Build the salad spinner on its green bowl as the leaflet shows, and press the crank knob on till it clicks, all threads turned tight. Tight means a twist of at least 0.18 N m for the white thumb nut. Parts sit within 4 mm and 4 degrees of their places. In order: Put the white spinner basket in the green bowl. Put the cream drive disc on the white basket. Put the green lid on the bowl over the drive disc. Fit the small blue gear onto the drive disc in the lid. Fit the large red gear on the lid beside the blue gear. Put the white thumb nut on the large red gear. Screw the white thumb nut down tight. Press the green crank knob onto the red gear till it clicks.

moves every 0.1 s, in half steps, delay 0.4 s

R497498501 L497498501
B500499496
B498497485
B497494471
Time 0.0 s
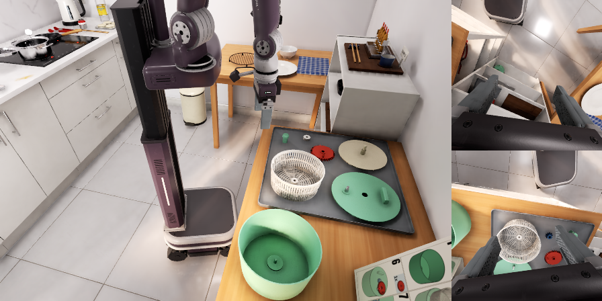C541 R526621428501600500492500600094e508497439 L549615581499600500492500600094e512500568

B495491456
B493489444
B492487434
B492486428
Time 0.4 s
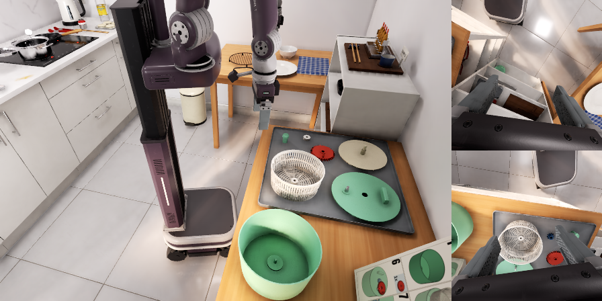C541 R524621426500600499494501600094e507497437 L551615578499600500495500600094e513500567

B491485423
B490485422
B491485426
B492487433
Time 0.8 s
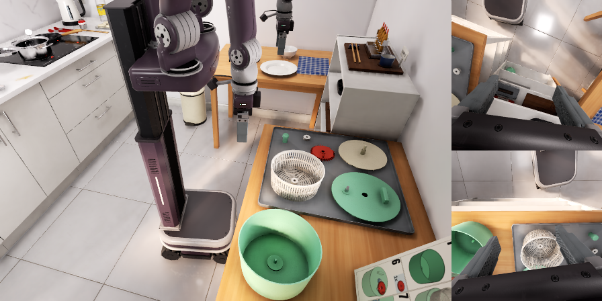C541 R507621410500600499511500599094e494497426 L559615556499600500512500599094e519500553

B493488441
B494491453
B496493466
B498497482
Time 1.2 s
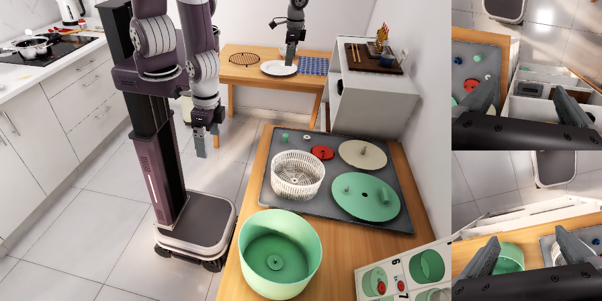C541 R482621395500600499532500595094e472497413 L565615525499600500533500594094e525500531

B500498490
B502498487
B505496473
B507494458
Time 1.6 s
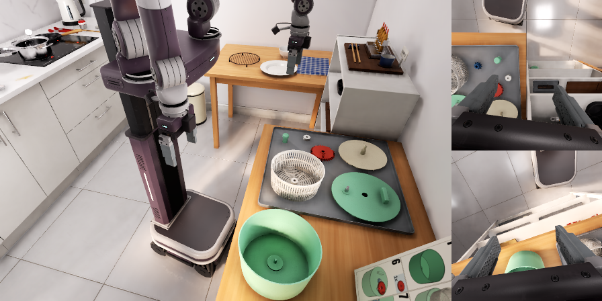C541 R466621388500600500544500590094e457497407 L564615507499600501544500590094e526500517

B508491445
B509490436
B510488427
B511488424
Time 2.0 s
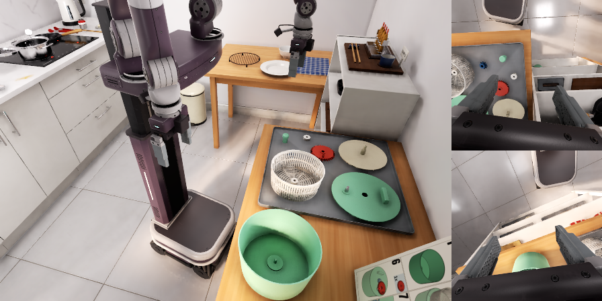C541 R461620387500600499549501587094e453497405 L566615500499600500549500587094e528500511

B511487422
B511489426
B510489431
B509491438
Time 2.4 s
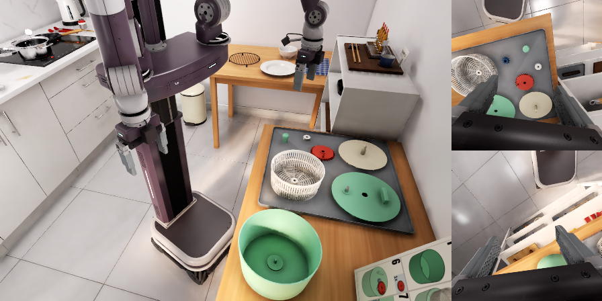C541 R443621379500600499565500576094e439497399 L567615470499600500565500576094e531500491

B507492449
B505494463
R500498504 B503496477
B502499489
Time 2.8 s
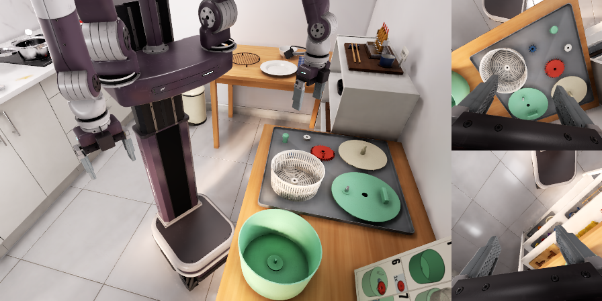C541 R421621375500600499579500561094e422497396 L562615438499600501579500561094e531500465

B503501489
L502500504 B507502479
B511503463
B515504450
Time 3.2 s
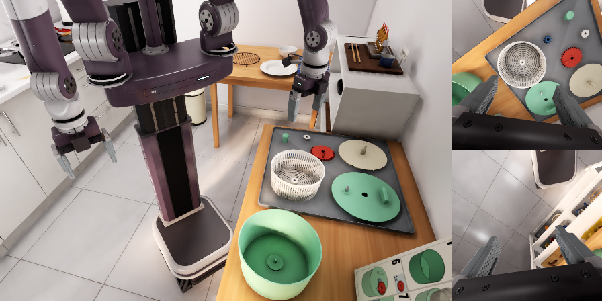C541 R410621375500600499585500553094e411497396 L556615424500600501585500553094e528500452

B518505438
B520505431
B522505425
B523505423
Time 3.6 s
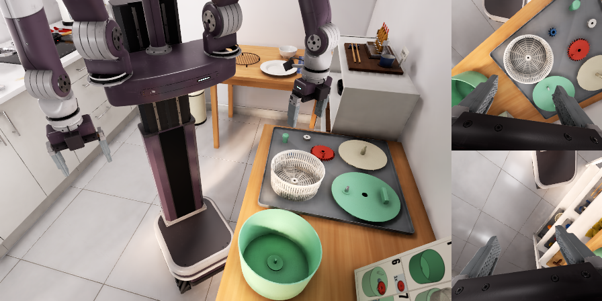C541 R406621376500600499588501547094e409497396 L555615415500600500589500546094e529500445

B522505424
B521505427
B519505435
B517504443
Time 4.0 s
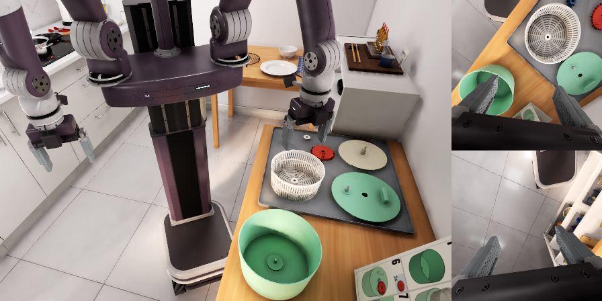C541 R393621379500600499596500528094e400497398 L547615386500600501596500527094e528500423

B513503456
B509502467
B505501483
hold
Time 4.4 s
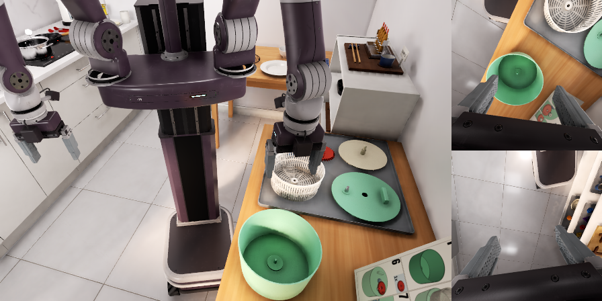C541 R381621385500600499600500508094e392497403 L534615361500600501600500507094e522500400

hold
hold
hold
hold
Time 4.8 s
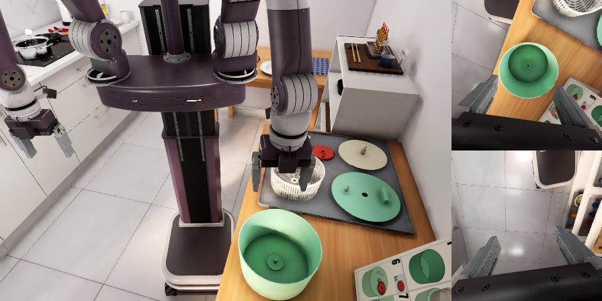C541 R376621388500600499600500500094e388497405 L526615352500600501600500499094e517500390

hold
hold
hold
hold
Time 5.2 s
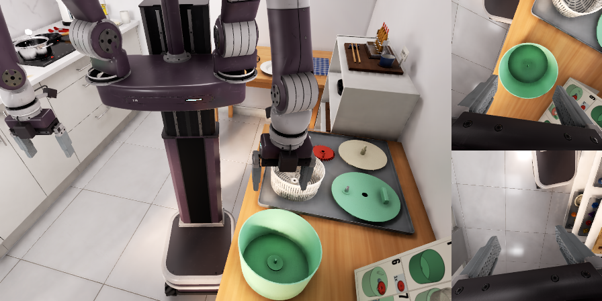C541 R376621388500600499600500500094e388497405 L527615352500600501600500499094e517500390

R501504503 L501504503
R502518501e499520497 L502518501e501520498
R500536500e501536498 L500536500e501536498
R499548502e498548499 L499548502e501548498
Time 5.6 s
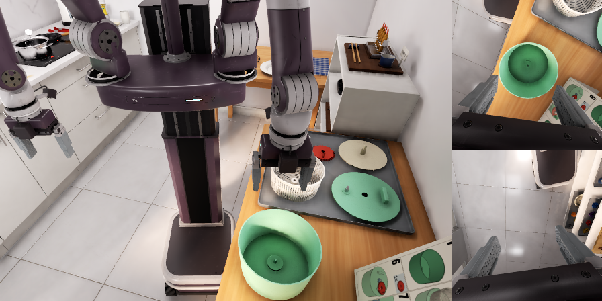C541 R376621388500600499600500500094e388497405 L527615352500600501600500499094e517500390

R499550502e496550495 L499550502e500550496
R501548503e498548496 L501548503e501548498
R501538503e502540504 L501538503e500540504
R501524503e507530511 L501524503e498532508
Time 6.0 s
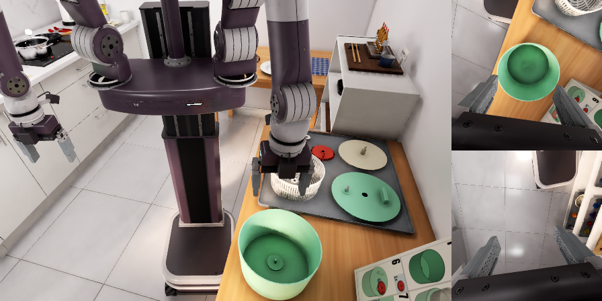C541 R376626388500600500600500500094e388501404 L527621352500600501600500499094e517504389

L501506503
hold
hold
hold
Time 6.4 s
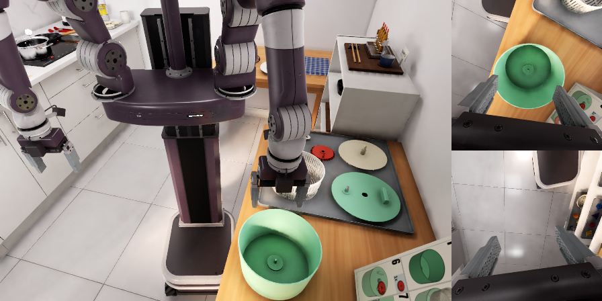C541 R376636388500600500600500500094e387511404 L527630352500600501600500499094e517514389

hold
L510506522500498500500
L521514547500496500460
L534522572500492500460
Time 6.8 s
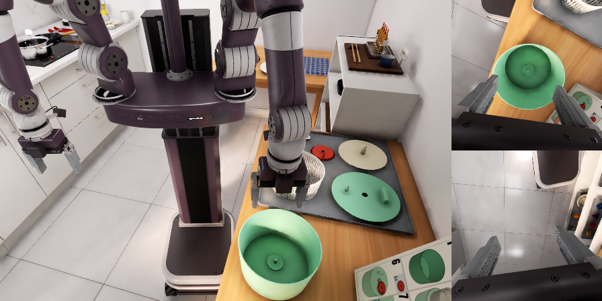C541 R376636388499600499600501500094e388512405 L527630352500600501600500499094e517516390

L542528586500490500460
L546532595500490500487
L547534598500490500500
L549534599501488498500
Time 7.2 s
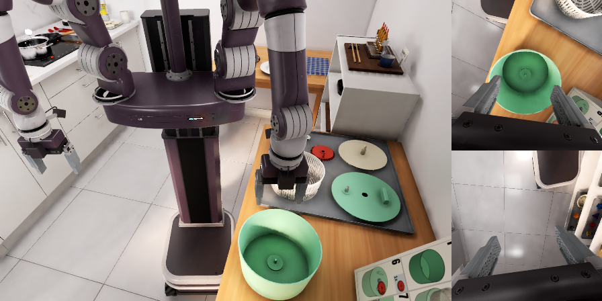C541 R376636388500600500600500500094e388512405 L529633358500600501600500501070e518515391

L547532598501488498500
L546532599501490498500
L548534600501490498500
L547534598501488498500
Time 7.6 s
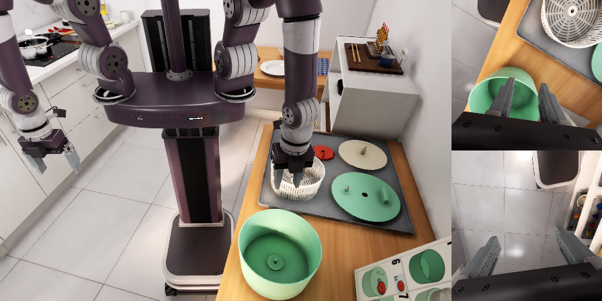C541 R376636388500600499600500500094e388512405 L539639377499600500600501509042e527516396

L548534596500488500500
L545532589500490500500
L543530581501492498500
L534524560501494498500
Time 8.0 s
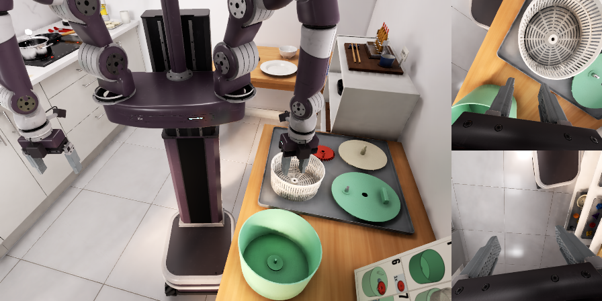C541 R376636388500600499600500500094e388512405 L548647397500600500599500517042e539519402

L523518539501496498500
L513508517
hold
hold
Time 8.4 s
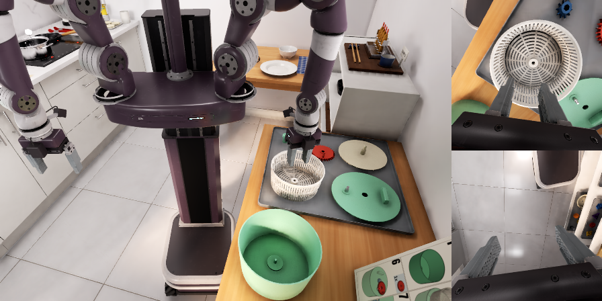C541 R377636388499600499600501500094e388512405 L556654414499600500597501523042e550527416

hold
L499500502
hold
L500508500
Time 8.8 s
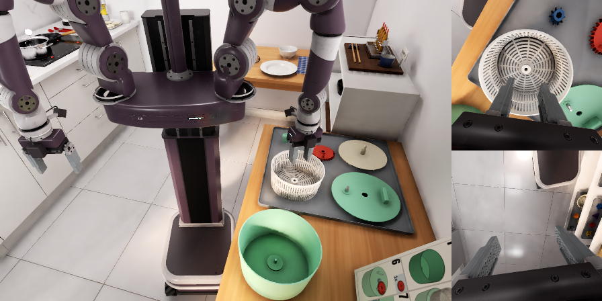C541 R377636388499600499600501500094e388512405 L558656418500600500597500524042e551529421

L500526500
L497550501
L497568501
L498576499
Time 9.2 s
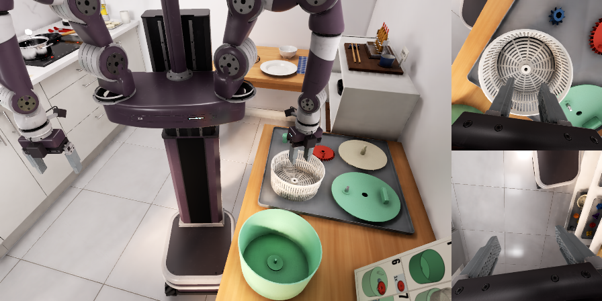C541 R377636388499600499600501500094e388512405 L558656418500600500597500525042e550530421

L498570499
L498560499
L499546502
L499536502
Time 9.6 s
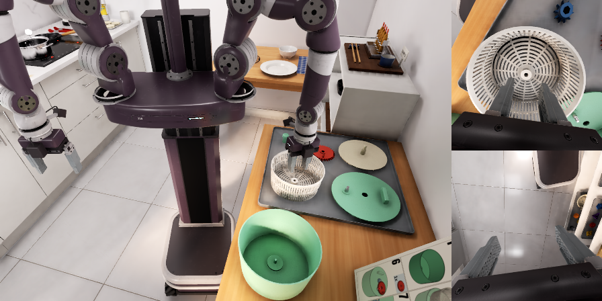C541 R376636388500600499600500500094e388512405 L558668418499600500597500525042e550539421

L500526500
L500518500
hold
hold
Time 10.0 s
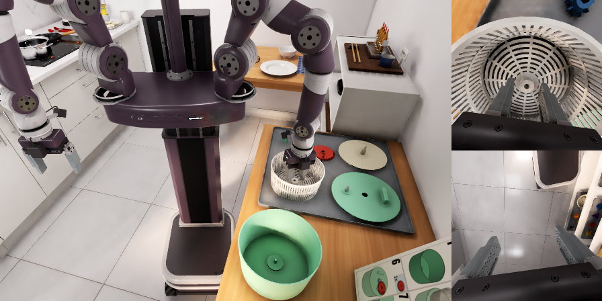C541 R377636388499600499600501500094e388512405 L558680417500600500597500524042e550552420

hold
L499498502501500498460
L499498502501500498460
L500498500500500500469
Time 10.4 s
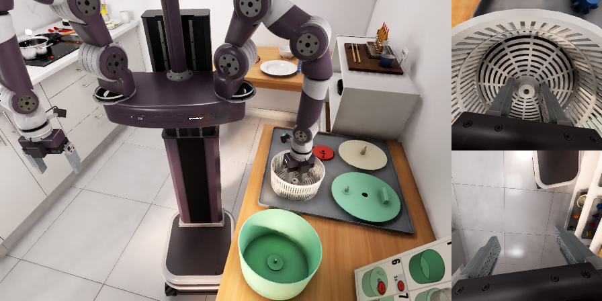C541 R377636388499600499600501500094e388512405 L558683417500600500597500524042e550557420

hold
hold
hold
hold
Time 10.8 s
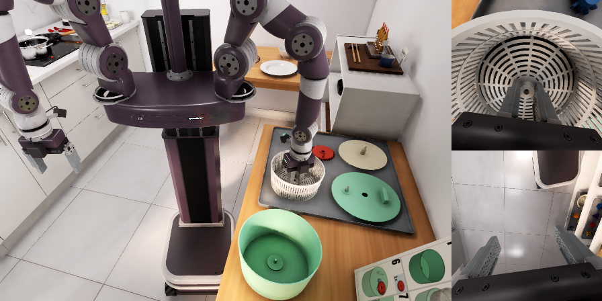C541 R376636388499600499600501500094e388512405 L557683417500600500597499524024e547557421

hold
hold
hold
hold
L499496502
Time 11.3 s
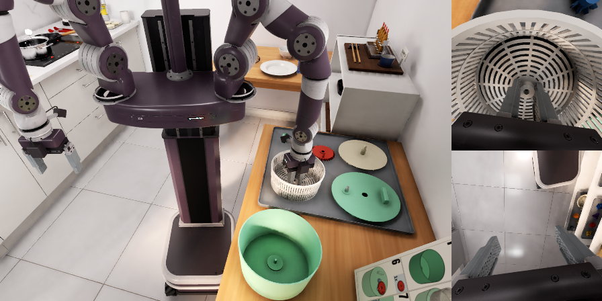C541 R377636388499600499600501500094e388512405 L558683417500600500597500524024e548557421

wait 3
L498476499
L498450496
L493424484
Re502500501 L487408471e492412474
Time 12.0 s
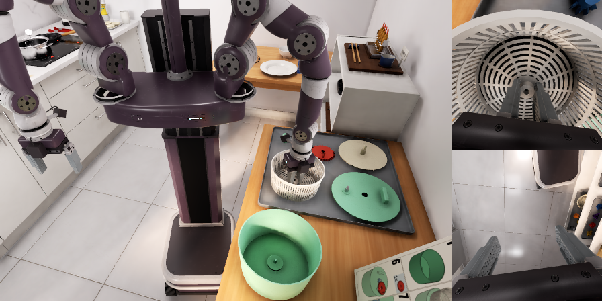C541 R377636388499600499600501500094e388512405 L558683418500600500597500524024e548556421

L479408453
L472416437500500500500
L469430423
L465438414499500502500
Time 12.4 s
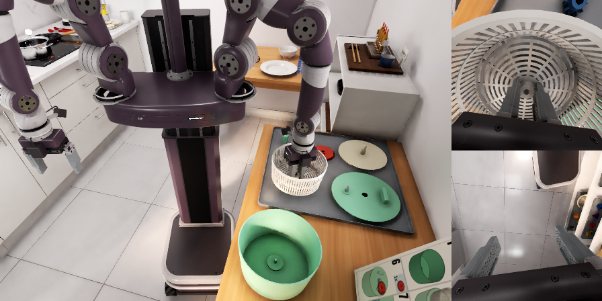C541 R377636388499600499600501500094e388512405 L557672415501600500597499525024e547548420

L460450407
L460458402
L461464400
L460468399
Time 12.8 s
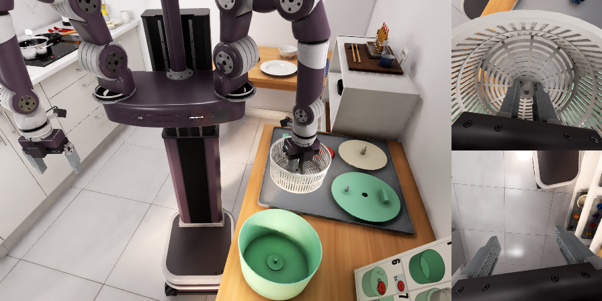C541 R376636388499600499600501500094e388512405 L552655402501600501597498525024e538532414

L461472398
L461476398
L460482395
L459492397
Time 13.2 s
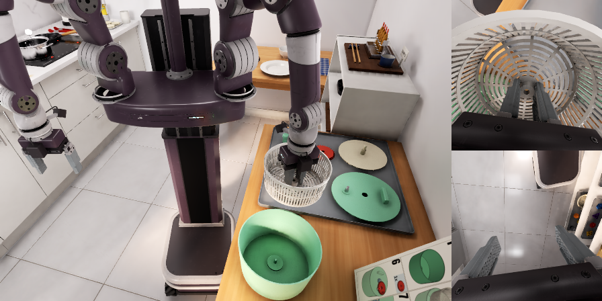C541 R376636388499600499600501500094e388512405 L544647382501600501597499525024e529526406

L460506399
L463524406
L473548428
L481568454
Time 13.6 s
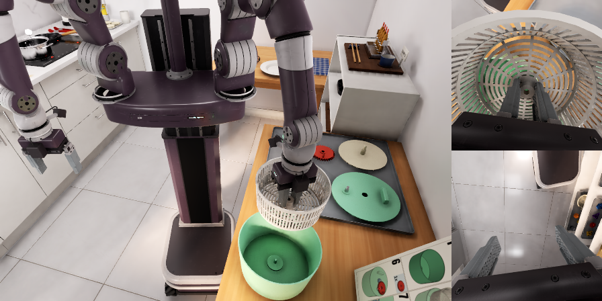C541 R376636388499600499600501500094e388512405 L537643361501600501597499525024e523526396

L492578479
L499576495497500501500
L501574503
L501570503
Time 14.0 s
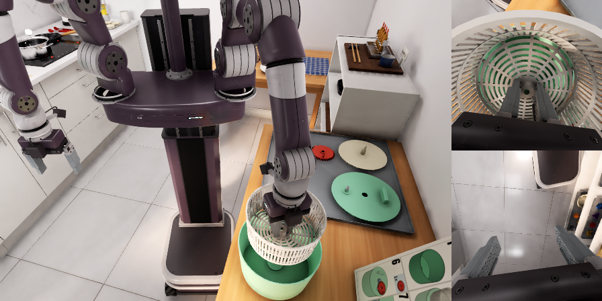C541 R376636388500600499600500500094e388512405 L530650344501600502597499525024e519535384

L499558502
L499544502
L499522502
L501506503
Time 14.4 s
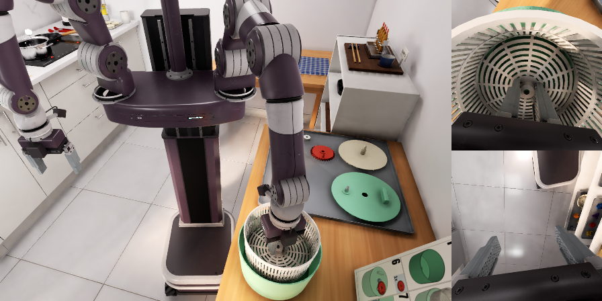C541 R376636388499600499600501500094e388512405 L530666342500600501597500525024e520548378

hold
hold
L501502503
L502508504
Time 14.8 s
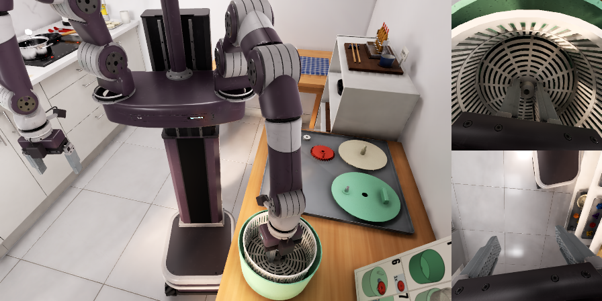C541 R376636388499600500600501500094e388512405 L530674342500600500597500525024e521556375

Re502500501 L502514504e505508484
L501518503
L500520504
L501520503
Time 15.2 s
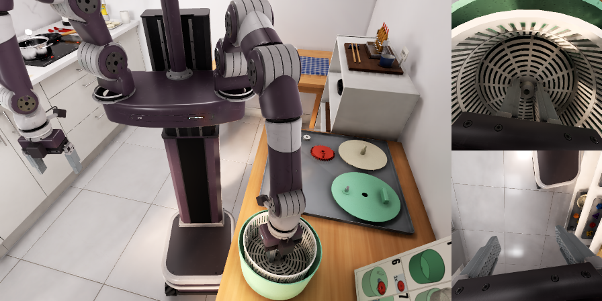C541 R376636388500600499600500500094e388512405 L530675342500600500597500525024e521556375

L501518503
L500520504
L500522504
L503500499
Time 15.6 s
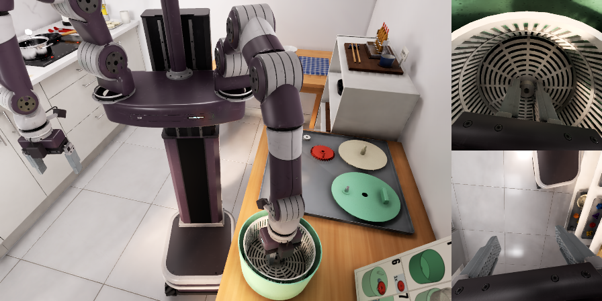C541 R376636388500600500600500500094e388512405 L530679342500600500597500525011e522558373

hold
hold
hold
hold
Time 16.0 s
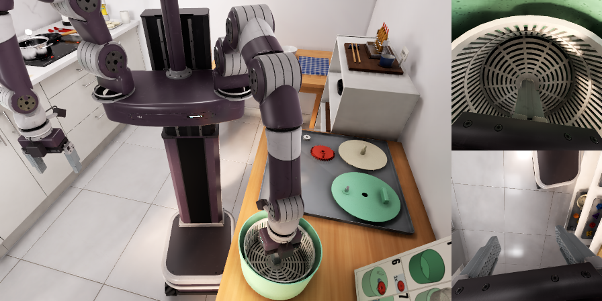C541 R376636388500600499600500500094e388512405 L530679342500600500597500525000e522560372

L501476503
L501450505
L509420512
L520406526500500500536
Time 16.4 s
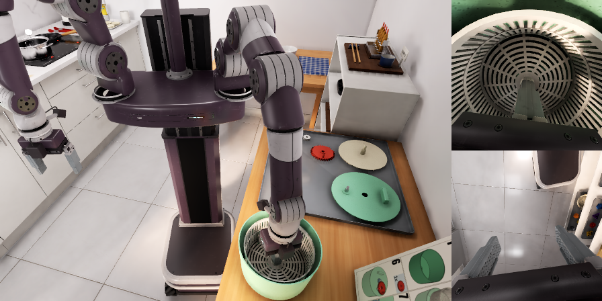C541 R376636388500600499600500500094e388512405 L530679342500600500597500525000e522559372

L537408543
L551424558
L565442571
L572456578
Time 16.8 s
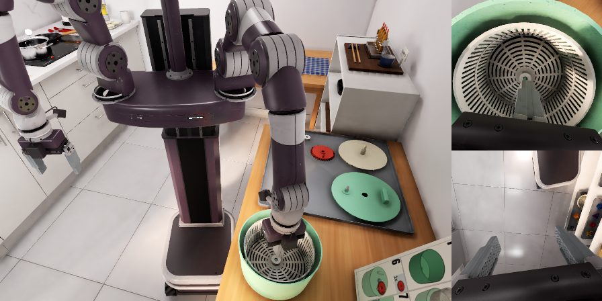C541 R376636388499600500600501500094e388512405 L531667343500600500597500525000e522551375

L577470583
L577480585
L576488587
L577494585501500498500
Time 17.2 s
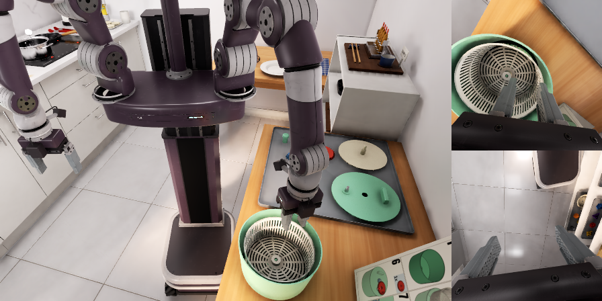C541 R376636388500600500600500500094e388512405 L542653355500600499597500525036e527536385

L577500585
L579502586
L576506587
L576508587
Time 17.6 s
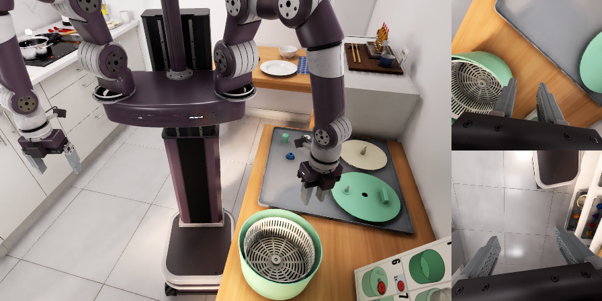C541 R376636388500600499600500500094e388512405 L557649372500600499597501525036e536530396

L577512585
L577512585
L577514585
L579514586
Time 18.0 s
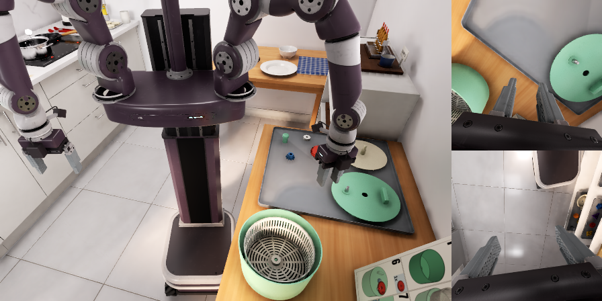C541 R377636388500600499600500500094e388512405 L573650389500600499597501525036e547530407

L576514584
L575514586
L576514587
L576514584
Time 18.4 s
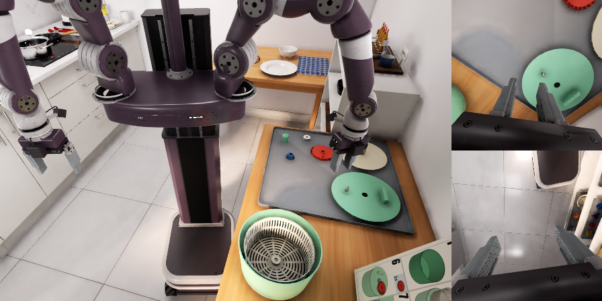C541 R377636388500600499600500500094e388512405 L589653406500600499597501525036e557534417

L576516584
L577516585
L576516584
L576516584
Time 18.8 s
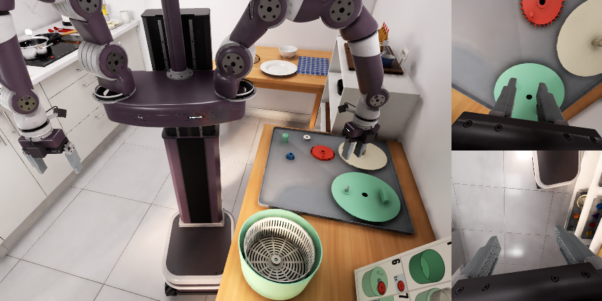C541 R377636388500600499600500500094e388512405 L605656423499600499597501525036e566540428

L570516579
L564518573
L548516556
L531514537
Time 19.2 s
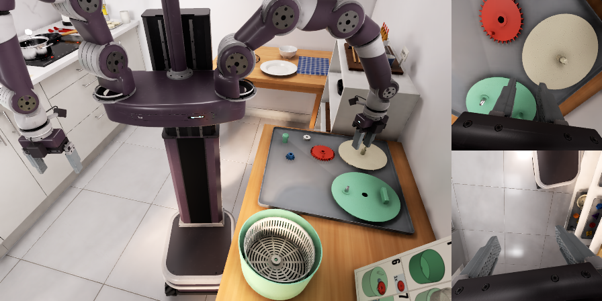C541 R377636388500600499600500500094e388512405 L620660440499600499597501525036e573549439

L515506518
hold
L500498500
hold
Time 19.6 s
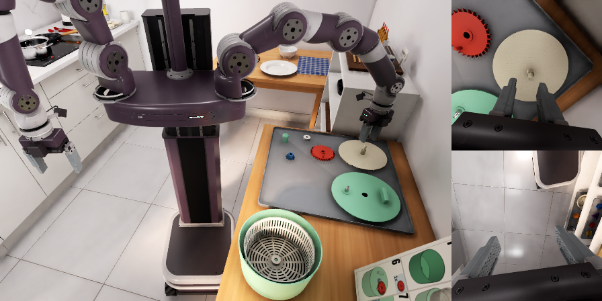C541 R377636388499600499600501500094e388512405 L632663453499600499597501525036e579561447

L498500499500498500500
L498502499500494500500
L498504499500486500500
L498508496500478500500
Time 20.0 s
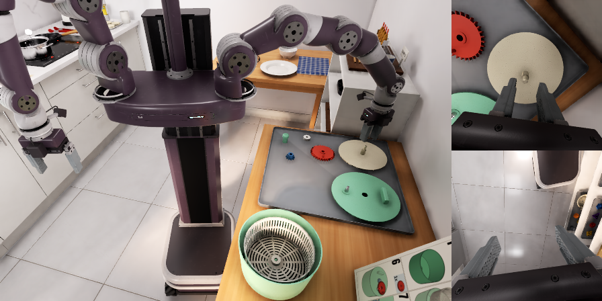C541 R377636388499600499600501500094e388512405 L633664455500600499597500525036e579564448

L497514493500474500500
L497518493501474498500
L498520496501476498500
L497532498500482500500
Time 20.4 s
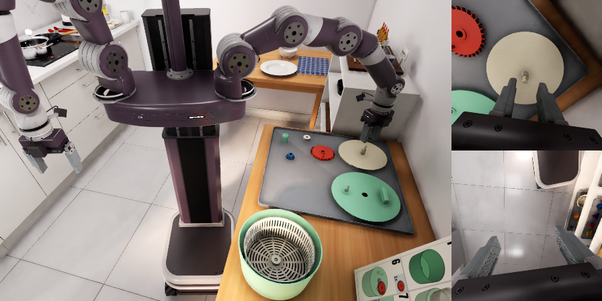C541 R377636388499600499600501500094e388512405 L633665455500600499595500531036e579565448

L497546498500488500500
L498548499
L498542499
L497532501
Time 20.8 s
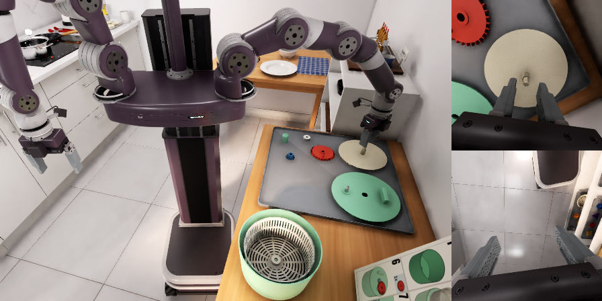C541 R377636388499600499600501500094e388512405 L633669454500600500588500548036e580567447

L497524501
hold
L498502499
hold
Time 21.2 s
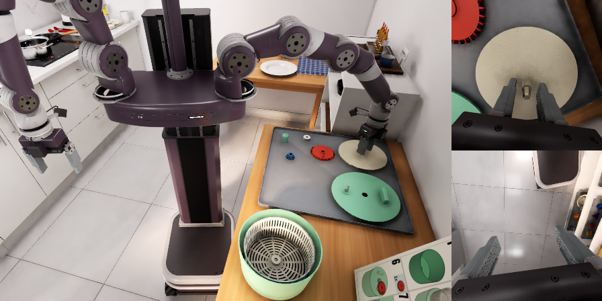C541 R377636388499600499600501500094e388512405 L633679453500600500586500551036e580576447

L498498499500500500464
hold
hold
L497498501
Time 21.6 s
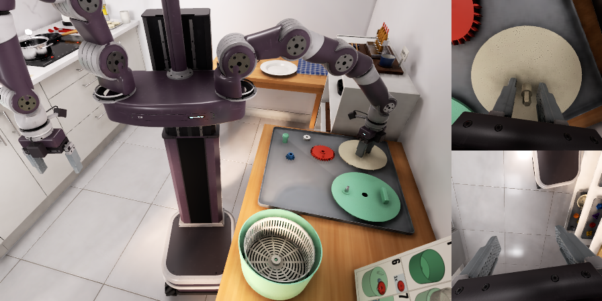C541 R377636388499600499600501500094e388512405 L633682453500600500586500551036e580579447

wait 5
L498498499
hold
hold
L495474497
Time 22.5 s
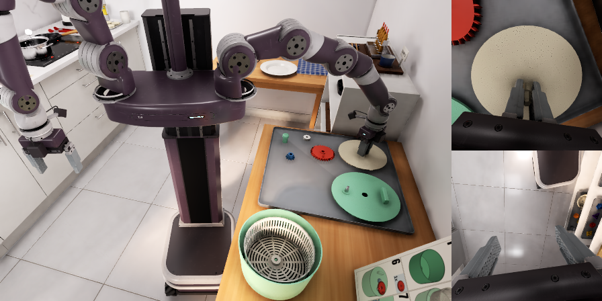C541 R377636388499600499600501500094e388512405 L633682453500600500586500551015e580579447

L489450491500502500500
L472428472500506500500
L451426450500508500500
L438430433500510500500
L430442426499510502500
L426450421499510502500
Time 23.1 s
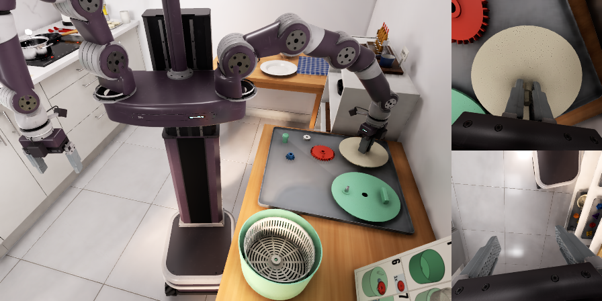C541 R377636388499600499600501500094e388512405 L632676452500600500587500550015e580574447

L426458421499510502500
L424462420499510502500
L422466419499510502500
L419468417499512502500
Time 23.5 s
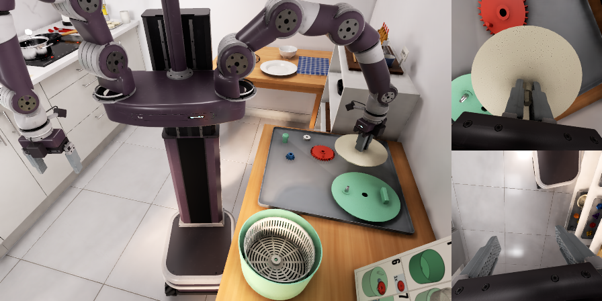C541 R377636388499600499600501500094e388512405 L619663439501600500590499544015e575554440

L420470420499512502500
L422472419499512502500
L422474416499510502500
L419476417499510502500
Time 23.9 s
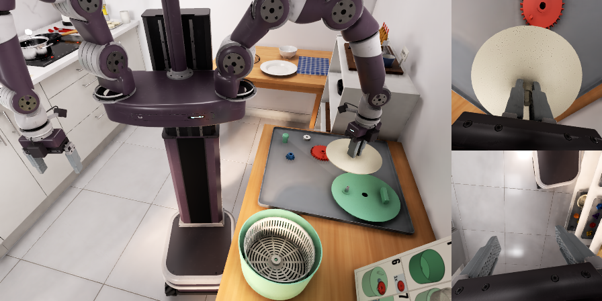C541 R377636388499600499600501500094e388512405 L604656422501600500593499538015e567541430

L421476418499510502500
L421476418499512502500
L421478418499512502500
L421480418499512502500
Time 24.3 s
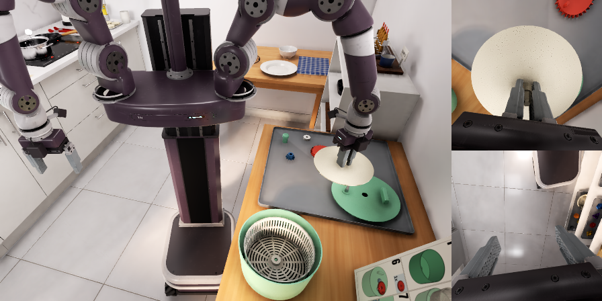C541 R377636388499600499600501500094e388512405 L588651405501600500595499531015e557533419

L419482417499510502500
L420482415497510501500
L420484415496512502500
L421488418498512503500
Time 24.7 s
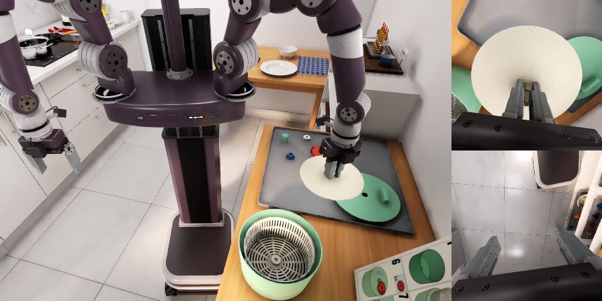C541 R377636388499600499600501500094e388512405 L573646388501600501597499523015e547528409

L419490417499510502500
L419494417499510502500
L420500415499512502500
L421510418499512502500
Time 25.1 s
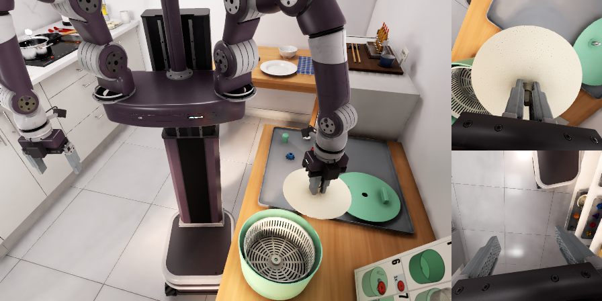C541 R376636388499600499600501500094e388512405 L557643371501600500599499515015e536526400

L425522423497510501500
L441542439497508501500
L460558458497506501500
L480556479
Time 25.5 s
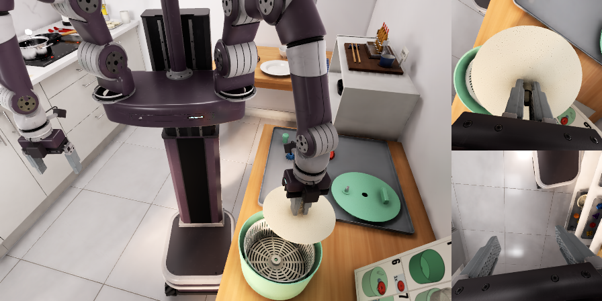C541 R376636388499600499600501500094e388512405 L541643354501600501600499508015e527527390

L492544493497502501500
L499522502
L501506503
hold
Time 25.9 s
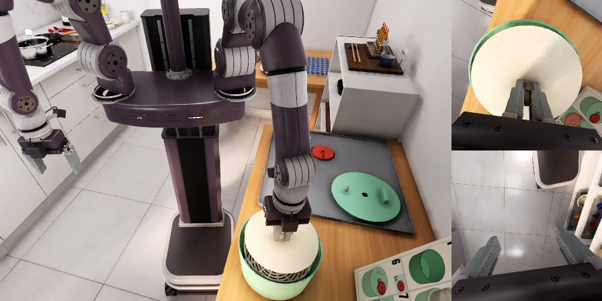C541 R376636388500600499600500500094e388512405 L530653342501600501600499503015e520536380

hold
hold
hold
L502498501
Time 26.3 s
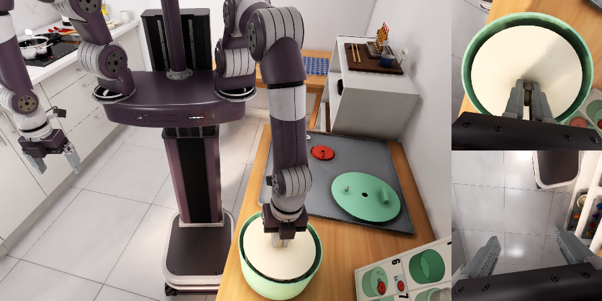C541 R376636388499600499600501500094e388512405 L530657342500600500600500502015e520541378

hold
hold
L501498503
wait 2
L501498503
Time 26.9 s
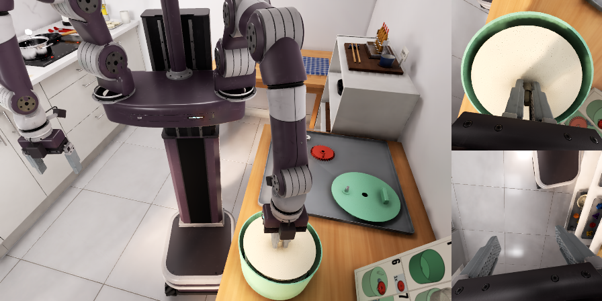C541 R376636388500600499600500500094e388512405 L530657342501600500600499502015e520541378

L502500504501500503500
L502506504
L501510503
L499512502
L499510502
L499506502
hold
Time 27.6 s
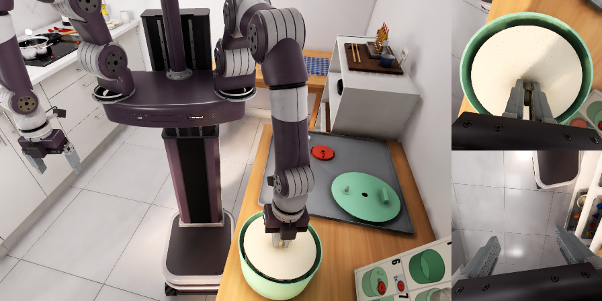C541 R376636388500600499600500500094e388512405 L530658342499600500600501502015e521541378

hold
L501500503500500500515
hold
hold
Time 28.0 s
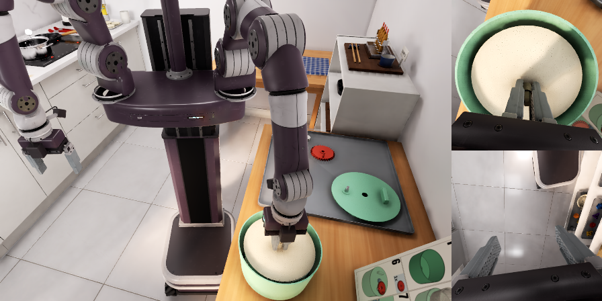C541 R376636388500600499600500500094e388512405 L530660342500600500600500502015e521543377

hold
L499484502
L499460502
L505442503
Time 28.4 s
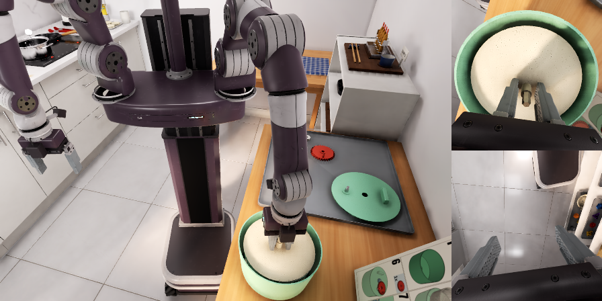C541 R376636388500600499600500500094e388512405 L530661342500600500600500502030e521543377

Re498500499 L514436511500502500500e502460532
L538452522500504500503
L568474538500506500500
L592496552502506501500
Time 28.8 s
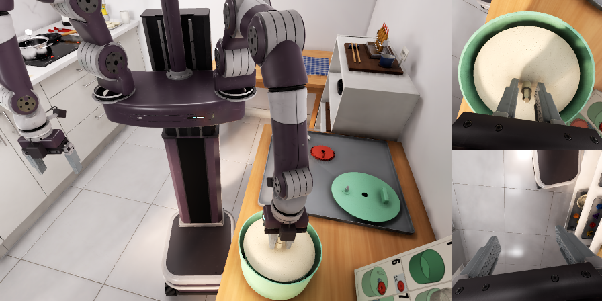C541 R376636388499600500600501500094e388512405 L530657342500600500600500502030e521541378

L603506558500508500500
L606510561501508498500
L604512559501508498500
L603514558501508498500
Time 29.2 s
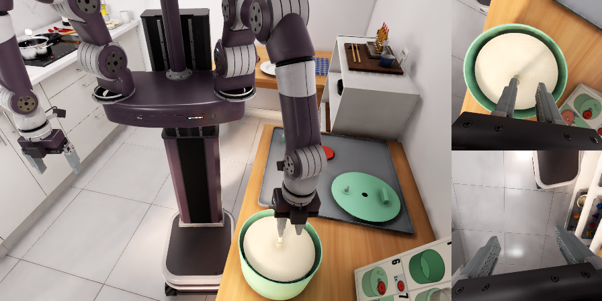C541 R376636388500600499600500500094e388512405 L538648346500600500600500500033e524534385

L601514560501508498500
L604514559501508498500
L604516559501510498500
L604518559501510498500
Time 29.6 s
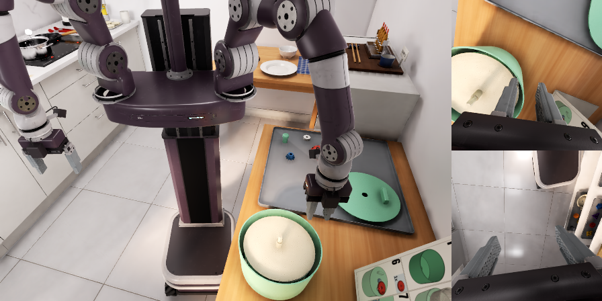C541 R377636388500600499600500500094e388512405 L559649358499600500600501494033e537535391

L601518560499508497500
L601518560500508496500
L603518558502508497500
L603518558501508498500
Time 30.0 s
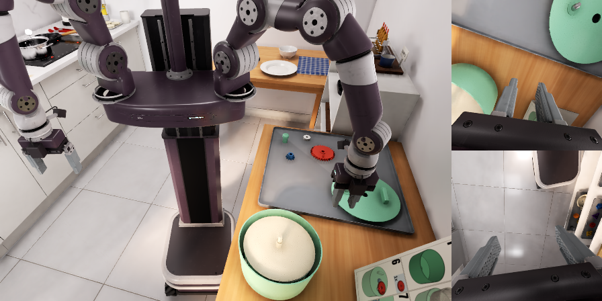C541 R377636388500600499600500500094e388512405 L580653370498600500599502488033e550539397

L601518560501508498500
L598520558501508498500
L594522553499508497500
L579520547499506497500
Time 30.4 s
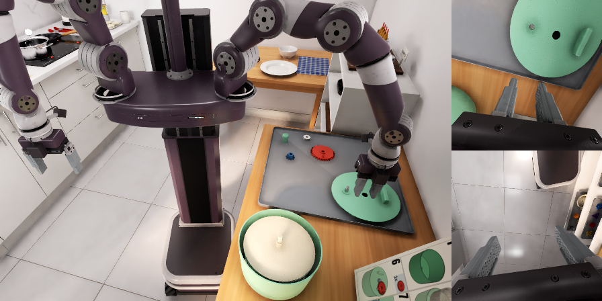C541 R377636388500600499600500500094e388512405 L601657381499600500598501482033e562546404

L555518533501504498500
L530512520
L511506509499502497500
L503500502
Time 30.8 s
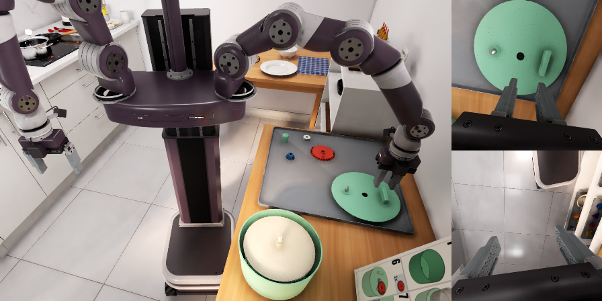C541 R377636388500600499600500500094e388512405 L621661393498600500597502476033e573558412

L500498500501500498500
L499498502
hold
L497508501
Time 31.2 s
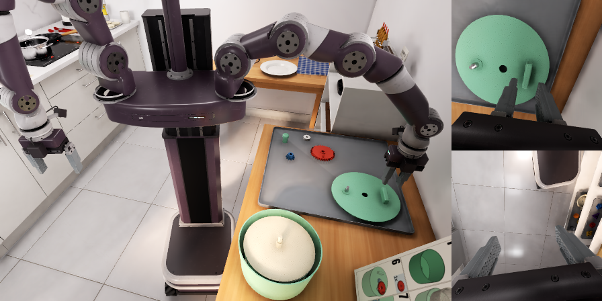C541 R377636388499600499600501500094e388512405 L629664398499600500597501474033e576565415

L497524498
L497542498499500497500
L496554500
L496552500
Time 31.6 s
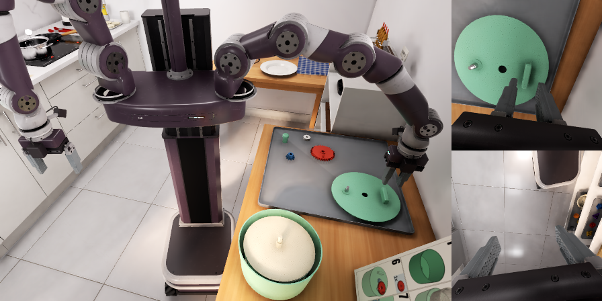C541 R377636388499600499600501500094e388512405 L629664398499600500597501474033e576565415

L497542501
L499532502
L499526502
L497516501
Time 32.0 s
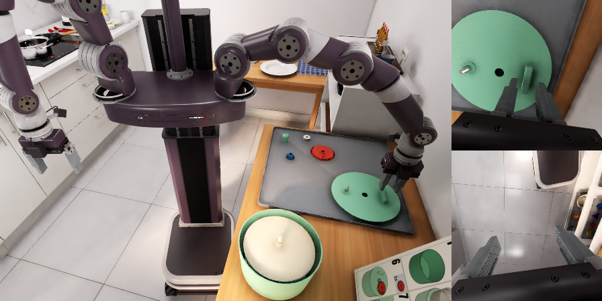C541 R377636388499600499600501500094e388512405 L629672397500600500597500474033e577571414

L497506501
hold
hold
L499496502500500500467
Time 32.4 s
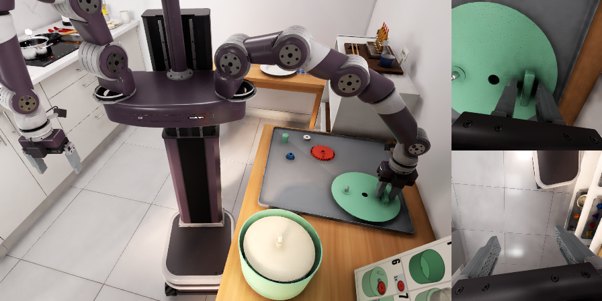C541 R377636388499600499600501500094e388512405 L629680397500600500597500474033e577579414

hold
hold
hold
hold
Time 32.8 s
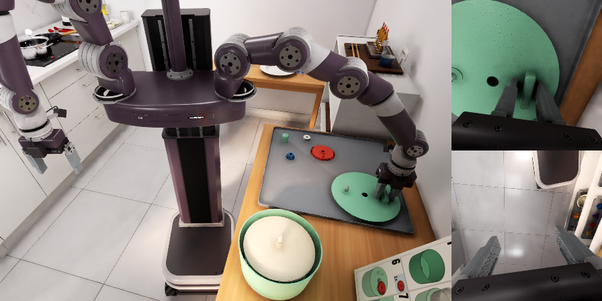C541 R377636388499600499600501500094e388512405 L628681397500600500597500474033e577580414

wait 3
L497496501
hold
hold
L495474501500496500500
L488448500500490500500
L472422493500478500500
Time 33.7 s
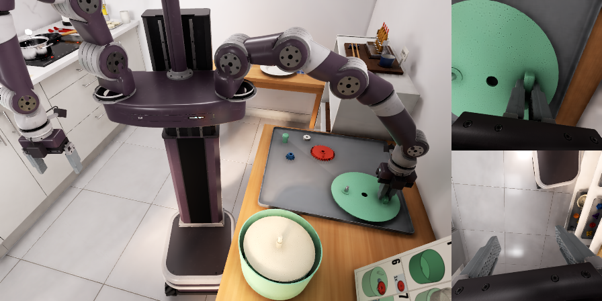C541 R377636388499600499600501500094e388512405 L629681397500600500597500474013e577580414

L451410485499468502500
L431412475499460502500
L418424470501456503500
L409436465501454503500
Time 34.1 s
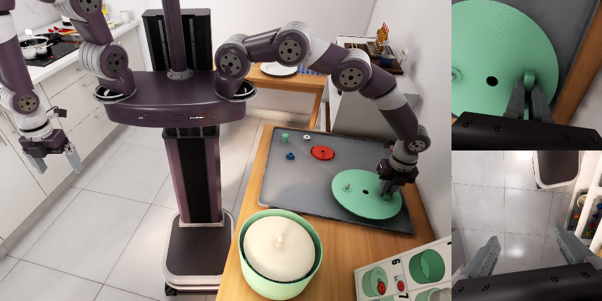C541 R377636388499600499600501500094e388512405 L627675397501600500598499479013e577574414

L408442464501454503500
L403450463499454502500
L400454461498456503500
L397458462498456503500
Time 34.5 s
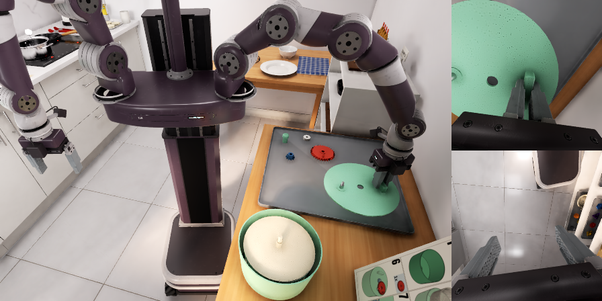C541 R377636388499600499600501500094e388512405 L613658391502600500600498508013e570553411

L398460460501456503500
L398464460501456503500
L396466459498456503500
L396468459498456503500
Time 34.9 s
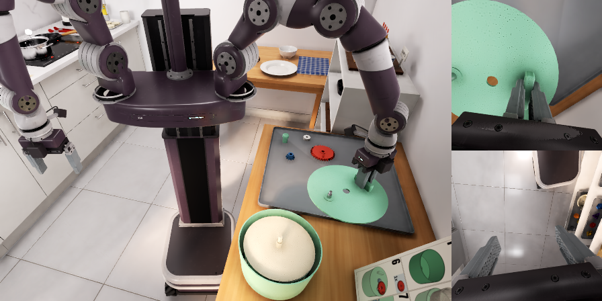C541 R377636388499600499600501500094e388512405 L594649383502600500592499540013e558538407

L396472459498456503500
L398476456499458502500
L395482454499458502500
L395490454498458503500
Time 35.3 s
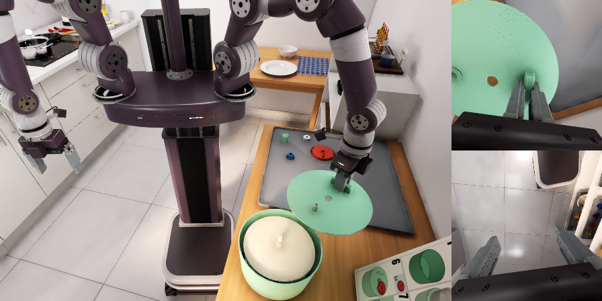C541 R377636388499600500600501500094e388512405 L573642374502600500574499567013e544529403

L397500455498458503500
L406516458498462503500
L419532464498466503500
L448538478498476503500
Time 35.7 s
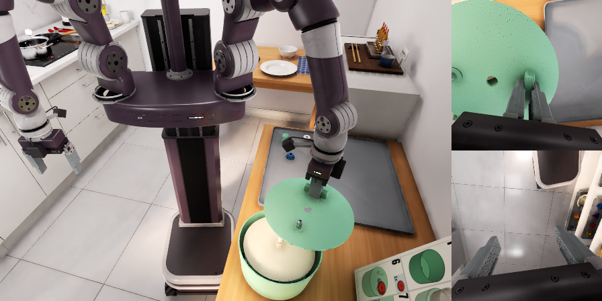C541 R376636388499600499600501500094e388512405 L552638365502600501551498586013e532523399

L474536489497486501500
L489522498
hold
hold
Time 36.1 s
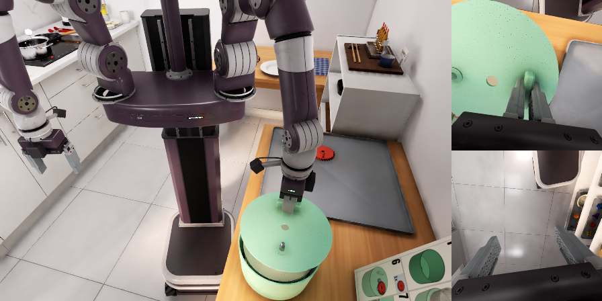C541 R376636388499600499600501500094e388512405 L535643357501600501527499596013e522525392

hold
hold
hold
L502498501
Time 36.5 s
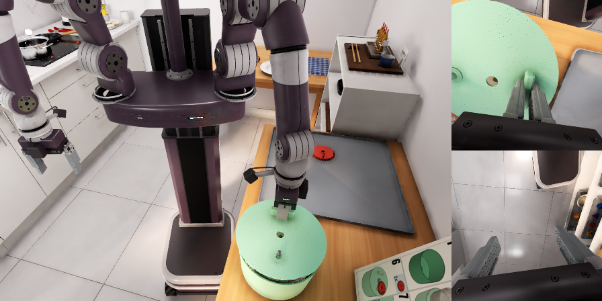C541 R376636388499600499600501500094e388512405 L533647356501600500523500597013e521529389

hold
L502498501
hold
L501498503
hold
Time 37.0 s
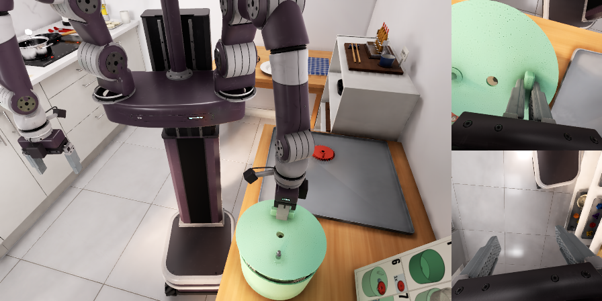C541 R376636388500600500600500500094e388512405 L533647356501600500523500597013e521529389

L501498503499498502500
L501500503
Re498500499 L502508504499498502500e503512502
L501518503499500502500
L501522503
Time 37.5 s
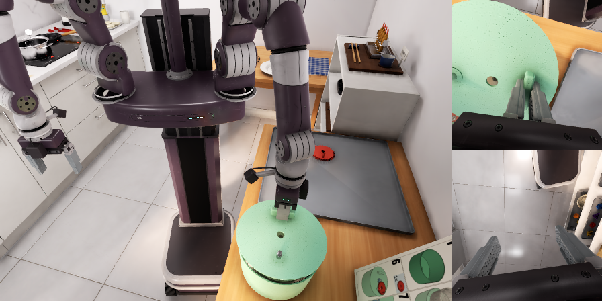C541 R376636388499600499600501500094e388512405 L533647356501600500523500597013e521529389

L501522503
L501520503
L499516502
L499510502
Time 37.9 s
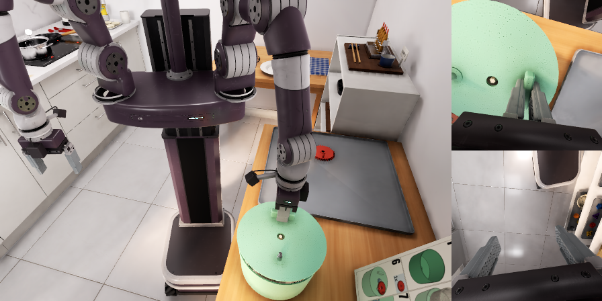C541 R376636388500600500600500500094e388512405 L533650356499600500522500597013e522531389

L499508502
hold
hold
hold
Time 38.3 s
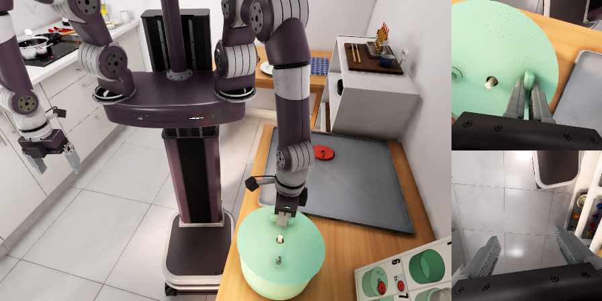C541 R376636388499600499600501500094e388512405 L533654356499600500522500597013e523535387

L502500501500500500515
hold
L499500502
hold
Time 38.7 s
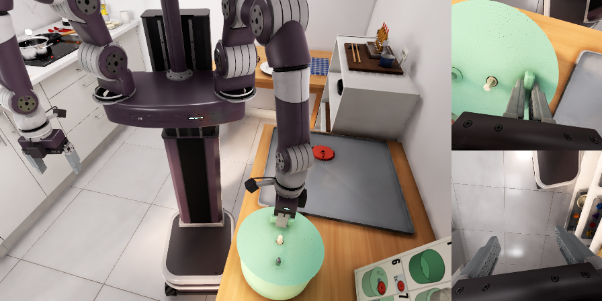C541 R376636388500600499600500500094e388512405 L533655356500600500523500597013e523536386

L501486503
L501466503
L508456510
L523460523
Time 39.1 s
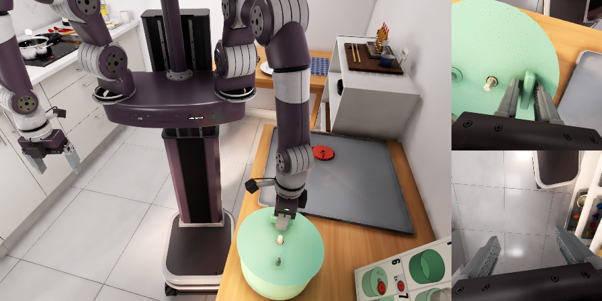C541 R376636388500600500600500500094e388512405 L533655356500600501523500597028e523536386

L544474543500500500506
L565492562
L576506575
L579512582
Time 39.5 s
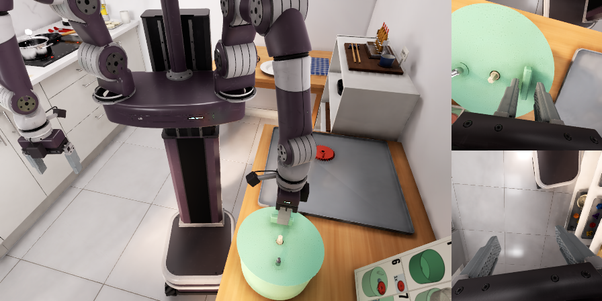C541 R376636388500600500600500500094e388512405 L534649357500600500523500597028e523532389

L576514584
L570516590
L561518594
L555520600
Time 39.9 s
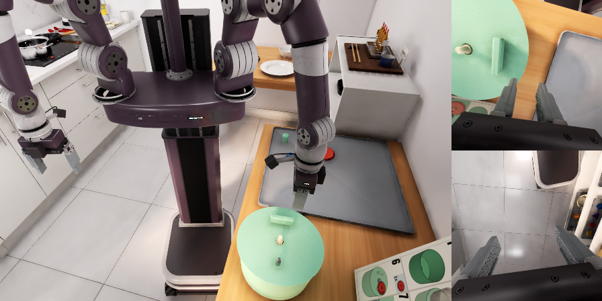C541 R376636388500600499600500500094e388512405 L547648370499600500523501597034e530528396

L546522602
L535522606
L522522608
L511522611
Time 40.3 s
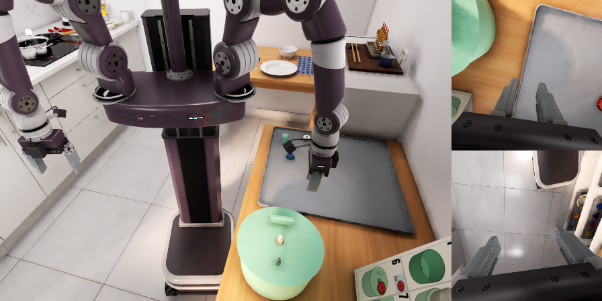C541 R377636388500600499600500500094e388512405 L561652388499600499523501597034e540529405

L502522610
L494524613
Re498500499 L486524610e507518574
L479524611
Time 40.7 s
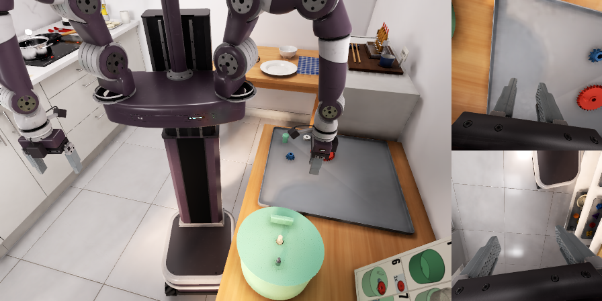C541 R377636388500600499600500500094e388512405 L568656409499600499523501597034e549532417

L474522606
L471522599
L474522582
L482520557
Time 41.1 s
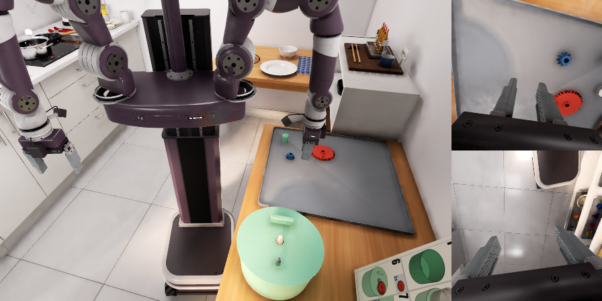C541 R377636388500600499600500500094e388512405 L566661432499600499523501597034e552535432

L491514532
L496506514
hold
hold
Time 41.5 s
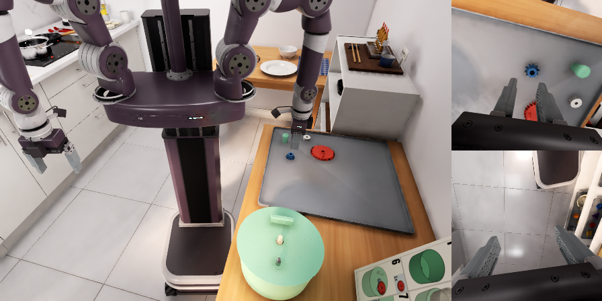C541 R376636388500600499600500500094e388512405 L561666450499600500523500597034e554538447

hold
hold
L501506498501494498500
L501516498501486498500
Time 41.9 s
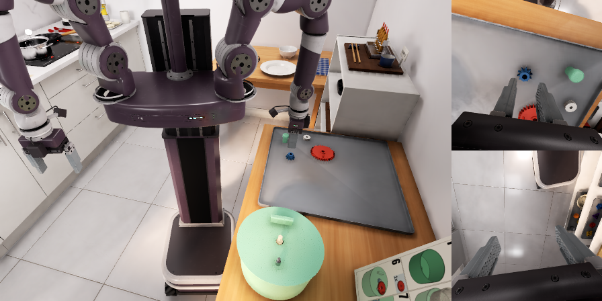C541 R377636388499600499600501500094e388512405 L560667453499600500523501597034e554540452

L502524497500480500500e520524502
L500530496500476500500e530528504
L500532496501474498500e524532503
L502532497501476498500e519532500
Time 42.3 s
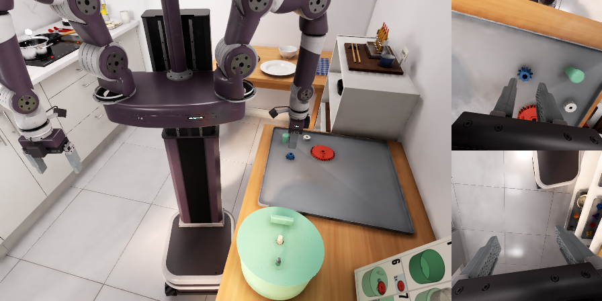C541 R377636388499600499600501500094e388512405 L560668453500600500520500598034e554541451

L501532498500484500500
L500530500
L498528499
L498522499
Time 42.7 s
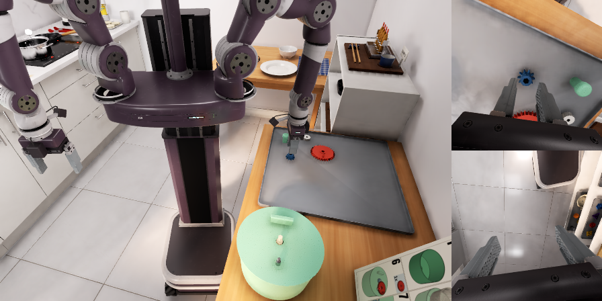C541 R377636388499600499600501500094e388512404 L560675452500600500503500600034e558546451

hold
hold
L500498500
L500500500500500500466
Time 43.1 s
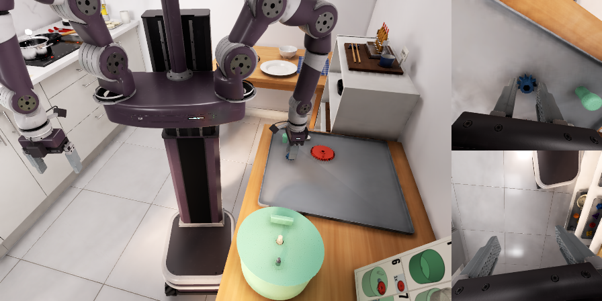C541 R377636388499600499600501500094e388512405 L561681452500600500498500600034e561553452

hold
hold
hold
hold
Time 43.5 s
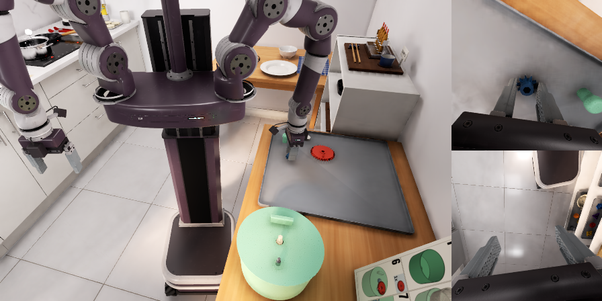C541 R377636388499600499600501500094e388512405 L560682452500600500498500600033e562555452

hold
L501482491500502500500
L503464479500508500500
L511454451500520500500
L515454423500530500500
L518454404500534500500
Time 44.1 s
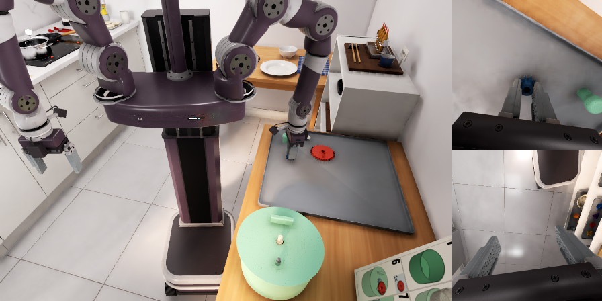C541 R377636388499600499600501500094e388512405 L561682452500600500498500600021e562555452

Re502500501 L519454397499536502500e500458409
Re503500502 L516458398497536501500e495460414
Re503500502 L516458398497538501500e490462415
L510458397497538501500
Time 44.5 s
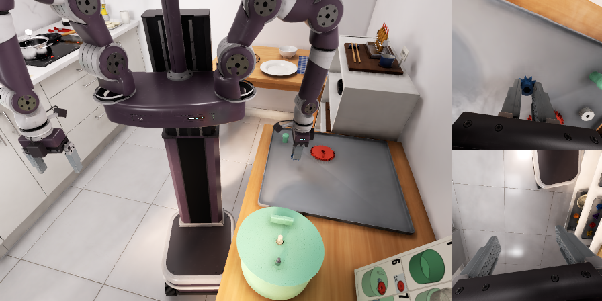C541 R377636388499600499600501500094e388512405 L563672440500600501514499599021e561547442

L506458399500538500500
L500466414500532500500
L497472431500526500500
L494478440500522500500
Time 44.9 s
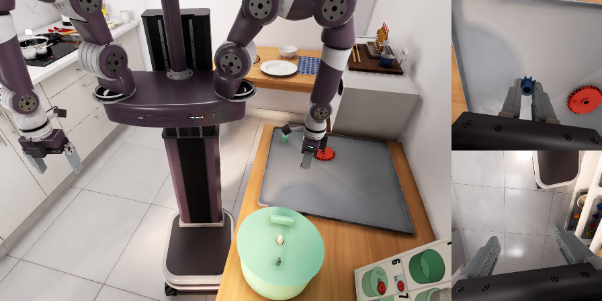C541 R377636388499600499600501500094e388512405 L567664419500600500539500592021e560538423

L493478445499520502500
L492480451497518501500
L488484458500516500500
L487484462500516500500
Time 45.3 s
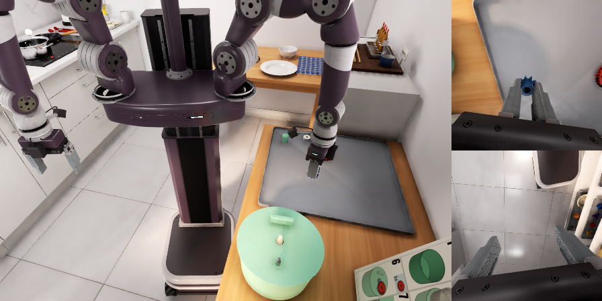C541 R376636388499600499600501500094e388512405 L567657402500600501558499582021e554532411

L486482461500516500500
L482476448500522500500
L469470426500530500500
L457466412499536502500
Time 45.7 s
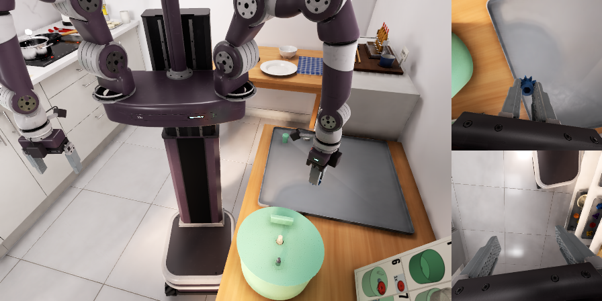C541 R377636388499600499600501500094e388512405 L565654392500600501568499574021e549530405

L447464408499538502500
L443466412499538502500
L436468416499540502500
L432470418499538502500
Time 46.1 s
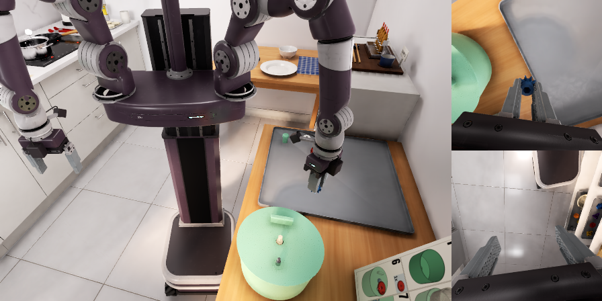C541 R377636388499600499600501500094e388512405 L560649379501600501580499560021e543527399

L430474419499538502500
L429482423499536502500
L429490428499536502500
L443502443499528502500
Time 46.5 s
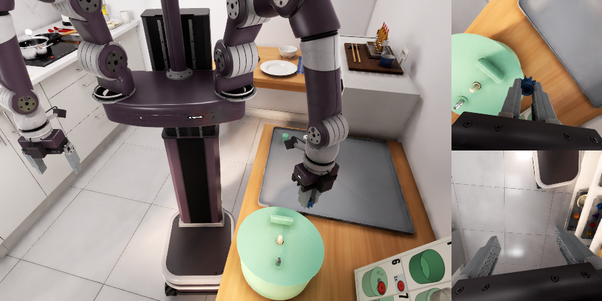C541 R376636388499600499600501500094e388512405 L548642361501600501593499536021e532524392

L461514463499520502500
L481518484499510502500
L496510495497504501500
hold
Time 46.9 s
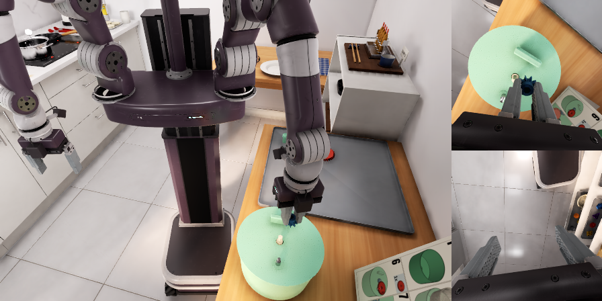C541 R376636388499600499600501500094e388512405 L534639345501600501599499511021e522525385

L501498503
hold
hold
L500504504500502500500
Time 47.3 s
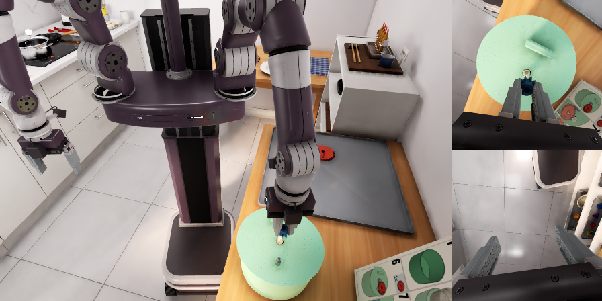C541 R376636388499600499600501500094e388512406 L531642341500600500600500504021e520528381

L498508508
L498516508
L499522506
L501524503
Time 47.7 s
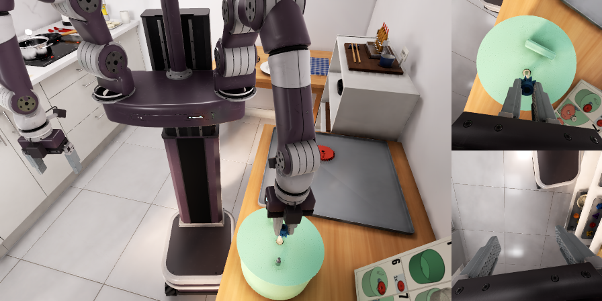C541 R376636388500600499600500500094e388512406 L530642341500600500600500504021e520528381

L502520501
L502520501
L499520502
L499522502
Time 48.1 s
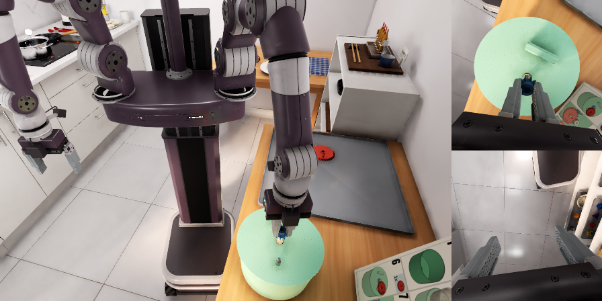C541 R376636388500600499600500500094e388512406 L530646342500600500600500503021e520530380

L501522503
L501514503
hold
hold
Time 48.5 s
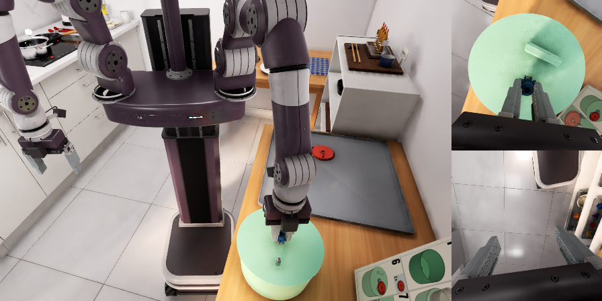C541 R376636388500600499600500500094e388512406 L530650342500600500600500503021e521533378

L499500502500500500511
hold
hold
L501500503
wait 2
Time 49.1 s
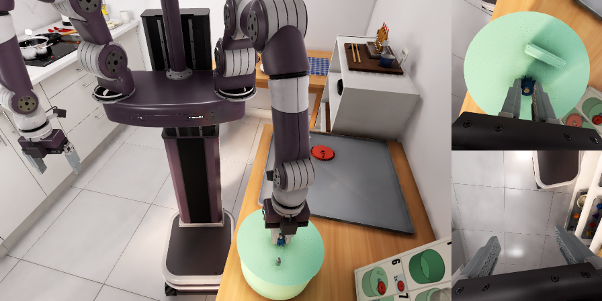C541 R376636388500600499600500500094e388512406 L530653342500600500600500503021e521536377

L501496503
L501478503
L504458509500496500492
L519452535500488500500
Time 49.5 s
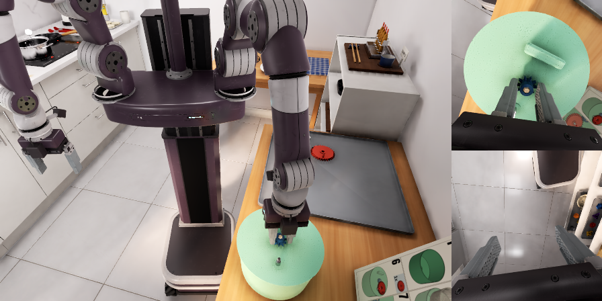C541 R376636388500600499600500500094e388512405 L530653342500600500600500503032e521536377

L536460561500480500500
L549478582500476500500
L556496594500472500500
L558508597502470501500
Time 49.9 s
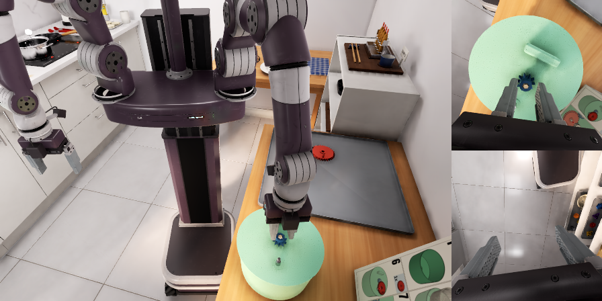C541 R376636388499600500600501500094e388512406 L531648343500600500600500505032e521533379

L558514597502470501500
L558518597501472498500
L556522601501472498500
L556522601501472498500
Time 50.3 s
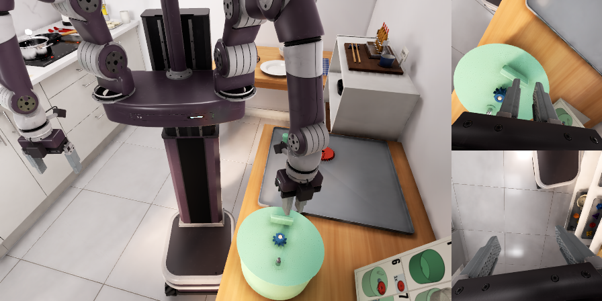C541 R376636388500600499600500500094e388512406 L541644360500600499597500523024e526525388

L557520599501470498500
L558520597503470499500
L558520597503470499500
L556522598501472498500
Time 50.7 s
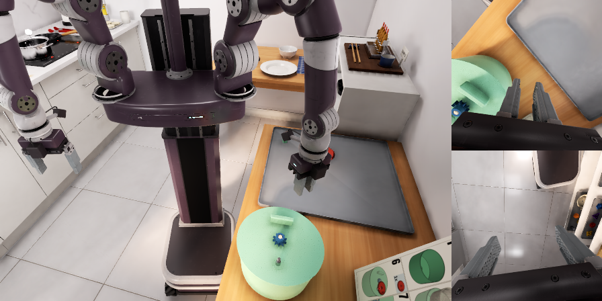C541 R376636388500600500600500500094e388512405 L552648379500600499591501542024e536525397

L556522598501472498500
L557520599501472498500
L557520599501470498500
L557520599501470498500
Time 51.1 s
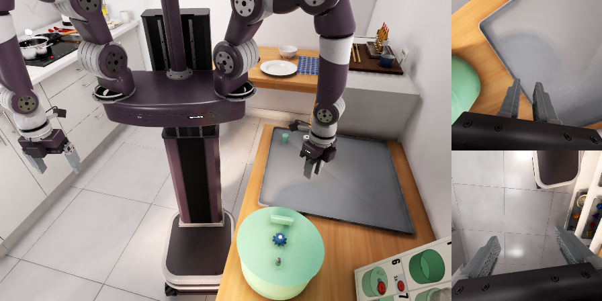C541 R377636388500600499600500500094e388512405 L564652399499600500580501560024e548527407

L558520597503470499500
L558522597503472499500
L555522595501472498500
L552524593501472498500
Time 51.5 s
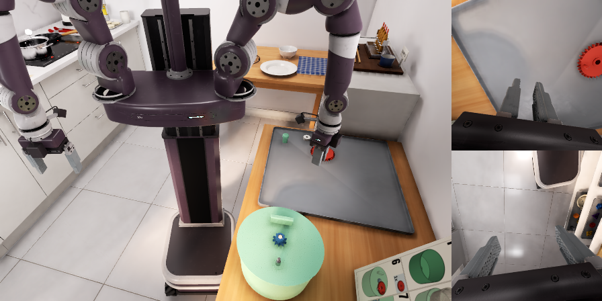C541 R377636388500600499600500500094e388512405 L575657419500600499566501575024e558531422

L548524584501476498500
L537522564503482499500
L524518542503488499500
L509512520
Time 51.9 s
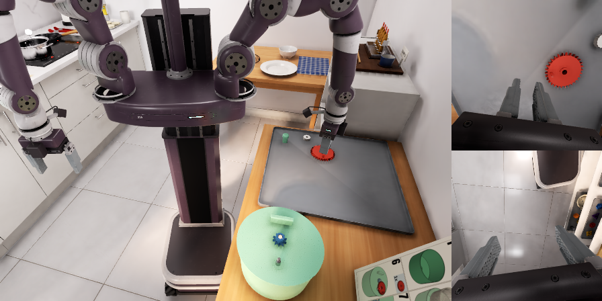C541 R377636388500600499600500500094e388512405 L587661438500600499550501587024e566537437

L503504507501496498500
hold
hold
hold
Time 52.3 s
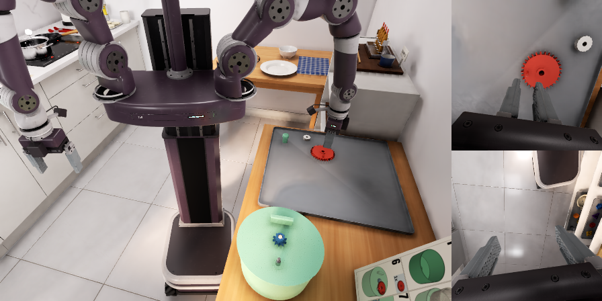C541 R377636388499600499600501500094e388512405 L593666450499600500539501592024e569543446

hold
L497514498
L495530497
L494544499
L494548499
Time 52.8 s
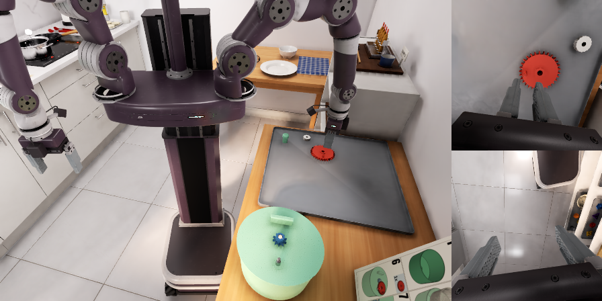C541 R377636388499600499600501500094e388512405 L593666450500600500538500592024e570543447

L496542500
L497534498
L498524499
L498518499
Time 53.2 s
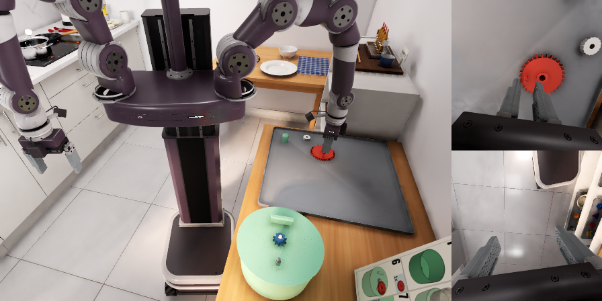C541 R377636388499600499600501500094e388512405 L593673450500600500538500592024e571548447

L497510501
hold
hold
L498498499500500500476
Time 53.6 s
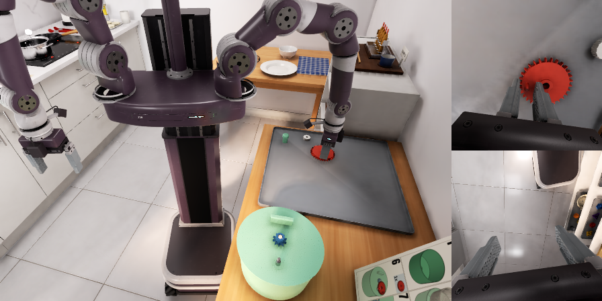C541 R377636388499600499600501500094e388512405 L593680449500600500538500592024e574555447

hold
hold
hold
hold
hold
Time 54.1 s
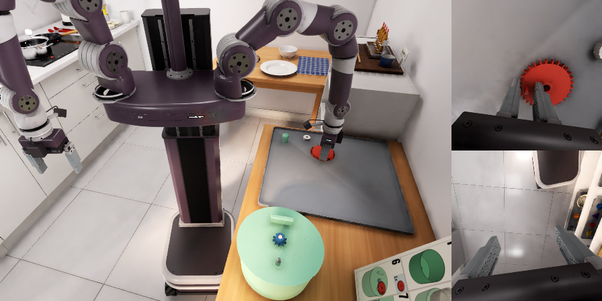C541 R377636388499600499600501500094e388512405 L592681449500600500538500592016e574557447

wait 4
L493480491
L486464480
L474452454
L461450428500498500500
L451452410
L449456405499498502500
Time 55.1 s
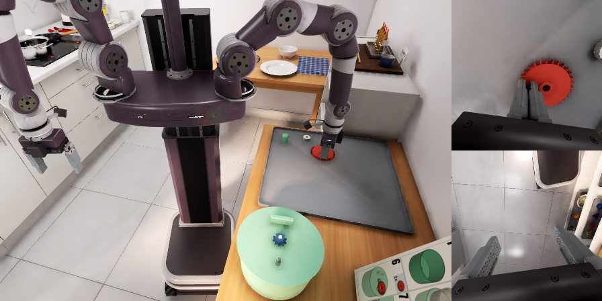C541 R377636388499600499600501500094e388512405 L592680449500600500538500592007e574555446

L448458404499496502500
L449460405
L449460405497498501500
L448462407497498501500
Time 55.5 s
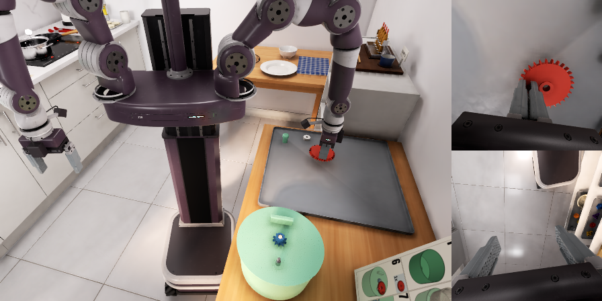C541 R377636388499600499600501500094e388512405 L585670436501600501537499593007e569545436

L448462404499498502500
L449462402499496502500
L449462402
L448462404
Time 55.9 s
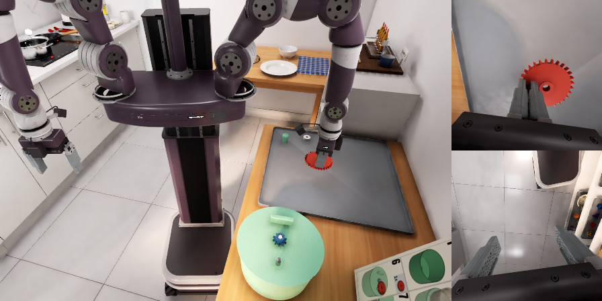C541 R377636388499600499600501500094e388512405 L576662416500600500535499594007e561536421

L448462404499498502500
L448462404499496502500
L449464402
L448464404499498502500
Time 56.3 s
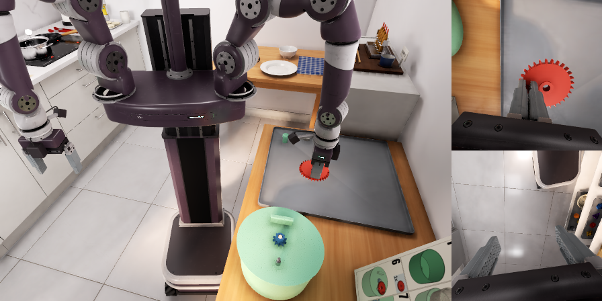C541 R377636388499600499600501500094e388512405 L565655397500600500533499594007e551530407

L448466404499498502500
L448468404497496501500
L448470404
L449470402499496502500
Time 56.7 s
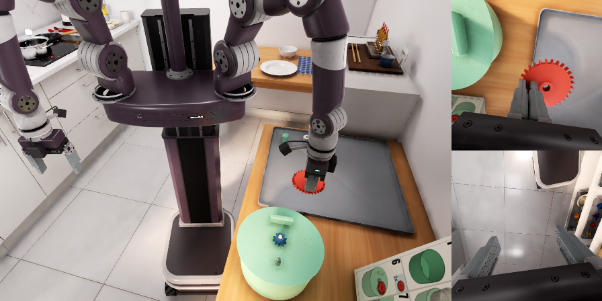C541 R376636388499600499600501500094e388512405 L555647377501600501531499595007e539525397

L447474401
L447478401499498502500
L448482399497498501500
L447490401497498501500
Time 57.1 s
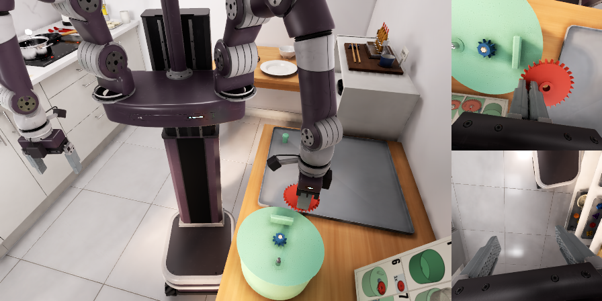C541 R376636388499600499600501500094e388512405 L545641357501600500530499596007e529524389

L450508408497496501500
L458522422
L473532447
L488532474
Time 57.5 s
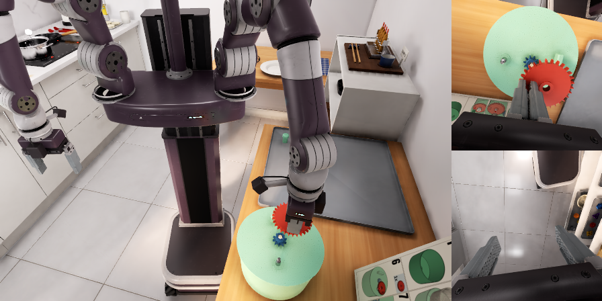C541 R376636388499600499600501500094e388512406 L534637337501600501528499596007e521527381

L495522492
hold
hold
hold
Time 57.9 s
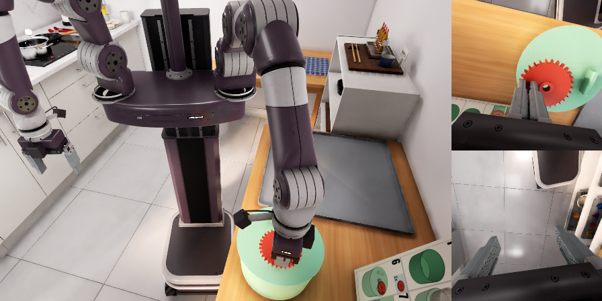C541 R376636388500600499600500500094e388512406 L526640320500600501526499597007e517537372

L502498501
hold
L503498502
hold
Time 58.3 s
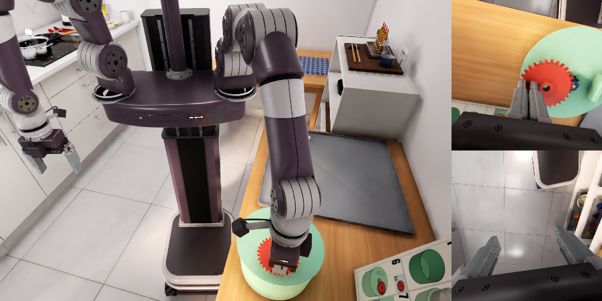C541 R376636388499600499600501500094e388512406 L525643319500600500526500597007e516539371

L502498504
hold
hold
hold
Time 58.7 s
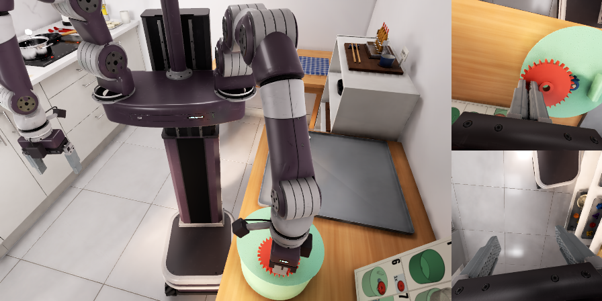C541 R376636388500600500600500500094e388512406 L525643319500600500526500597007e516540370

L502502501502498501500
L504508500503496499500
L504516500
L501520503
L501520503
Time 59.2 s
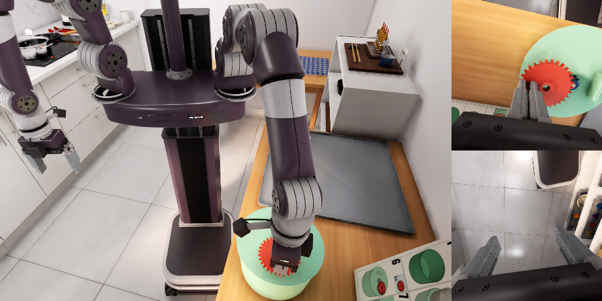C541 R376636388500600499600500500094e388512406 L526643319500600500526500597007e517540371

L501516503
L501514503
L499512502
L499512502
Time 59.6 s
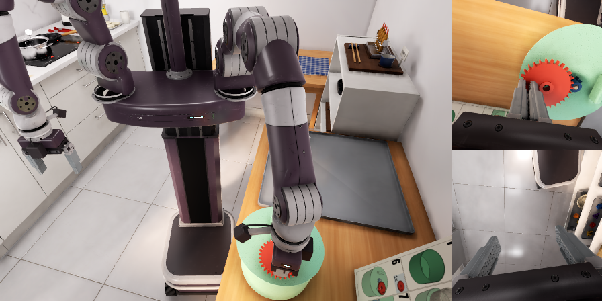C541 R376636388500600499600500500094e388512406 L526647319500600501524499597007e517542369

L501512503
L501508503
hold
hold
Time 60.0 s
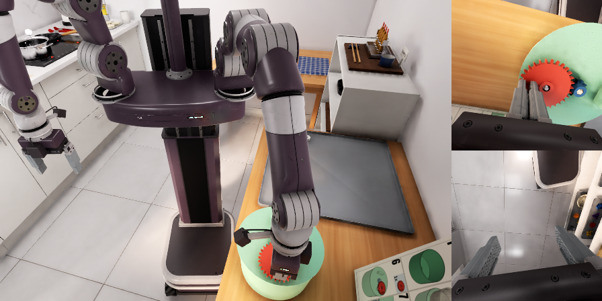C541 R376636388500600499600500500094e388512406 L526650319501600501524499597007e517545368

hold
hold
hold
L498498503
hold
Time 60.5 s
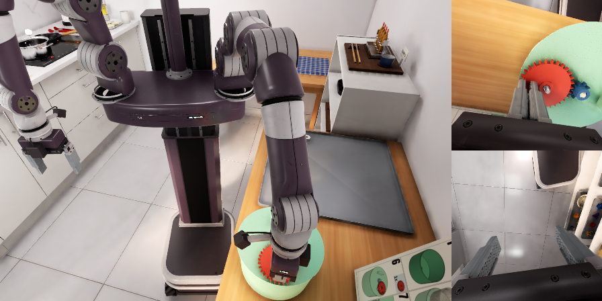C541 R376636388500600499600500500094e388512406 L526652319501600501524499597007e517546368

hold
hold
L501498503500500500510
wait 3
L499486502
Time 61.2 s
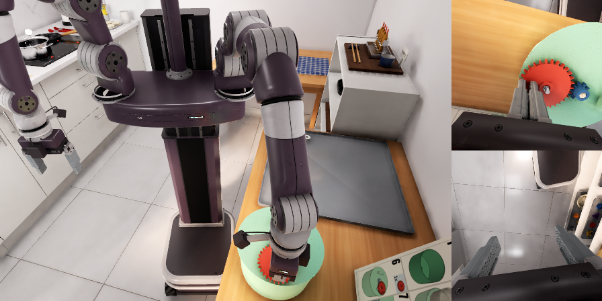C541 R376636388499600499600501500094e388512406 L526652319501600501524499597007e517546368

L501464503
L506446517500496500500
L516438544499492502500
L526450574500490500525
L534468595500488500500
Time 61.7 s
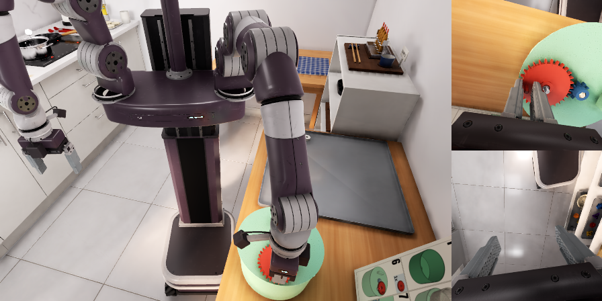C541 R376636388500600500600500500094e388512406 L526651319501600501524499597017e517545368

L537486606502486501500
L540496610502486501500
L540504610502486501500
L539508611503486499500
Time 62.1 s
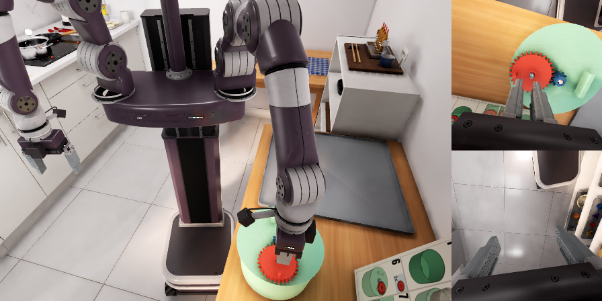C541 R376636388500600500600500500094e388512406 L529641327500600500520500598021e518534375

L539510611501486498500
L539514611501486498500
L539516611502486501500
L540518610502486501500
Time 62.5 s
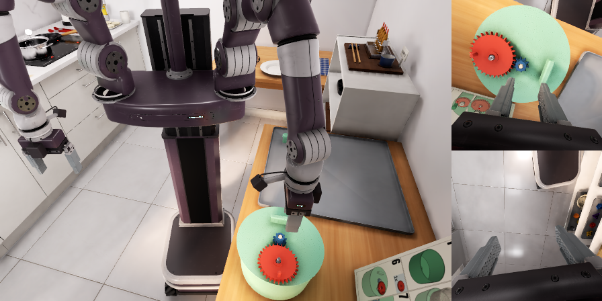C541 R376636388500600500600500500094e388512405 L536639348500600500511500599042e523524386

L540518610501486498500
L540520610501486498500
L537520610503486499500
L538522609503486499500
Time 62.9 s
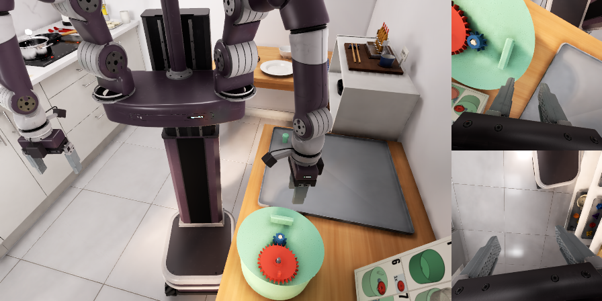C541 R376636388500600500600500500094e388512405 L544642371500600500501500600042e530521395

L538522609501486498500
L538522609501486498500
L538522609500486500500
L540520610502486501500
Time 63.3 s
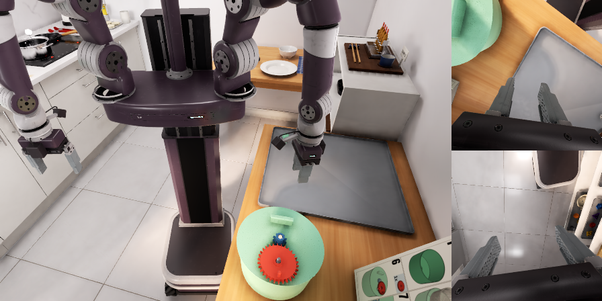C541 R376636388500600499600500500094e388512405 L552646393499600500491500600042e539521405

L542518606502486501500
L542518606501484498500
L541520608501484498500
L541520608501486498500
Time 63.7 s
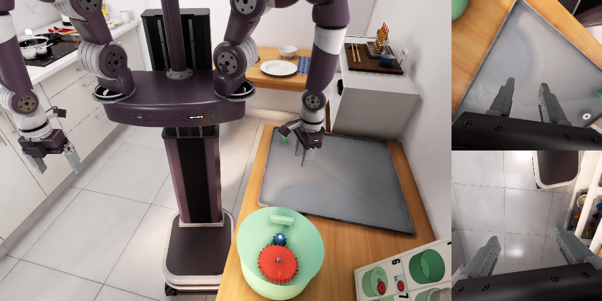C541 R376636388500600499600500500094e388512405 L559651415500600500481500598042e552525418

L544520610503486499500
L543520607503486499500
L542518602503486499500
L537518594501488498500
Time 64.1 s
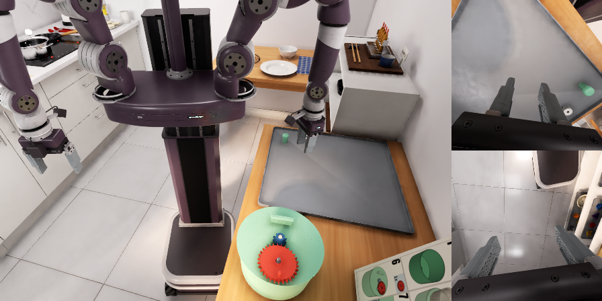C541 R377636388500600499600500500094e388512405 L566656436499600499471500596042e560529437

L536516589501490498500
L534518588503488499500
L536520589500488500500
L529518573500490500500
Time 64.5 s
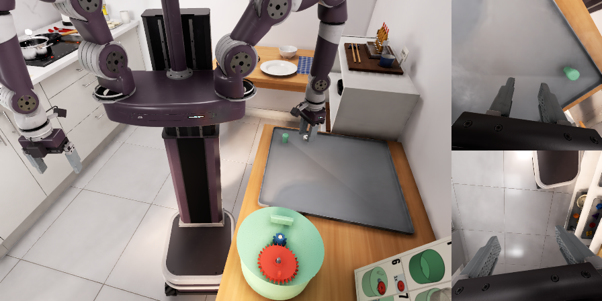C541 R377636388500600499600500500094e388512405 L574661457499600500462500592042e566534455

L519516551501494498500
L508510526
hold
hold
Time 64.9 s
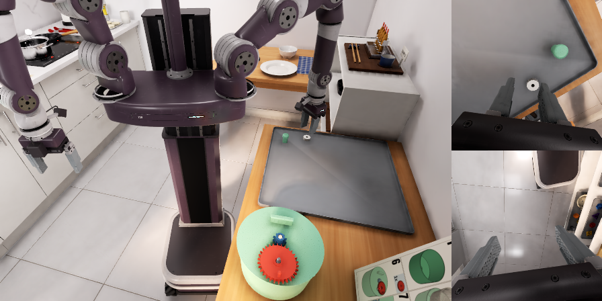C541 R377636388500600499600500500094e388512405 L580665475499600500455500589042e569539469

hold
hold
hold
hold
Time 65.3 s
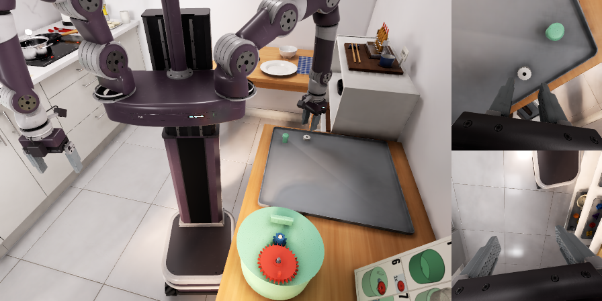C541 R377636388499600499600501500094e388512405 L583668482500600500452500588042e568543474

L498498496
hold
hold
hold
L499514497
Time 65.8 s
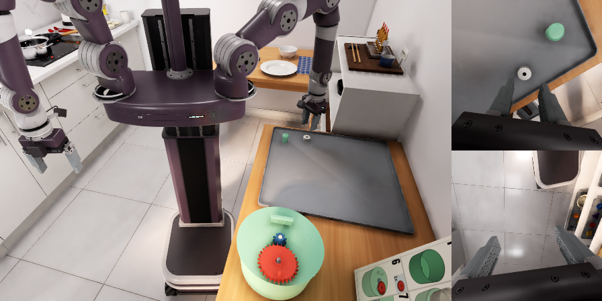C541 R377636388499600499600501500094e388512405 L583668482500600500452500588042e569543474

L499532495
L500546493498500499500
L500550493
L498544496
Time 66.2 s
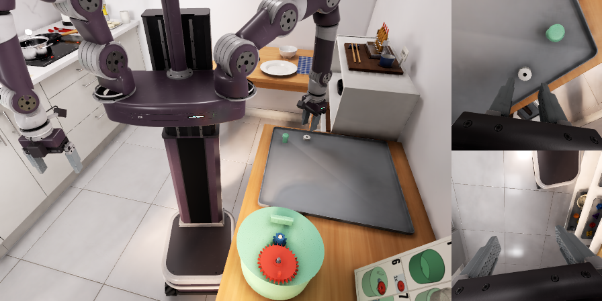C541 R377636388499600499600501500094e388512405 L583668482500600500452500588042e569543473

L498534496
L498524499
L498518499
L498510499
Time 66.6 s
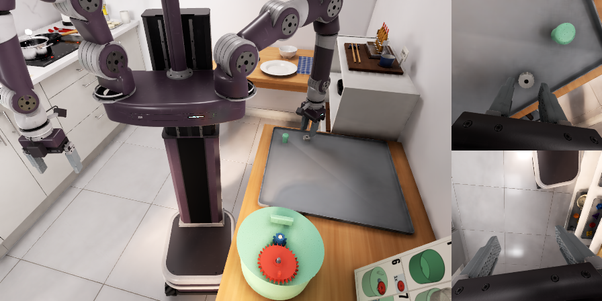C541 R377636388499600499600501500094e388512405 L583676481500600500452500588042e571550474

hold
hold
L500498500500500500460
L500498500500500500460
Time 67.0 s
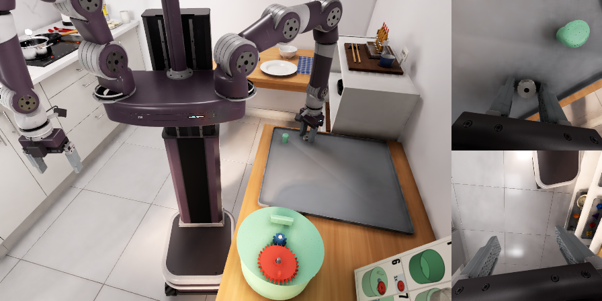C541 R377636388499600499600501500094e388512405 L583683480500600500452500588042e572556475

L498498499500500500472
hold
hold
hold
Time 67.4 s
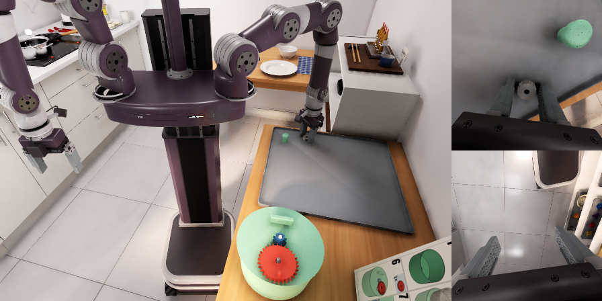C541 R377636388499600499600501500094e388512405 L583683480500600500452500588028e573557475

L498478492500498500500
L496456479500494500500
L491446448500490500500
L485446419500486500500
L480450400499484502500
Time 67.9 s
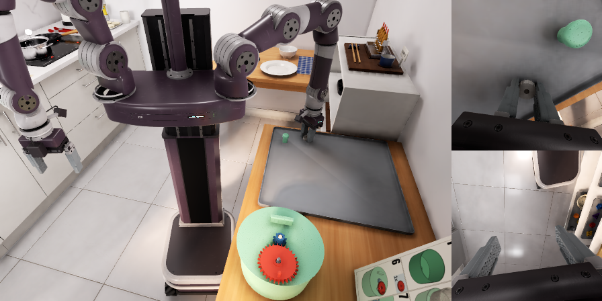C541 R377636388499600499600501500094e388512405 L583683480500600500452500588028e573557475

L482454394499482502500
L481460391497482501500
L481462391497482501500
L479464390497482501500
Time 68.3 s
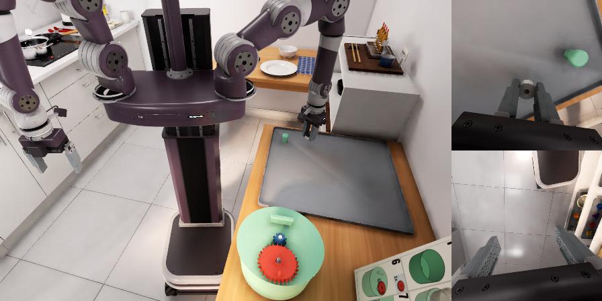C541 R377636388499600499600501500094e388512405 L581672468500600500445500584028e573547467

L477466389497482501500
L476468391497482501500
L476468391497482501500
L473468389497482501500
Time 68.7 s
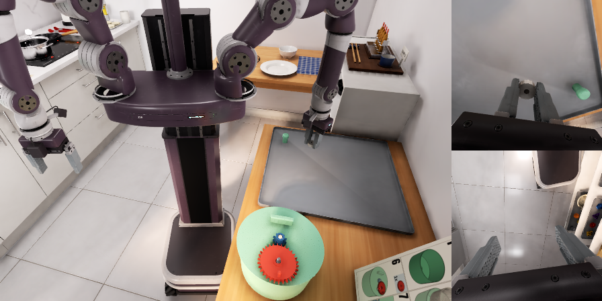C541 R377636388499600499600501500094e388512405 L577664446500600501435499576028e570538448

L470470389497482501500
L468472390497480501500
L467472395497482501500
L474478419497486501500
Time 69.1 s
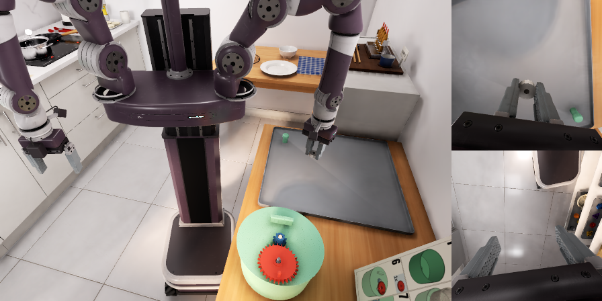C541 R377636388499600499600501500094e388512405 L572658424500600501425500567028e564532428

L480484444497490501500
L486488457497492501500
L486488461499494502500
L485488463499494502500
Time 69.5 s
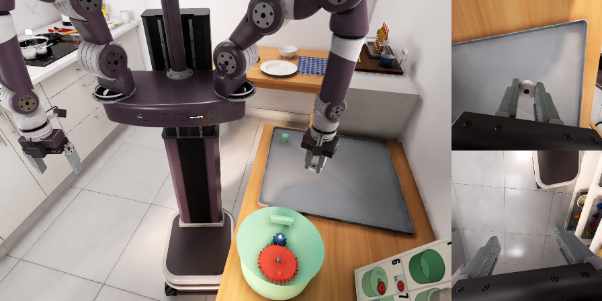C541 R377636388499600499600501500094e388512405 L565653402500600500418500557028e558527409

L478486447500492500500
Re500500500 L467480422502486501500e449488456
L459474401502482501500
L450466392502478501500
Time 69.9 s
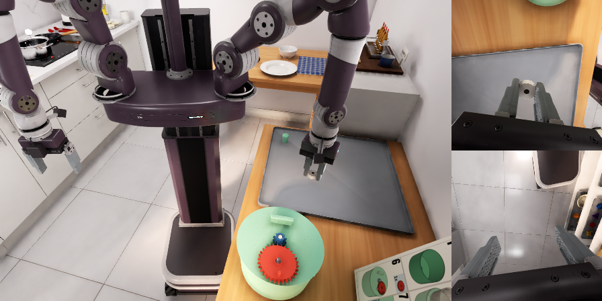C541 R377636388499600499600501500094e388512405 L562651394500600499415500552028e555524401

L449456386501478498500
L445472393500480500500
L445478400499482502500
L445480400499482502500
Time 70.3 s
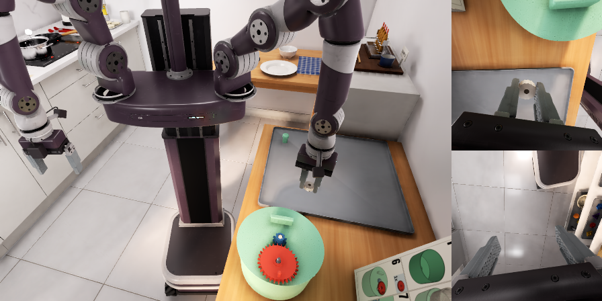C541 R377636388499600499600501500094e388513405 L555648379499600499410500544028e548524393

L443482401499482502500
L442484403497482501500
L442490405497482501500
L446498410497482501500
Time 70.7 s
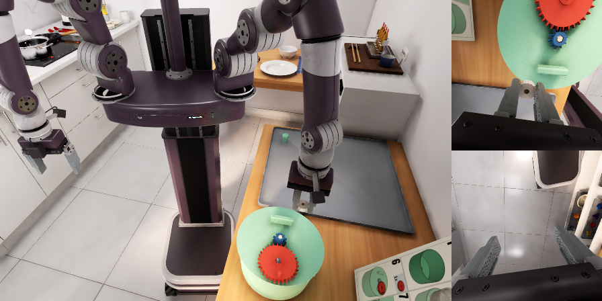C541 R376636388499600499600501500094e388512405 L544642356500600500405500530028e533522384

L456508425499486502500
L470516452499490502500
L485516475
L495510492497498501500
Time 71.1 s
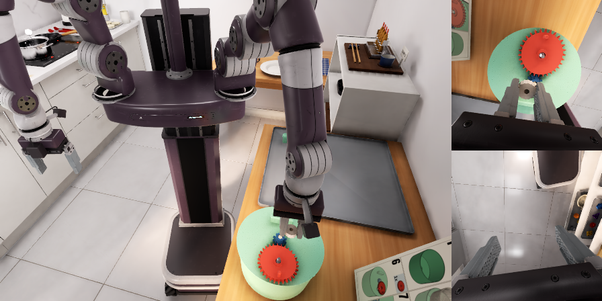C541 R376636388499600499600501500094e388512406 L533640336500600500402500518028e523525377

hold
L501498503
hold
L501502503
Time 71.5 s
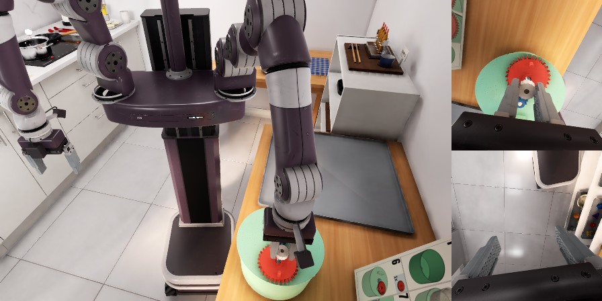C541 R376636388499600500600501500094e388512406 L527643327500600500401500511028e519532371

L498510503
L497516505
L498518503
L501516503
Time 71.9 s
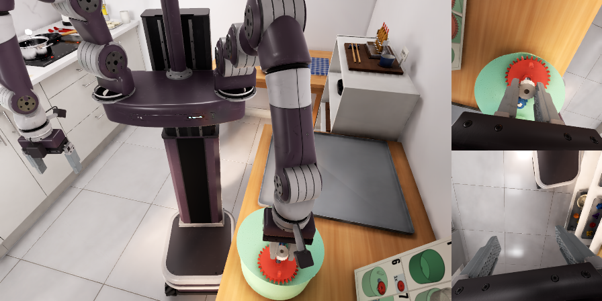C541 R376636388500600499600500500094e388512406 L527643327500600500401500511028e519532371

L501514503
L501512503
L499510502
L500506500
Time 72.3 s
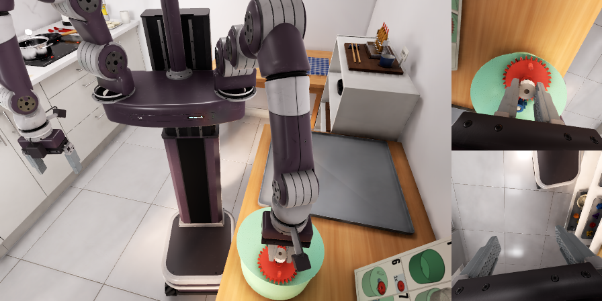C541 R376636388500600499600500500094e388512406 L527647327500600500401500511028e519534370

hold
hold
L501498503500542500500
L501498503498584499500
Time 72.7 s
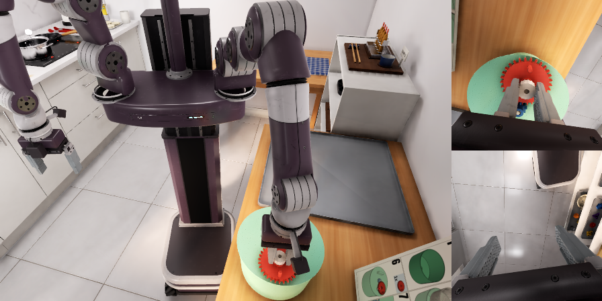C541 R376636388500600499600500500094e388512406 L527650327500600500401500511028e519536369

L501498503498608499500
L501498503498612499500
L501498503498616499500
L501498503499616497500
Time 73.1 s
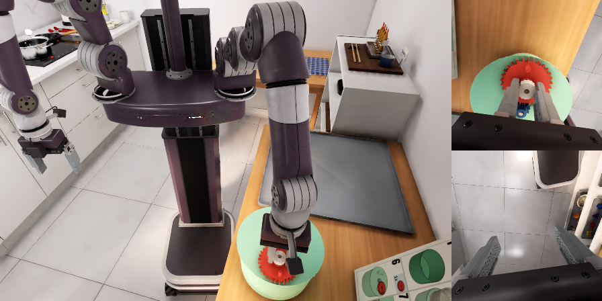C541 R376636388500600499600500500094e388512406 L527650327500600500405500531027e519537369

L501498503499616497500
L501498503499616497500
L501498503498618499500
L502498501498616499500
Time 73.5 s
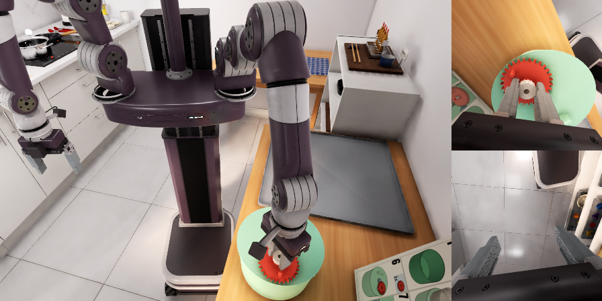C541 R376636388500600499600500500094e388512406 L527650327500600500456500590027e519536369

L502498501499616497500
L502498501499616497500
L502498501498618499500
L502498501499616497500
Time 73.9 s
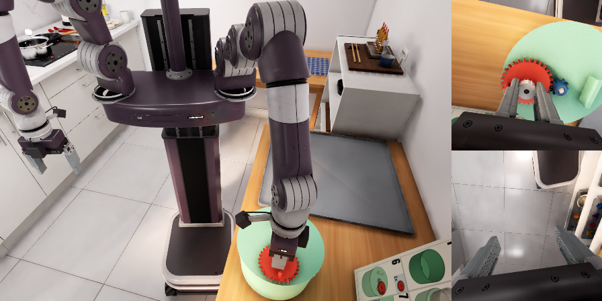C541 R376636388500600500600500500094e388512406 L527650328500600500537500593027e519536369

L501498503499616497500
L499498502499616497500
L501498503499616497500
L501498503499616497500
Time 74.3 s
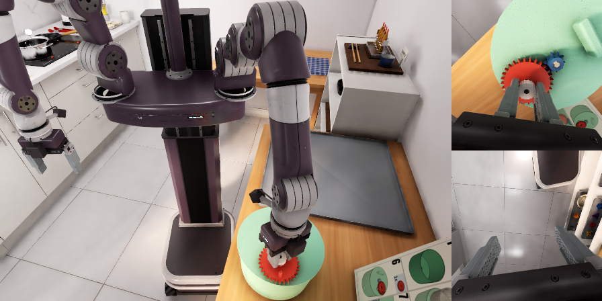C541 R376636388500600499600500500094e388512406 L527650328500600500594500535027e519536369

L501500503499616497500
L501500503499616497500
L501500503499618497500
L501498503499616497500
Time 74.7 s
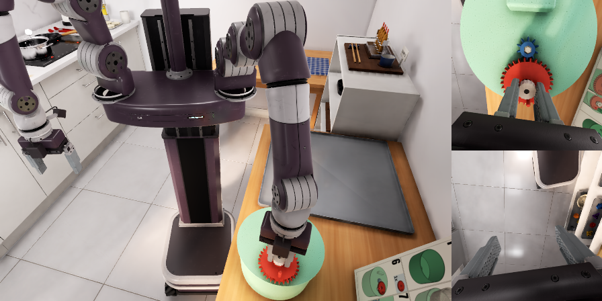C541 R376636388499600500600501500094e388512406 L527650327500600500589500454027e519536369

L501498503498616496500
L499498502499618497500
L499498502499618497500
L502498501498616499500
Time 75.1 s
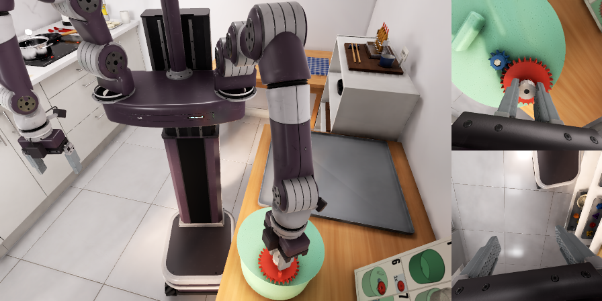C541 R376636388499600500600501500094e388512406 L527650327500600500526500404028e519537369

L502498501498610499500
L500498500499600497500
L499498502498564499500
hold
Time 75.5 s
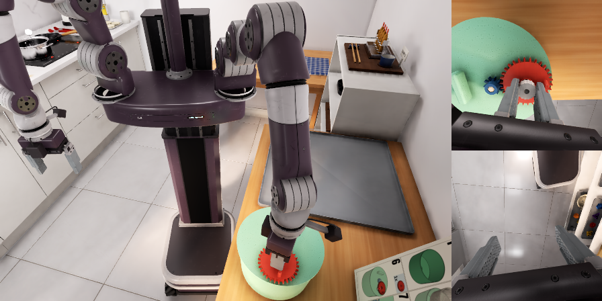C541 R376636388499600499600501500094e388512406 L527650327500600500446500416027e519537369

L501498503500504500500
hold
hold
hold
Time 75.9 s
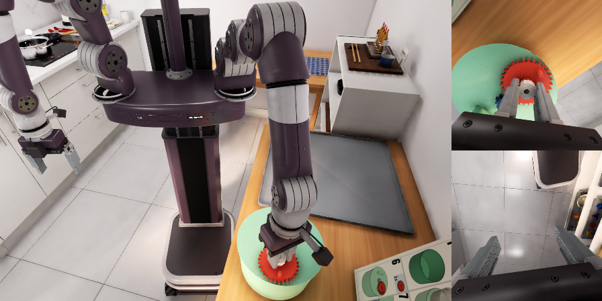C541 R376636388500600499600500500094e388512406 L527650327500600499409500459027e519537369

hold
hold
L502498504
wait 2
L502498504500502500510
L502498504500502500507
L501496503500498500500
L499488502500482500500
L499482502500464500500
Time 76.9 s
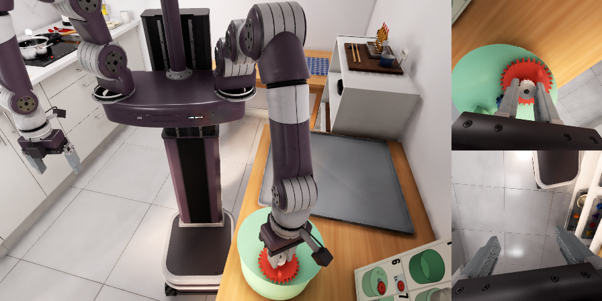C541 R376636388500600500600500500094e388512406 L527650327500600499408500460027e519537369

L500486504500434500500
L500494504500408500500
L501498503499392502500
L500498500499386502500
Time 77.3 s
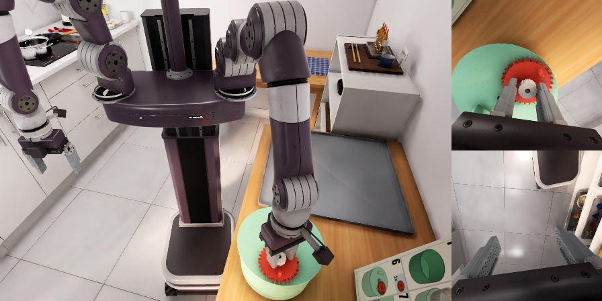C541 R376636388499600499600501500094e388512406 L527649327500600500410500456034e519536369

L500498500501384503500
L499498502502384501500
L501500503500384500500
L501498503500384500500
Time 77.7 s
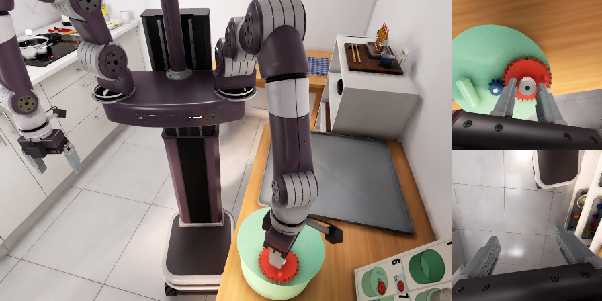C541 R376636388500600499600500500094e388512406 L527648328500600499450500413034e519535370

L501498503499384502500
L501498503499384502500
L501500503499384502500
L501498503502384501500
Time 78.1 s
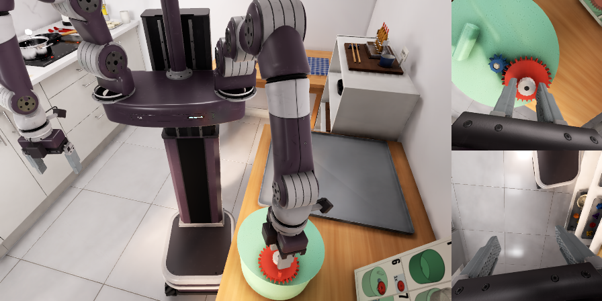C541 R376636388499600499600501500094e388512406 L527648327500600500531500405034e519535370

L499498502502384501500
L499498502499384502500
L499498502499384502500
L501498503499382502500
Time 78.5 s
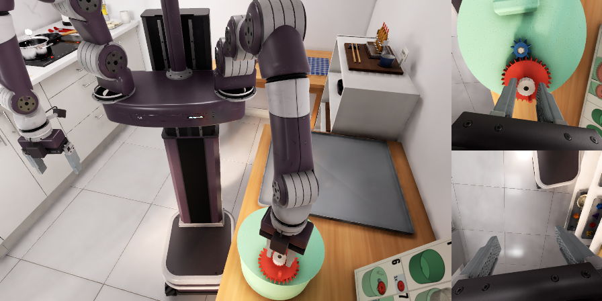C541 R376636388500600499600500500094e388512406 L527648328500600499591500459034e519535370

L501498503500384500500
L501498503500384500500
L499498502499384502500
L500498500499382502500
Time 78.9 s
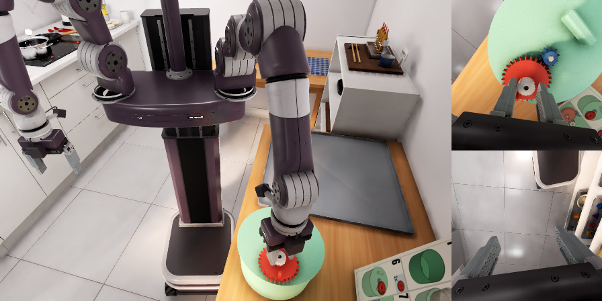C541 R376636388500600499600500500094e388512406 L527648328500600500592500540034e519535370

L501498503499382502500
L501500503500382500500
L501498503500384500500
L501498503499384502500
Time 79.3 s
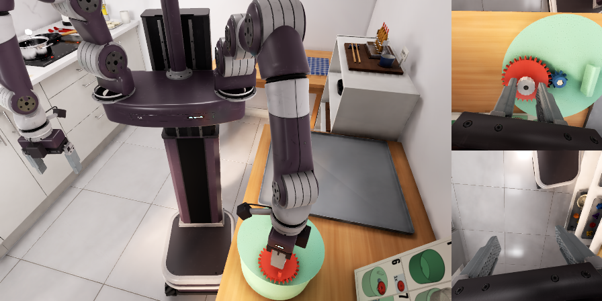C541 R376636388500600499600500500094e388512406 L527648328500600500533500594034e519535370

L500498500499388502500
L499500502499394502500
L501504503500420500500
L501508503500446500500
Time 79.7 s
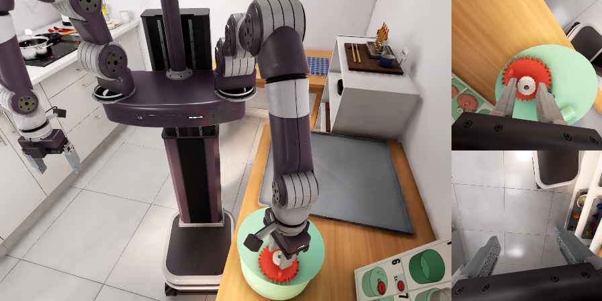C541 R376636388500600499600500500094e388512406 L527648328500600500451500587034e519535370

L501508503500474500500
hold
hold
L499498502500500500490
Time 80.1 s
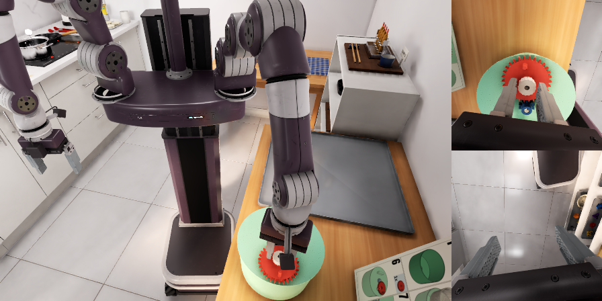C541 R376636388500600499600500500094e388512406 L527648328500600500406500533034e519536370

hold
hold
hold
L501498503500508500500
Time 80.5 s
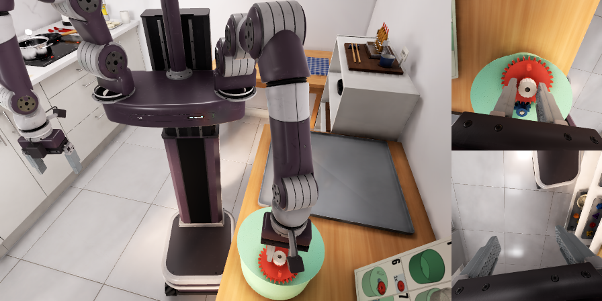C541 R376636388500600499600500500094e388512406 L527649328500600500402500522034e519536370

L501498503500544500500
L501498503500582500500
L501498503500606500500
L501498503500614500500
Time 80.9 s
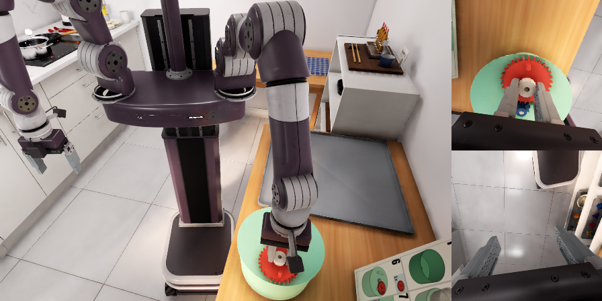C541 R376636388500600499600500500094e388512406 L527649328500600500402500522028e519537370

L501498503499616497500
L501498503499616497500
L499498502500618500500
L499498502500618500500
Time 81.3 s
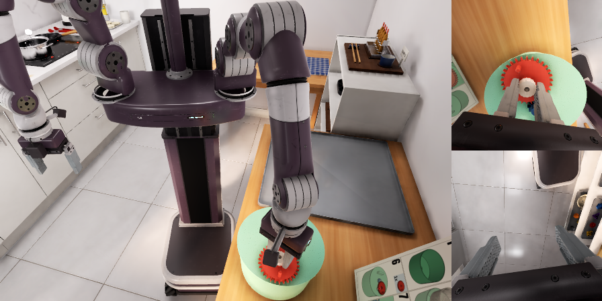C541 R376636388499600500600501500094e388512406 L527649328500600500431500573028e519537370

L501498503500618500500
L501498503501614498500
L501498503499616497500
L500498504499618497500
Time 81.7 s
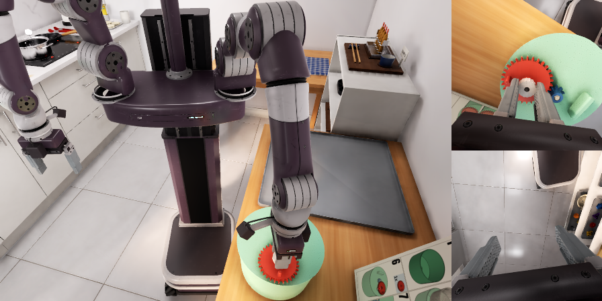C541 R376636388500600499600500500094e388512406 L527649327500600500508500600028e519537370

L501498505501616498500
L501498505501616498500
L501498505501616498500
L501498505501614498500
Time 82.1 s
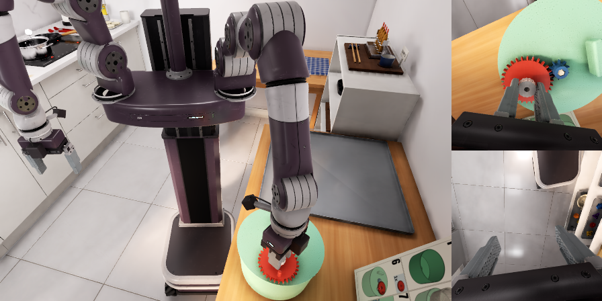C541 R376636388500600500600500500094e388512406 L527649327500600499579501561028e519537370

L501498505501612498500
L501498505501604498500
L502498504501566498500
L502498504501526498500
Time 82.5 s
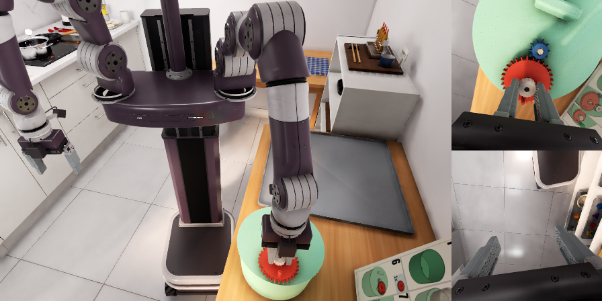C541 R376636388500600500600500500094e388512406 L527649327499600499598500482028e519537370

hold
hold
L502498504500500500510
L502498504500500500507
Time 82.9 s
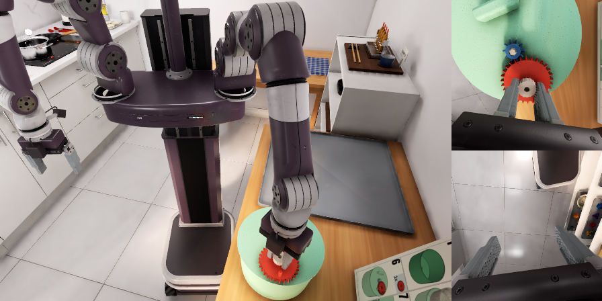C541 R376636388500600500600500500094e388512406 L527649327499600500572500431028e519537370

hold
hold
L499496502498490499500
L499488502498476499500
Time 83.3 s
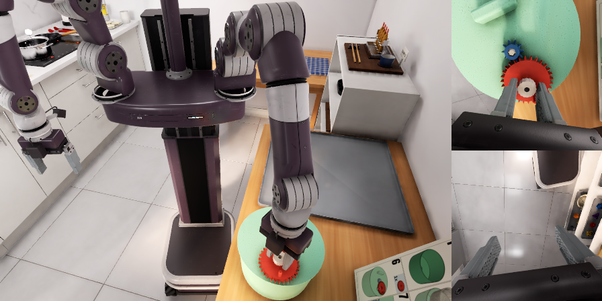C541 R376636388500600499600500500094e388512406 L527649328499600500571500430037e519537370

L501486503500448500500
L501490503502414501500
L501496503500392500500
L499498502499386502500
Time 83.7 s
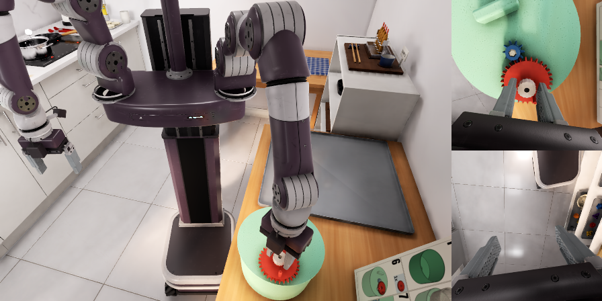C541 R376636388499600500600501500094e388512406 L527649328500600499574500433035e519537370

L499500502499384502500
L502500501499384502500
L501498503500382500500
L501498503499384502500
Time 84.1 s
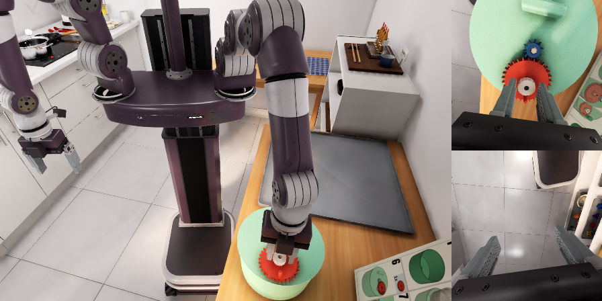C541 R376636388500600499600500500094e388512406 L527647328500600500599500489035e519536371

L499498502499384502500
L501498503499382502500
L502498501499384502500
L501498503499384502500
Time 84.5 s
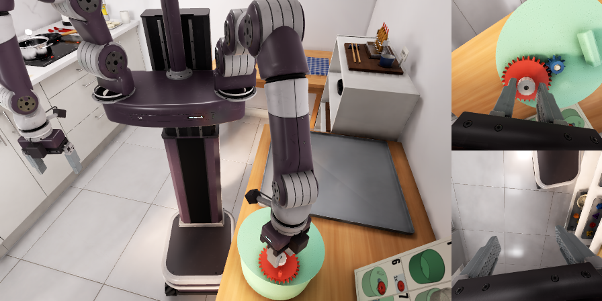C541 R376636388499600499600501500094e388512406 L527647328501600500575500566035e518536371

L499498502501384503500
L499498502501384503500
L501500503500384500500
L501498503500384500500
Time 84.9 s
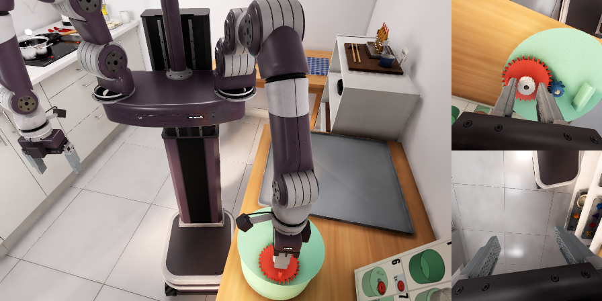C541 R376636388500600499600500500094e388512406 L527648328500600499501501600035e519536371

L499502502500400500500
L501508503500428500500
L501510503500460500500
hold
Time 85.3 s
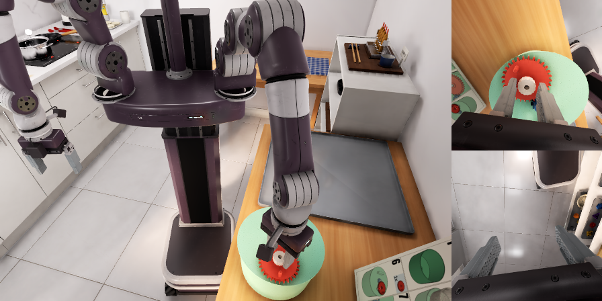C541 R376636388499600499600501500094e388512406 L527648328500600500427500568035e519536371

hold
hold
L499498502500500500489
hold
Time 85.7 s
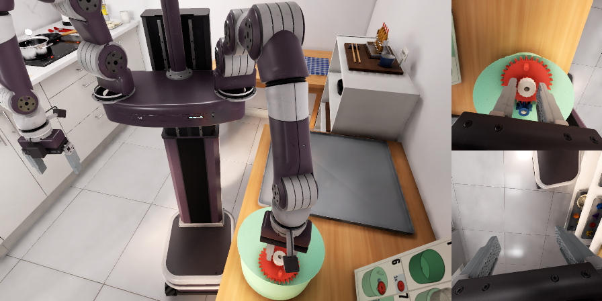C541 R376636388500600499600500500094e388512406 L527649328500600500404500529035e519537370

hold
hold
L501500503498522499500
L501500503498564499500
L501500503500598500500
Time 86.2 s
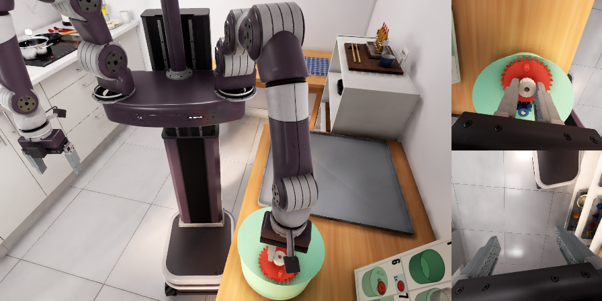C541 R376636388499600499600501500094e388512406 L527649328500600500404500529028e519537370

L501500503500612500500
L499500502501614498500
L499500502501616498500
L499500502500616500500
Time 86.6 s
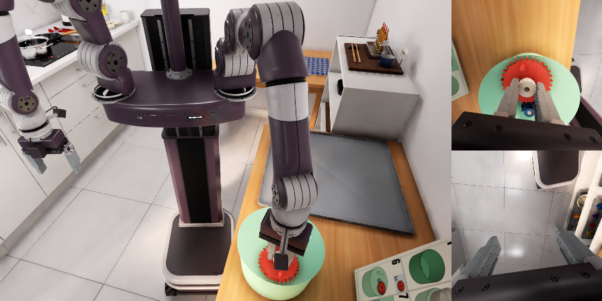C541 R376636388500600499600500500094e388512406 L527649328500600499417500555028e519537370

L501500503500618500500
L501500503500616500500
L500500504501616498500
L500500504501616498500
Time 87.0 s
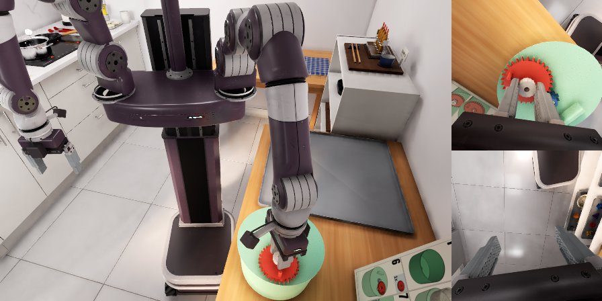C541 R376636388499600499600501500094e388512406 L527649328500600500484500599028e519537370

L500500504500616500500
L500500504500618500500
L500500504501618498500
L500500504501616498500
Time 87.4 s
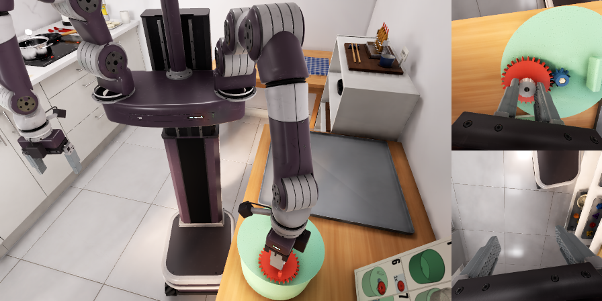C541 R376636388500600500600500500094e388512406 L527649327500600500562500579028e519537370

L501500503501612498500
L502500504501586498500
L502500504499544497500
hold
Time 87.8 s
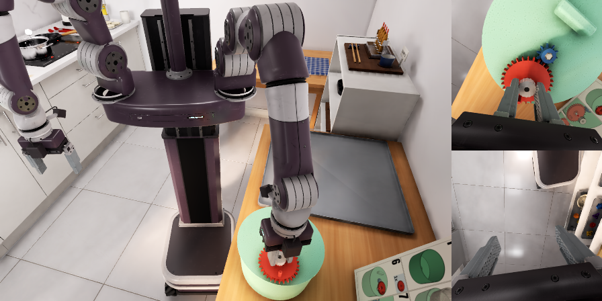C541 R376636388500600500600500500094e388512406 L527649327500600500600500507028e519537371

L502500504500502500500
L502500504500500500500
hold
L502500504500498500510
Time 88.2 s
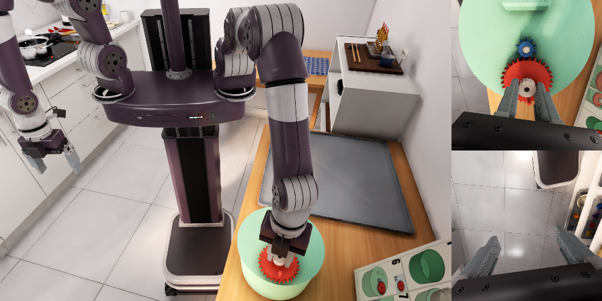C541 R376636388500600499600500500094e388512406 L527649327500600500591500459028e519538370

L502500504500498500507
hold
hold
L499492502500492500500
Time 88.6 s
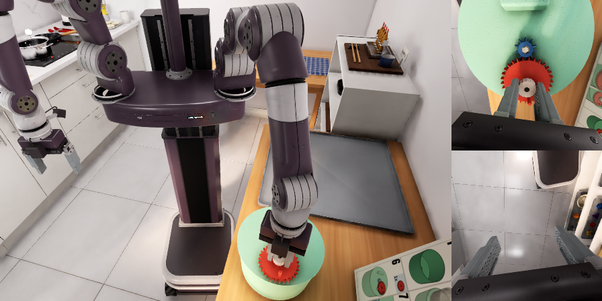C541 R376636388500600499600500500094e388512406 L527649327500600499591500458028e519538371

L499486502500476500500
L499484502500448500500
L501490503500414500500
L501496503500392500500
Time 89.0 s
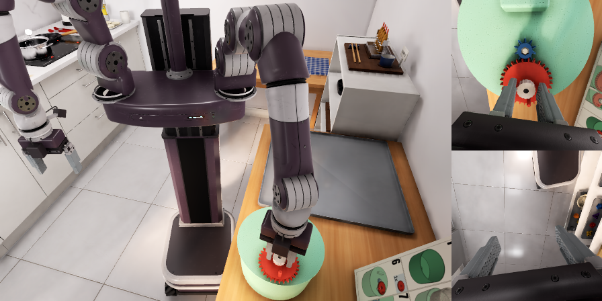C541 R376636388499600499600501500094e388512406 L527650328500600500591500459035e519538371

L501500503499386502500
L499500502499386502500
Re502500501 L499498502499384502500e501496494
L500498500499384502500
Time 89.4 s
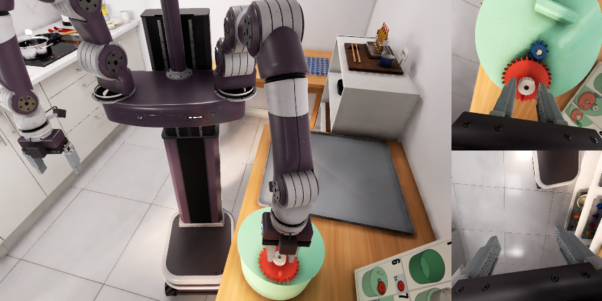C541 R376636388500600499600500500094e388512406 L527647328500600500600500504035e518536371

L501498503499382502500
L501500503499384502500
L502498501499386502500
L502498501500384500500
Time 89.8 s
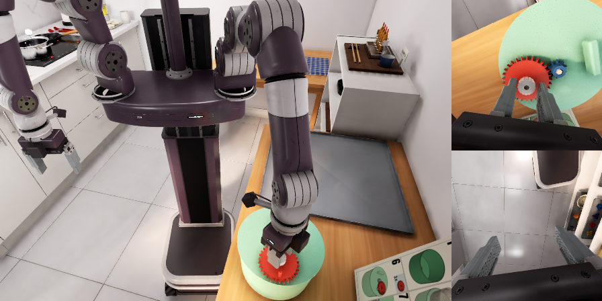C541 R376636388499600499600501500094e389512406 L527647328500600500565500576035e518536371

L501498503502382501500
L499498502499384502500
L499498502499384502500
L501502503500400500500
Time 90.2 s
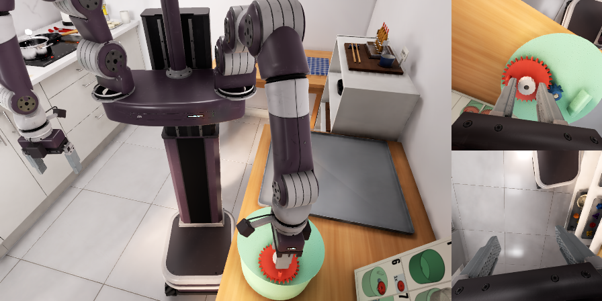C541 R376636388500600499600500500094e389512406 L527648328500600499487501599035e519536371

L501510503500428500500
L501512503500460500500
L499506502500484500500
hold
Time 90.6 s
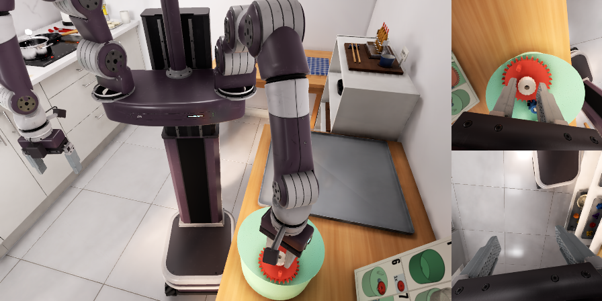C541 R376636388500600499600500500094e389512406 L527648327500600500418500558035e519536371

hold
L501498503498500499489
hold
hold
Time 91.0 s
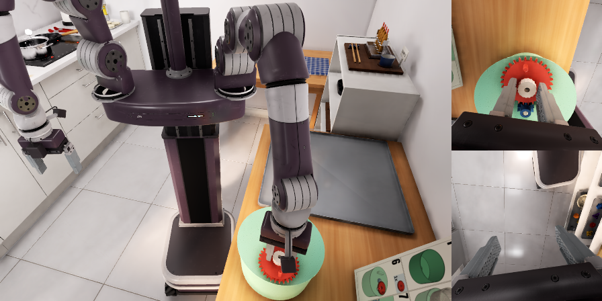C541 R376636388499600499600501500094e389512406 L527650328500600500406500535035e519537370

hold
L501498503500508500500
L501498503500544500500
L501498503500584500500
L501498503500606500500
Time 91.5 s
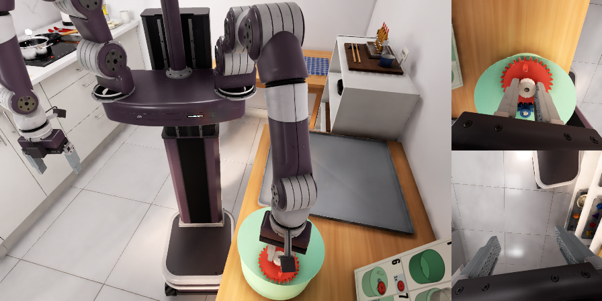C541 R376636388500600499600500500094e389512406 L527650328500600500406500535028e519537370

L501498503500614500500
L501498503501616498500
L501498503501618498500
L501498503501616498500
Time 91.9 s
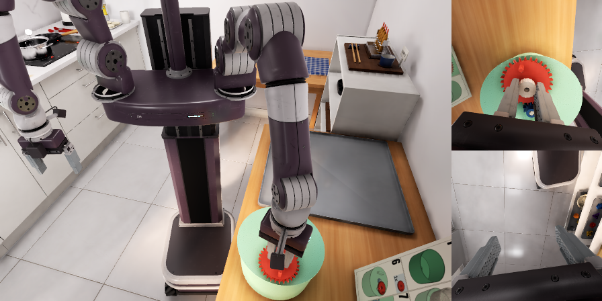C541 R376636388500600500600500500094e389512406 L527650328500600499421500561028e519537370

L501498503500616500500
L501498503500616500500
L501498503501616498500
L501498503499616497500
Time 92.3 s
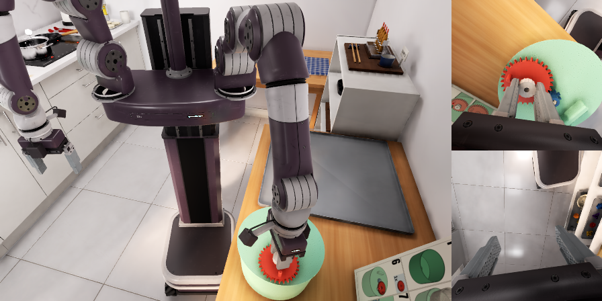C541 R376636388500600500600500500094e389512406 L527650328500600500491500600028e519537370

L501498503499616497500
L501498503501618498500
L501498503501616498500
L501498503501614498500
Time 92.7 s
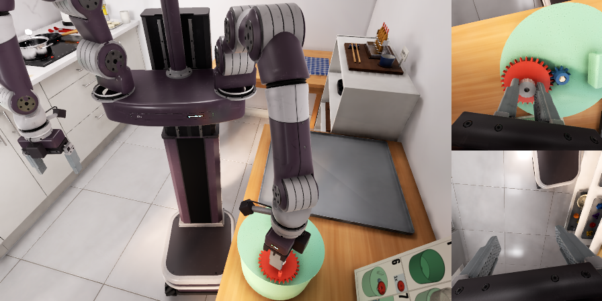C541 R376636388500600500600500500094e389512406 L527650327500600500568500574028e519538370

L501498503499604497500
L502498504499566497500
hold
hold
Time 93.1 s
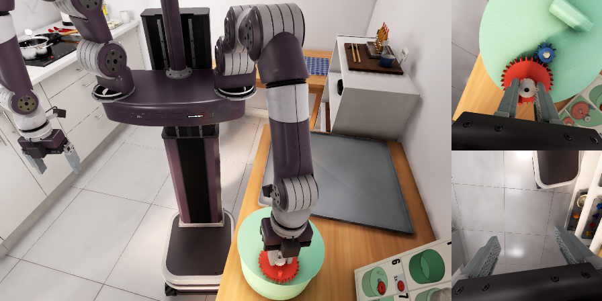C541 R376636388500600500600500500094e389512406 L527650327499600500600501500028e519538370

L501498503500500500500
hold
hold
L501498503500500500510
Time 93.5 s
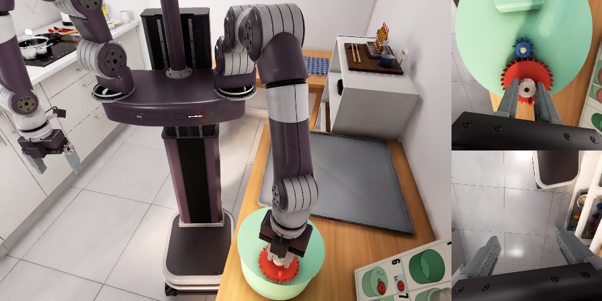C541 R376636388500600500600500500094e389512406 L527650327500600500588500452028e519538370

L501498503500500500507
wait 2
L501496503498496499500
L501490503498484499500
L501484503500464500500
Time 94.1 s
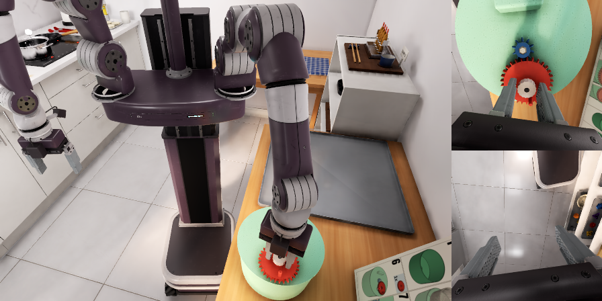C541 R376636388500600499600500500094e389512406 L527650328500600500588500452035e519538370

L499486502502430501500
L499494502499402502500
L501498503499386502500
L501500503499384502500
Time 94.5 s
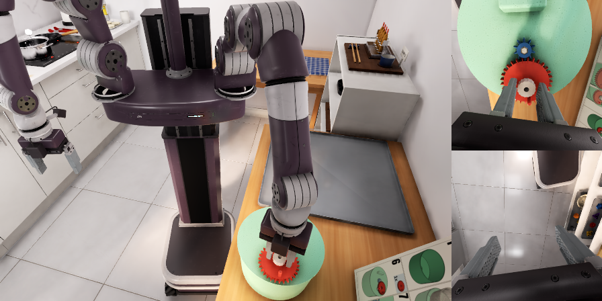C541 R376636388499600500600500500094e389512406 L527649328500600499591500459035e519537371

L502498501502384501500
L499498502502384501500
L501498503499384502500
L501498503497384501500
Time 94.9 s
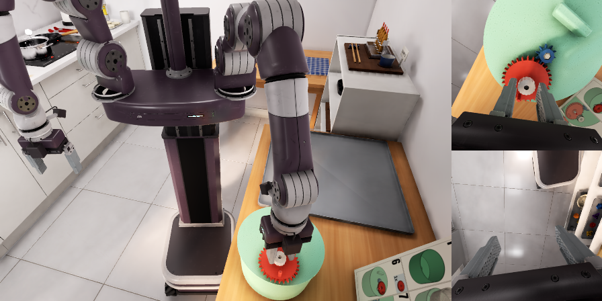C541 R376636388500600499600500500094e389512406 L527648328500600499596500527035e518536371

L501498503499382502500
L499498502500384500500
L499498502500384500500
L499498502499384502500
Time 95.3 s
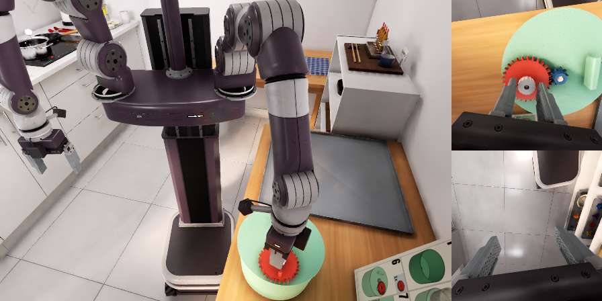C541 R376636388500600500600500500094e389512406 L527648328500600500544500590035e518536371

L502498501499384502500
L502498501499382502500
L501498503499382502500
L501500503500390500500
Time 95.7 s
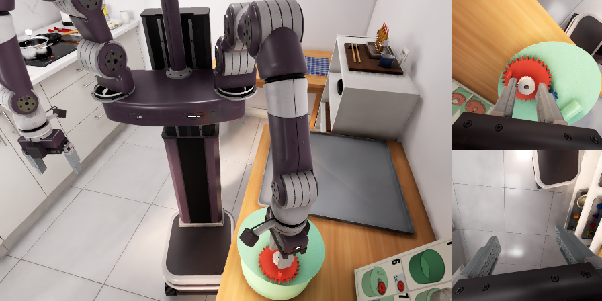C541 R376636388500600499600500500094e389512406 L527648328500600500464500593035e518536371

L501506503500414500500
L499514502500444500500
L499510502500472500500
hold
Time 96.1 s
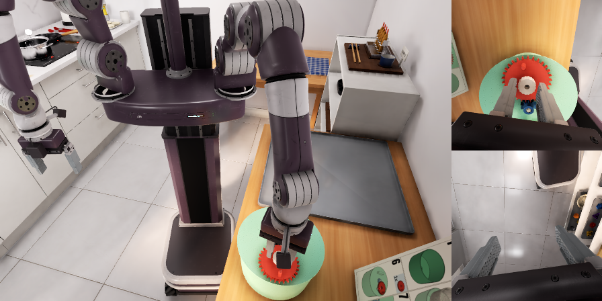C541 R376636388499600499600501500094e389512406 L527648328500600499407500536035e519536371

hold
hold
L501500503500500500489
hold
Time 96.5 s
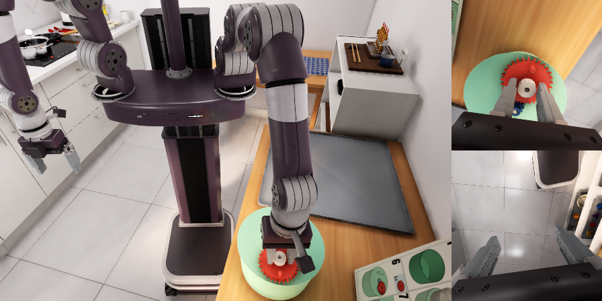C541 R376636388500600499600500500094e389512406 L527650328500600500400500501035e519538371

hold
hold
L501500503500524500500
L501500503500566500500
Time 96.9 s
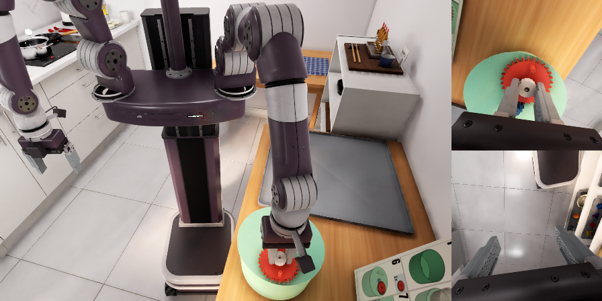C541 R376636388500600499600500500094e389512406 L527650328500600500400500501028e518538371

L501500503500600500500
L501500503500612500500
L501500503500614500500
L501500503498616499500
L501500503498616499500
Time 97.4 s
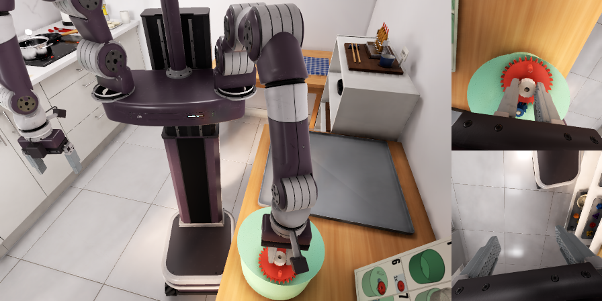C541 R376636388500600499600500500094e389512406 L527650328500600500402500521028e519538371

L501500503501616498500
L501498503501616498500
L501498503501618498500
L501498503501618498500
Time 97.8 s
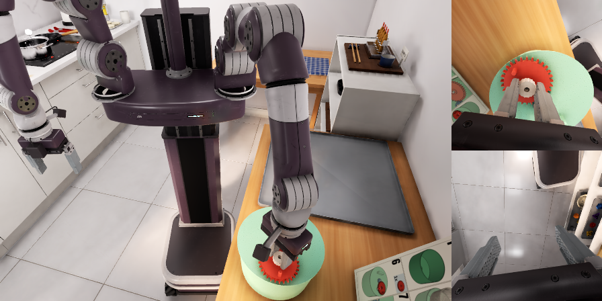C541 R376636388500600499600500500094e389512406 L527650328500600500449500586028e519538371

L501498503501616498500
L501500503501616498500
L501500503501618498500
L501500503501616498500
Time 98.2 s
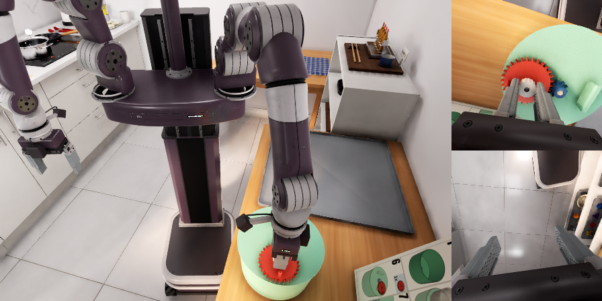C541 R376636388500600500600500500094e389512406 L527650328500600499529501596028e519538371

L501500503501616498500
L501500503499616497500
L501500503499616497500
L501498503499616497500
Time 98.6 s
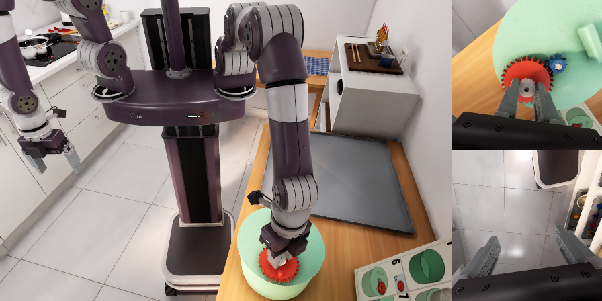C541 R376636388500600499600500500094e389512406 L527650327500600500591501542028e519538371

L502498504499616497500
L502498504499618497500
L502498504499618497500
L501498503499616497500
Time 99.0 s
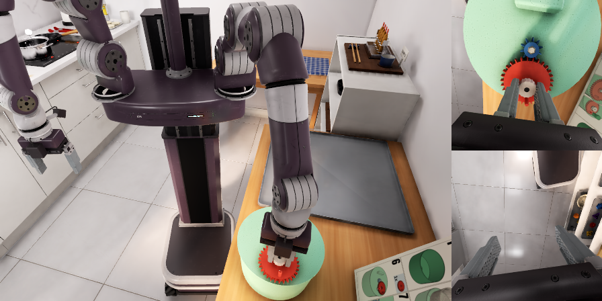C541 R376636388500600499600500500094e389512406 L527650327500600500592500462028e519538371

L501498503498616499500
L501498503500616500500
L501500503500616500500
L501498503498616499500
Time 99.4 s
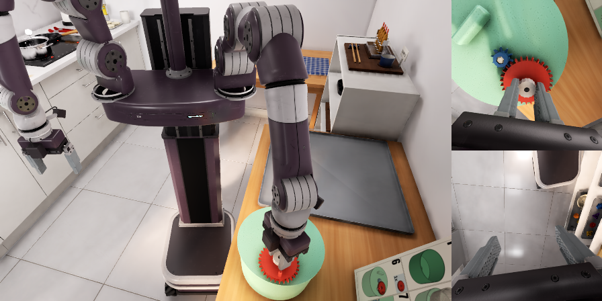C541 R376636388500600500600500500094e389512406 L527650327500600500534500406028e519538371

L501498503498612499500
L501498503501588498500
L501498503501544498500
hold
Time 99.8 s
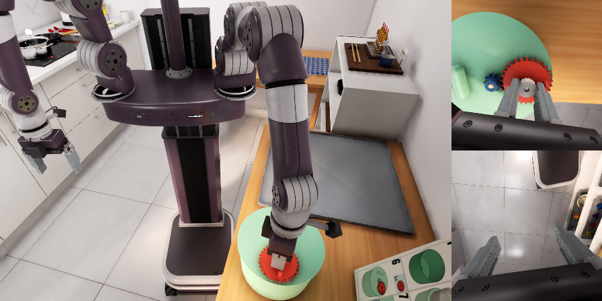C541 R376636388500600499600500500094e389512406 L527650328500600500453500412028e519538371

hold
L501498503500500500510
L501498503500500500507
hold
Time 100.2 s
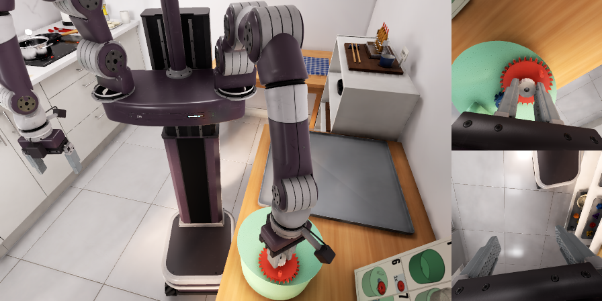C541 R376636388499600499600501500094e389512406 L527650328500600500412500453028e519538371

hold
L500498500498498499500
L500490500498484499500
L501482503500464500500
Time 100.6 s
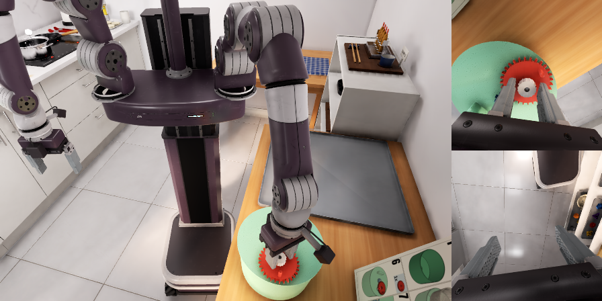C541 R376636388500600499600500500094e389512406 L527650328500600500411500454038e519538371

L501484503500434500500
L501492503499408502500
L499498502499392502500
L501498503501386503500
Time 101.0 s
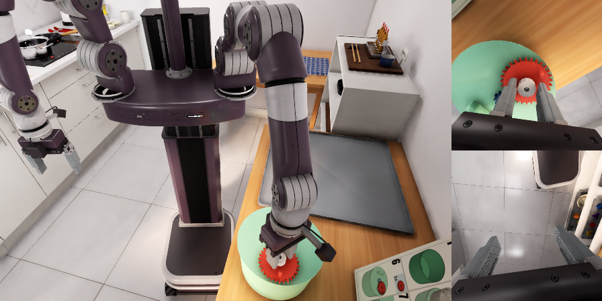C541 R376636388500600500600500500094e389512406 L527649327500600499415500447035e518538371

Re502500501 L502498501502384501500e502498492
L502498501500384500500
L499500502500384500500
L498500503499382502500
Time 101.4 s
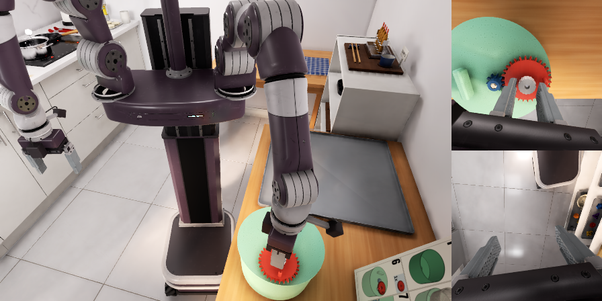C541 R376636388500600499600500500094e389512406 L527648328500600499466499406035e518537372

L501498503499384502500
L501498503499384502500
L501498503500384500500
L499498502502384501500
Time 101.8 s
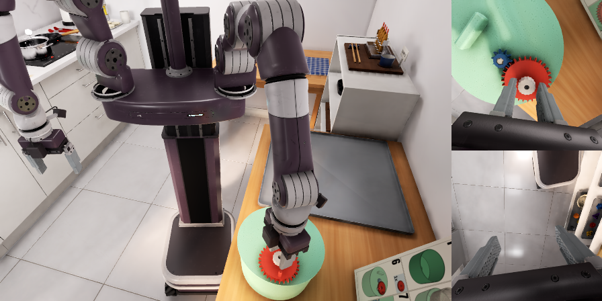C541 R376636388500600500600500500094e389513406 L527648328500600500547500412035e518536371

L499498502501384503500
L501498503499384502500
L501498503499384502500
L501498503500384500500
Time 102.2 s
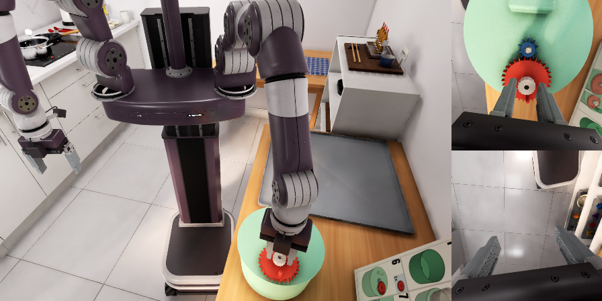C541 R376636388499600499600501500094e389513406 L527648328500600500597499475035e518536371

L502498501500384500500
L499498502499384502500
L499498502499384502500
L501498503499384502500
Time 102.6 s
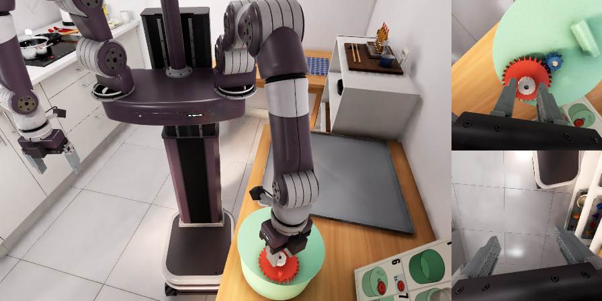C541 R376636388500600499600500500094e389513406 L527648328500600500583500555035e518536371

L501498503499384502500
L501498503500384500500
L499498502500386500500
L500500500499384502500
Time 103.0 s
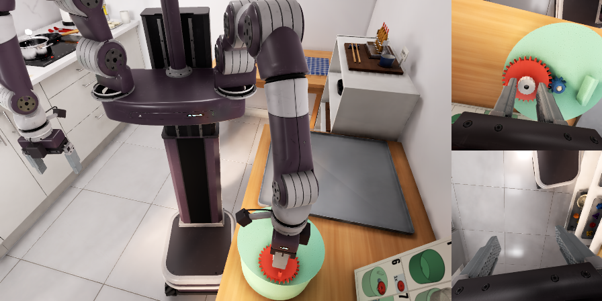C541 R376636388500600499600500500094e389513406 L527648328500600500515500599035e518536371

L500498500499386502500
L501500503499394502500
L501508503500418500500
L501516503500444500500
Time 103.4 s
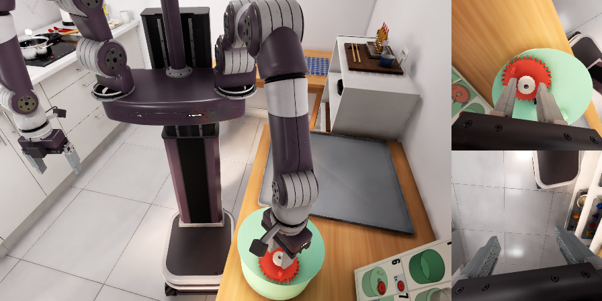C541 R376636388499600499600501500094e389513406 L527648328500600500438500578035e518536371

L501512503500472500500
hold
hold
hold
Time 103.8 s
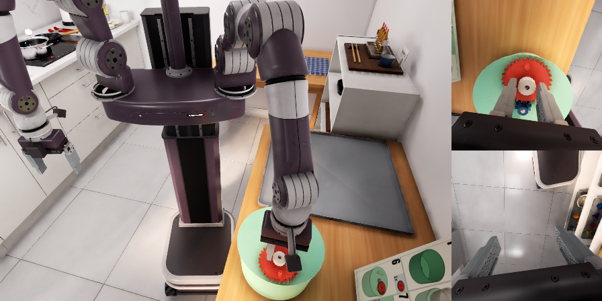C541 R376636388500600499600500500094e389513406 L527649328500600500402500522035e519537371

L499498502500502500487
hold
hold
hold
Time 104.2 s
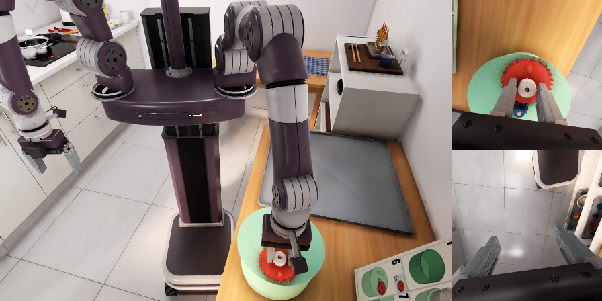C541 R376636388500600499600500500094e389513406 L527650328500600500401500514035e519538371

L499498502500520500500
L499498502500558500500
L499498502500592500500
L501498503498608499500
L501498503498614499500
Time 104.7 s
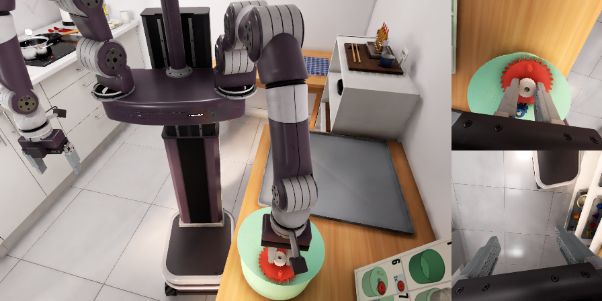C541 R376636388499600499600501500094e389513406 L527650328500600500401500515028e519538370

L501498503501616498500
L501498503499616497500
L501498503498616499500
L501500503500618500500
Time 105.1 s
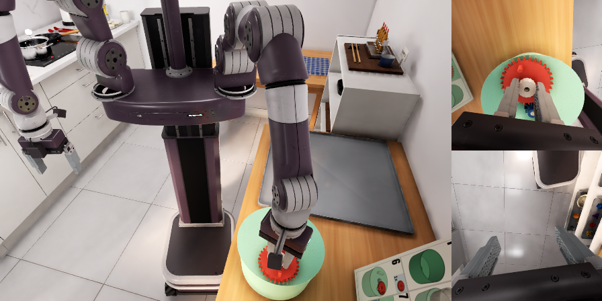C541 R376636388499600500600501500094e389513406 L527650328500600500425500566028e519538371

L501500503500616500500
L501502503500616500500
L501502503501616498500
L501504503499616497500
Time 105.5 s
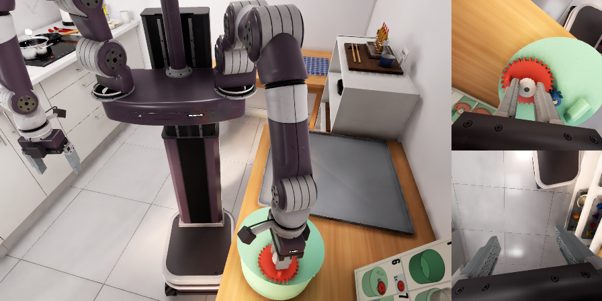C541 R376636388500600499600500500094e389513406 L527650328500600500497500600028e519538371

L501504503499618497500
L502504504501618498500
L502504504501616498500
L502504504501612498500
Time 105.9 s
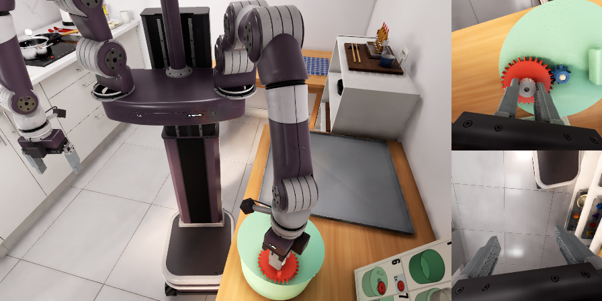C541 R376636388500600499600500500094e389513406 L527650327500600500572500569028e519538371

L502504504501606498500
L502504504501580498500
L502504504501542498500
L503502502500514500504
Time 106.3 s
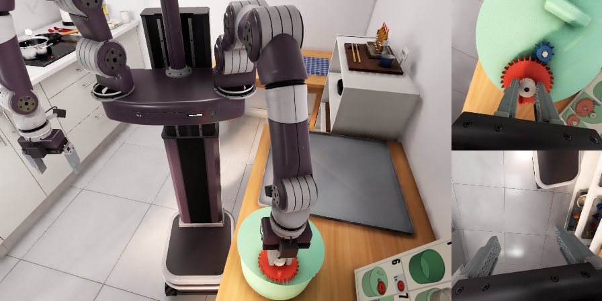C541 R376636388500600499600500500094e389513406 L527650327499600499600501493028e519539371

L503502502500502500500
hold
hold
hold
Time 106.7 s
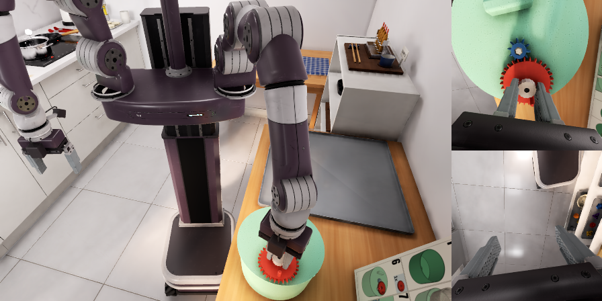C541 R376636388500600499600500500094e389513406 L527650328500600500581500441029e519539370

L503502502498518499500
L503502502498536499500
L503502502500530500500
L502502501
L502502501501502498504
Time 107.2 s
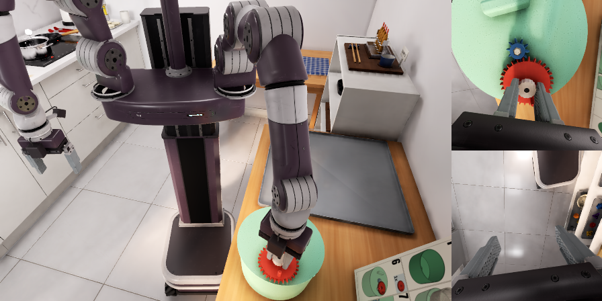C541 R376636388500600499600500500094e389513406 L527650328500600500580500439028e519539371

hold
hold
hold
hold
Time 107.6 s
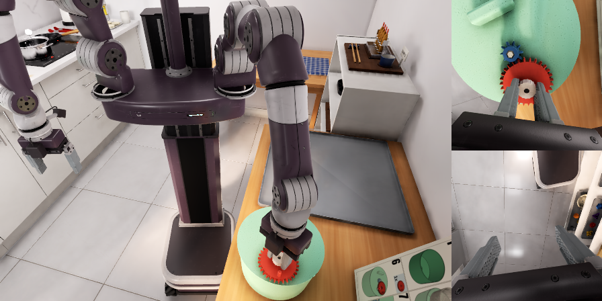C541 R376636388500600499600500500094e389513406 L527651328499600500569500427028e519539371

L502502501498514499500
L502502501498526499500
L502502501500522500500
L502502501500510500500
hold
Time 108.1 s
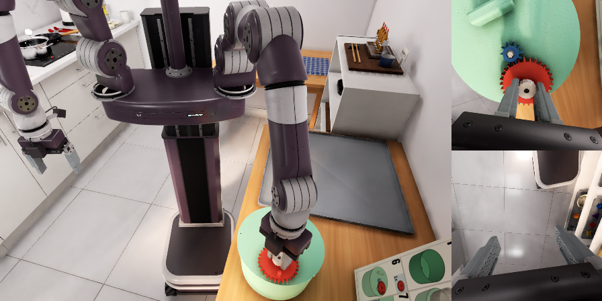C541 R376636388500600499600500500094e389513406 L527651328500600500568500427028e519539370

hold
L501502503500502500510
L501502503500502500507
hold
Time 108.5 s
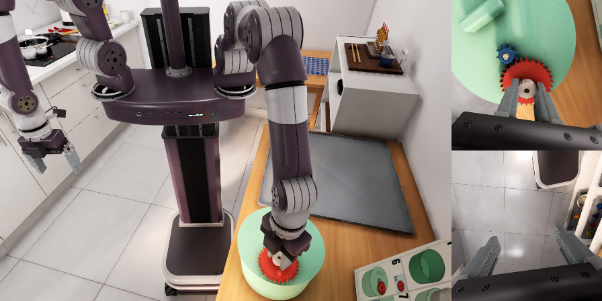C541 R376636388500600499600500500094e389513406 L527651328500600500559500419028e519539370

L501498503498500499500
L502486504
L501468505500498500500
L514460520500494500500
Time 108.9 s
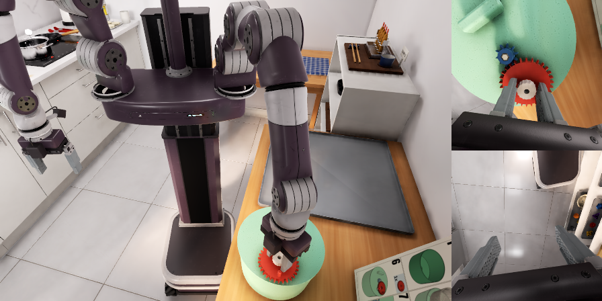C541 R376636388499600500600501500094e389513406 L527651328500600500558500419035e519539370

L532464547500488500500
L549476573500482500505
L559486589500480500500
L562496595500478500500
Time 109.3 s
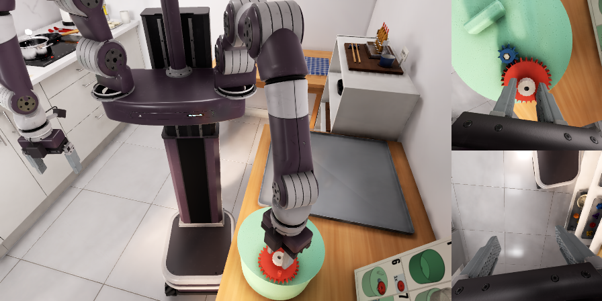C541 R376636388499600499600501500094e389513406 L528647328500600500559500419035e518537372

L562502595502476501500
L558506597502476501500
L556508598501478498500
L555510600501478498500
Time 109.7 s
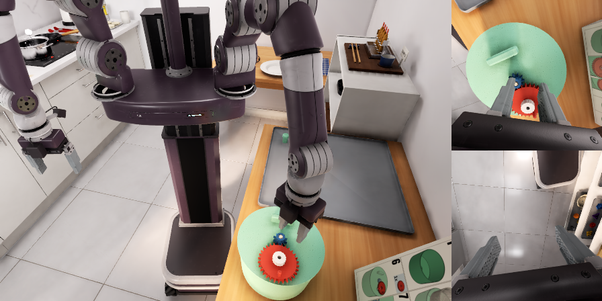C541 R376636388500600500600500500094e389513406 L538643343500600499569499427040e524528379

L551512602503476499500
L547512605503476499500
L543514607501478498500
L541514608501478498500
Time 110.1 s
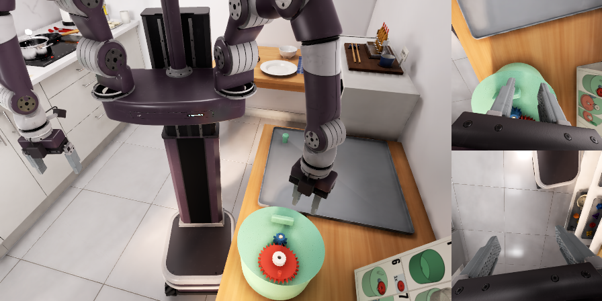C541 R377636388500600500600500500094e389513406 L549644363500600499580499439040e533524388

L533516608501476498500
L528516610503476499500
L525516610503476499500
L522518613501476498500
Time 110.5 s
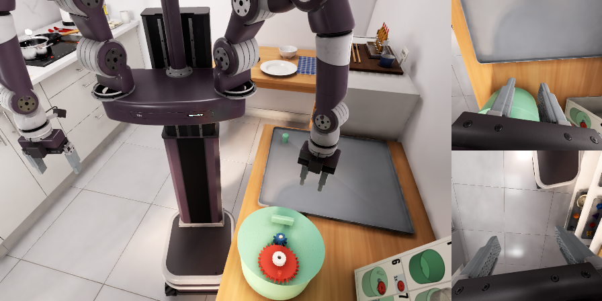C541 R377636388500600500600500500094e389513406 L559647384500600499588500453040e542523398

L516518614500476500500
L510516613500478500500
L507516613500478500500
L504514611500476500500
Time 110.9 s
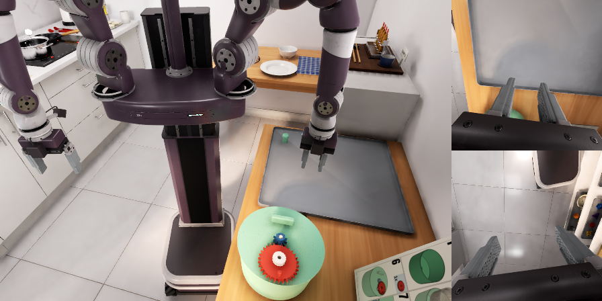C541 R377636388500600499600500500094e389513406 L564651406500600500595500469040e551524411

L500514614502476501500
L495514614503478499500
L494514613503478499500
L492514612503478499500
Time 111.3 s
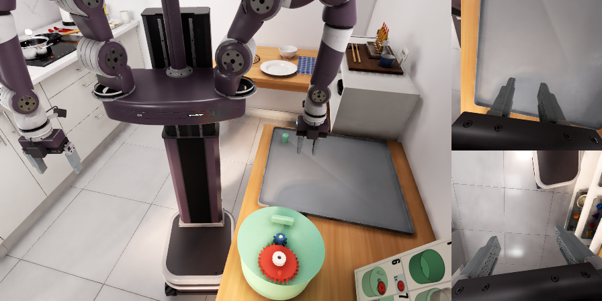C541 R377636388499600499600501500094e389513406 L565655429500600499599500485040e560527427

L489516612502476501500
L489516609502478501500
L490516603503480499500
L491514585503482499500
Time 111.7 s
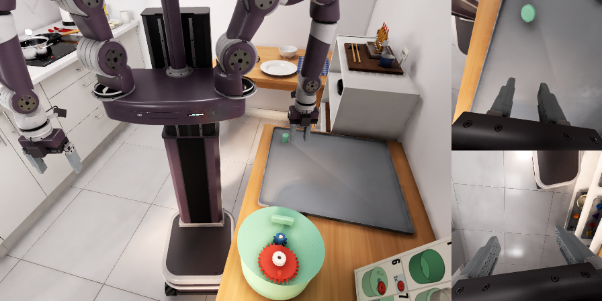C541 R377636388500600499600500500094e389513406 L564659451500600499600500501040e559531448

L495512564502486501500
L498508538
L501504517
hold
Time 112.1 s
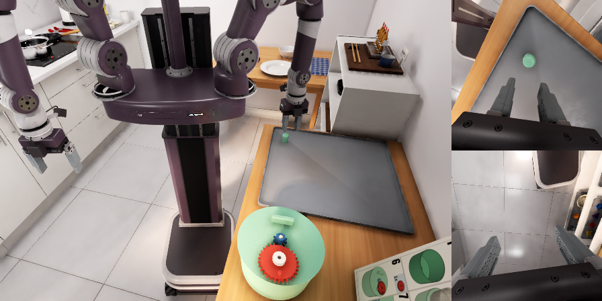C541 R377636388499600499600501500094e389513406 L560663472500600499599500516040e555535467

hold
hold
L500498500
L500500500
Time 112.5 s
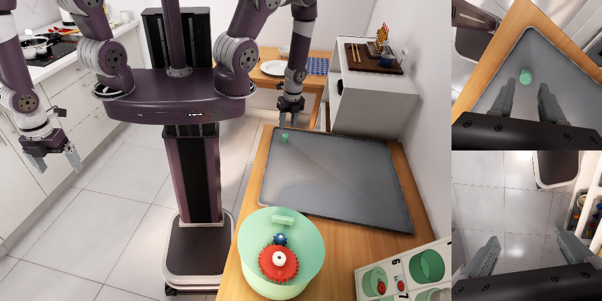C541 R377636388499600499600501500094e389513406 L559665479499600499598501520040e553538474

L499514495501498498500
L498530492
L498540492
L499544495
L498542496
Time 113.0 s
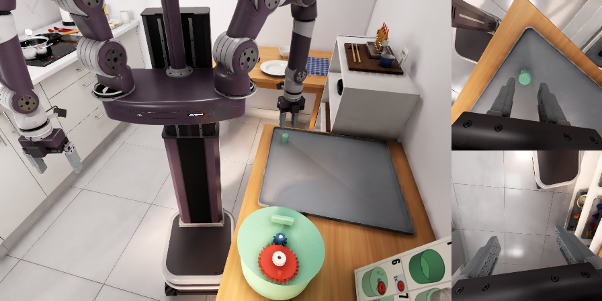C541 R377636388499600499600501500094e389513406 L560665479499600500598501520040e553538474

L498534499
L500526500
L500520500
hold
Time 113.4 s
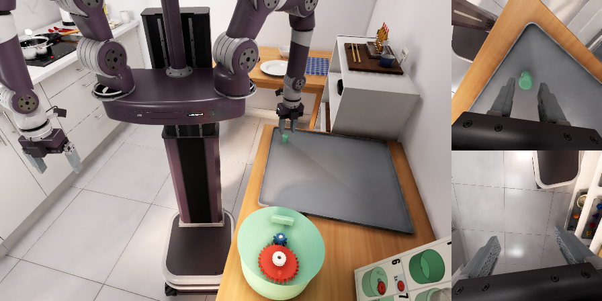C541 R376636388499600499600501500094e389513406 L560672478500600500598500521040e552546472

L498502499
hold
L500498500501500498460
hold
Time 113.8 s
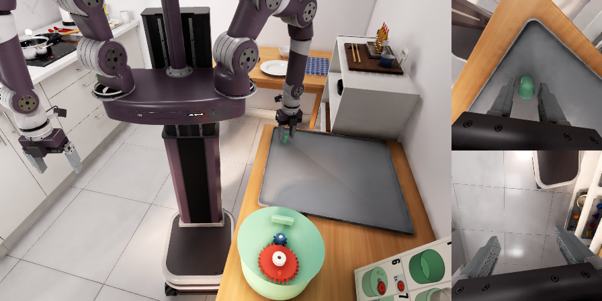C541 R377636388499600499600501500094e389513406 L560679478500600500598500521040e552552472

hold
hold
hold
hold
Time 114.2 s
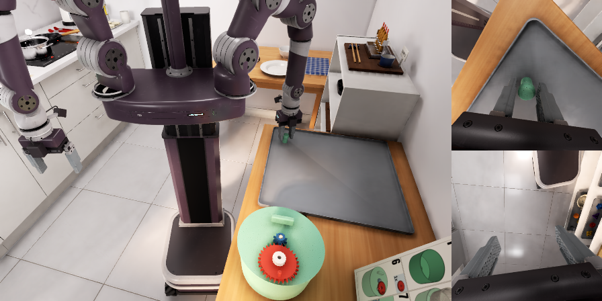C541 R377636388499600499600501500094e389513406 L559679478500600500598499521025e552553472

hold
hold
L498500496
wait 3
L500482488
L505466473
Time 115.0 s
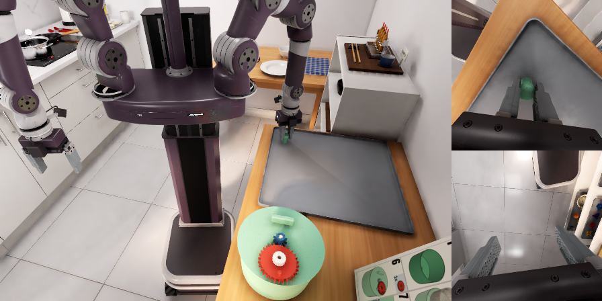C541 R377636388499600499600501500094e389513406 L559679477501600500598499521025e551553472

L510458441500502500500
L512458409
L513460392
L512464386
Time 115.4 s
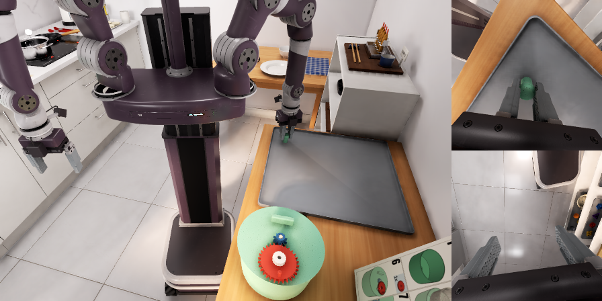C541 R377636388499600499600501500094e389513406 L560677476501600501598499521025e551552471

Re502500501 L510466385497500501500e533462417
Re503500502 L507468386e537464417
Re503500502 L506468385e523466411
L503470385e492472412
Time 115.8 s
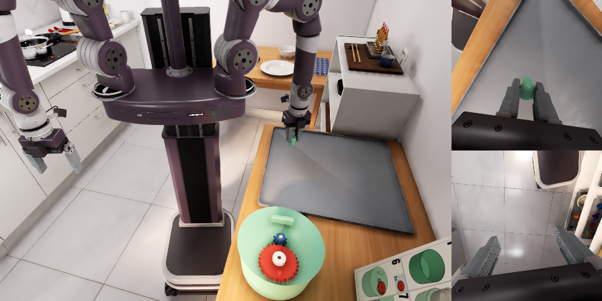C541 R377636388499600499600501500094e389513406 L563668458501600501598499520025e550543456

L501468384500502500500
L499466383
L494466385
Re495498492 L490468383e484486460
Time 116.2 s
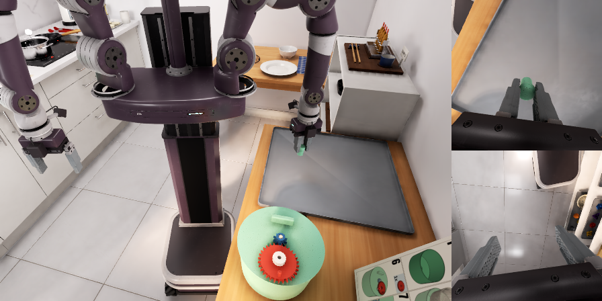C541 R377636388499600499600501500094e389513406 L565662435501600500598499521025e553536438

L487470385
L481468384
L475468385
L472468386496502502500
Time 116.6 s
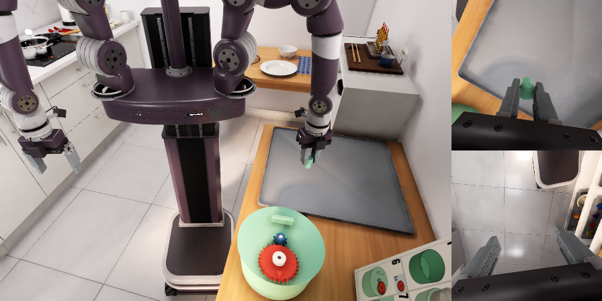C541 R376636388499600499600501500094e389513407 L565655412501600501598498520025e547531421

L468470390
L464470392
L460470395
L456470395
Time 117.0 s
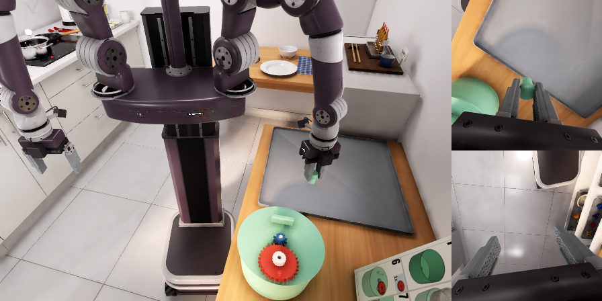C541 R377636388499600499600501500094e389513406 L561649389501600501598498520025e539528409

L451472394
L447474397
L444476399
L443478401499502502500
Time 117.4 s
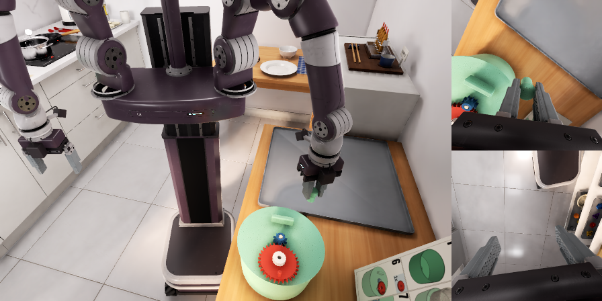C541 R376636388499600499600501500094e389513406 L554643367501600501598499519025e533527399

L441480400
L442484403
L441490407
L445500416
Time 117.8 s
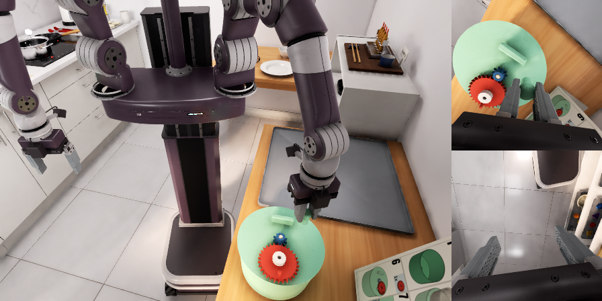C541 R376636388499600499600501500094e389513406 L543638346501600501598499519025e526528390

L458510438
L474518461
L490514482
hold
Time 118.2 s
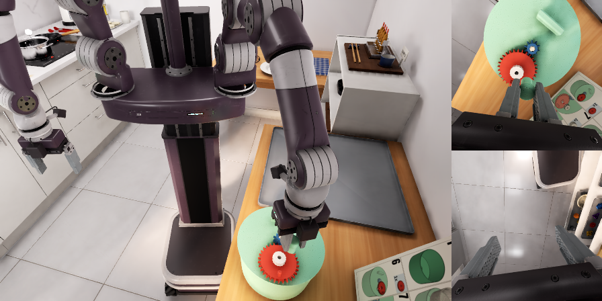C541 R376636388499600499600501500094e389513406 L531635326501600501598499518025e519533380

hold
hold
hold
hold
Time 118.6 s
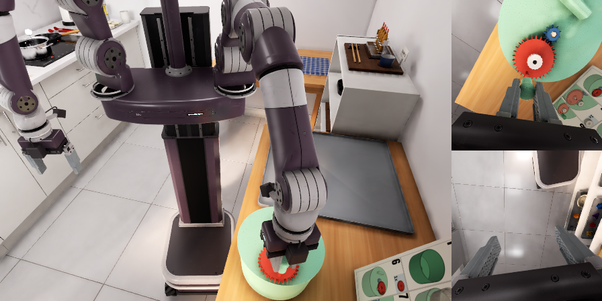C541 R376636388500600499600500500094e389513406 L526638318501600501598499518025e516540374

L502498504
hold
hold
hold
hold
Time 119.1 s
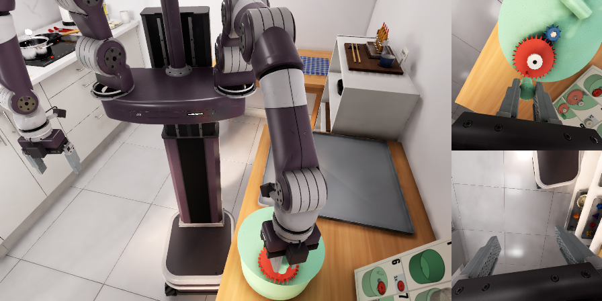C541 R376636388500600500600500500094e389513406 L526638318501600500598499518025e516540374

L499504506
L497510510
L498518508
L500522504
L501522503
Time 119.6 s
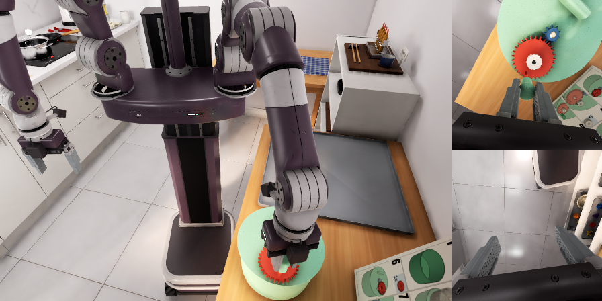C541 R376636388500600499600500500094e389513406 L527638319501600500598499518025e516540374

L502520501
L501522503
L501520503
L499512502
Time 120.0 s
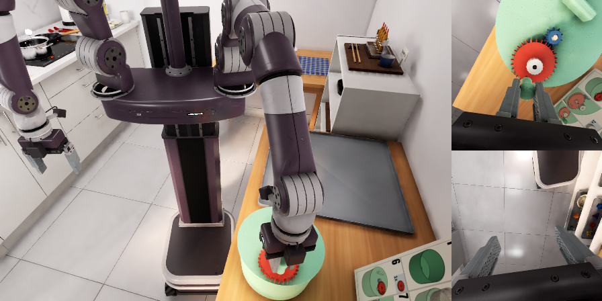C541 R376636388500600499600500500094e389513406 L526642320500600501598499518025e516541373

hold
hold
L501498503
L501500503
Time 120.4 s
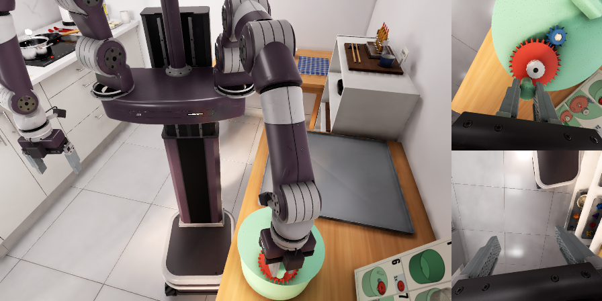C541 R376636388500600499600500500094e389513406 L526647320500600501598499518025e517544372

L501504503
L501510503
L500514504
L501520505
L500526507
L500530507
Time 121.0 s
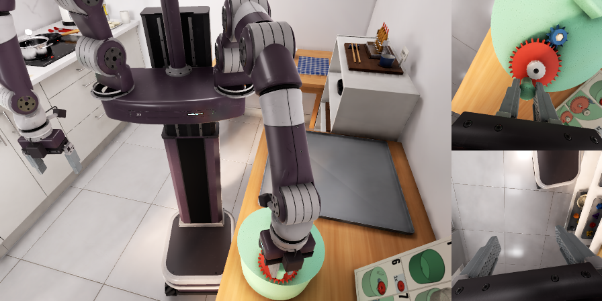C541 R376636388500600499600500500094e389513406 L526647320501600500598499518025e517545372

L501534510
L501536510
hold
hold
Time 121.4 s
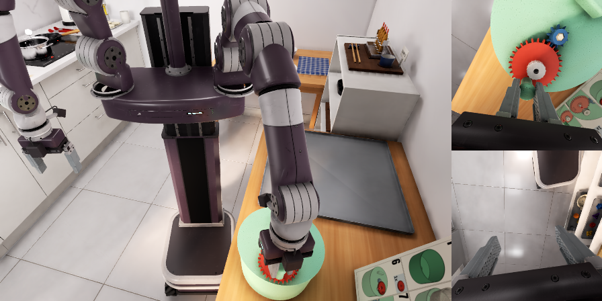C541 R376636388500600499600500500094e389513406 L526648320501600499598499518025e517546372

L501528510
L500518507
L501510505
L500504504
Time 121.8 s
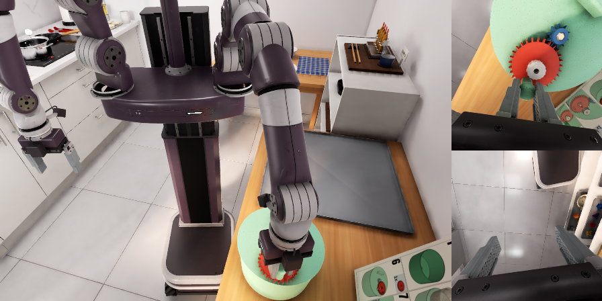C541 R376636388500600499600500500094e389513406 L526648320501600498598499518025e517546372

L501498503
L501494503
L501492503
hold
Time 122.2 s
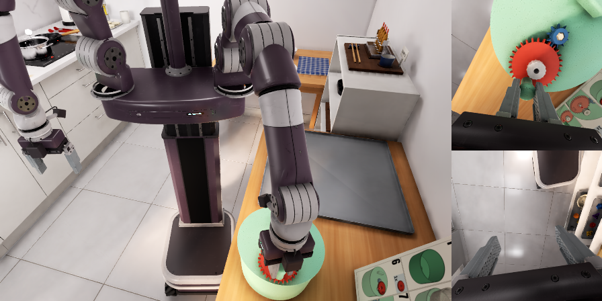C541 R376636388500600499600500500094e389513406 L526648320501600500598499518025e517545372

hold
hold
L500500504
L501504503
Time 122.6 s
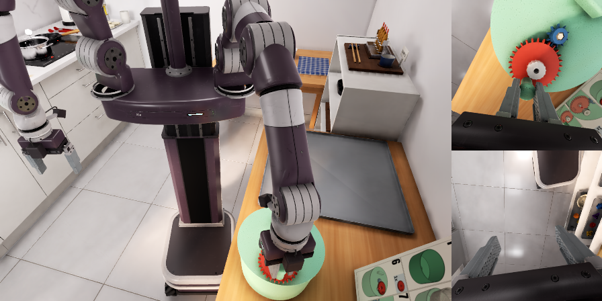C541 R376636387499600500600501500094e389513406 L526647319500600500598500518025e517545372

L501504503
L501502503500500500515
hold
hold
hold
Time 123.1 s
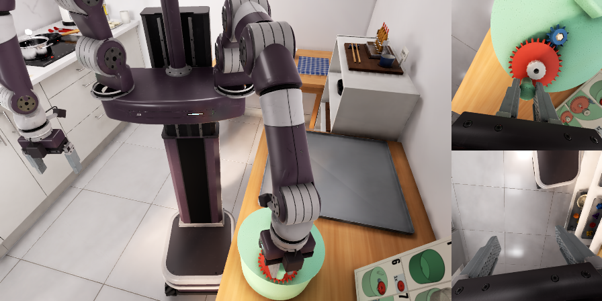C541 R376636388500600499600500500094e389512406 L526648320501600501598499518025e517545372

L499494502
L499476502
L501452503500500500530
L500428507
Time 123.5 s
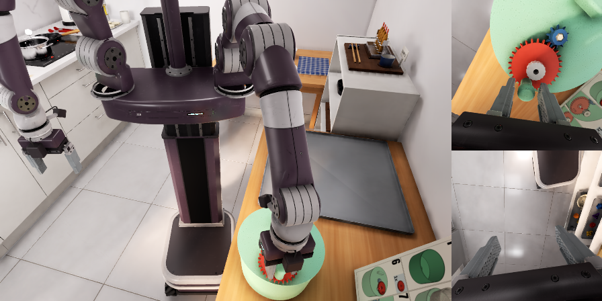C541 R376636388500600499600500500094e389513406 L526648320501600501598499518040e517546372

L497414517
L491422546
L487440576
L486458590
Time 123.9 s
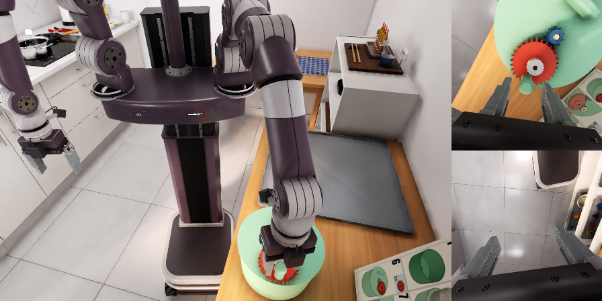C541 R376636388499600500600501500094e389513406 L526642320501600501598499518066e516542373

L487466585
L489476566
L493484543
L497494521
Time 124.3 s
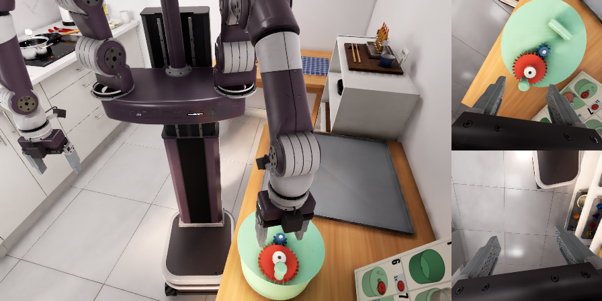C541 R376636388500600500600500500094e389513406 L524627330501600500598499518070e515528382

hold
hold
hold
L501498503
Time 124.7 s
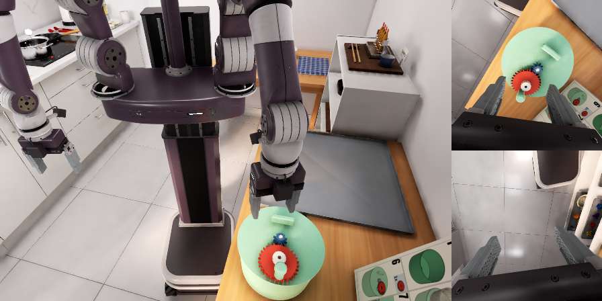C541 R376636388500600500600500500094e389513406 L522623342501600500598499518070e513519392

hold
L501498503
L501498503
hold
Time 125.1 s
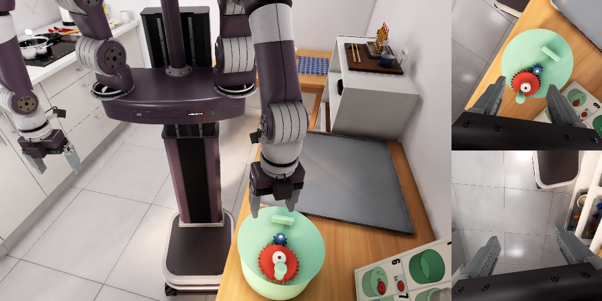C541 R376636388500600500600500500094e389513406 L522623342501600501598499518070e513519392

hold
hold
hold
hold
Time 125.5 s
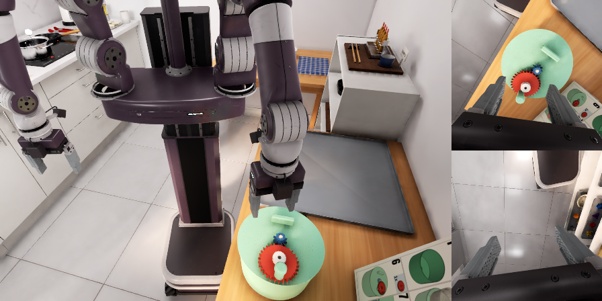C541 R376636388500600499600500500094e389513406 L522623342501600501598499518070e513519392

L501498503
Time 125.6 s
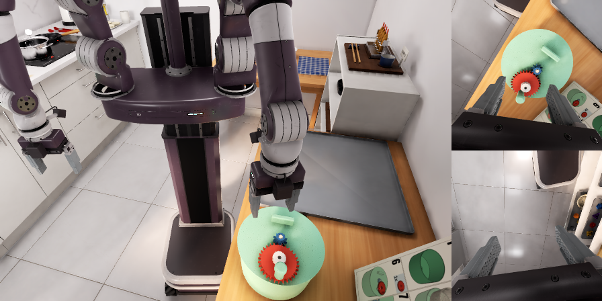C541 R376636388500600500600500500094e389513406 L522623342501600501598499518070e513519392

done
